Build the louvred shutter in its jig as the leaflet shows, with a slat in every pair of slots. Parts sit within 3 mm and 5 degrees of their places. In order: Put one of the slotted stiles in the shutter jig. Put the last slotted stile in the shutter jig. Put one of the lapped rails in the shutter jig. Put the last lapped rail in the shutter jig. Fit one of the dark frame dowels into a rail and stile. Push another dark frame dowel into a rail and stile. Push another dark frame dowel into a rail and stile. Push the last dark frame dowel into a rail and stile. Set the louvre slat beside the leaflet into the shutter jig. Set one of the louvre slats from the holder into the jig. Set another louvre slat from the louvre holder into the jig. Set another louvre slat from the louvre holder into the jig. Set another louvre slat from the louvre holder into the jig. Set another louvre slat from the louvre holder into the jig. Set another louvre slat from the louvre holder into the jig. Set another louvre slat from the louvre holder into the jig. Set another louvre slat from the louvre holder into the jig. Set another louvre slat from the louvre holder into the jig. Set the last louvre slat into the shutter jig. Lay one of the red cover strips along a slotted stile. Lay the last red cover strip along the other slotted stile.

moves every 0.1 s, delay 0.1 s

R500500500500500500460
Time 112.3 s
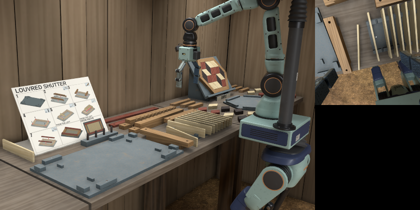C514 R535584685499600500561500579138e614485659

R497503505500497500460
R493507512500493500460
R489511520500488500460
R485514526500484500460
R483515529500482500460
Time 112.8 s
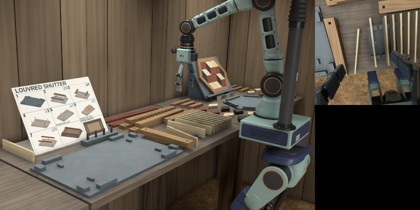C514 R531588691500600500550500587101e609486661

R483516529500482500460
R483516529500482501500
R483516529500482501500
R482516530501482500500
R482517530501482500500
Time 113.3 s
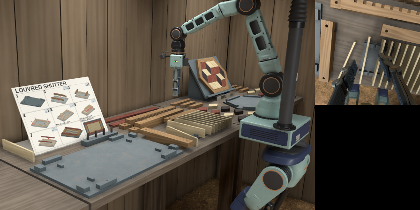C514 R522597708500600499517501599054e596491671

R483516529500482501500
R484516529500481501500
R483516529501481501500
R483516529501482501500
R483516530500482501500
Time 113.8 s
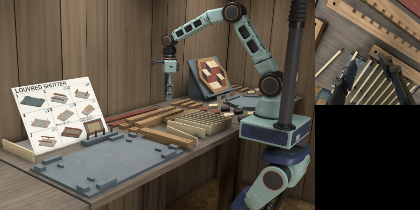C514 R513606724500600500482500598054e584500683

R483516530500482500500
R483516530501482500500
R482516528501482501500
R483516529500482501500
R483517530500482501500
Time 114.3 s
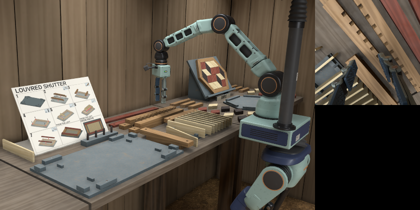C514 R504614740500600500449501586054e574513696

R482520529501482501500
R483522529501482501500
R486522523500486501500
R490521516500490501500
R495514509501495501500
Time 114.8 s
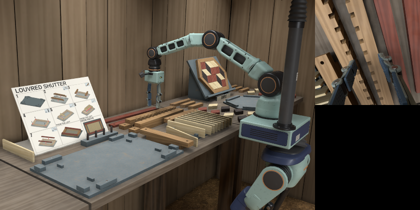C514 R496626755500600499425501567054e566533707

hold
R500500501501500500500
hold
hold
R499504500
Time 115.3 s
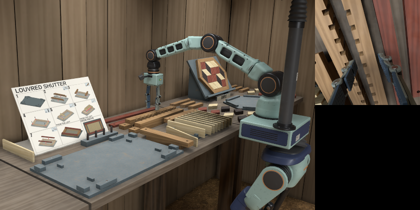C514 R495628757500600500423500564054e565537709

R498511500500500501500
R498517500
R500519500
R501518500
R500516500
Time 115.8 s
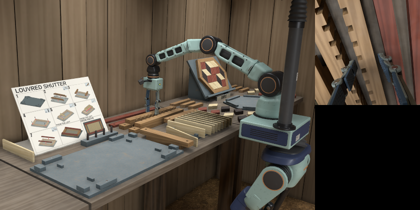C514 R494636757499600500423499564054e564540710

R500510500
hold
R500500500
R500500500501500501460
R500500500500500500460
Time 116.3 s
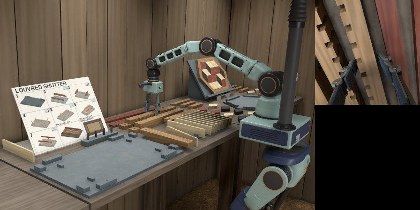C514 R494639757499600500423499564054e564541710

R500499500500500500460
R499500500500500500460
R499501500500500500490
R500501500500500500490
R500501500500500500490
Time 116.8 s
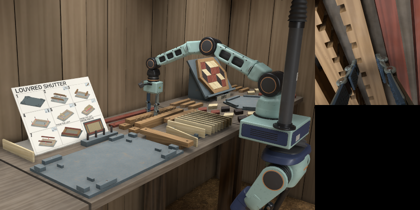C514 R494639757499600500423499564039e564541710

hold
hold
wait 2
R499492500
R499484500
R499479500
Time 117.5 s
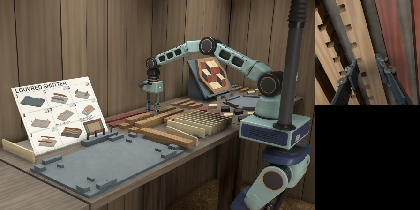C514 R494638757499600500423499564039e564541710

R500481500
R500488500
hold
hold
hold
R500488500
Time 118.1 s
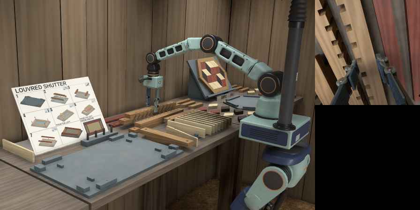C514 R494632757499600500423499564039e565538709

R500476500
R500463500
R501461500
R500466500
R500477500
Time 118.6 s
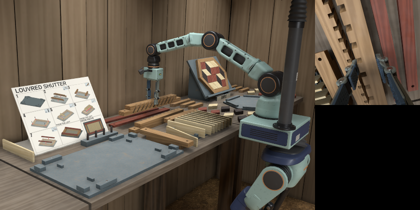C514 R494618757499600500423499564039e566534707

R500487500
hold
hold
hold
B500501500
B500504500
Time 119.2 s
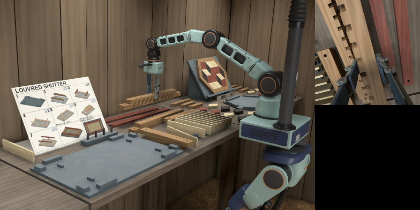C514 R494612757499600500423499564039e567532707

B500508500
B500512499
B500516499
B501520499
B501523499
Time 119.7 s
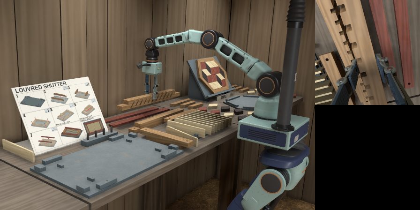C514 R491612753499600500423499564039e564532703

B501526499
B500529499
B500532499
B501534498
B501535498
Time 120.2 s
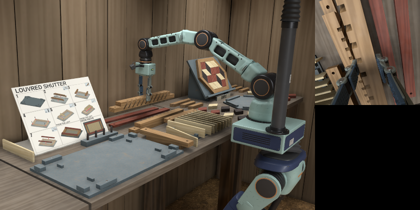C514 R481612741499600500424499565039e552532689

B501537498
B500537498
B500537498
B501538499
B501537499
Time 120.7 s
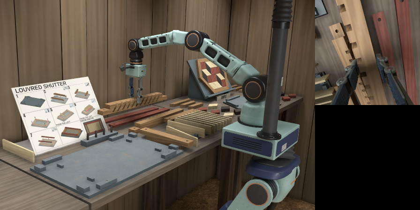C514 R469612726499600500424499565039e539532673

B501535498
B501534498
B501532499
B500530499
B500527499
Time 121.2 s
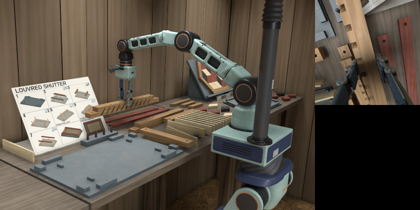C514 R458612713499600500425499566039e530532662

B500524499
B501521499
B501518499
B500514499
B500509499
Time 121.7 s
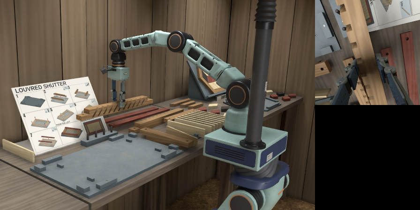C514 R450612704499600500425499566039e522532653

B500505500
hold
hold
hold
R498500487
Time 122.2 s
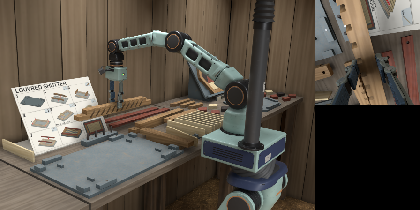C514 R449612702499600500425499566039e520532651

R494502472
R491504458500499500500
R490505451
R490506449
R489506449500499500500
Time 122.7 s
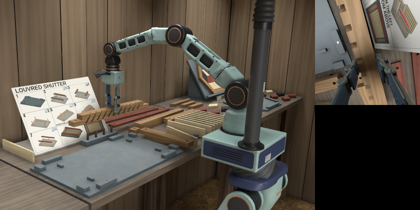C514 R445615686499600500424499566040e520524643

R489506448
R489506448499499499500
R489506449
R490507449
R490507449500499500500
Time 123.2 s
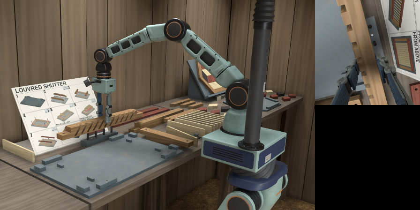C514 R438620658500600500424500565039e517519631

R489507448500498500500
R489510450
R490512454
R493514464499499500500
R496513477
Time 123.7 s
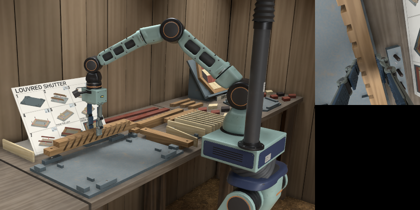C514 R432626630500600500423500564039e511519620

R498507491
R500501498
hold
hold
hold
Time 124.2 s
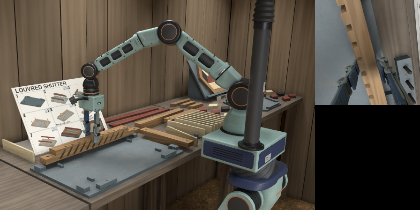C514 R431630624500600500422500563039e509521618

hold
R500497500
R500498499
R500501499
R500504499
R500506500
R500507500
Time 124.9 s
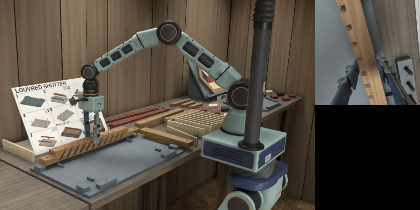C514 R431631624500600500422500563039e509522618

R501508500
R500509500
R500506500
hold
hold
R500500500
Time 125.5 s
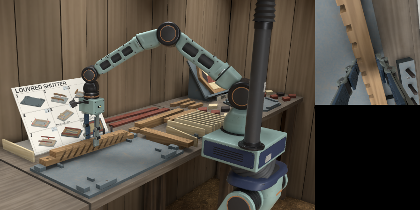C514 R431633624500600499422500563039e508523618

R500493500501500499500
R500486499502500498500
R499483499
R500489499501500500500
hold
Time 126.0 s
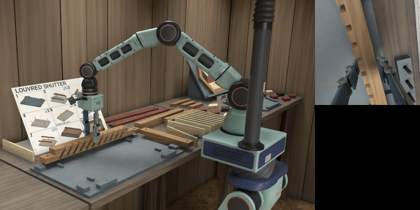C514 R431629624502600501422501563039e509522617

R500498500
hold
hold
R500500500
R500502500
R500504500
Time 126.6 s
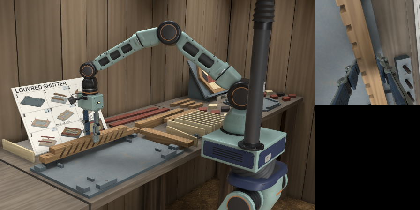C514 R431629624501600501422500563039e509522617

R501505500
R501506500
R501507500
R500508500
R500508500
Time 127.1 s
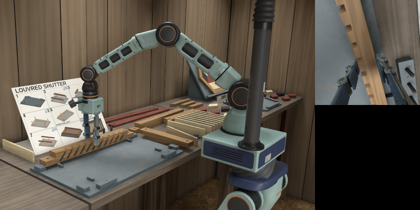C514 R431633624501600501422500563039e508523617

R500504500
hold
R500500500
hold
R500501500499500500512
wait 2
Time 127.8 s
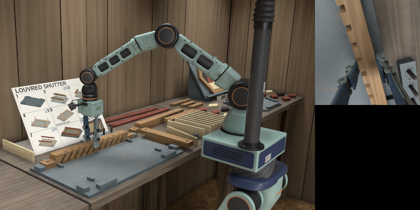C514 R431635624502600501422501563040e507524617

hold
hold
hold
R500486500500500500496
R501473501
R506470509
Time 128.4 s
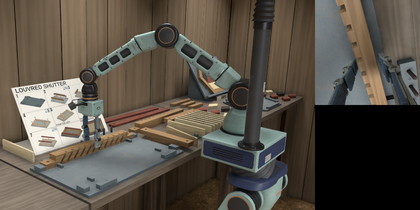C514 R431633624502600501422501563050e507524617

R512477519
R519486532500500500500
R525495542
R528500546
R529500546
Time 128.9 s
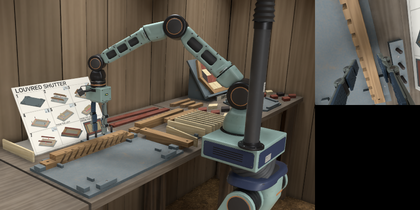C514 R439623637501600501422500563048e516515623

R529500546500499500500
R528500545
R528500545500500500500
R527500545
R528500546500500500500
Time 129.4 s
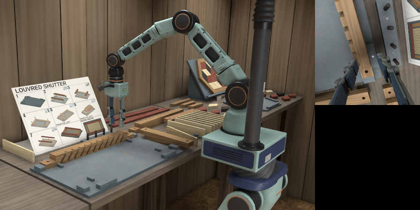C514 R455623662501600501422500562048e526511633

R528500547
R528500546
R527500545500499500500
R528500546
R528500545
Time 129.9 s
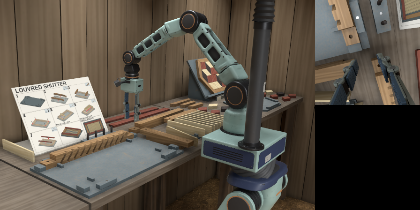C514 R473623690500600500421500561048e536512646

R528500545
R528500546500500501500
R528500546
R528500546
R527501545
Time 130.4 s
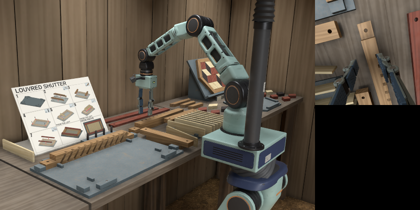C514 R487623713499600500421500561048e543516655

R528502546
R528505546
R526507542
R520510533
R513512521501499501500
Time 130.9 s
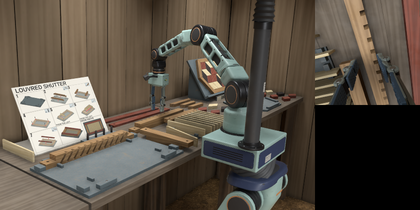C514 R503625737500600500421500561048e548527667

R506508510
hold
hold
hold
hold
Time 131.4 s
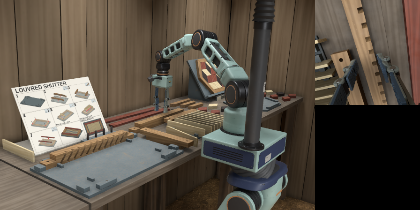C514 R506628743499600500421499561048e550531670

hold
R499507500
R500515501499501500500
R500520501
R500519501
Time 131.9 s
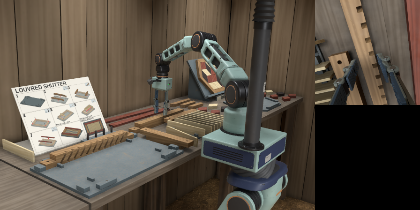C514 R506633743499600500421499561048e549534672

R500517500
R500514500
R500508500
hold
hold
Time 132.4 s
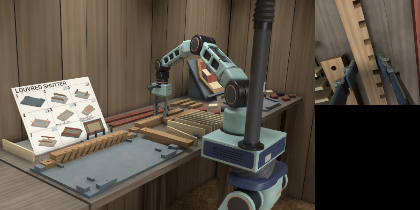C514 R506639743499600500421499561048e549537673

R500500500500500500460
R500500500500500500460
R500500500500500500460
R500500500500500500460
hold
hold
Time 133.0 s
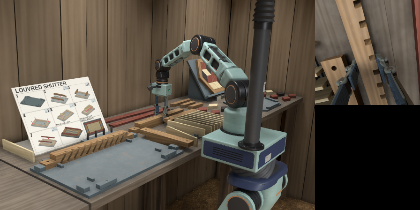C514 R506639743499600500421499561039e549537673

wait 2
R500492500
R500484500
R500479500501500500500
R500480500
R500488500
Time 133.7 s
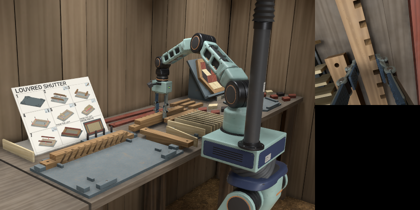C514 R506635743499600500421499561039e549535672

hold
hold
R500498500
hold
hold
R499486494
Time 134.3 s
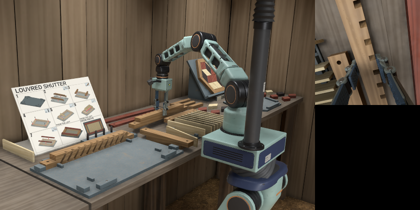C514 R506632743499600500421499561039e549533671

R497475486
R494473470e500467479
R493480456e500462472
R493486449499500499500e501464470
R492491448
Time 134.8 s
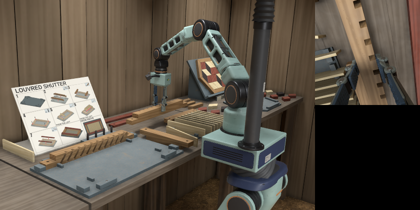C514 R503622728499600501421499561039e550520662

R491497447
R491499447
R491499446499500500500
R492498447
R492499448
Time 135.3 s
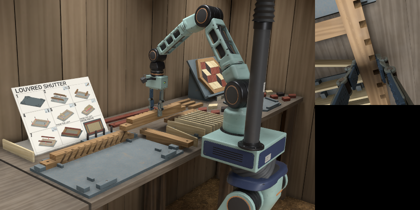C514 R497621696499600500422499562039e550503644

R491499448
R491499447
R491499447
R492500448499500500500
R491500447
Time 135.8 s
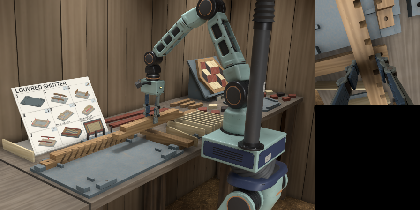C514 R493622670499600500422499562039e550497633

R491499448
R492499448
R492499447
R491499447
R492500448499500499500
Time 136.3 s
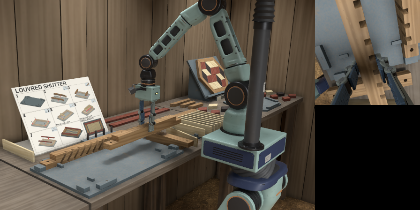C514 R487622638499600500422499562039e548492619

R491500447
R491499448
R491499447
R492501447500500500500
R491503447
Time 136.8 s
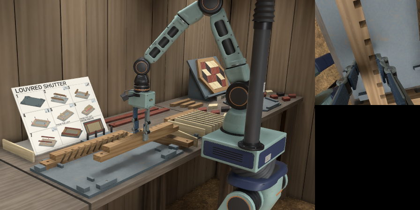C514 R482623611500600500422500563039e546492612

R491505449499500501500
R492508452
R494512464
R496513479
R499508492
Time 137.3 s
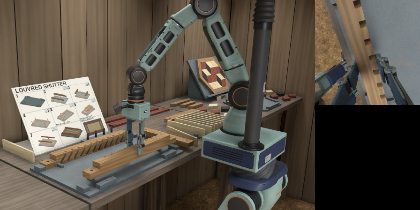C514 R477629587499600500422500563039e537495604

R500502498
R501499500
hold
hold
R500500500
R500502500
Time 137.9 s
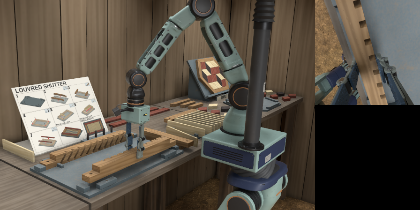C514 R477630586499600499422500563039e535496603

R500504500
R501505500
R501506500
R500507500
R500508500
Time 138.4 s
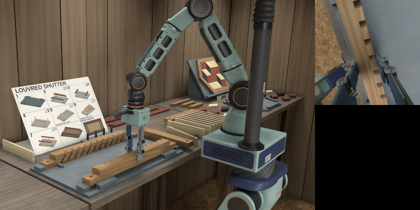C514 R478633586499600499422500563039e533497603

R500508500
R500504500
hold
R500500500
hold
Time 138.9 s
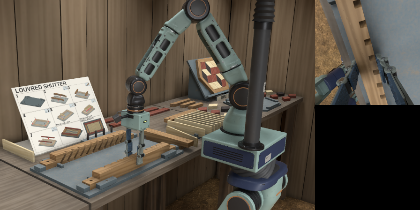C514 R477637586499600499422500563039e531498603

R500501500500500500512
hold
hold
hold
hold
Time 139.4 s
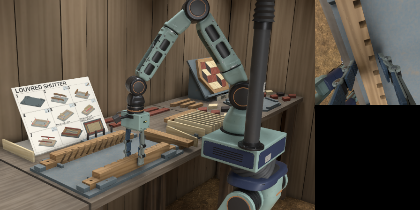C514 R477637586499600499422500563052e530499603

hold
R500486500
R501472501500500500460
R503466508500500500460
R506469518500500500460
R511480533500500500460
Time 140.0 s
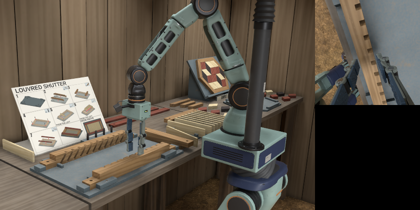C514 R478625589499600499422500563037e538494604

R515493545500500500470
R517500550
R517501551
R517501551
R517501552
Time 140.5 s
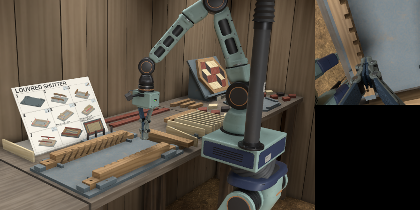C514 R487622614498600499422500563000e549490609

R517501551
R517501551
R517501552
R517501552
R518500552
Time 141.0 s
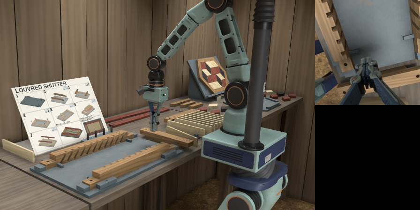C514 R497623642498600499422500563000e554490617

R517500551
R517501551
R517501552
R517501551
R518501551
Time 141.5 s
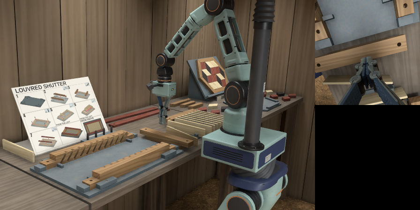C514 R508623673499600499422500563000e557494631

R517501551
R517501551
R517501552e499512522
R517501552e499514523
R516501551e503515525
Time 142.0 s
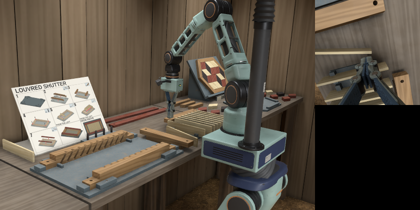C514 R517623699499600499422500563000e558499642

R518501552502501500500
R517501551
R516501551501500500500
R517502552
R517503552
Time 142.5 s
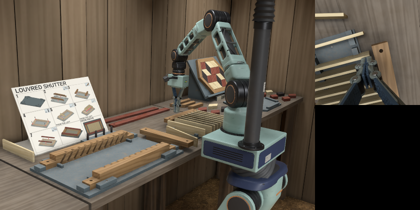C514 R527624727499600500423500563000e560509657

R517505551
R515508548
R512511537
R508513524
R504508511
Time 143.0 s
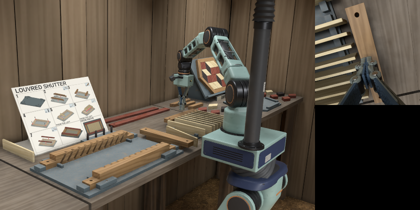C514 R536629752499600499423500563000e563530673

R501502504
hold
hold
hold
hold
R499507500
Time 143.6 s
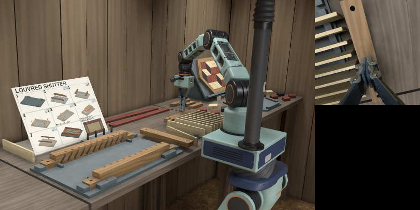C514 R536629753499600500423499563000e563531674

R499514500
R499515500
R499510501
R496505504
R493505506
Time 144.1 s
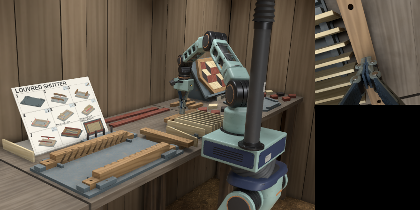C514 R536634753499600501423499563000e562533675

R491505507
R491505506
R491505506
R491504506500500500500
R494500504
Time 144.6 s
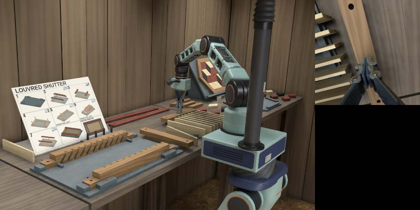C514 R532634757499600501423499563000e559538677

R497494502500500500540
R501487500500500500540
R503484498500500500540
R502490498500500500540
R500496500500500500536
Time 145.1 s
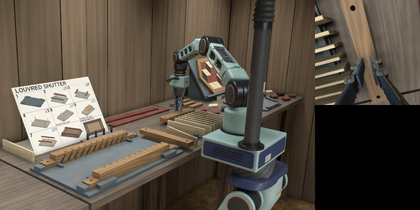C514 R531629757500600501423499563030e559537676

R500500500
hold
hold
hold
R499511501
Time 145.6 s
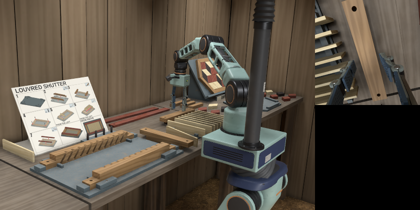C514 R531628757500600501423499563059e559537676

R499522502500500501500
R499525502
R500521500
R500513500
hold
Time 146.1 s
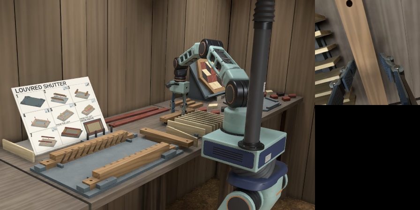C514 R531639758499600500423499563059e559541678

hold
R500499500500500500460
R500500500500500500460
R500500500500500500460
R500500499500500500460
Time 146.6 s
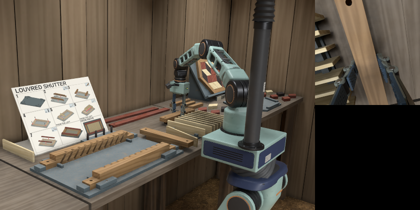C514 R531639758499600501423498563044e559542678

R500500500500500500490
R500500500500500500490
R500500500500500500490
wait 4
R494491497500503500500
R487483492500506500500
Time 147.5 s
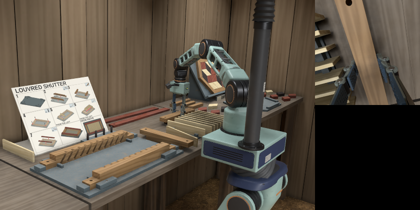C514 R531639758499600501423499563044e559542678

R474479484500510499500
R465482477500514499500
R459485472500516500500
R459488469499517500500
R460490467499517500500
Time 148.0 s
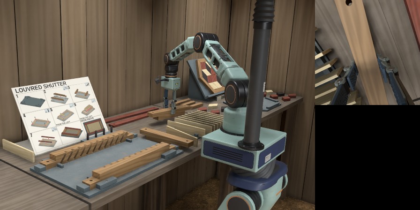C514 R516631748499600501438499578044e551533672

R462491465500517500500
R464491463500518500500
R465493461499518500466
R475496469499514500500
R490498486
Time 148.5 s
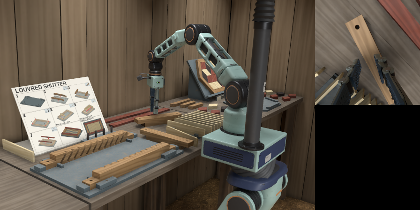C514 R495626729499600501468499595034e540524660

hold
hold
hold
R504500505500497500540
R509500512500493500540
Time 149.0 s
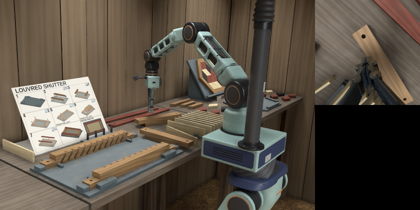C514 R492625725499600500472499596000e539522659

R514500518500489500540
R516499521500487501540
R517501522500486501537
R517504522500486500500
R511508516500490500500
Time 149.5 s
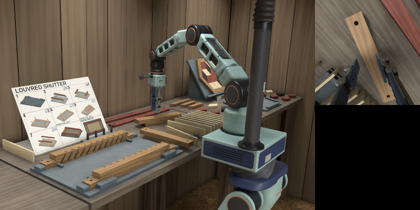C514 R499625735499600500454499589050e543526664

R506510509500494500500
R503506505
hold
hold
hold
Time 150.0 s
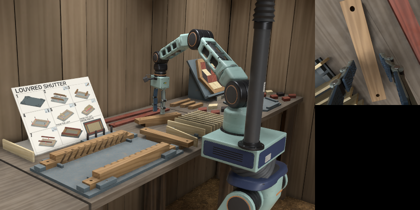C514 R503629740499600500445499583059e545530668

R500511499501500500500
R500521499
R500524500
R500521500
R501513499
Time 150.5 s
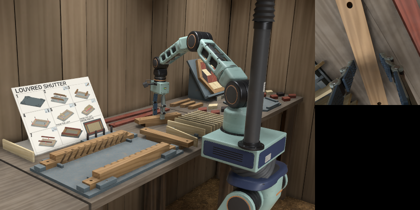C514 R503637739499600501445499583059e545532669

hold
hold
R500499501501500500460
R499500501500500500460
R499500500500500500460
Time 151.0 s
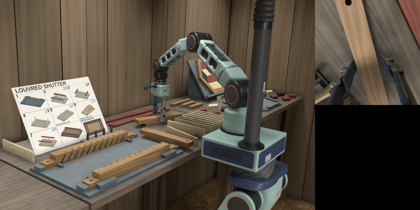C514 R503639739499600501445498583056e544533669

R500500500500500500460
R500500500500500500490
R500500500500500500490
R500500500500500500490
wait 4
R496490497500502500500
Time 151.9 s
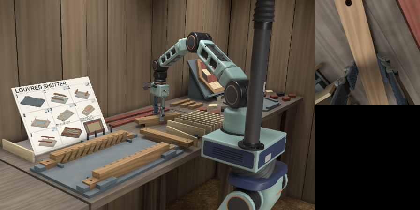C514 R503639739499600501445499583044e544534669

R490481492500505500500
R479476483501509500500
R471478473500514500500
R467481466500517500500
R469485462500517500500
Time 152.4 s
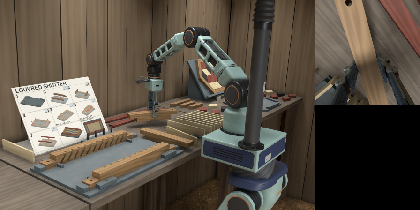C514 R493630730499600502460498592044e540528663

R473488460499517500500
R476489457499517500500
R482490455499518500500
R487490453499518500500
R492489452499517500500
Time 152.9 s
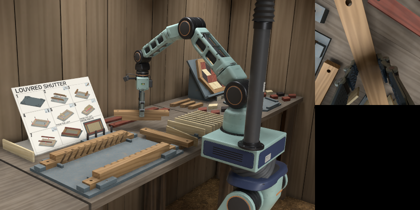C514 R480624707499600501493499600044e533517649

R496489451499517499500
R500490450500518499500
R505490451500518500500
R509489452499517500500
R512489454499517499500
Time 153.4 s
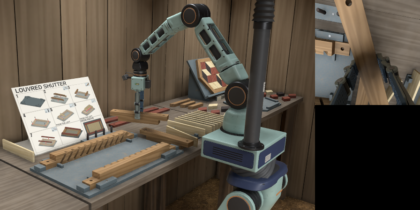C514 R479619680499600502527499596044e535504631

R514490454499517499500
R517491454499517500500
R518493458499516500500
R518499462499515499500
R513515474500511499500
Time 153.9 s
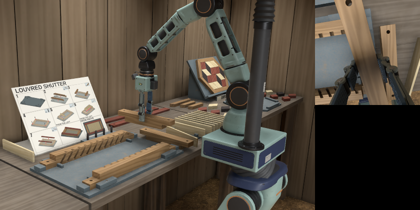C514 R488615653499600501558500581044e546492614

R508529486500506500500
R503531494
R501524498499501500500
R501513500
hold
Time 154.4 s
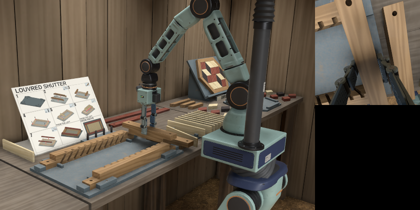C514 R490629650500600500563500578044e540495615

hold
hold
R498500499
R497501498
R498503498
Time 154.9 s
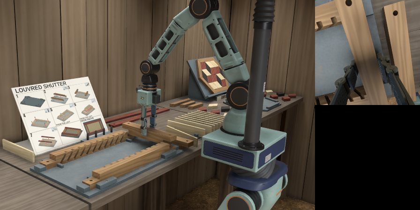C514 R489629649499600500563500578044e540495615

R500505499
R500506500
R500507500
R500507499
R500507499
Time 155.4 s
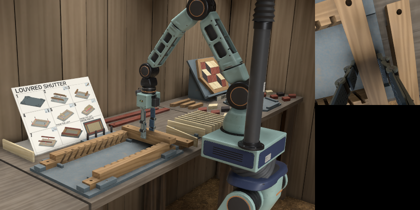C514 R489633649500600500563500578044e538496616

R499508499
R500509500
R500505500
hold
hold
R500501500500500500512
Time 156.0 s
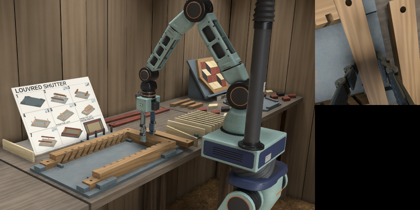C514 R489636649500600501563500578044e535498618

hold
hold
hold
hold
hold
R500488500
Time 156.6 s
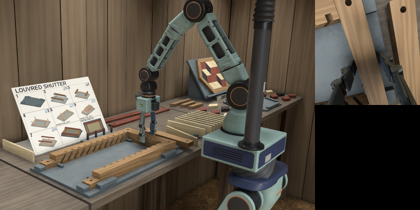C514 R489636649500600501563500578057e535498618

R500475500500500500503
R504467502
R510467506
R520480513500500500500
R530496518
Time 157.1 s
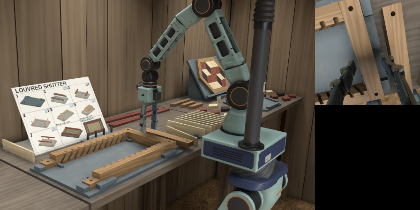C514 R492622651499600501563500578060e546492614

R536506522
R536510522
R527514516
R516515509
R506510504
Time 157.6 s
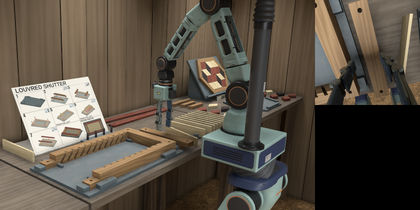C514 R508626660499600501563500578060e550491618

hold
hold
R500500500
R500502500
R500511501501501500500
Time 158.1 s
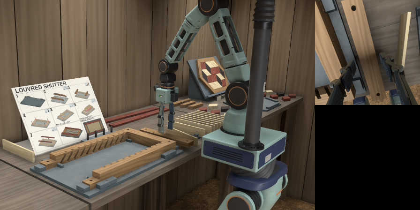C514 R510629661499600501563500578060e549492619

R500520501
R500524500
R500522500e484510508
R500512500
R500504500
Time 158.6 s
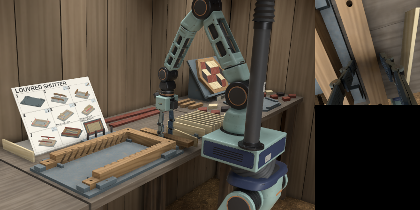C514 R510638661500600502564499577060e543496623

hold
R500500500500500500460
R500499500500500500460
R500499500500500500460
R500500500500500500460
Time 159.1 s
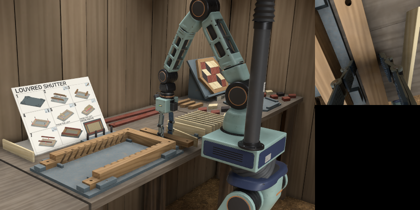C514 R510639661499600502564499577052e542496623

R500500500500500500490
R500500500500500500490
R500500500500500500490
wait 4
R499487499
R498473498
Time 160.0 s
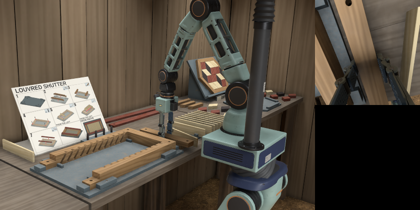C514 R510639661500600502564499577044e543495622

R492462491
R485459483
R476470474
R469485466
R465493462
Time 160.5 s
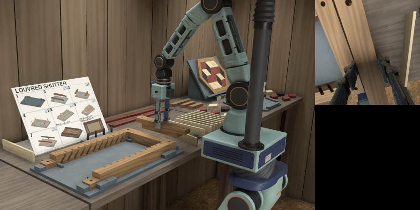C514 R504622654499600502564499577044e551490613

R466495461
R466496461
R466496462
R464496461
R465496461
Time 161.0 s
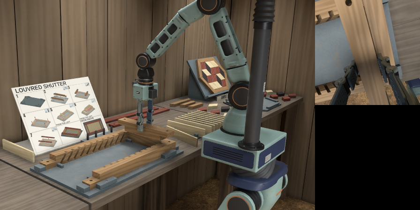C514 R484619633500600502564499577044e545491606

R466496461
R465496461
R465496462
R465496462
R465496462
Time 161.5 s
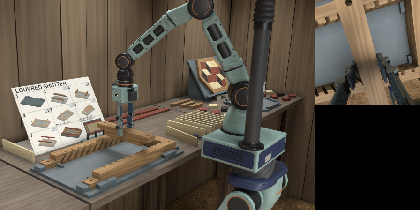C514 R464617612500600502564499577044e534496600

R466496462
R466495462
R465495461
R465496461
R465496461499499501500
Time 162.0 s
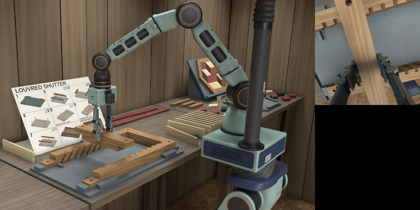C514 R445615590500600501564499577044e522504592

R465496461
R466496462
R466498462
R469502465
R477517475
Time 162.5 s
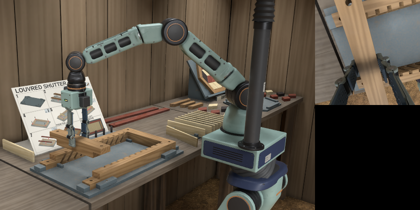C514 R426614569500600501563499578044e509520583

R486530485
R494532494
R498524498
R500512500
hold
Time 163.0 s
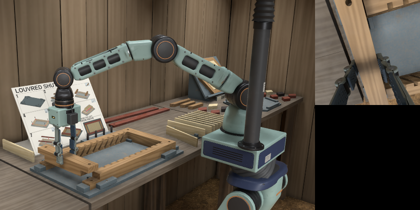C514 R419628561500600501563500578044e501533579

hold
hold
hold
hold
R502499500
R503501500
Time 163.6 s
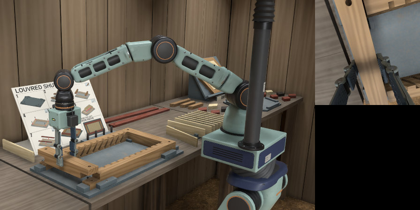C514 R419628561499600501563500578044e501533579

R503503500
R501505500
R500506500
R500506500
R501506501
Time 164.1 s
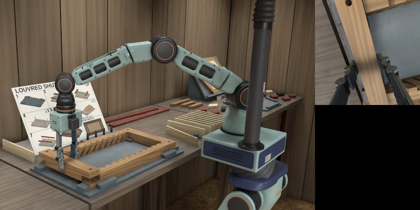C514 R419632561499600501563500578044e501533579

R501507501
R501509501
R500510501
R500507501
R500503501
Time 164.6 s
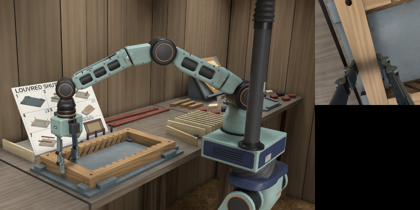C514 R420636562500600500563500578044e500535579

hold
hold
R500501500501501501512
hold
R500501500
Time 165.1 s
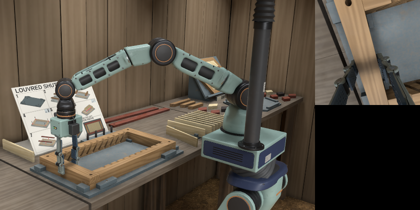C514 R420636562500600501564500577056e500535578

hold
hold
hold
R500487500
R500474501500500500467
R501468509
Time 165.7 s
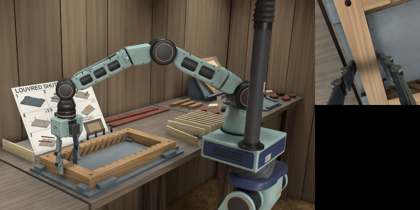C514 R420633562499600501564500577057e501532579

R502472519
R503483534
R504493546
R504498551
R504498551
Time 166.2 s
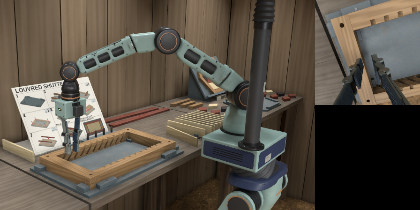C514 R421623576499600501564500577024e504525586

R505499551
R505499552
R504499551
R504498552
R505499552
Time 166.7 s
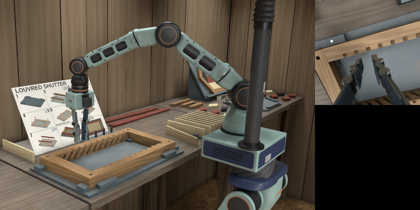C514 R424622604499600501564500577024e507521599

R505499552
R504499551
R504499550
R504499551500499500500
R504500552
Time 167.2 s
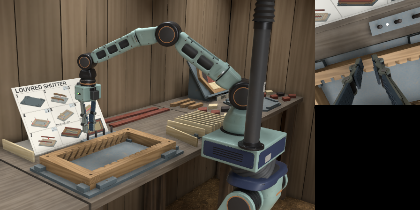C514 R427621632499600501564500577024e508521612

R504504551
R504506547
R504509537
R502511523
R501508510
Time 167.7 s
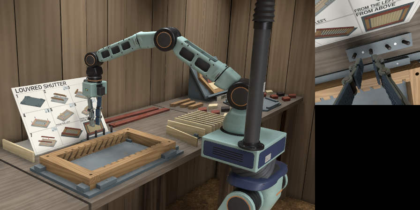C514 R430624659499600500563500578024e507529626

R500502503
hold
hold
R499509499
R500517499
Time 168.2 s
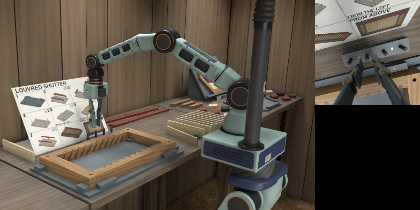C514 R430625661499600501563500578024e507529627

R500520499501500500500
R500516499
R500510500
hold
hold
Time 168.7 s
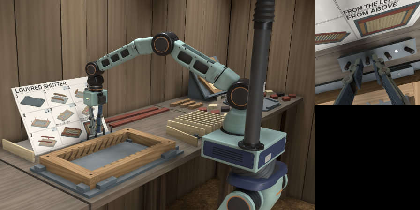C514 R430634660499600502563499578024e505532627

R500499500500500500476
hold
hold
hold
hold
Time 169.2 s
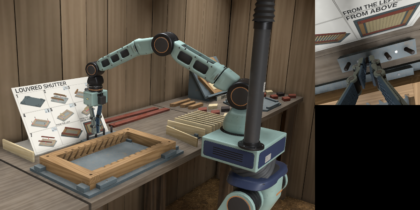C514 R430634661499600502563499578009e505532627

hold
hold
hold
R500489500
R502477499
R510470496
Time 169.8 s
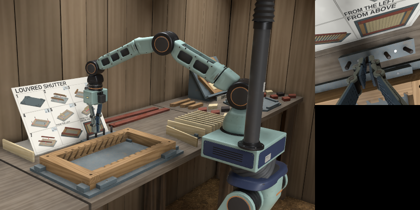C514 R430630661499600502563499578009e506531627

R521470493
R534475488
R543483485
R547490483e531462484
R549493483
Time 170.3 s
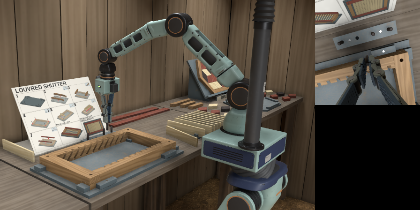C514 R449618654498600502563500578009e521509620

R549496482
R549498483
R549498483
R549497483
R549497483
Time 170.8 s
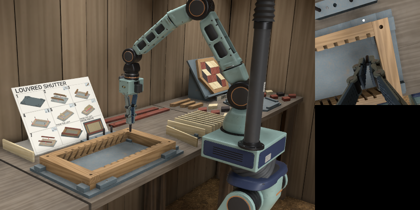C514 R473616645498600502563500578009e536496613

R548498483
R548499483
R548500483
R547501483
R545504484
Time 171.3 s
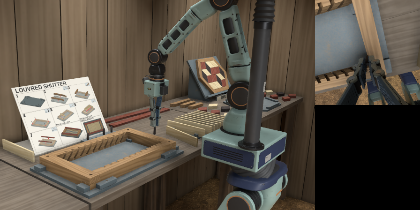C514 R499616635498600502563500578009e557487606

R534508488
R521510492499500499500
R509507496
R503503499
hold
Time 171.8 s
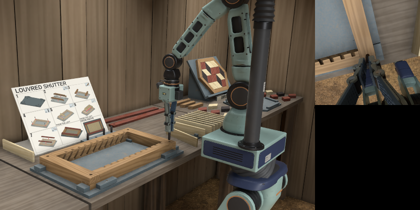C514 R513619630499600501563500578009e566485602

hold
R499501501
R499503501501500500500
R500506501
R500508500
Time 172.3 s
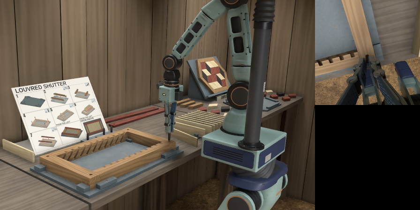C514 R512621630499600502563499578009e565485603

R500508500
R500508500
R500508500
R500508500
R501507500
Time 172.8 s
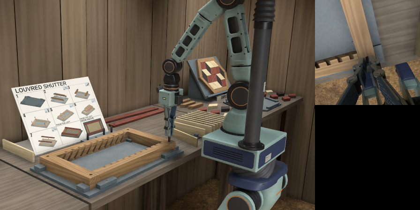C514 R512624630499600502563499578009e562486604

hold
hold
hold
R501508500
R501512500
R501515499
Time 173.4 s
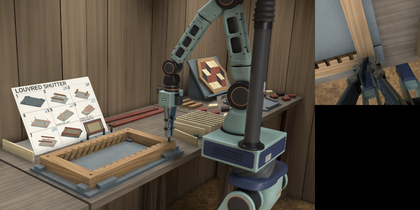C514 R512625630499600502563499578008e561486605

R501515499
R501515500
R501514500
hold
R501506500
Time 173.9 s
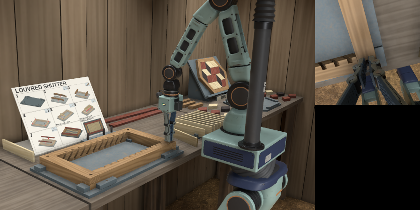C514 R512631630499600502563499578008e556487607

hold
hold
R501504500
R501502500501500499510
R501502500501500499509
hold
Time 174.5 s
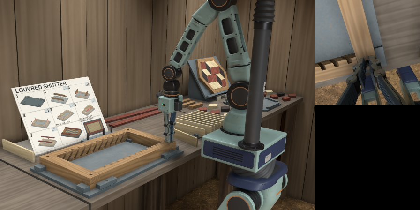C514 R512631630500600502563499578017e556487607

hold
hold
hold
R501490500500500500506
R498479501
R487478509
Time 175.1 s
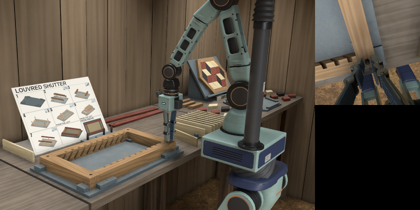C514 R512626630499600502563499578024e560486605

R475486518
R464493526
R459496530
R457498531
R456499532
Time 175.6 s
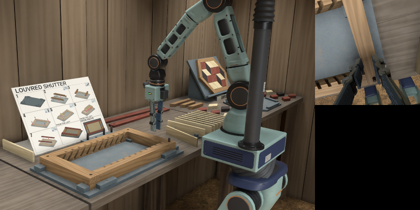C514 R496621643500600502563498578024e552489609

R456499532500500501500
R455499532
R456500532
R456500532
R456500532
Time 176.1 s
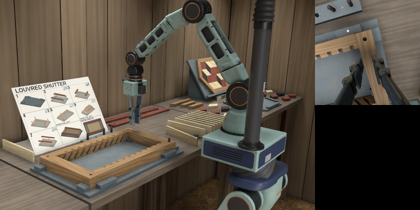C514 R469621663500600501563499578024e531502622

R456502531500501501500
R456504531
R458506530
R468509523
R480511515
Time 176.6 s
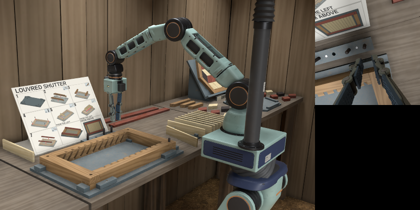C514 R449623677500600501563499577024e518518631

R490508508
hold
hold
hold
R500508500500499501500
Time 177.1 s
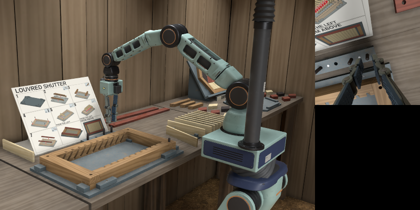C514 R445625680499600501563499577024e514524634

R501517499
R501521499
R500517499
R499509500
R500503500
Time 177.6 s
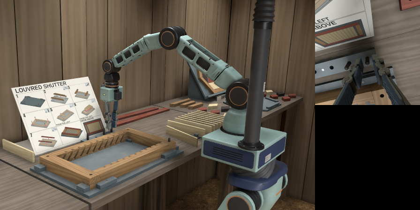C514 R445633680499600501563500578023e513527635

hold
R500500500500500500476
hold
hold
hold
hold
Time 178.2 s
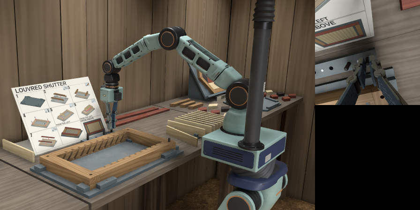C514 R445634680499600501563500578009e513527636

hold
hold
hold
R500490500
R501480500
R505473497
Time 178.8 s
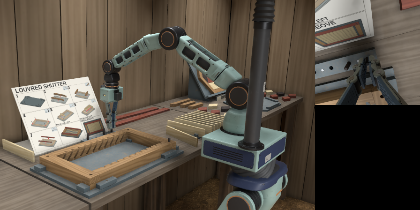C514 R445631680498600501563500578008e514525635

R512472493
R523476486
R532480481
R535485479
R534491481
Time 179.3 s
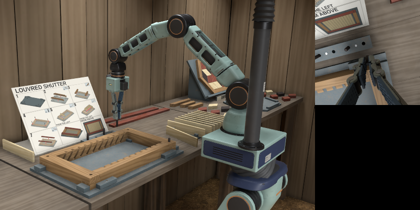C514 R454619674498600502563500578008e522512629

R524500486
R515507492
R506507496
hold
hold
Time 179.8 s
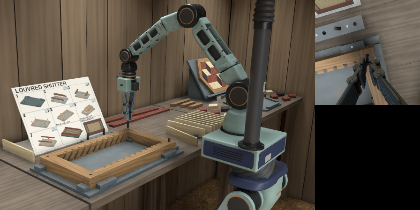C514 R466619668499600501563500578008e530504625

hold
R500502500
R500503500501500499500
R500506500
R500507500500500500500
R500509500
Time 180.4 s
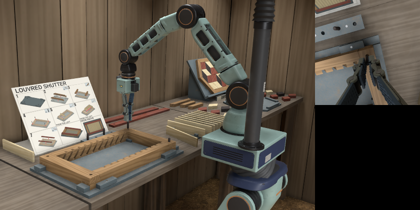C514 R466620668500600502563499578008e529505625

R500508500
R500508500
R500509500
hold
hold
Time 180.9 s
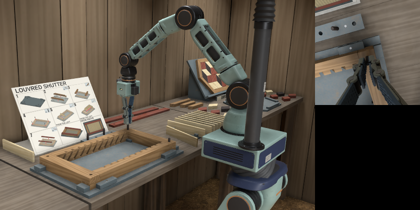C514 R466624668499600502563499578008e528506626

hold
R500504500
R500502500500500500510
R500502500500500500509
hold
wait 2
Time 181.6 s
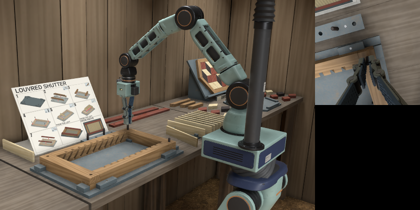C514 R466624668499600502563499578009e528506626

hold
R501498500
R501494500
R500490500
R500489500
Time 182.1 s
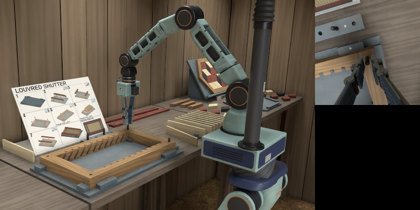C514 R466623668499600502563499578018e528506626

R500492500
R500495500
hold
hold
R500501500499500500482
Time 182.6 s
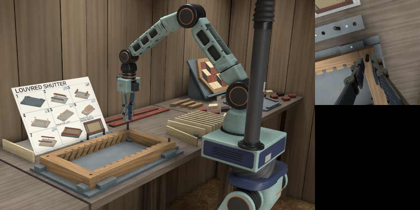C514 R466619668499600502563499578018e529504625

hold
R500500501
hold
R500501500
R500505499
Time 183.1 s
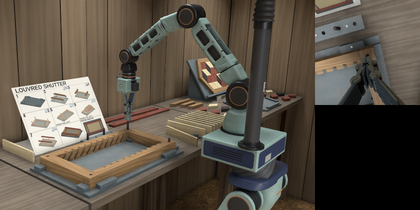C514 R466619668499600501563500578000e529505625

R501510499
R501512499
R502516499
R501520499
R501521499
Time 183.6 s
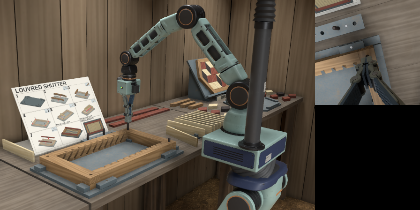C514 R466622667498600501563500578000e528505626

R502521499
R501520500
R501515500
hold
hold
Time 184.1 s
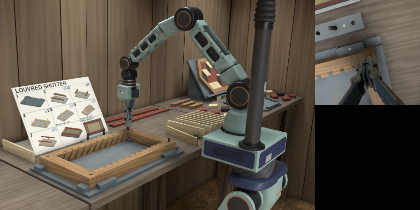C514 R466627668498600501563500578000e527507627

R501501500500500499518
R499491500
R490485501
R477483502
R464490503
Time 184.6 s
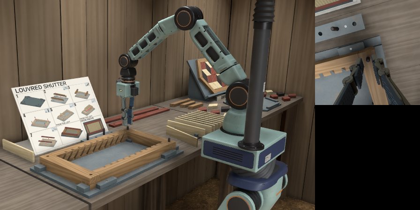C514 R464623668499600501563500578024e527507626

R456496503
R455501504
R457506504
R469511502
R482513501
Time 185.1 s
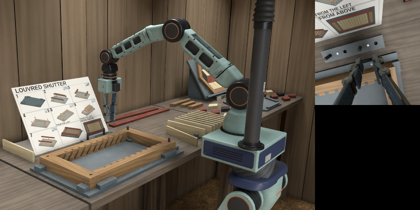C514 R441622670500600501563499578024e512523630

R493508501
hold
hold
hold
R500509501
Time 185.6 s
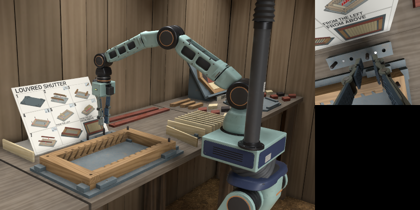C514 R438625670499600501563500578024e511525630

R499518501
R500521500
R500518500
R500510500
hold
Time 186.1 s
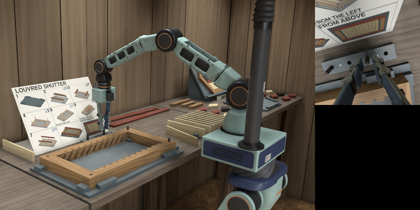C514 R437633670499600501563500578024e509529631

hold
R500500500500500500476
hold
hold
hold
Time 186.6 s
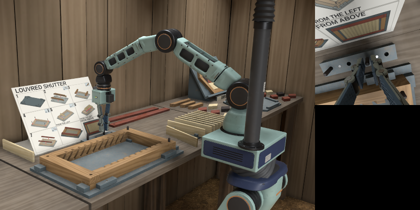C514 R437634670499600501563500578010e509529631

hold
hold
hold
hold
R500488500
R500476498
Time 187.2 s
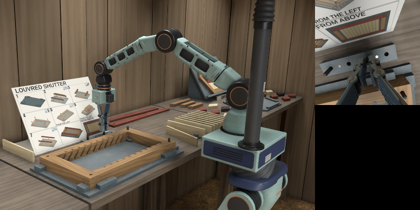C514 R437632670499600501563500578009e509528631

R501468490
R501468479
R502476464
R502486453
R503493447
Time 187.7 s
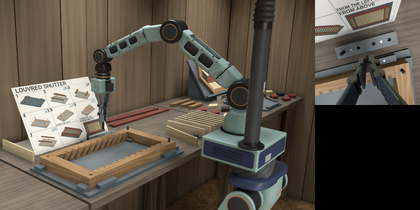C514 R438618656499600502563500578009e514517622

R503497446
R503498447e505487472
R503498446
R503498446
R503498447
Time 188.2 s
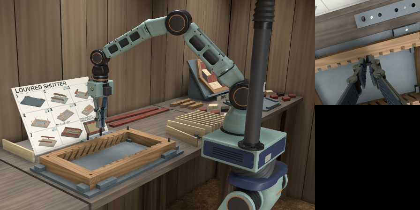C514 R439617629499600502563500578009e517510609

R503498448
R503498447
R503498447
R503498447
R503499447
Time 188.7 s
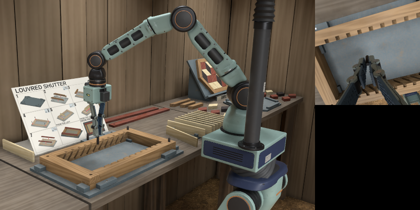C514 R440616599499600501563500578009e519507597

R503499447
R503498446
R503498446
R503499447
R502500447499500500500
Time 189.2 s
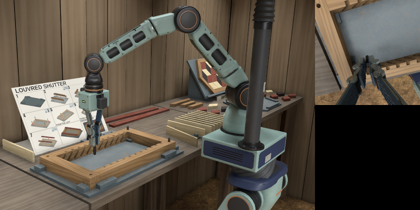C514 R442615570499600501563500578009e520507585

R503502447
R503505450
R502509462
R501511476
R500508489
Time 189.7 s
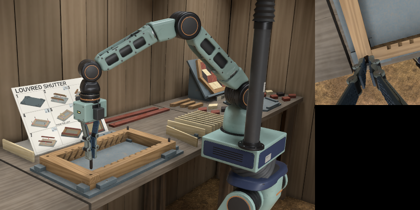C514 R443618545499600501563500578009e518512573

hold
hold
hold
hold
R501501500501500500500
R501503500
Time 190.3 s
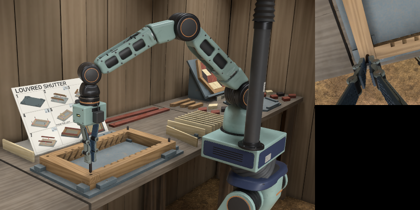C514 R443619543499600500563500578009e518513572

R501506500501500500500
R500509500
R500511500
R500511500
R500506500
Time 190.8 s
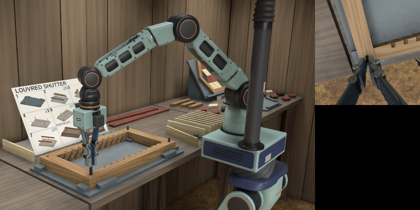C514 R443623543499600502563499578009e517514571

hold
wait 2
R500503500
R500502500500500500510
R500501500500500500509
hold
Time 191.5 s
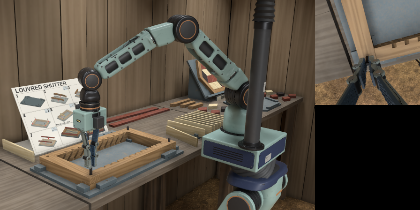C514 R443624543499600502563499578012e517514570

hold
R500498501
R500491500
R500485500499500500500
R500488499
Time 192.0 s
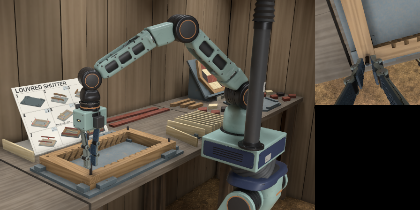C514 R443622543499600502563499578018e517514571

hold
hold
R500500500500500500482
hold
hold
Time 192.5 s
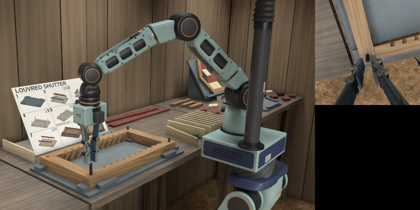C514 R443619543499600501563500578016e518513571

hold
R500501500
R501506500
R501511500
R500512500
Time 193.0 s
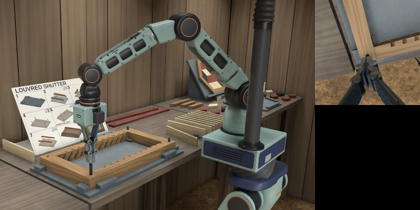C514 R443620543499600501563500578000e518513571

R501516501
R501521501
R502523501
R502523501
R502522501
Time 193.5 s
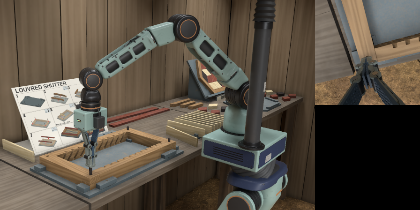C514 R443624543498600500563501578000e517514571

R502518501
hold
hold
R501499502501500498518
R500488505
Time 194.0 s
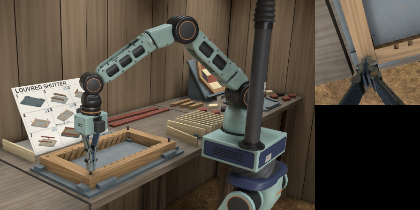C514 R443627543498600500563501578000e516515571

R496483518
R493485534
R490493546
R489498551
R489499553
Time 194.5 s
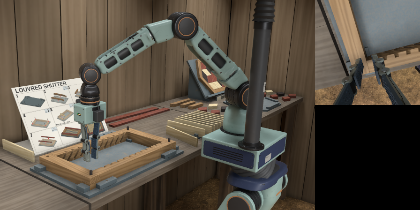C514 R441621556499600501563500578024e517512577

R489499553
R489500553
R489500553
R488500552
R488500553
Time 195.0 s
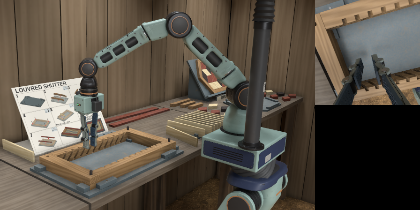C514 R435621586499600501563500578024e514512590

R488500553
R489500553
R489500554
R489500554
R488500553
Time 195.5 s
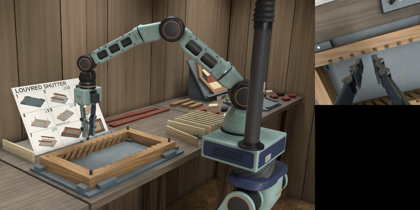C514 R429620615500600501563500578024e510517604

R488502552
R488504553
R490507549
R492510538
R495512525
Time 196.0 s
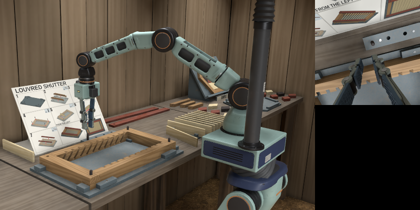C514 R423622644500600501563499578024e504528618

R497508511
hold
hold
hold
R499509500500501501500
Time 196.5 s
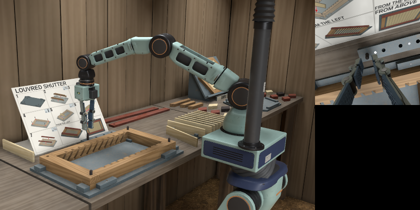C514 R422625651499600501563499578024e503533621

R499517500
R500520500
R500518500
R500511500
R500503500
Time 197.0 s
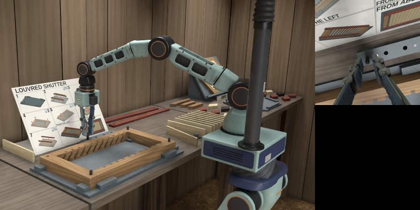C514 R422634651499600501563500577024e501536622

hold
R500499500500500500476
R500500500
hold
hold
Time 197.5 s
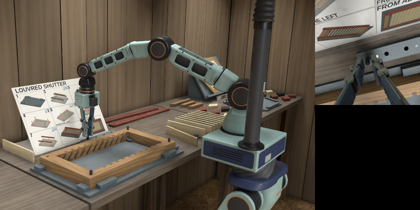C514 R422634651499600501563500577014e501536622

hold
hold
hold
hold
R500488500
R501475498
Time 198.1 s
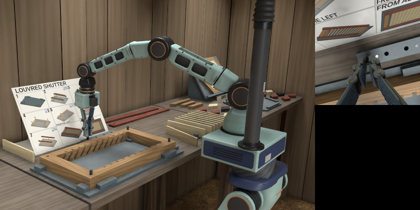C514 R422633651499600501563500577008e501536622

R506469490
R513471479
R520476469
R525483463
R527489460
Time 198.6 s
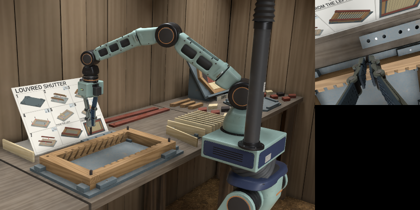C514 R428619640498600501563500577008e508522616

R527493460
R528495459
R527495459
R527495459
R525496461
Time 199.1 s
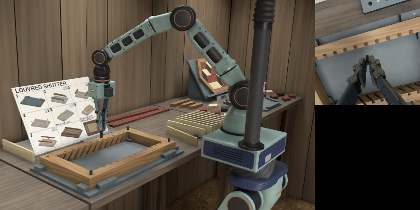C514 R443615617498600502563500577008e520506605

R520497469
R514498479
R507499490
R502500497
hold
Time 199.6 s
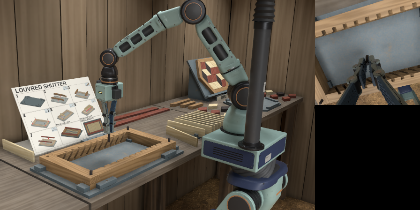C514 R451614605498600501563500577008e528500599

hold
hold
B501503500
B504508500
B507513500
B510518500
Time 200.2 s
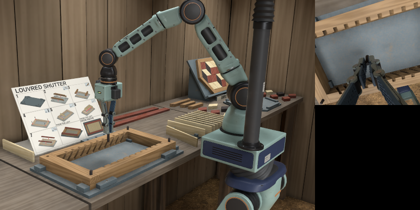C514 R450614604498600501563500577008e526500598

B512523501
B515527501
B516530501
B517533500
B518534500
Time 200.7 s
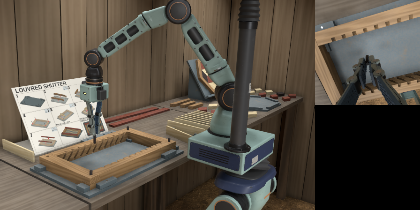C514 R434614597499600501563500578008e509500591

B519535501
R500500500 B519536501
B519535501
B518534500
B517532500
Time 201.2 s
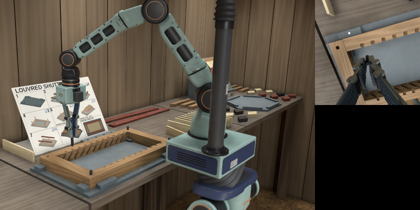C514 R414614588499600501563500578008e488500582

B516529501
B514525501
B511521500
B508517500
B506511500
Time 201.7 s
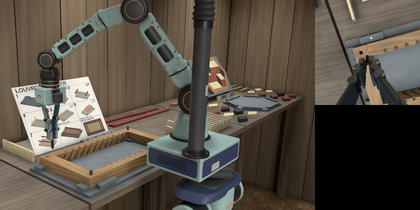C514 R399614582499600501563500578008e475500576

B503505500
hold
hold
hold
hold
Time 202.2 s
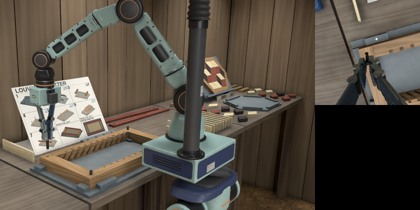C514 R397614581499600501563500578008e473500576

R499506500
R499511499
R499513499
R499510499501500500500
R500506500
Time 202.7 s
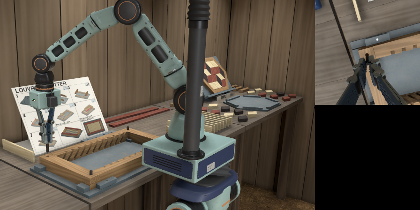C514 R396618581499600501563500578008e471502575

hold
hold
hold
R500501500
R500502499
R500506499
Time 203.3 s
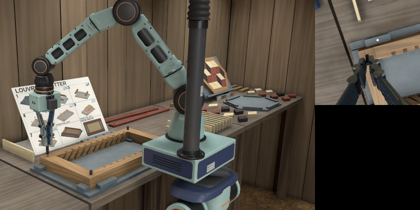C514 R396619581499600502563499578008e471502575

R500510500
R500511500
R500509500
R501506500
hold
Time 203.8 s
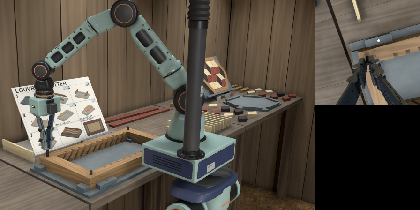C514 R396624581499600502563499578008e469503575

hold
R500502500
R500501500500500500510
R500501500500500500509
hold
hold
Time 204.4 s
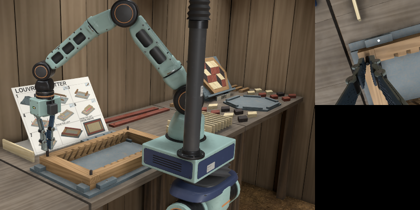C514 R396624581498600502563499578018e469503575

R500499500
R500495500
R500490500499500500500
R500489500
R500491501
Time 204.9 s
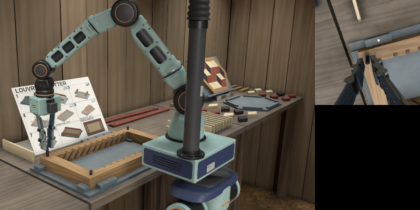C514 R396622581499600501563500578018e470503575

R500495500
hold
hold
R500501500500500500482
hold
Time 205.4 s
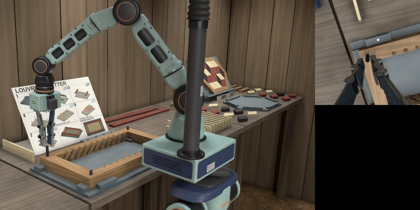C514 R396619581498600501563500578018e471502576

hold
hold
hold
R501505500
R501510500
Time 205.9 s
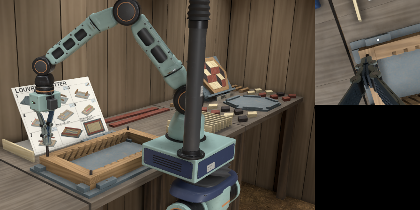C514 R396620581498600501563500578000e471502576

R501512499
R502516499
R501518500
R501517500
R501517500
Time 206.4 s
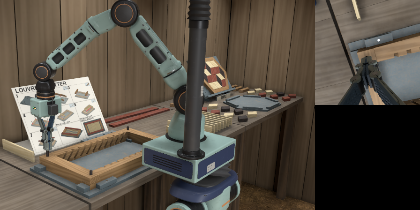C514 R397625581498600501563500578000e469503576

R500517500
R500513501
hold
hold
R500501501500500499516
R497491504
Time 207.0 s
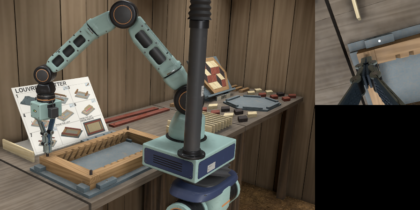C514 R396627581498600501563501578000e468504576

R486487512
R474488521
R466496527
R461500531
R460501532
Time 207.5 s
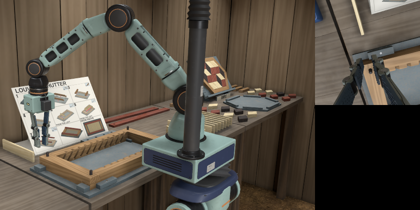C514 R385623591499600501563500578022e460512581

R460503533
R461506532
R463509530
R472512522
R482513514
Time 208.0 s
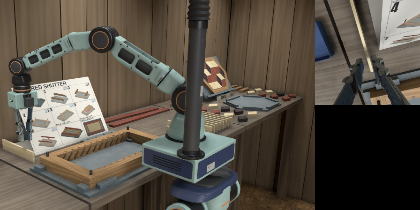C514 R364626608500600501563500578022e446533590

R491508506
hold
hold
hold
R500509500
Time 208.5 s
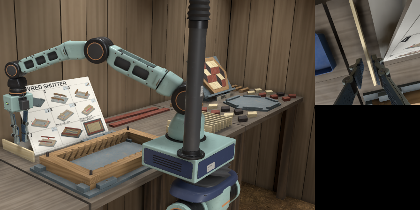C514 R361629611499600501563500578022e445536591

R500518500
R501521500
R500518500
R500510500
hold
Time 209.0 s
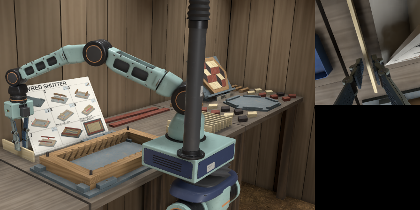C514 R361636611499600501563500578022e444539591

hold
R500500500500500500478
hold
hold
hold
hold
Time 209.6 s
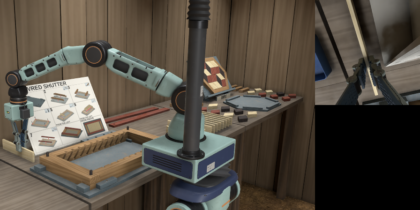C514 R361637611498600501563500578007e443540591

hold
hold
hold
R501486500
R502472498
R510461492498500503500
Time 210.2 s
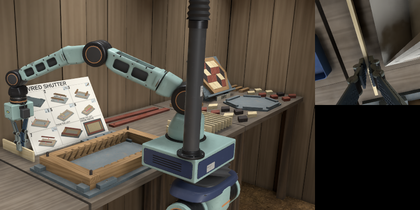C514 R361635611499600501563500578007e444538591

R519460484494500505500
R530466476491500506500
R537479470489500507500
R540490466488500508500
R542495465487500509500
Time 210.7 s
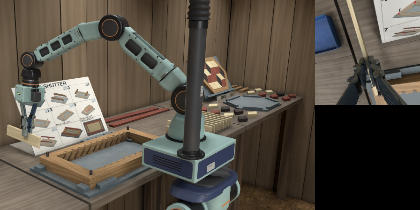C514 R375617598486598487562519576007e465509591

R541499466487499508500
R541501465487499508500
R542502465487500508500
R543501465487500509500
R541501466487499509500
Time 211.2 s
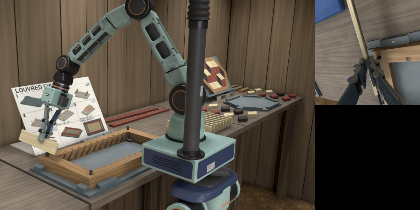C514 R396617581471590468556543570007e483497595

R540502467488499508500
R532501473490499506500
R522500481492499504500
R511501490495499502500
hold
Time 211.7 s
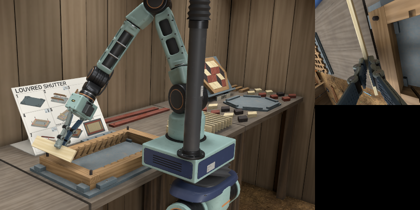C514 R414617565459578452548563561007e497494604

R500500499
hold
hold
hold
B499498500
B497493500
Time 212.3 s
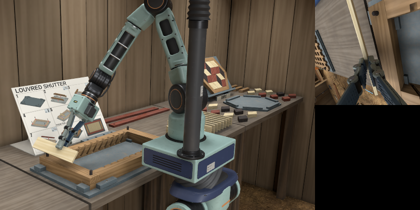C514 R415618564459577451548564560007e497494606

B494486500
B492479500
B490473500
B488469499
B486468499
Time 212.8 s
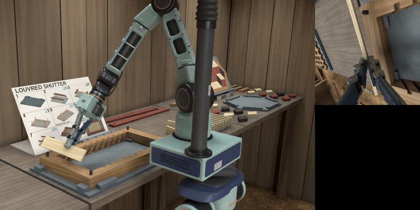C514 R424618570459577451548564560007e508494612

B486468500
B488470500
R500500500 B490473500
B491478500
B493485500
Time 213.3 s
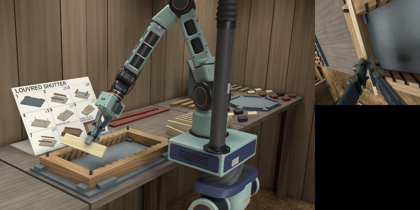C514 R439618578459577451548564560007e521494619

B497492500
hold
hold
hold
hold
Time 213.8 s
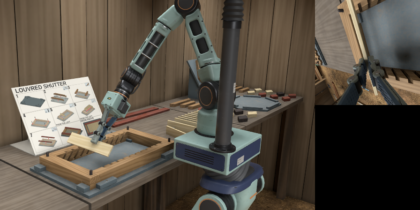C514 R443618580459577451548564560007e525494621

hold
R501508502
R502515503
R500516500500501500500
R498512497
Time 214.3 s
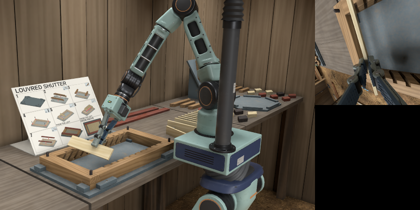C514 R443622581459577451548564560007e523497625

R498507497
hold
hold
hold
R499501499
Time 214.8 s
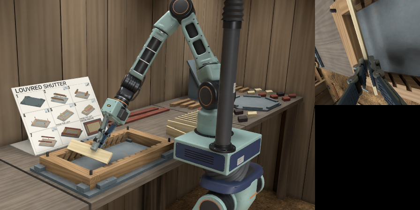C514 R443624580458577451548564560007e521499629

R498502498
R497504498
R497505497
R497505496
R497506496
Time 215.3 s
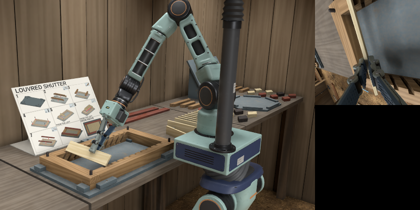C514 R441626579458577451548564560007e519501630

R496509495
R494511493
R493513491
R493514490
R493514491
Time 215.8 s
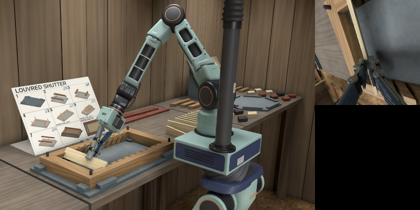C514 R438632575459577451548564560007e514508636

R494511493
R496506496
R499502499
hold
hold
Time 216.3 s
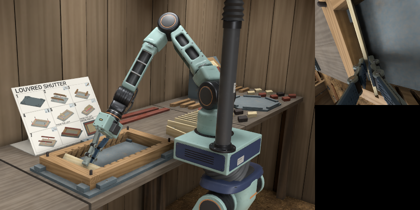C514 R436636572458577451548564560007e510516643

R500501500500500500510
R500501500500500500509
hold
hold
hold
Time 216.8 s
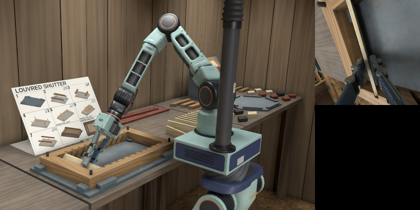C514 R436636572458576451548564559016e510517644

hold
R505489507
R512479515501500500506
R521474523502501499500
R527476530502501498500
R532485536504502496500
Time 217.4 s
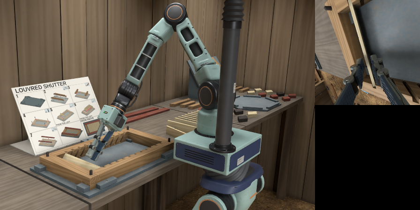C514 R441629578458577452549563560022e518504633

R536495538506503494500
R537500539506503494500
R537501539506503494500
R538501539506503494500
R538500538507503494500
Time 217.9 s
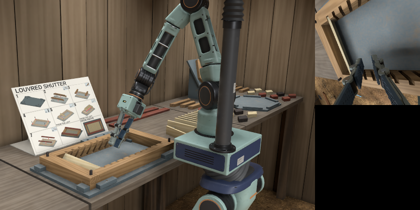C514 R461625599463585462557553563022e533491618

R538500539507503493500
R538501539506503493500
R537501540506503493500
R538501540507503493500
R538501540507503493500
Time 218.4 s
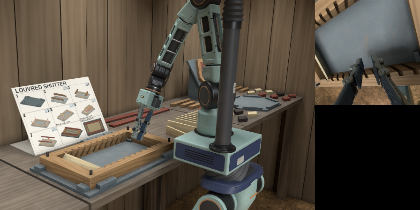C514 R484624622472593475566538565022e542486608

R538500539506503493500
R538500539506503492500
R538500540507503492500
R538501540507503493500
R538501540506503493500
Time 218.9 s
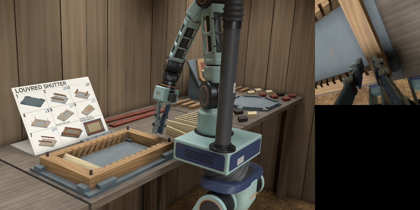C514 R503624641481597486573523564022e545486607

R537501540506503492500
R537502540506503492500
R537504539506503493500
R536507537506503493500
R528510529505502494500
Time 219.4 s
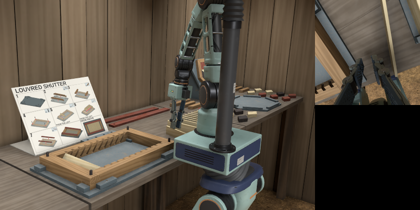C514 R524625661493600496579508561022e547487612

R518512519503501496500
R508509510
R503504503501500499500
R501500501501500499500
R500500500
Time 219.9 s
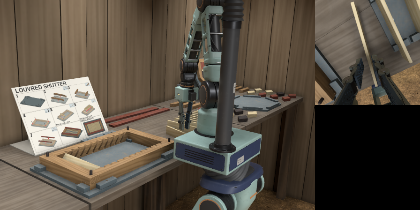C514 R533629670499600501580501559022e546489618

hold
R500502500
R500509501501500499500
R500517501
R500520501
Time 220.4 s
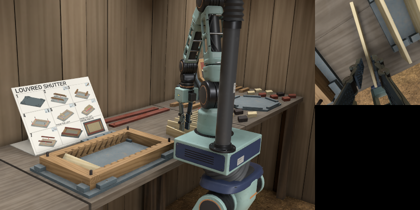C514 R533630671500600502581499559022e546489620

R501518500
R501511500
hold
hold
R500499500500500500478
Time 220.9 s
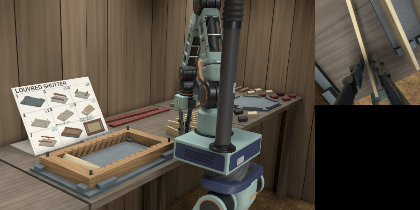C514 R533638671500600502581499559022e544492626

hold
hold
hold
hold
hold
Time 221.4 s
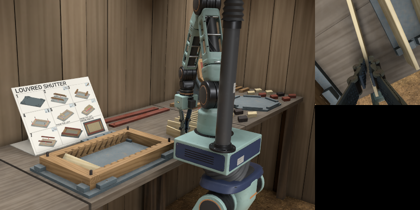C514 R533638671500600502581499559007e544492626

hold
hold
R499486499
R496472497
R489462489499499502500
R481460482497498504500
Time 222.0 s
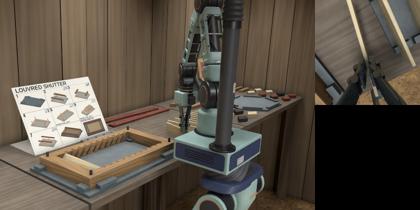C514 R531629670500600502580499559007e546488615

R473468473495497505500
R466479467494497507500
R461489463493497508500
R460495461492496508500
R461500461492496508500
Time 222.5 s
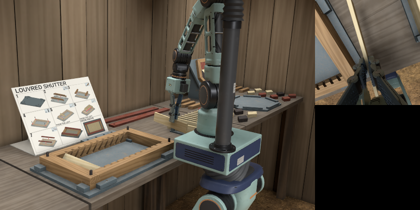C514 R516617655490599494577511563007e548485603

R461502462493497508500
R460503461493497508500
R460502461492496508500
R460502461492496508500
R460502460492497508500
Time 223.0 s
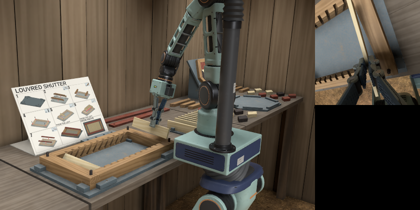C514 R492617632476595479568532566007e545485602

R461503461492497508500
R461503461492497508500
R461502461492497507500
R461502461493497507500
R460503461493497507500e483508522
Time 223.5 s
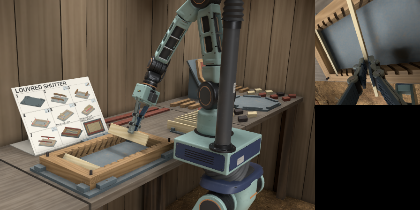C514 R471618611467587465559549564007e537487608

R460505461492497507500e480511526
R462507463492497507500e476514527
R464510463494498506500e474517527
R473512471496499504500e477516524
R482511480497499503500
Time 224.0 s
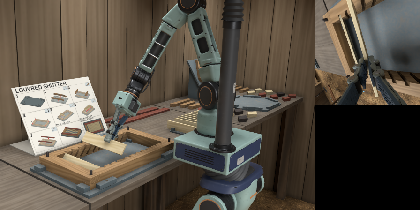C514 R451621593460579454550561561007e528493619

R491507490
R497503497
hold
hold
R500501499
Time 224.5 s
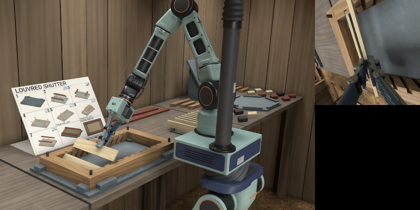C514 R446625587458577451548564560007e523497625

R499502498
R498503497
R497504497
R497505497
R497506496
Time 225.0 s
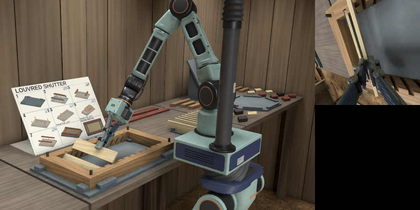C514 R446626586459577451548564560007e521498626

R496508495
R494511493
R493513491
R493514490
R493514491
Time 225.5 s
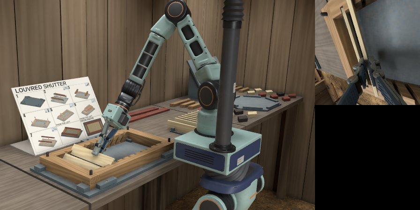C514 R443631583459577451548564560007e516503631

R494512492
R496507496
hold
hold
R500501500500500499510
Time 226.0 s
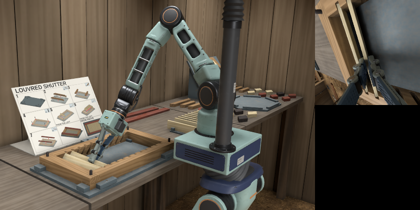C514 R440636580458577451548564560007e512509637

R500501500500500499509
hold
hold
hold
hold
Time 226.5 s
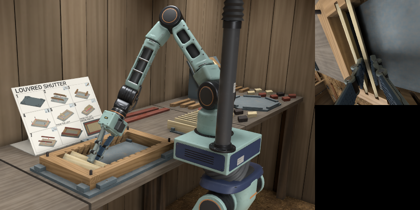C514 R440636580459577451548564560016e512509636

R505489507500500500506
R512479516
R521475525502500500500
R527478532503500498500
R531486537504500496500
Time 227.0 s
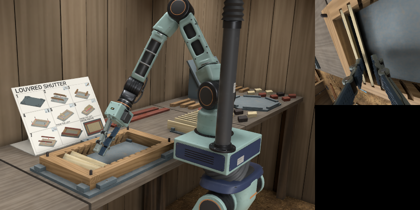C514 R447628588459578452549563561022e519500628

R535494540505500495500
R535499542506500495500
R536500541506500495500
R536499541506500495500
R536499542506500494500
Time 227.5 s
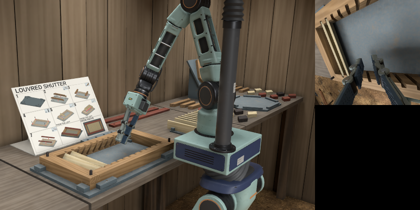C514 R466624609465585461554552566022e532491618

R536500542506500494500
R535500541507500494500
R535499542507499494500
R535499542506499495500
R536500542506500495500
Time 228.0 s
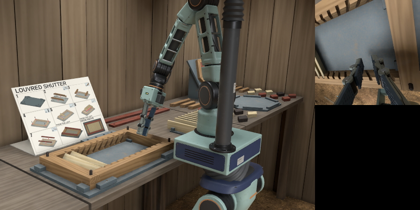C514 R486623632474592471558539572022e539488614

R536499541507500494500
R535499542507500494500
R535499542507500494500
R535499542507500494500
R536499543507500494500
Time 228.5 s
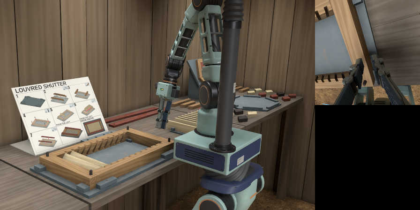C514 R506623654483597481561525575022e543488615

R536500543507499495500
R535500542507499495500
R536499542507500494500
R536500541507500494500
R535503541507500495500
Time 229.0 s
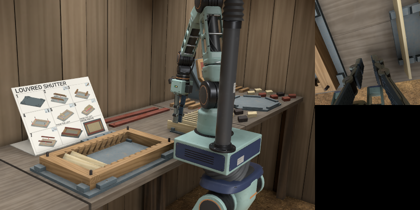C514 R529622679494600494563508577022e545490622

R533505539506500495500
R525509529505500496500
R516511519504500497500
R507508509
R502503503
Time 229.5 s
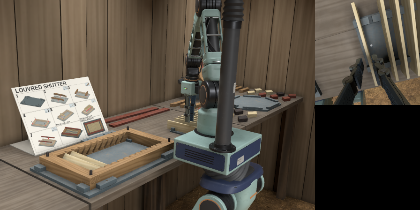C514 R541626693500600501563499578022e546494630

R500500500
hold
hold
hold
R500509499
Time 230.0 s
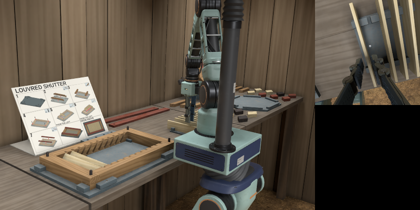C514 R541626693500600502563499578022e546494630

R500518499
R500521500
R499518500
R499511499
hold
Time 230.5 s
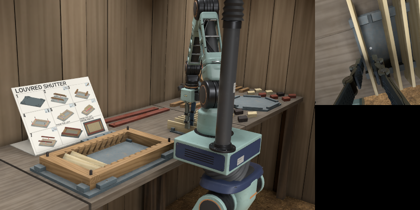C514 R541635692500600502563499578022e545497635

R500500500
R500500500500500500478
hold
hold
hold
hold
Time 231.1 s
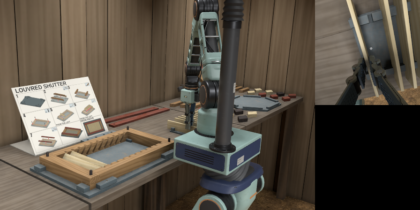C514 R540635692500600502563499578008e545497636

hold
hold
hold
R500486500
R498471498
R490463488498500502500
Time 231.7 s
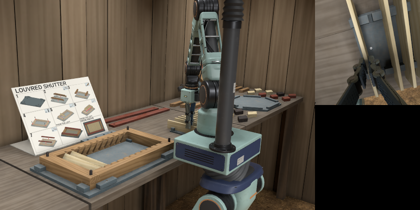C514 R540633692500600502563499578007e545496634

R480465477496500503500
R472474468494500504500
R466485462493500505500
R464493460492500506500
R464497459492500506500
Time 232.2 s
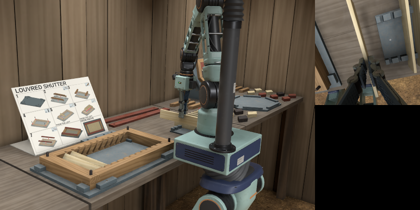C514 R528618679494600495563508577007e546489619

R464499459492500506500
R464500459492500506500
R464500459493500506500
R464500459493500506500
R464500459492500506500
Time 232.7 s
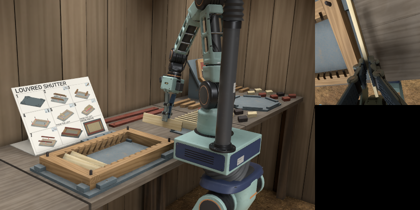C514 R508617657484597482561525575007e544487612

R463501459492500506500
R463501459493500506500
R464500459493500506500
R463500458492500507500
R463500459492500507500
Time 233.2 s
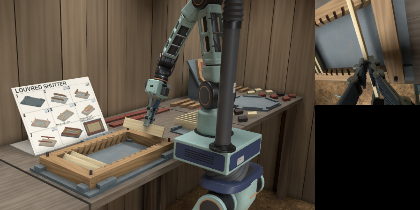C514 R488617634474591469558540571007e542487610

R464500460493500506500
R464501459493501506500
R464503459493501506500
R464505459493500506500
R464508460494500505500
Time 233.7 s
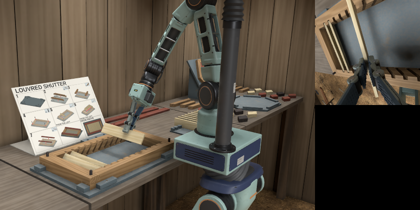C514 R468617612464583458553555565007e536488612

R467512463495500505500e480512521
R475515472
R483514481498501502500
R492508491
R498503498
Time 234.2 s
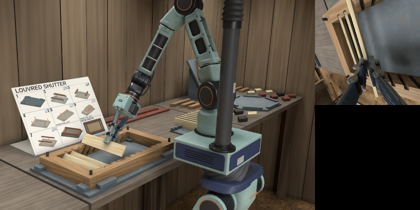C514 R452624594459577451549564560007e525495622

hold
hold
hold
hold
R498501500499500501500
R497503499499499502500
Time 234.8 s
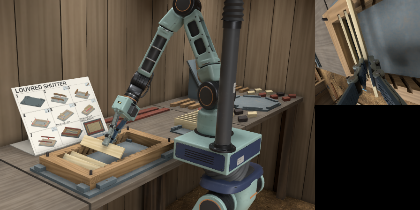C514 R452625594459577451549564560007e524495623

R498504498499499501500
R498505497
R497505496
R496506496
R496508495
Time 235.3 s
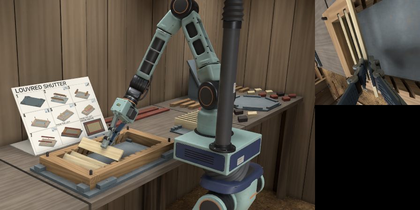C514 R450627592458576450547565559007e522497626

R495511493
R493513491
R493515490
R493514491
R494512492
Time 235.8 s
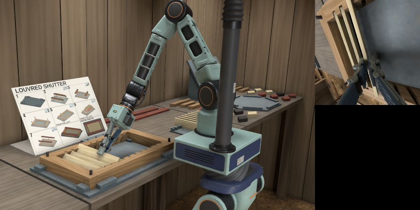C514 R447633588458576450547565559007e517503631

R496507496
R499502499
hold
hold
R500501500500500500510
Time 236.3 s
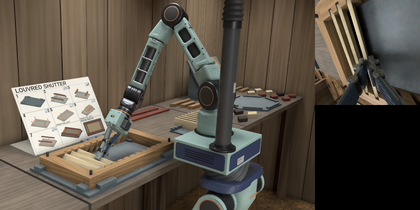C514 R445636586458576450547565559007e514506634

R500501500500500500509
hold
hold
hold
hold
R505490507
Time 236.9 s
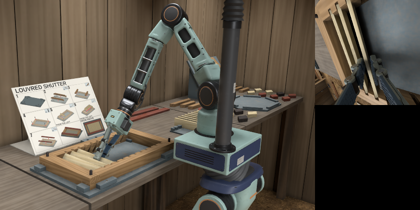C514 R445637586458576450547565559016e514507635

R511479515
R520475524502500499500
R526478531503500498500
R531487536504500497500
R533495539504500496500
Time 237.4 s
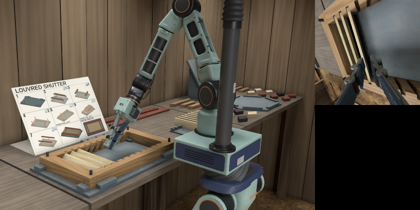C514 R455626598459578452548563561016e524496625

R534499540505500495500
R535499540506500495500
R535499540506500495500
R535499541506500495500
R534500541506500495500
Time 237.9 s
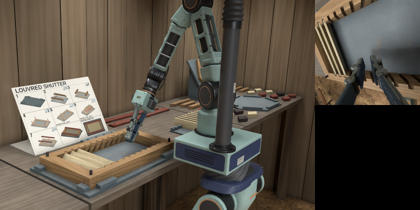C514 R476625622466586462554551567016e536490618

R534500540506499494500
R535499541506499494500
R534499541506500495500
R534499540506500495500
R535499540506500495500
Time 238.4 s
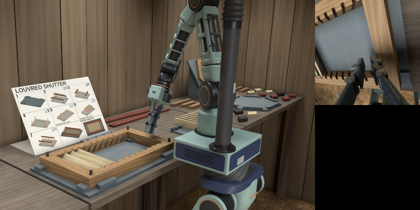C514 R496624643474592471558539572016e541489618

R535499541506500495500
R534499541506500495500
R534499541506500494500
R534499540507499494500
R535499541507500495500
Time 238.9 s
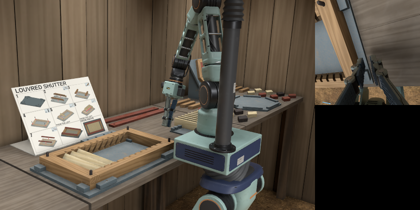C514 R513623663482596480561527575016e543490621

R534499540506500495500
R534499539506500495500
R534498540507500495500
R535499540507500495500
R534500540506500495500
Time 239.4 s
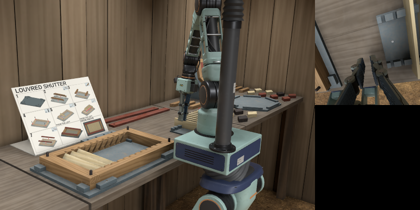C514 R533622685491599491562513577016e545492627

R534502540506500495500
R532505537506500495500
R524509527505500496500
R515511518504500498500
R507507509
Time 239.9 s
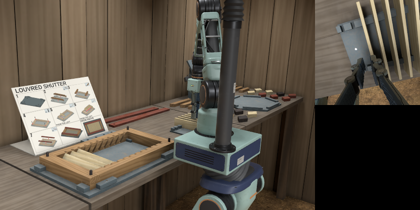C514 R549625703499600500563501578016e547497636

hold
hold
hold
hold
hold
R500510500500500499500
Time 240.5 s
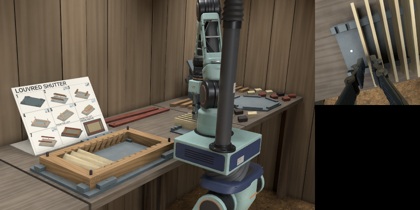C514 R550626704499600501563499578016e547498638

R501519501
R501522501
R500518500
R500511499
hold
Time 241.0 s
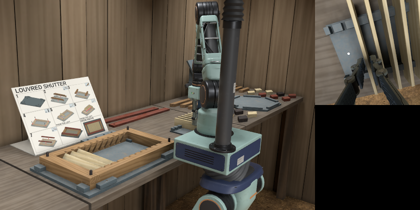C514 R550635705500600501563499578016e547502643

hold
R499500500500500500484
hold
R500500500
hold
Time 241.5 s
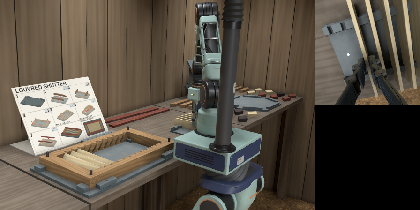C514 R550635705500600501563499578008e547502643

hold
hold
hold
hold
R500486500
R498473498
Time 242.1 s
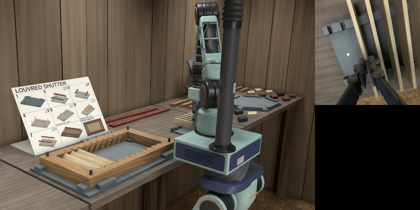C514 R550635704500600501563499578007e547502643

R490466489499500501500
R481467478496500503500
R473475469494500504500
R468484463494500505500
R465492461493500505500
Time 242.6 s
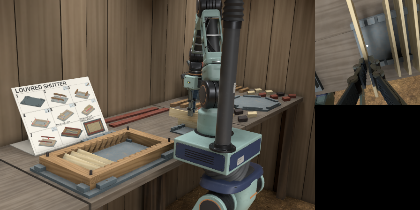C514 R541619694495600496563506578007e546494630

R465496461493500505500
R465499460493500505500
R465499459493500505500
R465499460493500506500
R465499461493500506500
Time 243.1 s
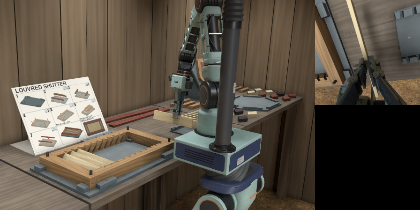C514 R521617672486598485561521576007e545490621

R465500460493500506500
R465500460493500505500
R465499459493500505500
R464499459493500506500
R464499460493500506500
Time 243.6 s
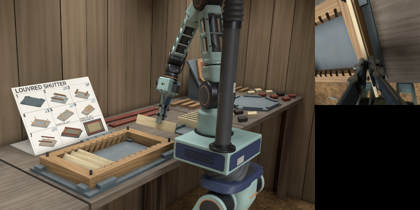C514 R501617650477593473559536573007e543488615

R465499461493500506500
R466499461493500506500
R465499461493500506500
R465500460493500505500
R465500460494500505500
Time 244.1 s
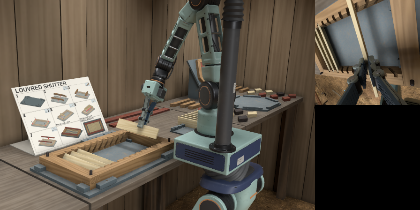C514 R480617626468586460554551567007e539488613

R465502461494501506500
R465505461494501506500
R466509462494500505500
R468513464495500504500
R476515474
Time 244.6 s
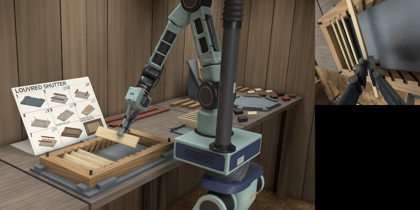C514 R463620607461579452549562561007e533490616

R484514482499500502500
R493508492
hold
hold
hold
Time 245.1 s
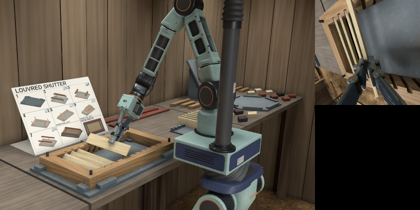C514 R457625600459577451548564560007e526494622

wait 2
R499501499
R498503499499500501500
R497505498
R497505497
R497505496
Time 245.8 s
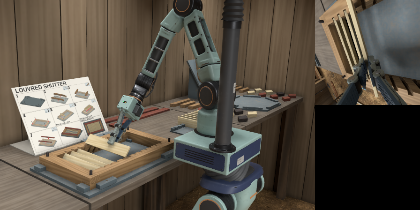C514 R456626600459576450548565560007e525496624

R497506495
R496508495
R494511493
R493513491
R493514490
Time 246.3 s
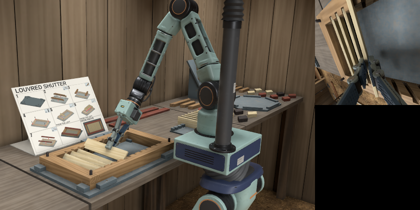C514 R454630597459576450548565560007e521498627

R493514491
R494512493
R497507496
hold
R500501500
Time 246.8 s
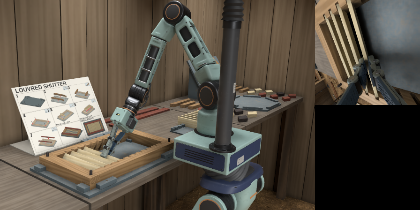C514 R450636593459576450547565559007e516504632

hold
R500501500501500500510
R500501500500500500509
hold
hold
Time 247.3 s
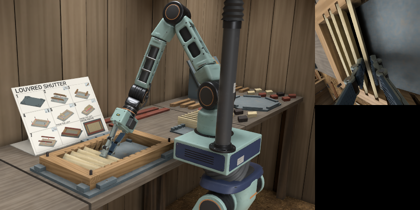C514 R450637592459576450547565559016e516504632

hold
hold
R505490506
R511479514
R519473523501500499500
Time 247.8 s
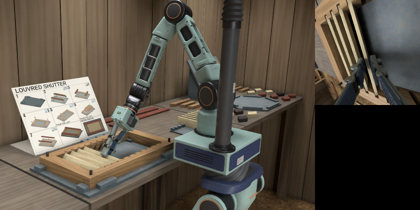C514 R452634594459576450547565559016e517502631

R525473531502500498500
R529483535503500497500
R533493538505500496500
R534498540505500495500
R535499540505500495500
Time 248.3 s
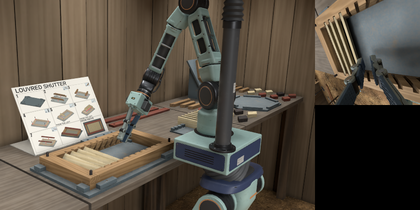C514 R467624612462581455551559563016e531492620

R535500541506500495500
R535500541506500495500
R534500540506500495500
R534500540506499495500
R535500541506499495500
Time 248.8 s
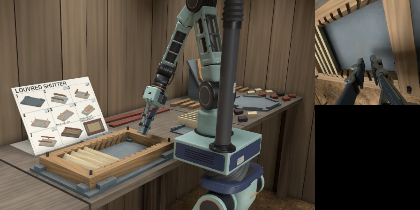C514 R489623636470589465556546569016e538490619

R535500541506500495500
R535500541507500495500
R534500541507500495500
R534499540506500495500
R535499542506500494500
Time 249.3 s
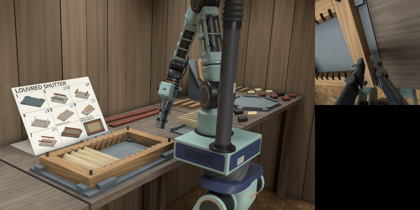C514 R508623658477594475559534573016e542490621

R535500541506500494500
R534500540506500495500
R535499541507500495500
R535499541507500495500
R534499540506500495500
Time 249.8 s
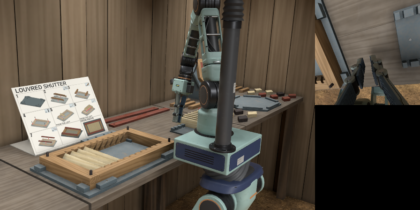C514 R526622678486598485562521576016e544492626

R534499539506500495500
R535500540507500495500
R534501540507500495500
R535503540506500495500
R532506537506500495500
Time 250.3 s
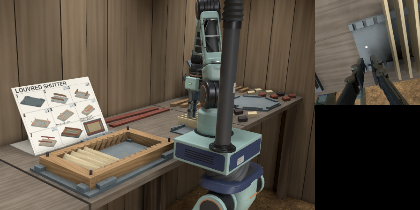C514 R545622700494600495563507577016e546496634

R524509528505500496500
R515511518504500498500
R507508508502500499500
hold
hold
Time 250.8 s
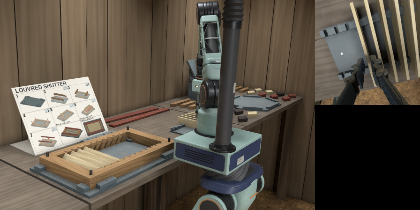C514 R555626711499600501563500578016e548501642

hold
R500500500
hold
R500505500
R500513500
R500519500
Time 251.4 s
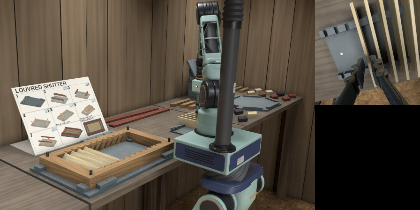C514 R555628710499600501563499578016e547502643

R500520500
R500515500501500499500
hold
hold
hold
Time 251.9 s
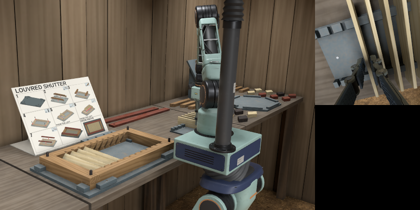C514 R555635711500600502563498578016e547504646

R501500500500500500484
hold
R500500500
hold
hold
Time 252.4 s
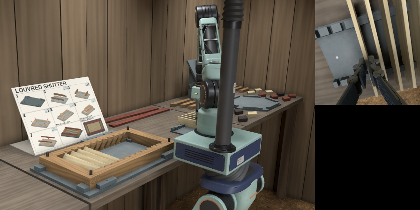C514 R555635711500600502563498578007e547504646

hold
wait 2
R500488500
R498477498499500501500
R489477488498500502500
R479483476497500503500
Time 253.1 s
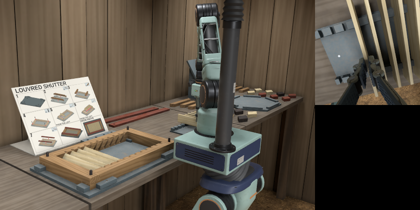C514 R555630710500600502563499578007e547502644

R471488467495500503500
R467491462494500504500
R465493460493500505500
R465493460493500506500
R466494460493500506500
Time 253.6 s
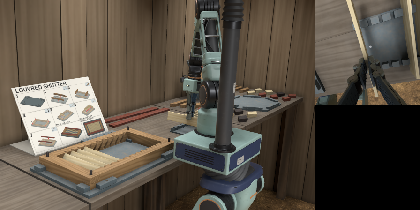C514 R539624693493600493563510577007e545495632

R465494461493499505500
R465494461493500505500
R464494460492500506500
R466494461493500506500
R465494460493500505500
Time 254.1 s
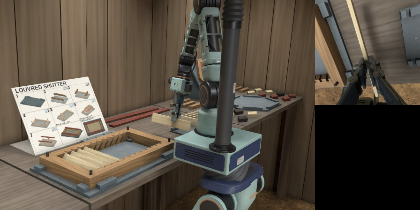C514 R519620671483597481561525575007e544491623

R465494459493500505500
R465494461493500506500
R465494461493500506500
R465494460493500506500
R466494461493500506500
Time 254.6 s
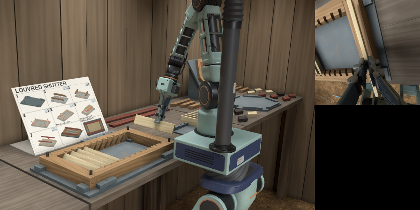C514 R500617649474592469557540571007e542489616

R466494462492500506500
R465495461492500506500
R464497460493500506500
R466501461494500506500
R466506461494500505500
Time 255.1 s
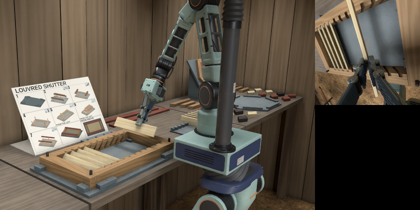C514 R480615627465584458552555565007e539488614

R467513463495500504500
R471519467496501504500
R479520475
R487517484
R494510492
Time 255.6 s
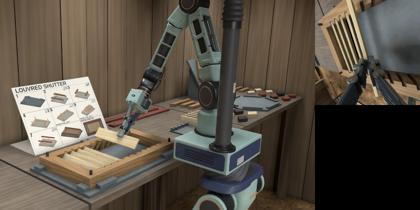C514 R463623608459577451549563560007e529493621

hold
hold
R500500501
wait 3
R499500501
hold
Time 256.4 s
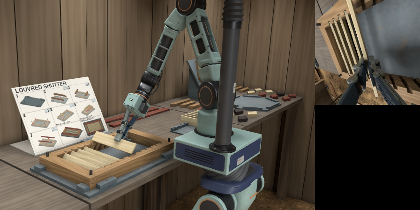C514 R462625607459577452549563560007e528493622

hold
hold
R500501499499499501500
R500502498
R499504497
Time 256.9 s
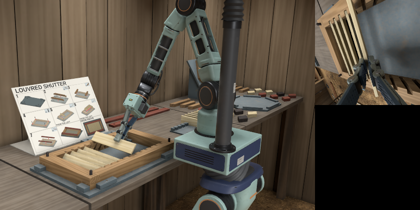C514 R462625607459577451547564560007e528494623

R498505496
R497505496
R497505496
R496508494
R494511493
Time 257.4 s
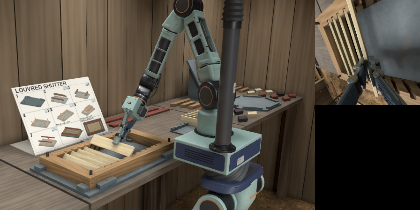C514 R460628604459577451547564560007e526495625

R493513491
R493515490
R493514491
R494512492
R497507496
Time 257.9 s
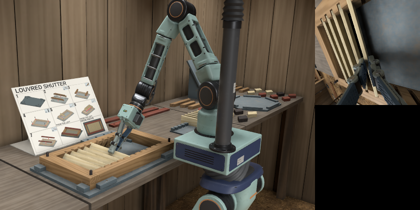C514 R456636599459576450548564560007e519502631

R499502499
hold
hold
R500501500501500500510
R500501500501500500509
hold
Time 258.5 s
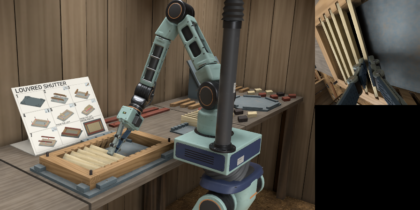C514 R456637599459577451547564560014e519502632

hold
hold
hold
R505489507
R511479515
R519476524501500499500
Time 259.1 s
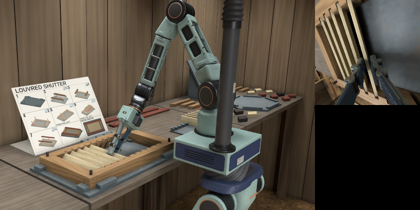C514 R457633601458577451547564560016e523498628

R526479531502500498500
R531487536503500496500
R533495539504500495500
R533498540505500495500
R534499540506500495500
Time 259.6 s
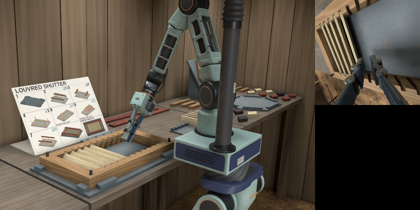C514 R471626617462581455550559563016e532493622

R534499540506500495500
R535500540506499495500
R534500540506499495500
R535499541506500495500
R535499541506500495500
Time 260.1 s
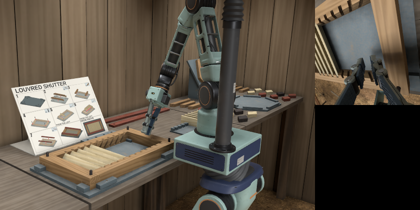C514 R490625638469588464555548569016e538491621

R535499541506500495500
R534499541506500495500
R534499540506500495500
R534499540506500495500
R534499540506500495500
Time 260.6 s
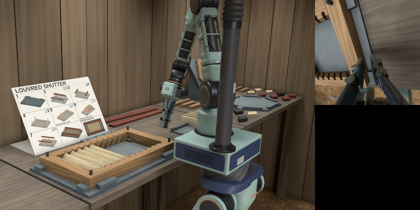C514 R512624662478594474559534573016e542492625

R534499540506500495500
R534498540506500495500
R534498540506500495500
R534499540507500495500
R534499540507500495500
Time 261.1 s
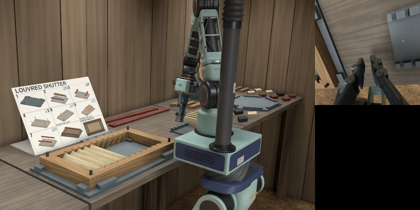C514 R529623682485597483561522576016e544494630

R535498540506500495500
R534499539506500495500
R534500539507500495500
R533502539507500496500
R532505537506500496500
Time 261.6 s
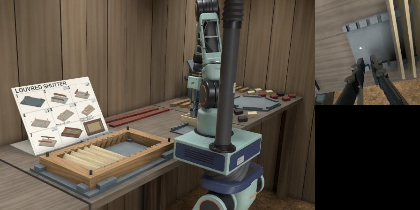C514 R549622704494600494562508578016e546499638

R525509528504500496500
R515511518503500497500
R506508508
hold
hold
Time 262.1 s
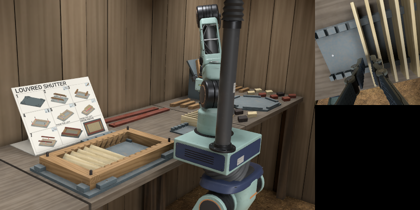C514 R560626717499600500563500578016e548504646

R499499500
R500501500
R500509500501500500500
R499517500
R499520500
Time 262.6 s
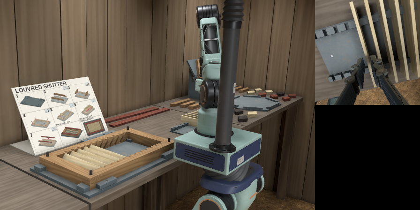C514 R560628717500600502563499578016e548505647

R500518500
R501511500
hold
hold
R499499500500500500484
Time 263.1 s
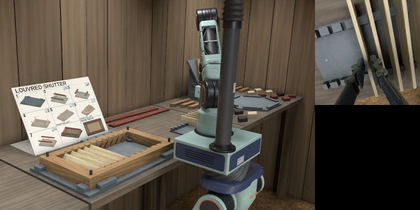C514 R560635717500600502563499578016e548508650

hold
R500500500
hold
hold
hold
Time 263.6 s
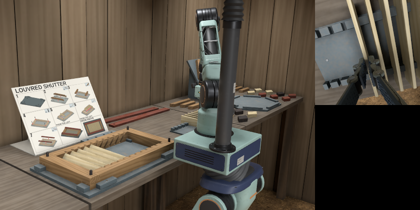C514 R560635717500600502563499578007e548508650

hold
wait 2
R500488499
R498477497
R489477488499500501500
R479484477496501503500
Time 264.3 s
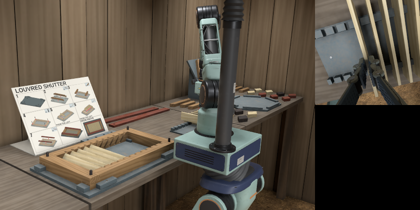C514 R559629715499600502563499578007e548505647

R471489468495500504500
R467491463494500505500
R466493461493500505500
R465494460493500505500
R465495460493500505500
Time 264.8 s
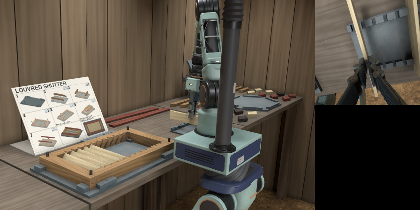C514 R540623695491599491562513577007e545496634

R465495460493500505500
R466495460493500505500
R465494461493500506500
R465494461493500506500
R466495461493500505500
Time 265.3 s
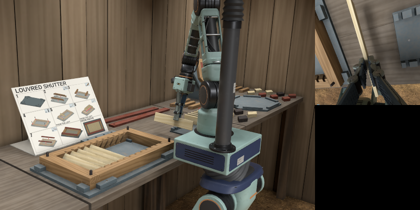C514 R521620673481596479560528575007e544492625

R466495461493500505500
R465495461493500506500
R466494461493500506500
R466494461493500506500
R465494461493500506500
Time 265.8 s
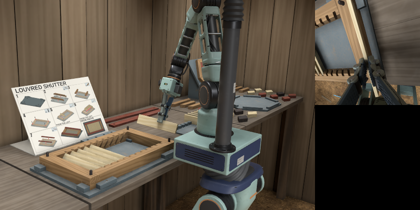C514 R503618653473591469557541571007e542490620

R465495461493500506500
R465496461493500506500
R465497461493500506500
R466500461493500505500
R466504461493500505500
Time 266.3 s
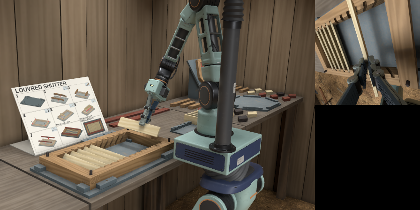C514 R484616632464583458552555565007e540489616

R467511462495500505500
R470517466496500504500
R478518474
R486516484
R494509493500501501500
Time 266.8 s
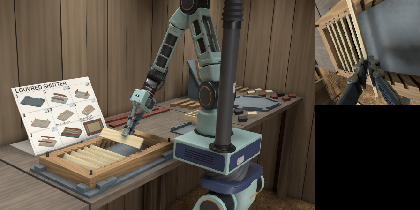C514 R468623614460578451549563561007e532492621

hold
R500500500
hold
hold
R500501500499499501500
R499502500498499502500
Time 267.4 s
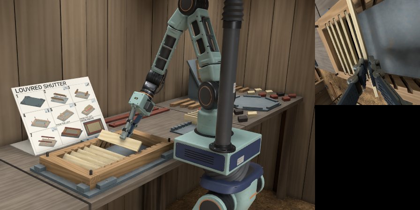C514 R467624613459577452549563560007e531493623

R498504499
R498505497
R497505496
R497506496
R496508495
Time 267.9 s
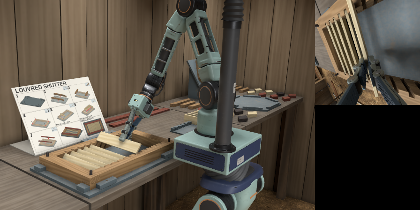C514 R466627612458576450547565560007e529495626

R494511493
R493513491
R493515490
R493514491e487509506
R494512492e489508505
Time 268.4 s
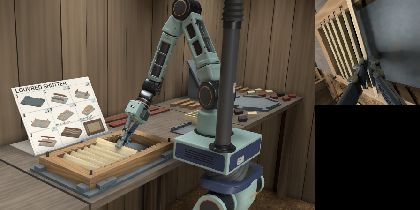C514 R463633608458576450547565559007e524499631

R497507495e495504504
hold
hold
hold
R500500500501500500510
R500500500501500500509
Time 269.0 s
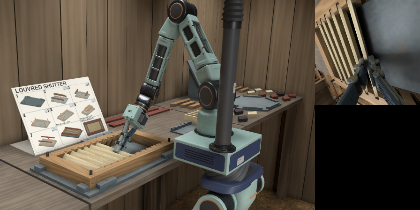C514 R461636606458576450547565559007e521502633

R500500500500500500500
R500500500
hold
hold
hold
R505489508
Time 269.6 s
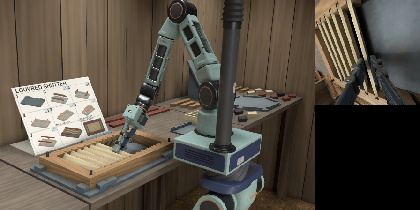C514 R461636606458576450547565559016e521501632

R513479517
R523478527502500499500
R530482535504500497500
R534488540504500496500
R535493542505500495500
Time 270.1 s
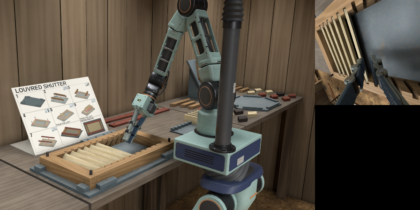C514 R474626621460579454549561562016e532494624

R536496543506500495500
R537497543506500495500
R537499543506499494500
R537499544506499494500
R536499543506500495500
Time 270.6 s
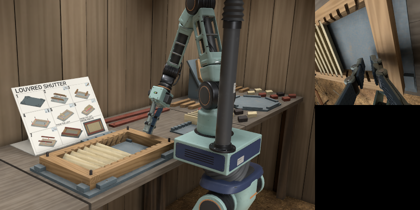C514 R495624644468587463554549568016e538492624

R537499543507500495500
R537499543507500494500
R537499543506500494500
R536499542506500495500
R536499542507500495500
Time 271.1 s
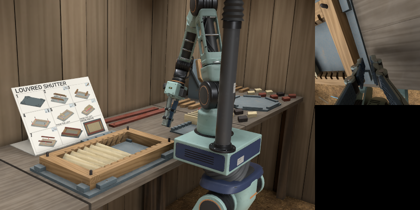C514 R513624665476593472558537572016e541493627

R536499543507500494500
R536499543507500494500
R536499543507500495500
R537498542507500495500
R536498541506500495500
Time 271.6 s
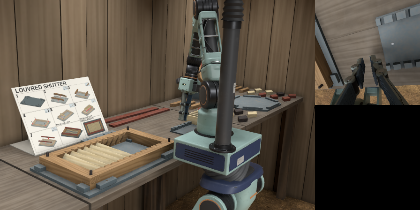C514 R536623690486598485561521576016e544497635

R536499542507500494500
R536499543507500494500
R536499542507500495500
R536502542507500495500
R535505540507500495500
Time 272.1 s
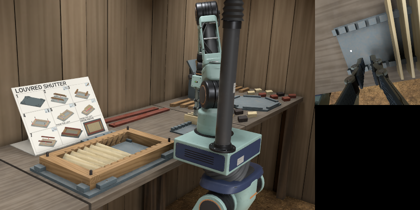C514 R556622713495600496563506578016e547503645

R527509531505500496500
R517511520504500497500
R508508509
hold
R499500501
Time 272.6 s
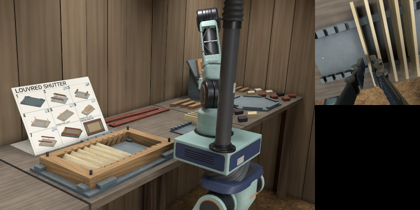C514 R565626723500600501563499578016e549508650

hold
R499502500
R500509499
R499517500
R499521500
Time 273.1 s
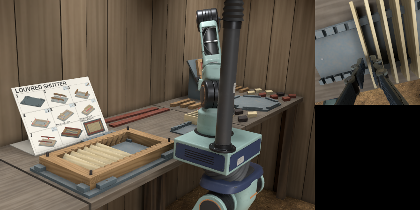C514 R565629723500600501563499578016e549508651

R500519500
R501511500
hold
hold
R500499500500500500484
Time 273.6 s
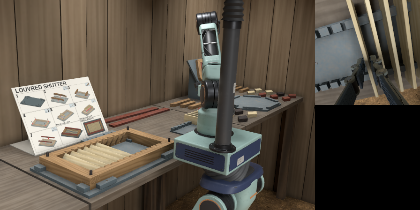C514 R565635723500600501563499578016e549512654

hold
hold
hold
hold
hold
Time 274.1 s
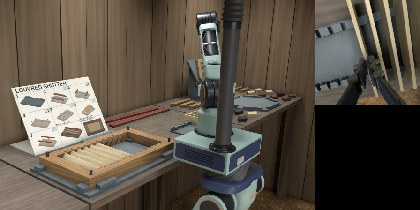C514 R565635723500600501563499578007e549511654

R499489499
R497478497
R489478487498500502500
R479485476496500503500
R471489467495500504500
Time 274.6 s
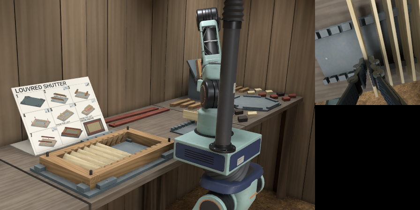C514 R561628719498600500563502578007e549508650

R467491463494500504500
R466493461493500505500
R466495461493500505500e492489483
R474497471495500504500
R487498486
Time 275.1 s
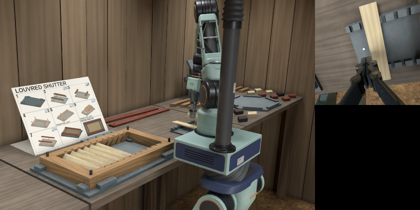C514 R542623698490599489562515577000e544499638

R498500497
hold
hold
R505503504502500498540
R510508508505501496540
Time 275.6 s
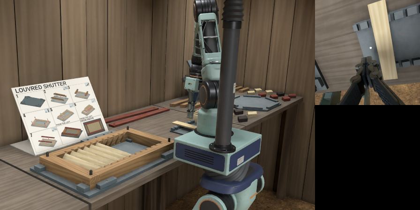C514 R542623697489599489562515577000e544498638

R514512512507502495540
R516513514508502494540
R513513511506501495536
R508512507504500497500
R503507504502500498500
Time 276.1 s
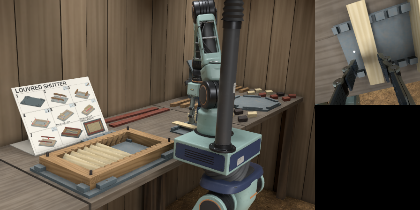C514 R549631703498600501565501576058e543500640

R501502501
hold
hold
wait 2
R499507500501500500500
R499513501
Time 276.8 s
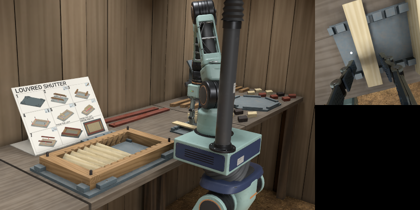C514 R549631704499600501565500576058e542500640

R500515501
R500513500
R500507499
R500502500
hold
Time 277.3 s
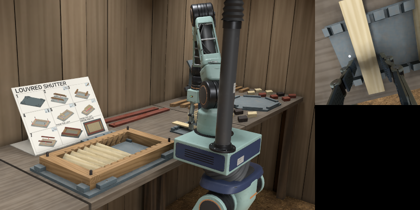C514 R549638704499600502565499576058e542503644

R501500500500500500460
R500500500500500500460
R500500500500500500460
R500500500500500500460
R500500500500500500490
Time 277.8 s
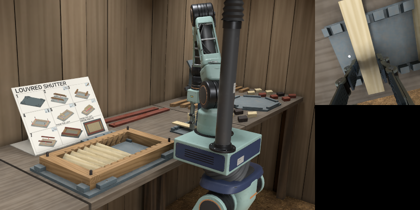C514 R549638704499600502565499576043e542503644

R500500500500500500490
R500500500500500500490
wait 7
R501500500
hold
hold
hold
R495492494501500499500
R488484487503500498500
R478482476506500495500
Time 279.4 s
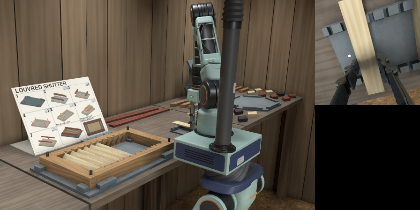C514 R549637703500600502565498576043e542502642

R470485466507500493500
R466488461508500493500
R466490460508500493500e484485455
R465491460508500492500e489488459
R464491461509500492500e493491463
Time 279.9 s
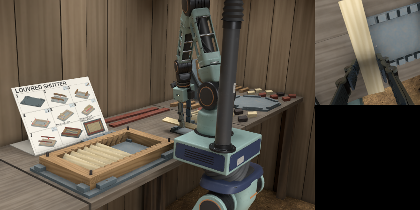C514 R531628683513597518563478574043e531490615

R464491460509500492500e494493467
R464491460509500492500
R465491461510500492500
R464492461510500493500
R464492461510500493500
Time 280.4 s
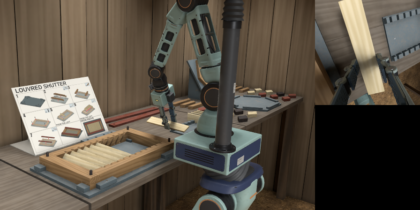C514 R511623661527589536557455568043e525489598

R464491461510500492500
R464491461510500492500
R464492460510500492500
R464495461509500492500
R464500460509500492500
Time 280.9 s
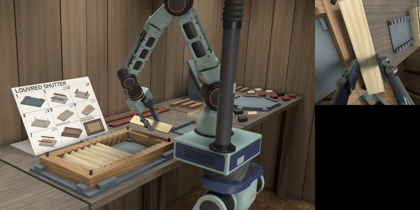C514 R493619642539577551549436559043e513493588

R465508461508500493500
R468514463507500495500
R475517472504500497500
R484517481
R494510492500500500500
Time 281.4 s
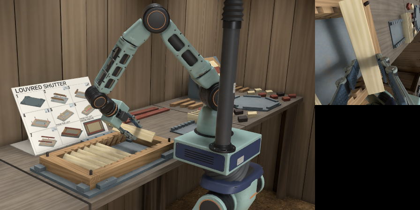C514 R474624621548564561541423549043e491510575

R499503498
hold
hold
R498502499499499501500
R497504497
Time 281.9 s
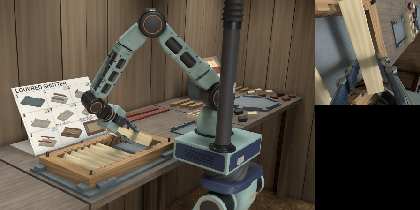C514 R473626619548564561541423549043e491510575

R497505496500499500500
R497506496500499500500
R497506496
R496506496
R496507495
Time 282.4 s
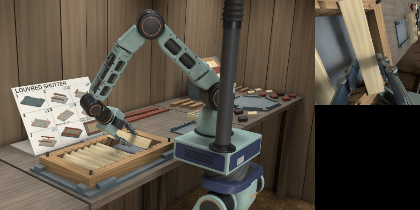C514 R471629617546565561541424550043e489513573

R497507495
R496507495
R496506496
hold
hold
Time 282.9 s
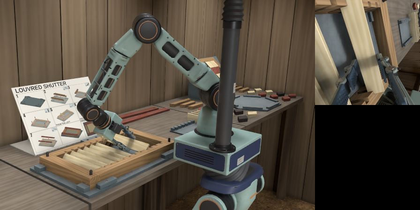C514 R469633615546565561541424550043e486515572

hold
R500500500500500500510
R500500500500500500504
hold
hold
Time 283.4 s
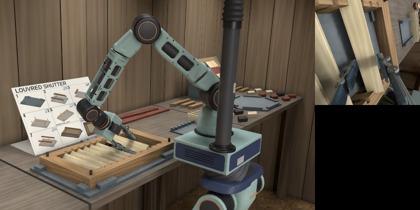C514 R469633615546565560541424550047e487515572

R500499500497500503500
R499498499492500507500
R499497500487500510500
R500496500486500511500
R500496500485499511500
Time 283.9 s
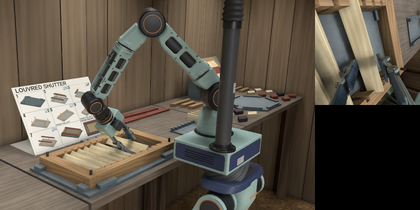C514 R469632615540575553547434558047e492508577

R501497500485499511500
R501498501489500508500
R500499500495500504500
hold
hold
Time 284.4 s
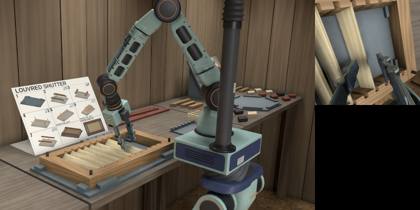C514 R469631615525590536556456571047e504498586

hold
R501489501500500500469
R503479504499500500500
R513481515498501501500
R522488526498501501500
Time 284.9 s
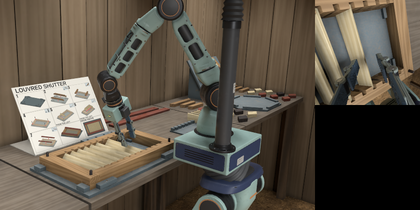C514 R469626616525590536556457571040e508496586

R529493533497500502500
R533496538497500502500
R534498539497500502500
R534499539497500502500
R535499539497500503500
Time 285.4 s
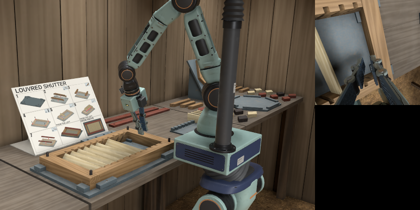C514 R485622634522593530558463573016e522489594

R534499539496500503500
R533499539496500502500
R534500540497500502500
R534500539498500502500
R534499539497500502500
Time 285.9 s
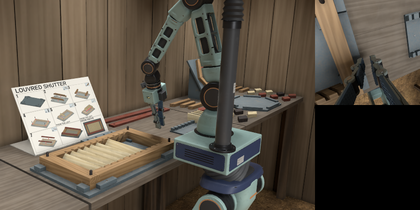C514 R507622658516596523560472575016e534487602

R533499539497500503500
R534500540497500502500
R533500539497500502500
R534500540497500502500
R534500540497500502500
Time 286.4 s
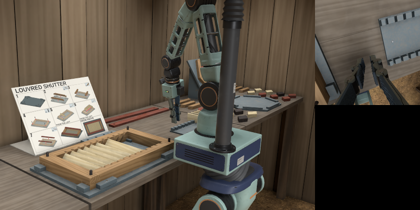C514 R526622679511598516561481576016e536489613

R533499539497500502500
R533499539498500503500
R534500539498500503500
R534500539497500502500
R534500540497500502500
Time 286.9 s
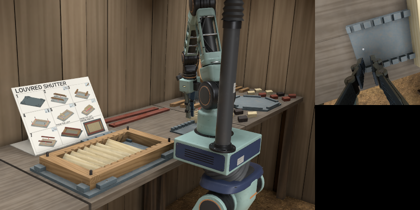C514 R543621698506599511562488577016e540493626

R534501540497500503500
R534502540497500503500
R534504539497500502500
R531506536498500502500
R524509528499500502500
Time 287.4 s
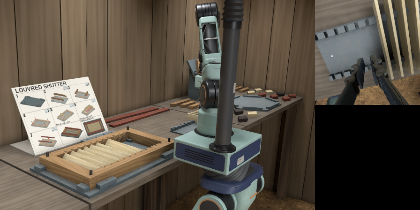C514 R562622720501600503563497578016e548504646

R516512518
R507508508500500500500
hold
R499500500
hold
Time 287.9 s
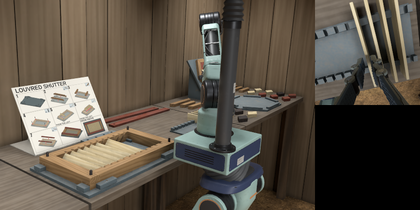C514 R570626729499600501563500578016e553512655

R500501500
R500507500501500500500
R500514500
R500516500
R500514500
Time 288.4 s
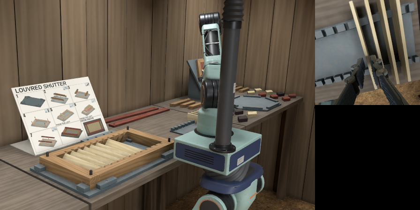C514 R570630729499600502563499578016e553513656

R500509500
hold
hold
R500499500500500499484
hold
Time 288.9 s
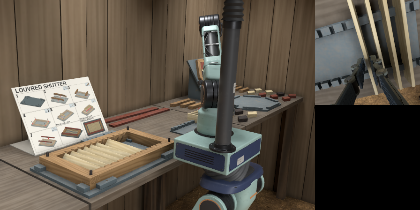C514 R570633729499600502563499578016e553514657

R499500500500500500500
R500500500
hold
hold
hold
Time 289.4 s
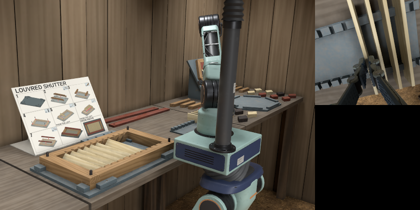C514 R570633729500600502563499578007e552514657

hold
R499488499e496495495
R497477496
R487477485498500502500
R478484474496500503500
R470490466495500504500
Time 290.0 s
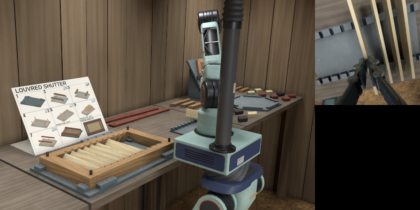C514 R566625724498600500563501578007e551510652

R466493461494500505500
R464494458493500505500
R464495459493500505500
R464495459493500505500
R465495459493500505500
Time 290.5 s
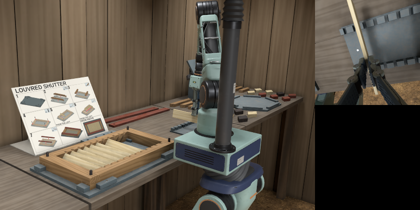C514 R545621701489599489562516577007e546499639

R464496459493500505500
R464496459493500505500
R464495459493500506500
R465495460493500506500
R464495459493500506500
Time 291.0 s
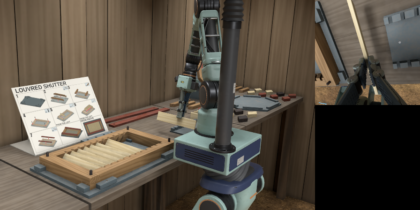C514 R527619681480596479560529574007e545495631

R464495459493500505500
R464495459493500505500
R465495460493500506500
R464495459493500506500
R465495460493500506500
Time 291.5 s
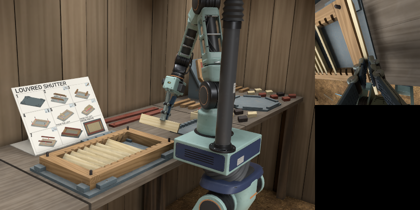C514 R504617656470589466556545569007e542491622

R465495459493500505500
R464496460493500505500
R464499460493500506500
R465503460493500506500
R467509461494500505500
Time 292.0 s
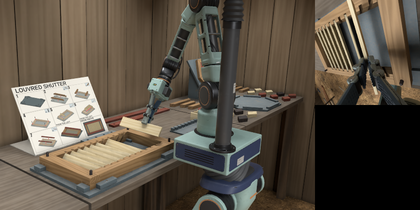C514 R486615636463582456551558564007e540490619

R469514464496500504500
R477516473
R485516482499500501500
R493510492
R498503498
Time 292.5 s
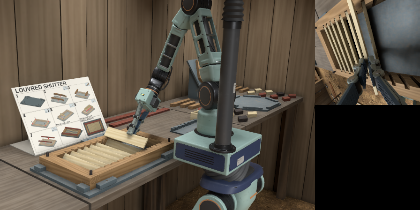C514 R473623621459577451549563560007e533493623

hold
hold
R500501500499500501500
R499502499
R498503498
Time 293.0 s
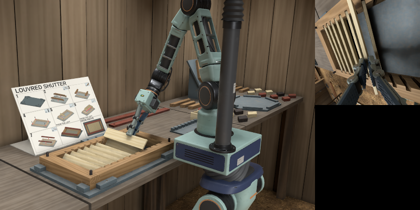C514 R473623620459577451548564560007e533493624

R497505497
R497505496
R498506496
R497507495
R495509494
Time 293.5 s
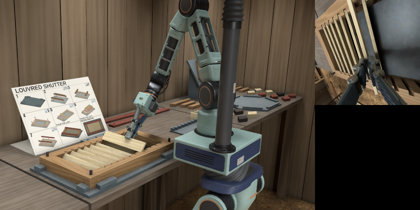C514 R472626618458577451548564560007e531495626

R494511493
R495510493
R497506496
hold
hold
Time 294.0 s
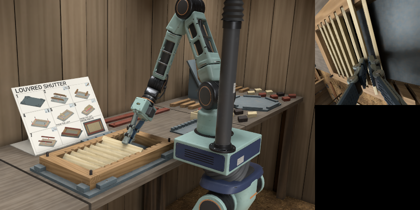C514 R469631615459577451548564560007e528497629

hold
R500500500500500500510
R500500500500500500505
hold
hold
hold
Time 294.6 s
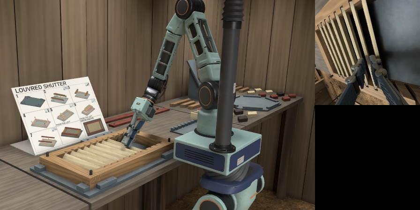C514 R469631615458577451548564560012e528497629

hold
R506491508500500500503
R513483517
R522483527502500499500
R529489534504500497500
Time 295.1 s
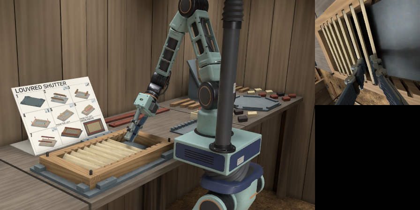C514 R473626620459577451548564560015e531495627

R533494538504500496500
R534497539505500496500
R534499541505499495500
R534500540506499495500
R534500540506500495500
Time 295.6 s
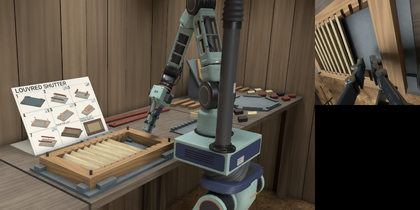C514 R492623642465584459552554566015e538493625

R534500539506500495500
R534500540505500495500
R534500541505500495500
R533500539506500495500
R533500539506500495500
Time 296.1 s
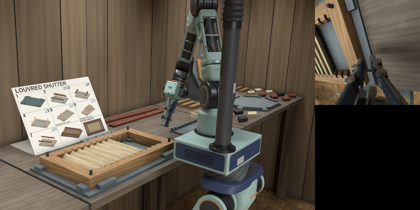C514 R513623665473591469557542571015e542494629

R534499540506500495500
R534499540506500496500
R534499540506500496500
R534500540506500495500
R534500540506500495500
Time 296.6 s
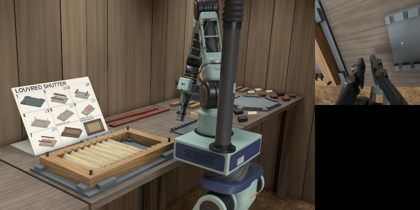C514 R530622685479595477560531574015e544497635

R534499539506500495500
R534499540506500495500
R534499540506500495500e502510515
R533500539507500496500e502511515
R534499540507500496500
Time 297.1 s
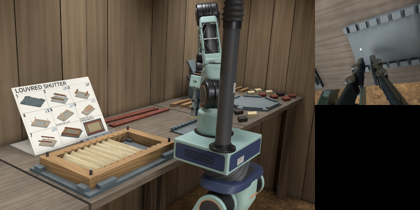C514 R550622707488598487562517577015e547502644

R535500540506500495500
R534501540506500495500
R533503540507500495500
R532506537506500496500
R525510528505500497500
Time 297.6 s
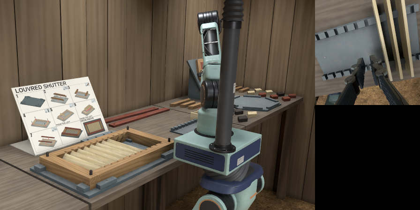C514 R569622728497600498563504578015e551511653

R515512518504500498500
R506507509
R502502502501500499500
hold
hold
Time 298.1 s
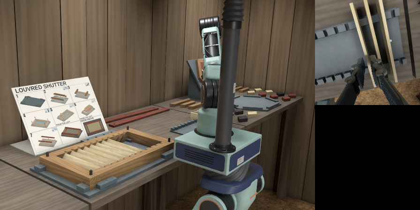C514 R575626735499600502563499578015e554516659

R500509500
R500518499500501499500
R500522499
R500519500
R500511500
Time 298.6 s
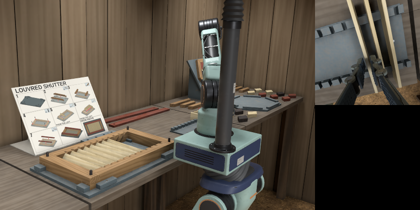C514 R575634735500600502563499577015e553520661

hold
hold
R500500500500500500485
R500500500
hold
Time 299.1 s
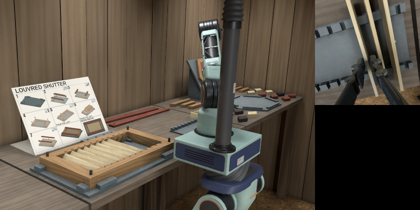C514 R575635735500600502563498577013e553520661

hold
hold
hold
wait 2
R500488499
R498477497
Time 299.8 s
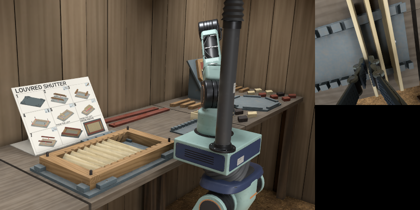C514 R575635735500600502563499577007e553520661

R489477488498500502500
R480484478496500503500
R472489470495500504500
R468492464494500504500
R466494461493500505500
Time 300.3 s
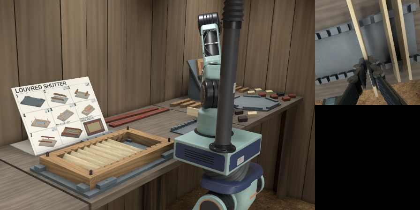C514 R567626726496600498563504577007e551511654

R466495461493500505500
R466496461493500505500
R465496460493500505500
R466496461493499505500
R466496462493500506500
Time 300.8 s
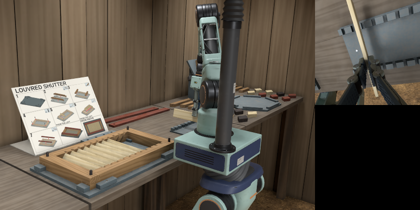C514 R548623704488598486562519576007e547503644

R466496461493500506500
R466496461493500505500
R466496461493500505500
R465496461493500506500
R466496461493500506500
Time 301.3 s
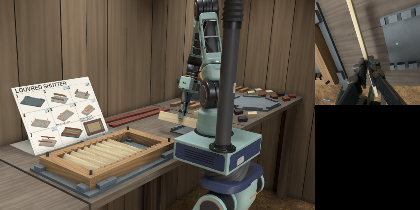C514 R529621683478594475559533573007e545497635

R466496462493500505500
R466496461493500505500
R466496461493500506500
R467496462493500506500
R466497462493500505500
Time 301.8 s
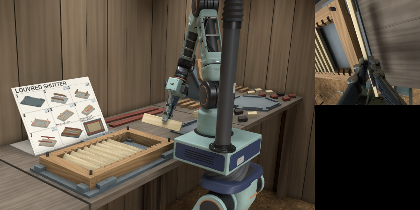C514 R507619660468587462555549567007e542493628

R466498461494500505500
R467501461494500505500
R468506462494500505500
R470510466495500505500
R477513474497500503500e488505506
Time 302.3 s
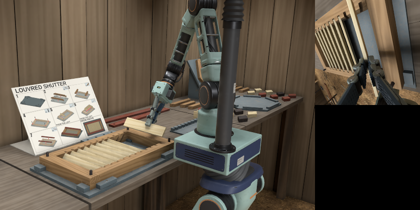C514 R490619641462580454550560562007e539493626

R485513482e489505505
R493508492e494503504
Re499501502
hold
hold
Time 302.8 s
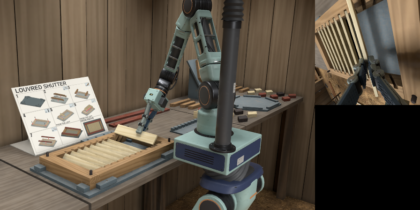C514 R483624632459577451549563560007e535495629

R500502499500500501500
R499503499499500501500
R498504498
R497505497
R497506496
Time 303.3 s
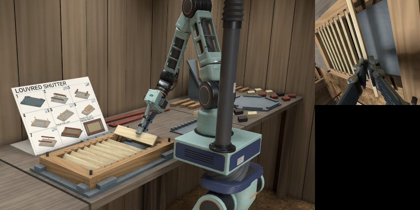C514 R482626632459577451548564560007e535496630

R497506496
R496508495
R495511493
R494513491
R493514490
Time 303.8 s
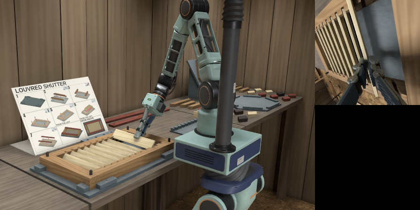C514 R480630629459577451548564560007e532498633

R493515490
R494513492
R497507496
hold
hold
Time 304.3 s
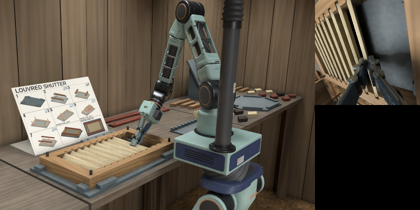C514 R477636625459576451548564560007e529501637

R500501501501500500510
R500501501501500500509
hold
hold
hold
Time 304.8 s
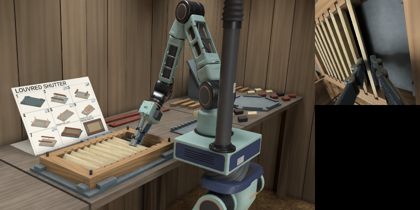C514 R477637625459577451548564560016e529501637

hold
R505489507
R512478516
R522476526501500499500
R529480535503500497500
R533486540504500496500
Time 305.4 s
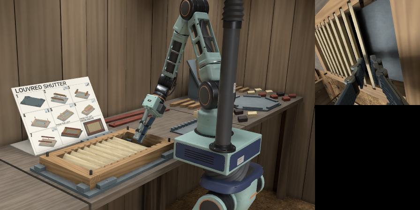C514 R482629631459578452548563561016e534497632

R535491541504500496500
R536496542505500496500
R536498542506500495500
R537499542506500494500
R536499542506499495500
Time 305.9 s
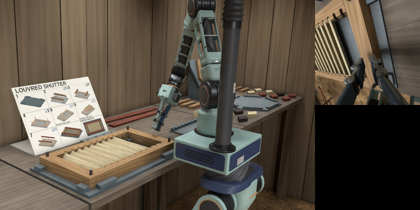C514 R502624654465584460553554566016e540495631

R536499543506499495500
R536499542506500495500
R536499542507500495500
R536499541507500495500
R536499542507500494500
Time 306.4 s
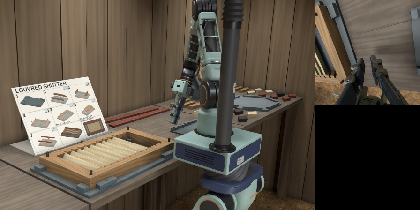C514 R522624676473591469557541571016e543498636

R536499542507500494500
R536499542506500495500
R537499542506500495500
R537499543507500495500
R535499541507500495500
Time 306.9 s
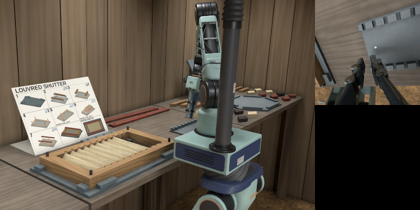C514 R545623702483597481560526575016e548504646

R536499542507500495500e503513515
R536499542507500495500
R536499542507500495500
R537500543507500494500
R537502542507500494500
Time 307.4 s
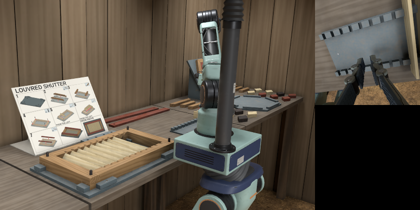C514 R563622722491599491562513578016e550511653

R533505539507500495500
R526509530506500497500
R516512520504500498500
R506508510
R501503503
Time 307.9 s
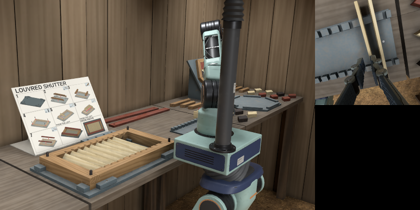C514 R579625740499600500562501578016e556521662

hold
R500500499
R500501500
R500509500501501499500
R500518500
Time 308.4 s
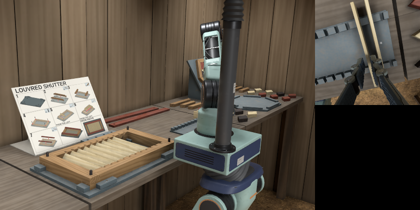C514 R580626741499600501562499578016e556522663

R500521500
R500518500
R500510500
hold
hold
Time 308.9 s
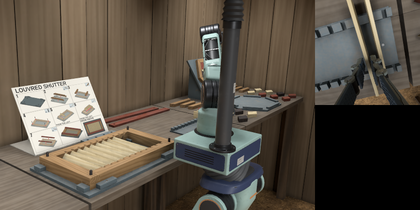C514 R580635741500600502563498578016e556525665

R500499500500500500484
R500500500
hold
hold
hold
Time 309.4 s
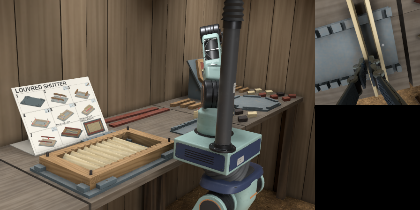C514 R580635741500600502563498578007e556525665

hold
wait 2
R500488499
R497476497
R487476486498500502500
R477485473496500503500
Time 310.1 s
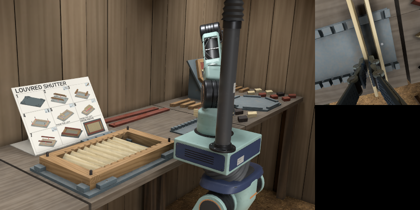C514 R579630740500600502563498577007e556522663

R469490465494500504500
R465492460493500505500
R464495458493500505500
R463496458492500506500
R463496458492500506500e489486484
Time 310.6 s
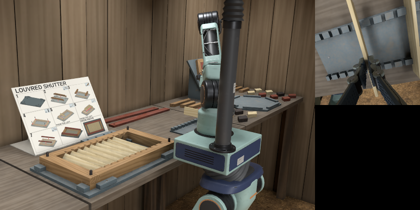C514 R563624721493599493563510577007e550510653

R463496458492500506500
R463496458493500505500
R463496459493500505500
R463496458492500506500
R463496458492500506500
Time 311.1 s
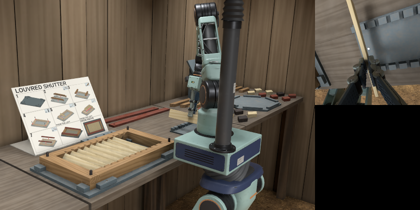C514 R542622699483597481561526575007e545502643

R463497459493500506500
R463496458493499506500
R464496458492500506500
R463496458492500506500
R464496459492500506500
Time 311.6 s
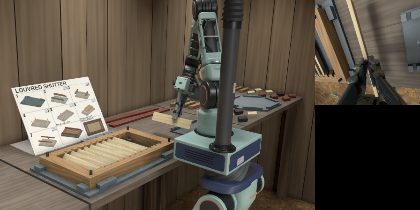C514 R521620676472591468557542570007e543497634

R463496459493500506500
R464498459493500506500
R464500459493500506500
R464504459493500505500
R467508461494500504500
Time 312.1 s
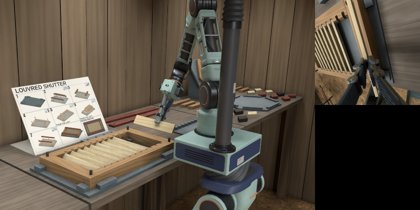C514 R500619653463582457552557564007e540494629

R474512469496500503500
R483513480498500502500
R493508491
R498502498
hold
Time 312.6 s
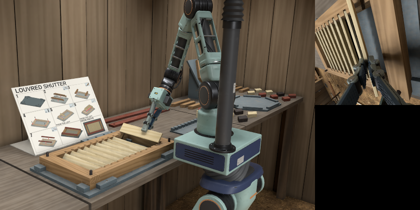C514 R488625639460578451549563560007e536496631

hold
R500501500500500501500
R499501499499500502500
R498503498
R497505497
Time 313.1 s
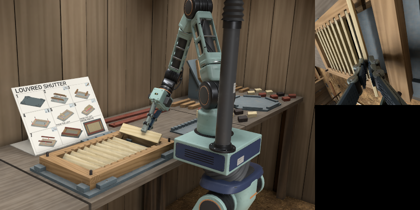C514 R488625639458576451548564560007e536496632

R497506496
R497506495
R496508494
R495511493
R493513491
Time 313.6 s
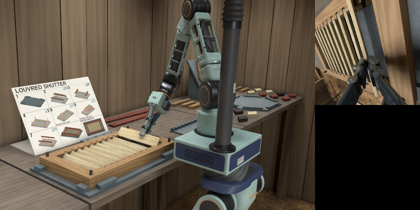C514 R486629636458576451548565560007e535498634

R493514490
R493513491
R494512492
R496507495
hold
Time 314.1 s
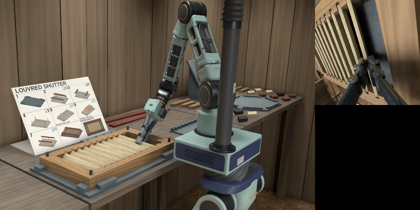C514 R482636631458576451548565560007e531502639

hold
R500500500500500500510
R500500500500500500509
hold
hold
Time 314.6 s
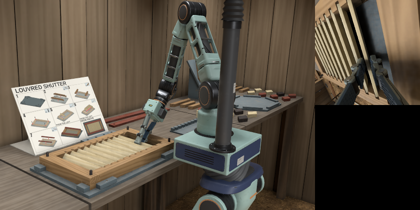C514 R482636631459577451548564560016e531502639

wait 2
R506489508500500500506
R512478516
R519471524501500500500
R525470531502500499500
R531479537503500497500
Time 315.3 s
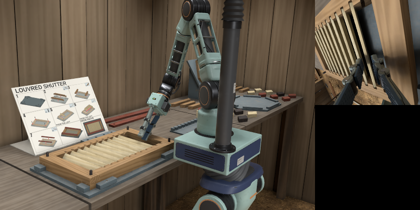C514 R487628637458577452548564560022e536497634

R534491540504500496500
R536498542505500495500
R536500542506500495500
R537500542507500495500
R536501542507499495500
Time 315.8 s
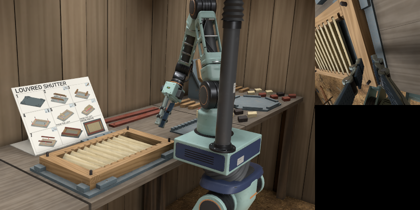C514 R506622659464584459553555565022e541496633

R536500542506499494500
R536500542506500494500
R536500542507500495500
R536500542507500495500
R536500542507500495500
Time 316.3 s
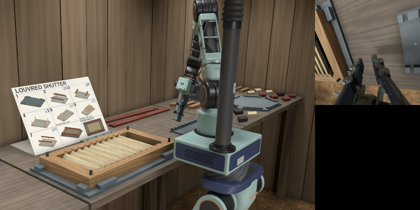C514 R529622684474592470557540572022e545500640

R536500542507500495500
R536500542507500495500e502511514
R537500542507500494500
R535500542507500494500
R536500542507501495500
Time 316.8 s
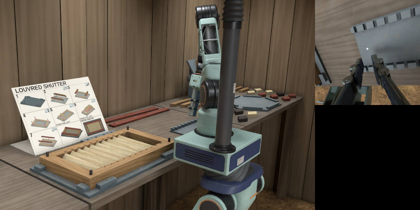C514 R549621708483597481560525576022e548507649

R536500542507500495500
R537500542507500495500
R536500542507500495500
R536501542507500495500
R536503542507500494500
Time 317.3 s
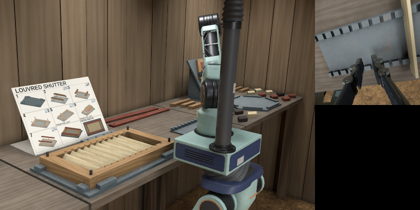C514 R568621728491599491562512577022e553515657

R534506540507500495500
R526510531506500496500
R517513520504500497500
R507508510503500499500
R501503503
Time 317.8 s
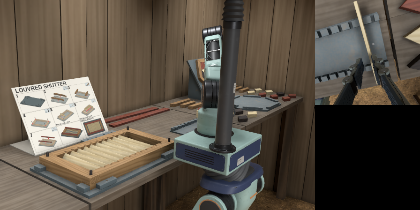C514 R584625746499600500563500578022e559527666

hold
hold
hold
hold
R500508500
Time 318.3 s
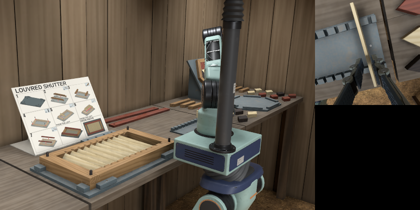C514 R584626747499600502563499578022e559527666

R499515501499500499500
R499518501
R500515500
R501509499
hold
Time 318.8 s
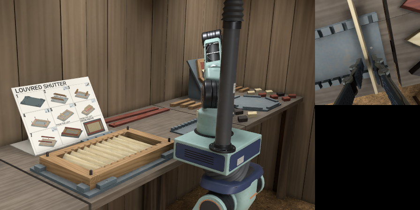C514 R584633747500600501563499578022e559531668

hold
R500499500500500500478
hold
hold
hold
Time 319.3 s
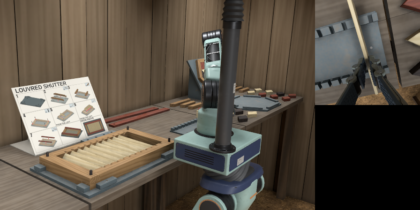C514 R584633747500600501563499578007e559531668

hold
hold
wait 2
R499488499
R496477497
R487477486498500502500
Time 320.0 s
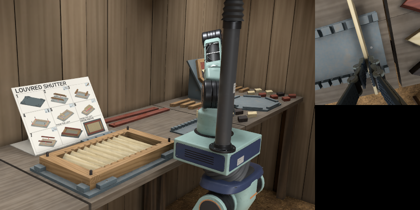C514 R584631747500600501563499578007e559530668

R477485473496500504500
R469491464494500504500
R465494460493500505500e484478484
R464497459492500505500e486480484
R464497459492500505500e489482484
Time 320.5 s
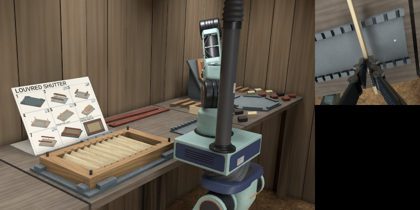C514 R571623732494600494562508578007e553517659

R464497459493500506500
R464497459493500506500
R464497458492500506500
R463497458492500506500
R463496458492500505500
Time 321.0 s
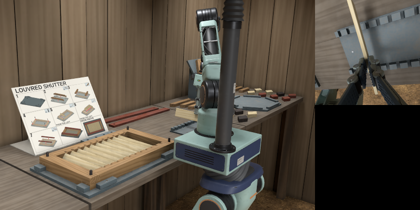C514 R551622710484597482561524576007e548507649

R463496459493500505500
R464497459493500506500
R464497459492500506500
R464497459492500506500
R464496459493500506500
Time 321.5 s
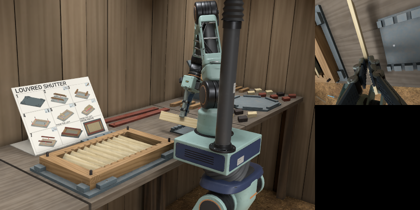C514 R528620685473591468557541571007e544499639

R464496459493500506500
R464497459492500506500
R464497459492500506500
R464497459493500505500
R465500460494500505500
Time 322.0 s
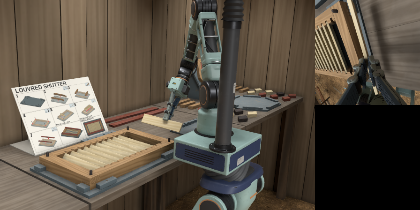C514 R510619664465584458552555565007e542497634

R467504463494500505500
R476510471495500504500
R485514481
R493510491
hold
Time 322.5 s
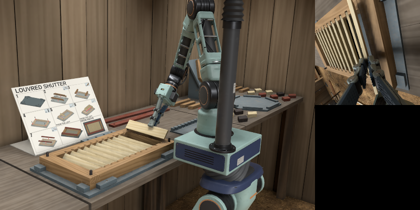C514 R495622647459577451548564560007e539497634

hold
hold
R500501500
R499502499499499501500
R498503498
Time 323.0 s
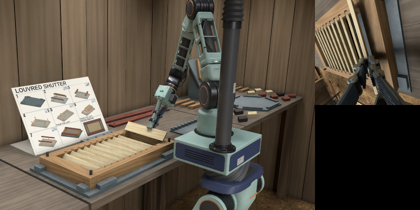C514 R494624646459576450548564560007e538497634

R497505497
R497506496
R497506496
R496507496
R496508495
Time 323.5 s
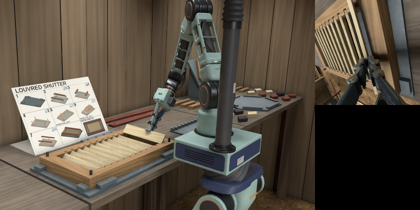C514 R492626644459576450547565560007e538498636

R498506496
hold
hold
hold
R500500500500500500510
R500500500501500500505
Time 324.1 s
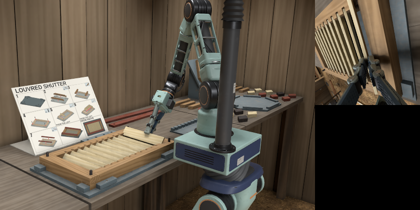C514 R491628643459576450547565560007e537499637

hold
R500499500500500500500
hold
hold
hold
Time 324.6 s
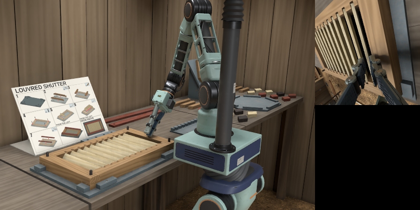C514 R491628643459576450547565560012e537499637

R504492505
R508484511
R509483512
R508486510
R504491506
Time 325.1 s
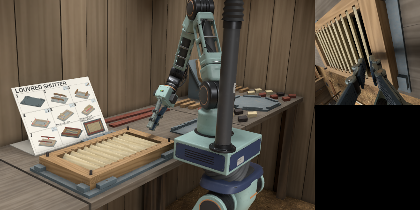C514 R495622647459576450547565560012e539497634

hold
R500500500
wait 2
B501497500
B502493500
B503488500
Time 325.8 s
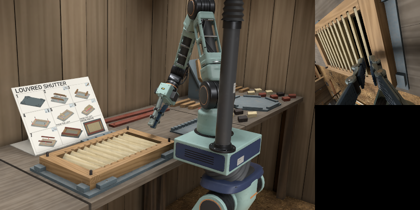C514 R496621649459576450547565560012e540497635

B504483500
B506479500
B507475500
B508472500
B508469499
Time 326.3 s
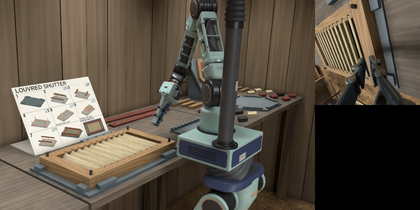C514 R500621659459576450547565560012e545497646

B509466499
B510465500
B510464500
B510464500
B510464500
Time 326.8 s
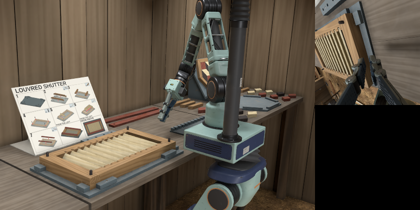C514 R507621676459576450548565560012e552497661

B510465500
B509466500
B508469500
B507472499
B507476499
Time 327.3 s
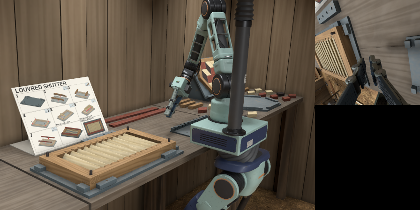C514 R515621694459576450547565560012e559497679

B506480500
B505484500
B503488500
B502493500
hold
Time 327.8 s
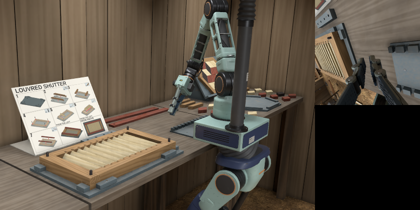C514 R520621704459576450548565560012e564497689

hold
hold
hold
R494501506502496499540
R488502513503491498540
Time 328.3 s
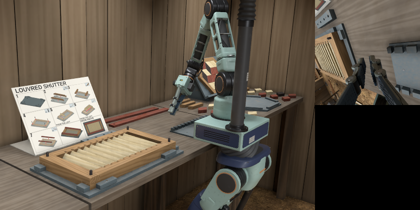C514 R520621704459576450548565560012e564497689

R482504520505487496540
R479504523506485496500
R477504524507484497500
R478505525508484497500
R478505525508483498500
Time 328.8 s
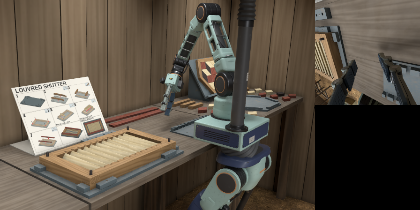C514 R510622715476583450535556575054e555502695

R477504525508484498500
R477504525508484498500
R477504525508484499500
R478504524508484500500
R477504525508484501500
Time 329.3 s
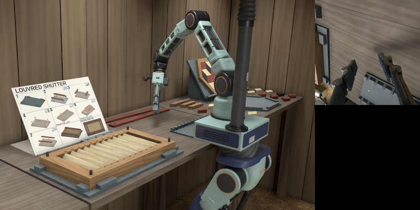C514 R497625730496591459508541591054e541513700

R477504525508484501500
R477505526508484501500
R477505525508483501500
R477505525509483502500
R476504525509484503500
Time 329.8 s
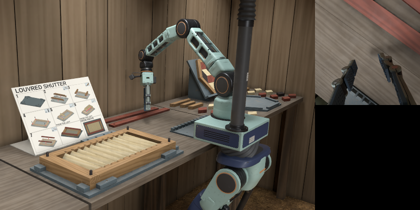C514 R486627743505596471481530594054e533521703

R477504525508484503500
R477504526507484504500
R477504525507484504500
R476504525507484505500
R475506525507484505500
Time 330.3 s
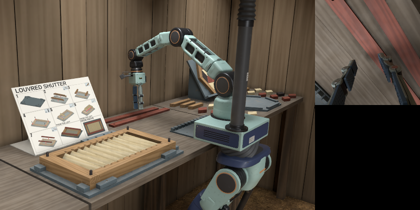C514 R472629758506599488448513585054e525534707

R477509525507484505500
R478510524506484506500
R482512519505488505500
R489514512503493503500
R494509505502496502500
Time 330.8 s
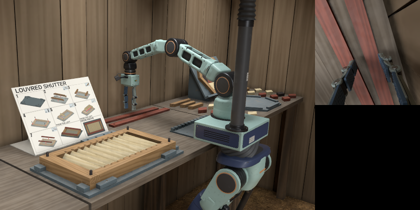C514 R461634770499600499427500569054e521546710

R498503502
hold
hold
R500507500
R501514499
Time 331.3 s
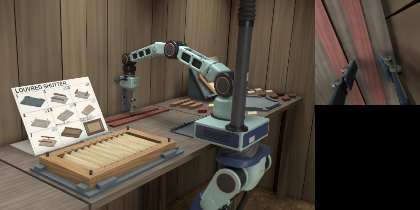C514 R460636771498600500426498567054e521547710

R501517499
R500515500
R500509500
hold
hold
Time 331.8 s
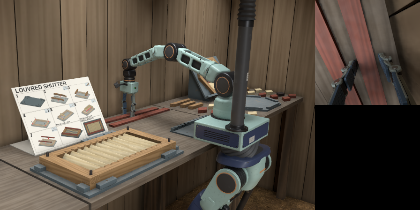C514 R460643771498600500426499567054e521549711

R500500500500500500460
R500500500500500500460
R500500500500500500460
R500500500500500500460
hold
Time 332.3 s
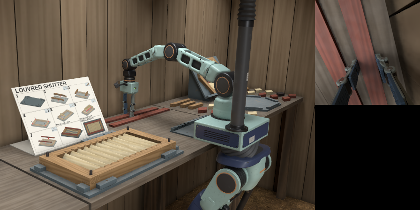C514 R460643771498600500426499567039e521549711

hold
hold
hold
R500491500
R500484500
R500480500
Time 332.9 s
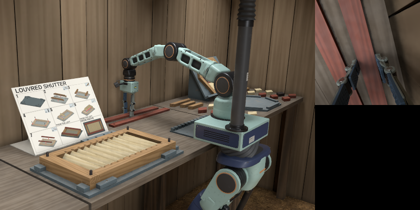C514 R460640771498600500426498567039e521547710

R500484500
R500491500
R500497500
hold
hold
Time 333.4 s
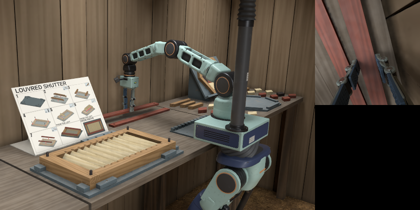C514 R460636771498600500426499567039e522546710

R501486500
R503471499
R509462496
R517463492
R528475485
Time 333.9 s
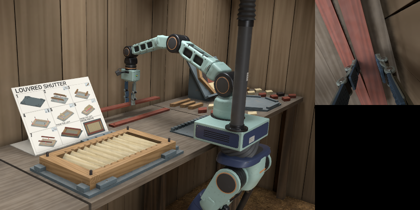C514 R463624770498600501426498567039e524539708

R537489477
R537497468
R533499461e520460475
R526500453499499498500
R519499449
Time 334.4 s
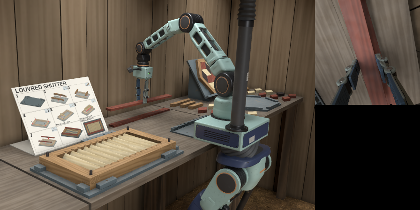C514 R481619751498600501425498567039e538510695

R511499448
R503500447
R497500447
R493499448499499500500
R489499449
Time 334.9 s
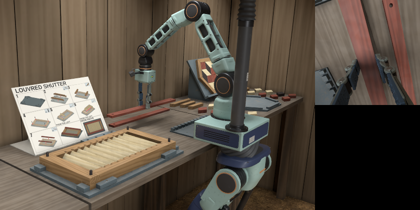C514 R482619722498600501425498566039e542499680

R487499450
R484500450
R482499450499499499500
R480499450
R479499452500499500500
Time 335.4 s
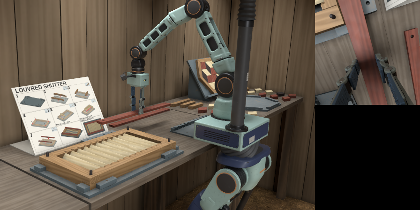C514 R473619694500600500424500565039e539496669

R478499453
R477499453
R476500453
R475500453499499500500
R475500454
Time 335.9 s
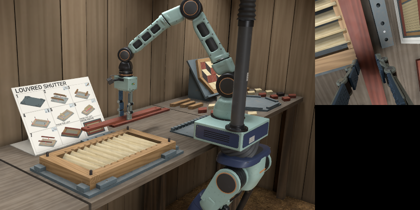C514 R461619671500600500424499565039e533497663

R474499455
R473499455500499501500
R472500455
R472500455
R472501456
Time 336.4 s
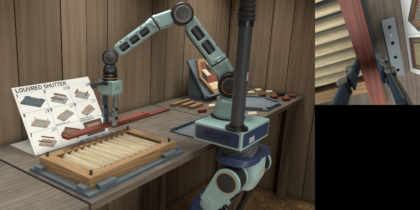C514 R446619646500600500423499564039e522503654

R472503456
R473506459499499500500
R479510469
R487512481
R494507492
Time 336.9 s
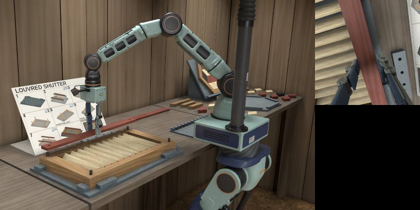C514 R432622625500600500423500563039e510514645

R498501498
R500499500500500501500
hold
hold
R500501500
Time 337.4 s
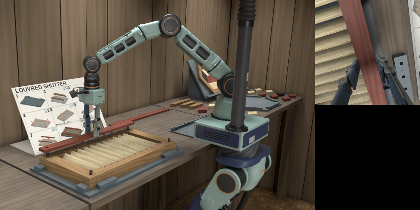C514 R431623624499600500423499563039e509516644

R501502500
R501504500
R500505500
R500507500
R500507500
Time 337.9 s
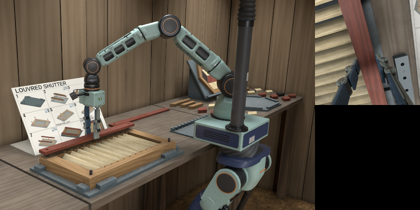C514 R431626624499600500423500563039e508516644

R500509500e499502496
R500510500
R501507500499500501500
R501501500500500500500
hold
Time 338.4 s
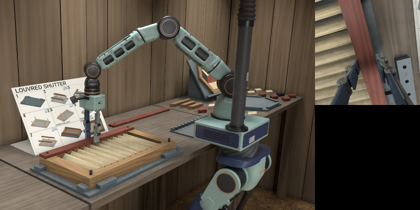C514 R431629624498600499422499563039e507518643

hold
R500501500500500500513
hold
hold
R500500500
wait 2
R500488501
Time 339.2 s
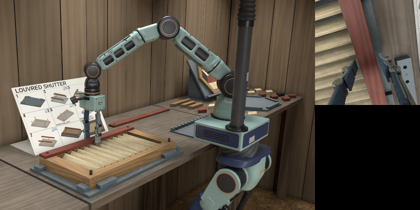C514 R431630624498600499422499563052e507518643

R501478505
R506478518
R511486532
R514493543
R515498547
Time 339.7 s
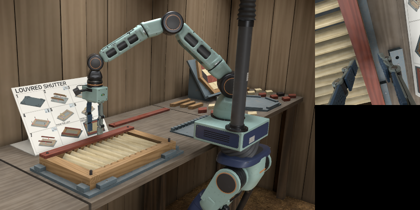C514 R434622632498600499422499563052e512512647

R516501550
R516502549
R516503549
R515504549
R516505549
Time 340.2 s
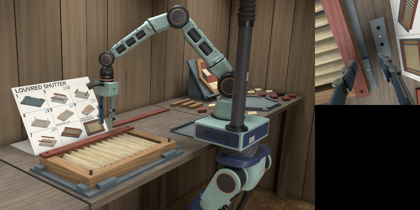C514 R443622658498600499422499563052e519507659

R516504549
R516504549
R515504549
R516505549
R516505550
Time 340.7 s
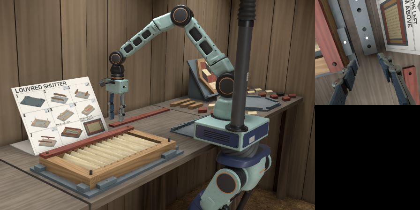C514 R452624685498600499422499563052e525506671

R516504549
R515503549
R516504550
R516505550
R515504549
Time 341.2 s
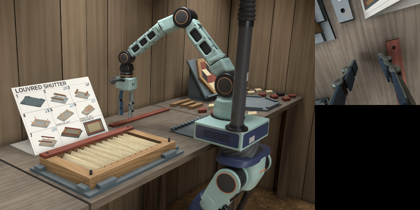C514 R461627713498600499422499563052e529508683

R516504549
R516504549
R516505548
R515505549
R515506548
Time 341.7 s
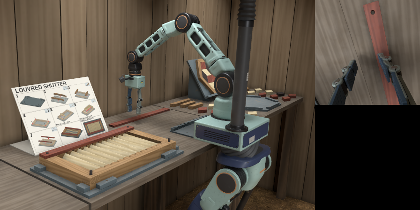C514 R471629743499600499422499563052e533516698

R515509548
R515511545
R511513534
R506513521
R502508510
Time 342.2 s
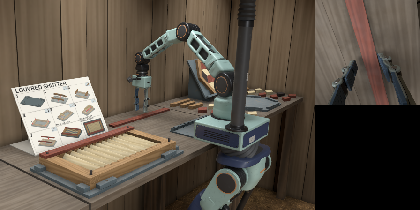C514 R479634764499600499422500563052e535526708

R501503503
hold
hold
hold
hold
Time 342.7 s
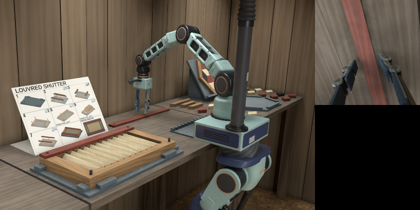C514 R480636767499600500422499563052e535528710

R499507500
R499514499
R500517499
R500514500501501500500
R500508500
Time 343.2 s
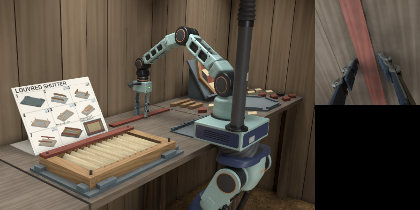C514 R479642766499600500422499563052e534530711

R500502500500500500500
hold
R500500500500500500460
R500500500500500500460
R500500500500500500460
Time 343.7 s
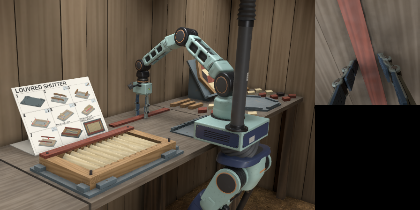C514 R479643766499600500423499563046e533531711

R500500500500500500460
R500500500500500500490
R500500500500500500490
R500500500500500500490
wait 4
R500492500
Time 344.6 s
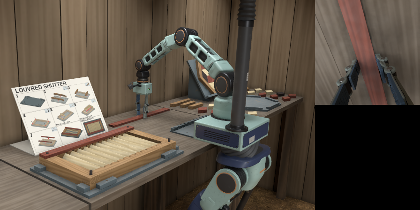C514 R479643766499600500423499563039e533531711

R500484500
R500481500
R500484500
R499491500
R500496500
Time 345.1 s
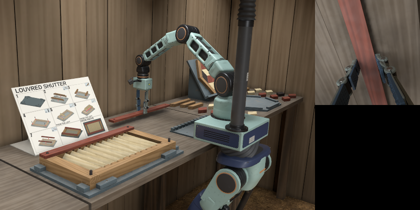C514 R479636767499600500423499563039e535528709

hold
hold
R500486498
R500471494
R500462483e505474481
R500463470
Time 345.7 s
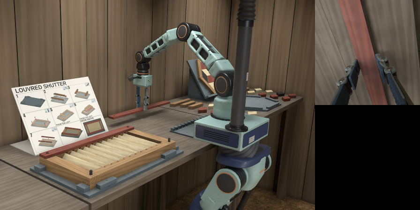C514 R479630765499600500423499563039e536524707

R500473458
R501485451
R500495447
R500498445
R501500445
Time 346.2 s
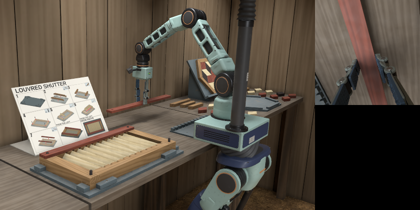C514 R479618739498600501423498563039e540504689

R501500446
R500500446
R500499447
R501499447
R501499446
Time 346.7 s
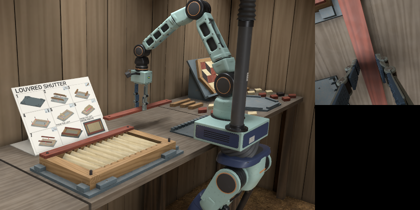C514 R479618712498600501423498563039e543497677

R500500446
R500500446
R500499446
R501499445
R501500446
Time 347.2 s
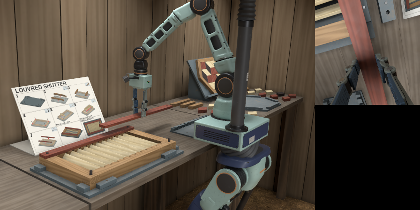C514 R478618682499600501423499563039e545492665

R500500447
R500500446
R500500446
R501500446
R500499446
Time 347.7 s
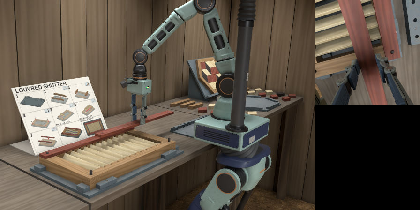C514 R478618652499600501423499563039e545490655

R500499445
R500500446500500499500
R500500447
R500500447
R501501446
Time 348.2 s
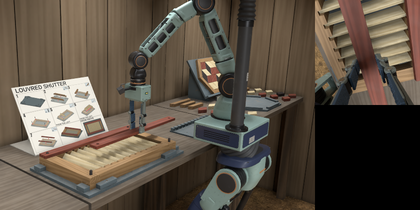C514 R478618622500600501423499564039e541492646

R500502446
R500504446
R500506450
R500509462
R500511476
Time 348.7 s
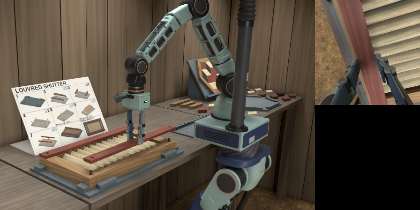C514 R478620593500600501423499564039e532497635

R500508489
R500502497
hold
hold
R500500500499499500500
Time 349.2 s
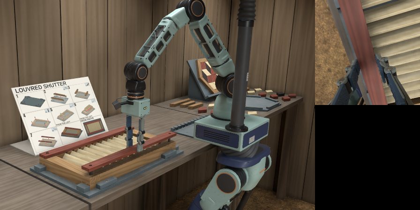C514 R478623586500600500423500564039e529499632

R500502500
R500504500499499501500
R500505500
R500506500500500500500
R500508500
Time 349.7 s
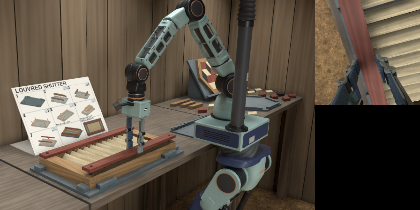C514 R478625586499600499422500562039e528500632

R500509500
R501509500
R501506500
hold
hold
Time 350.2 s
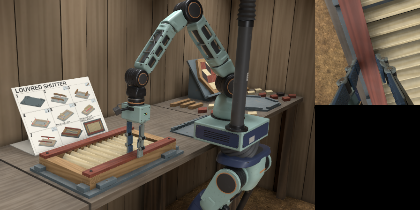C514 R478629586499600499422500563039e527501631

R500501500500500500513
hold
hold
hold
hold
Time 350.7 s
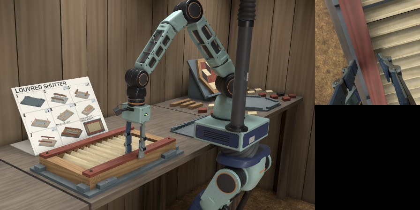C514 R478630586499600499422499563052e526501631

hold
R500486499
R501472500500500500540
R506460503500500500540
R512458508500500499540
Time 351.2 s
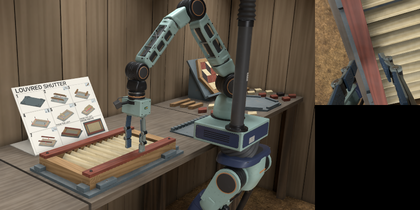C514 R478621586499600499422499563060e530499633

R525468516500500499540
R536483523500500500540
R534492521500500500540
R525496515500500499531
R512499507
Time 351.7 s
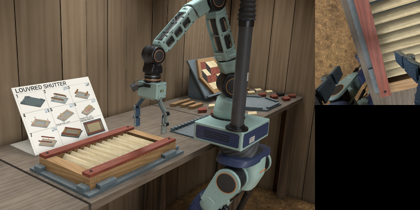C514 R493609595498600498422500563128e550488639

hold
R500500500
R500500500
hold
hold
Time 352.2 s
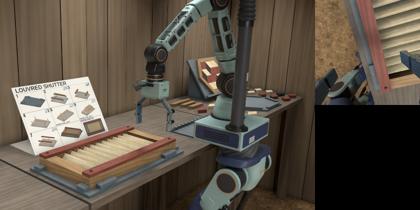C514 R495609596499600498422500563138e553487639

hold
hold
hold
hold
hold
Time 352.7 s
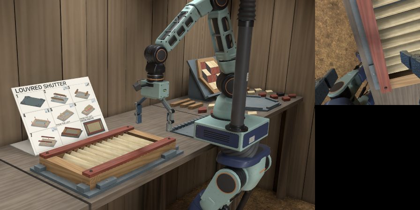C514 R495609596499600499422500563138e553488639

done
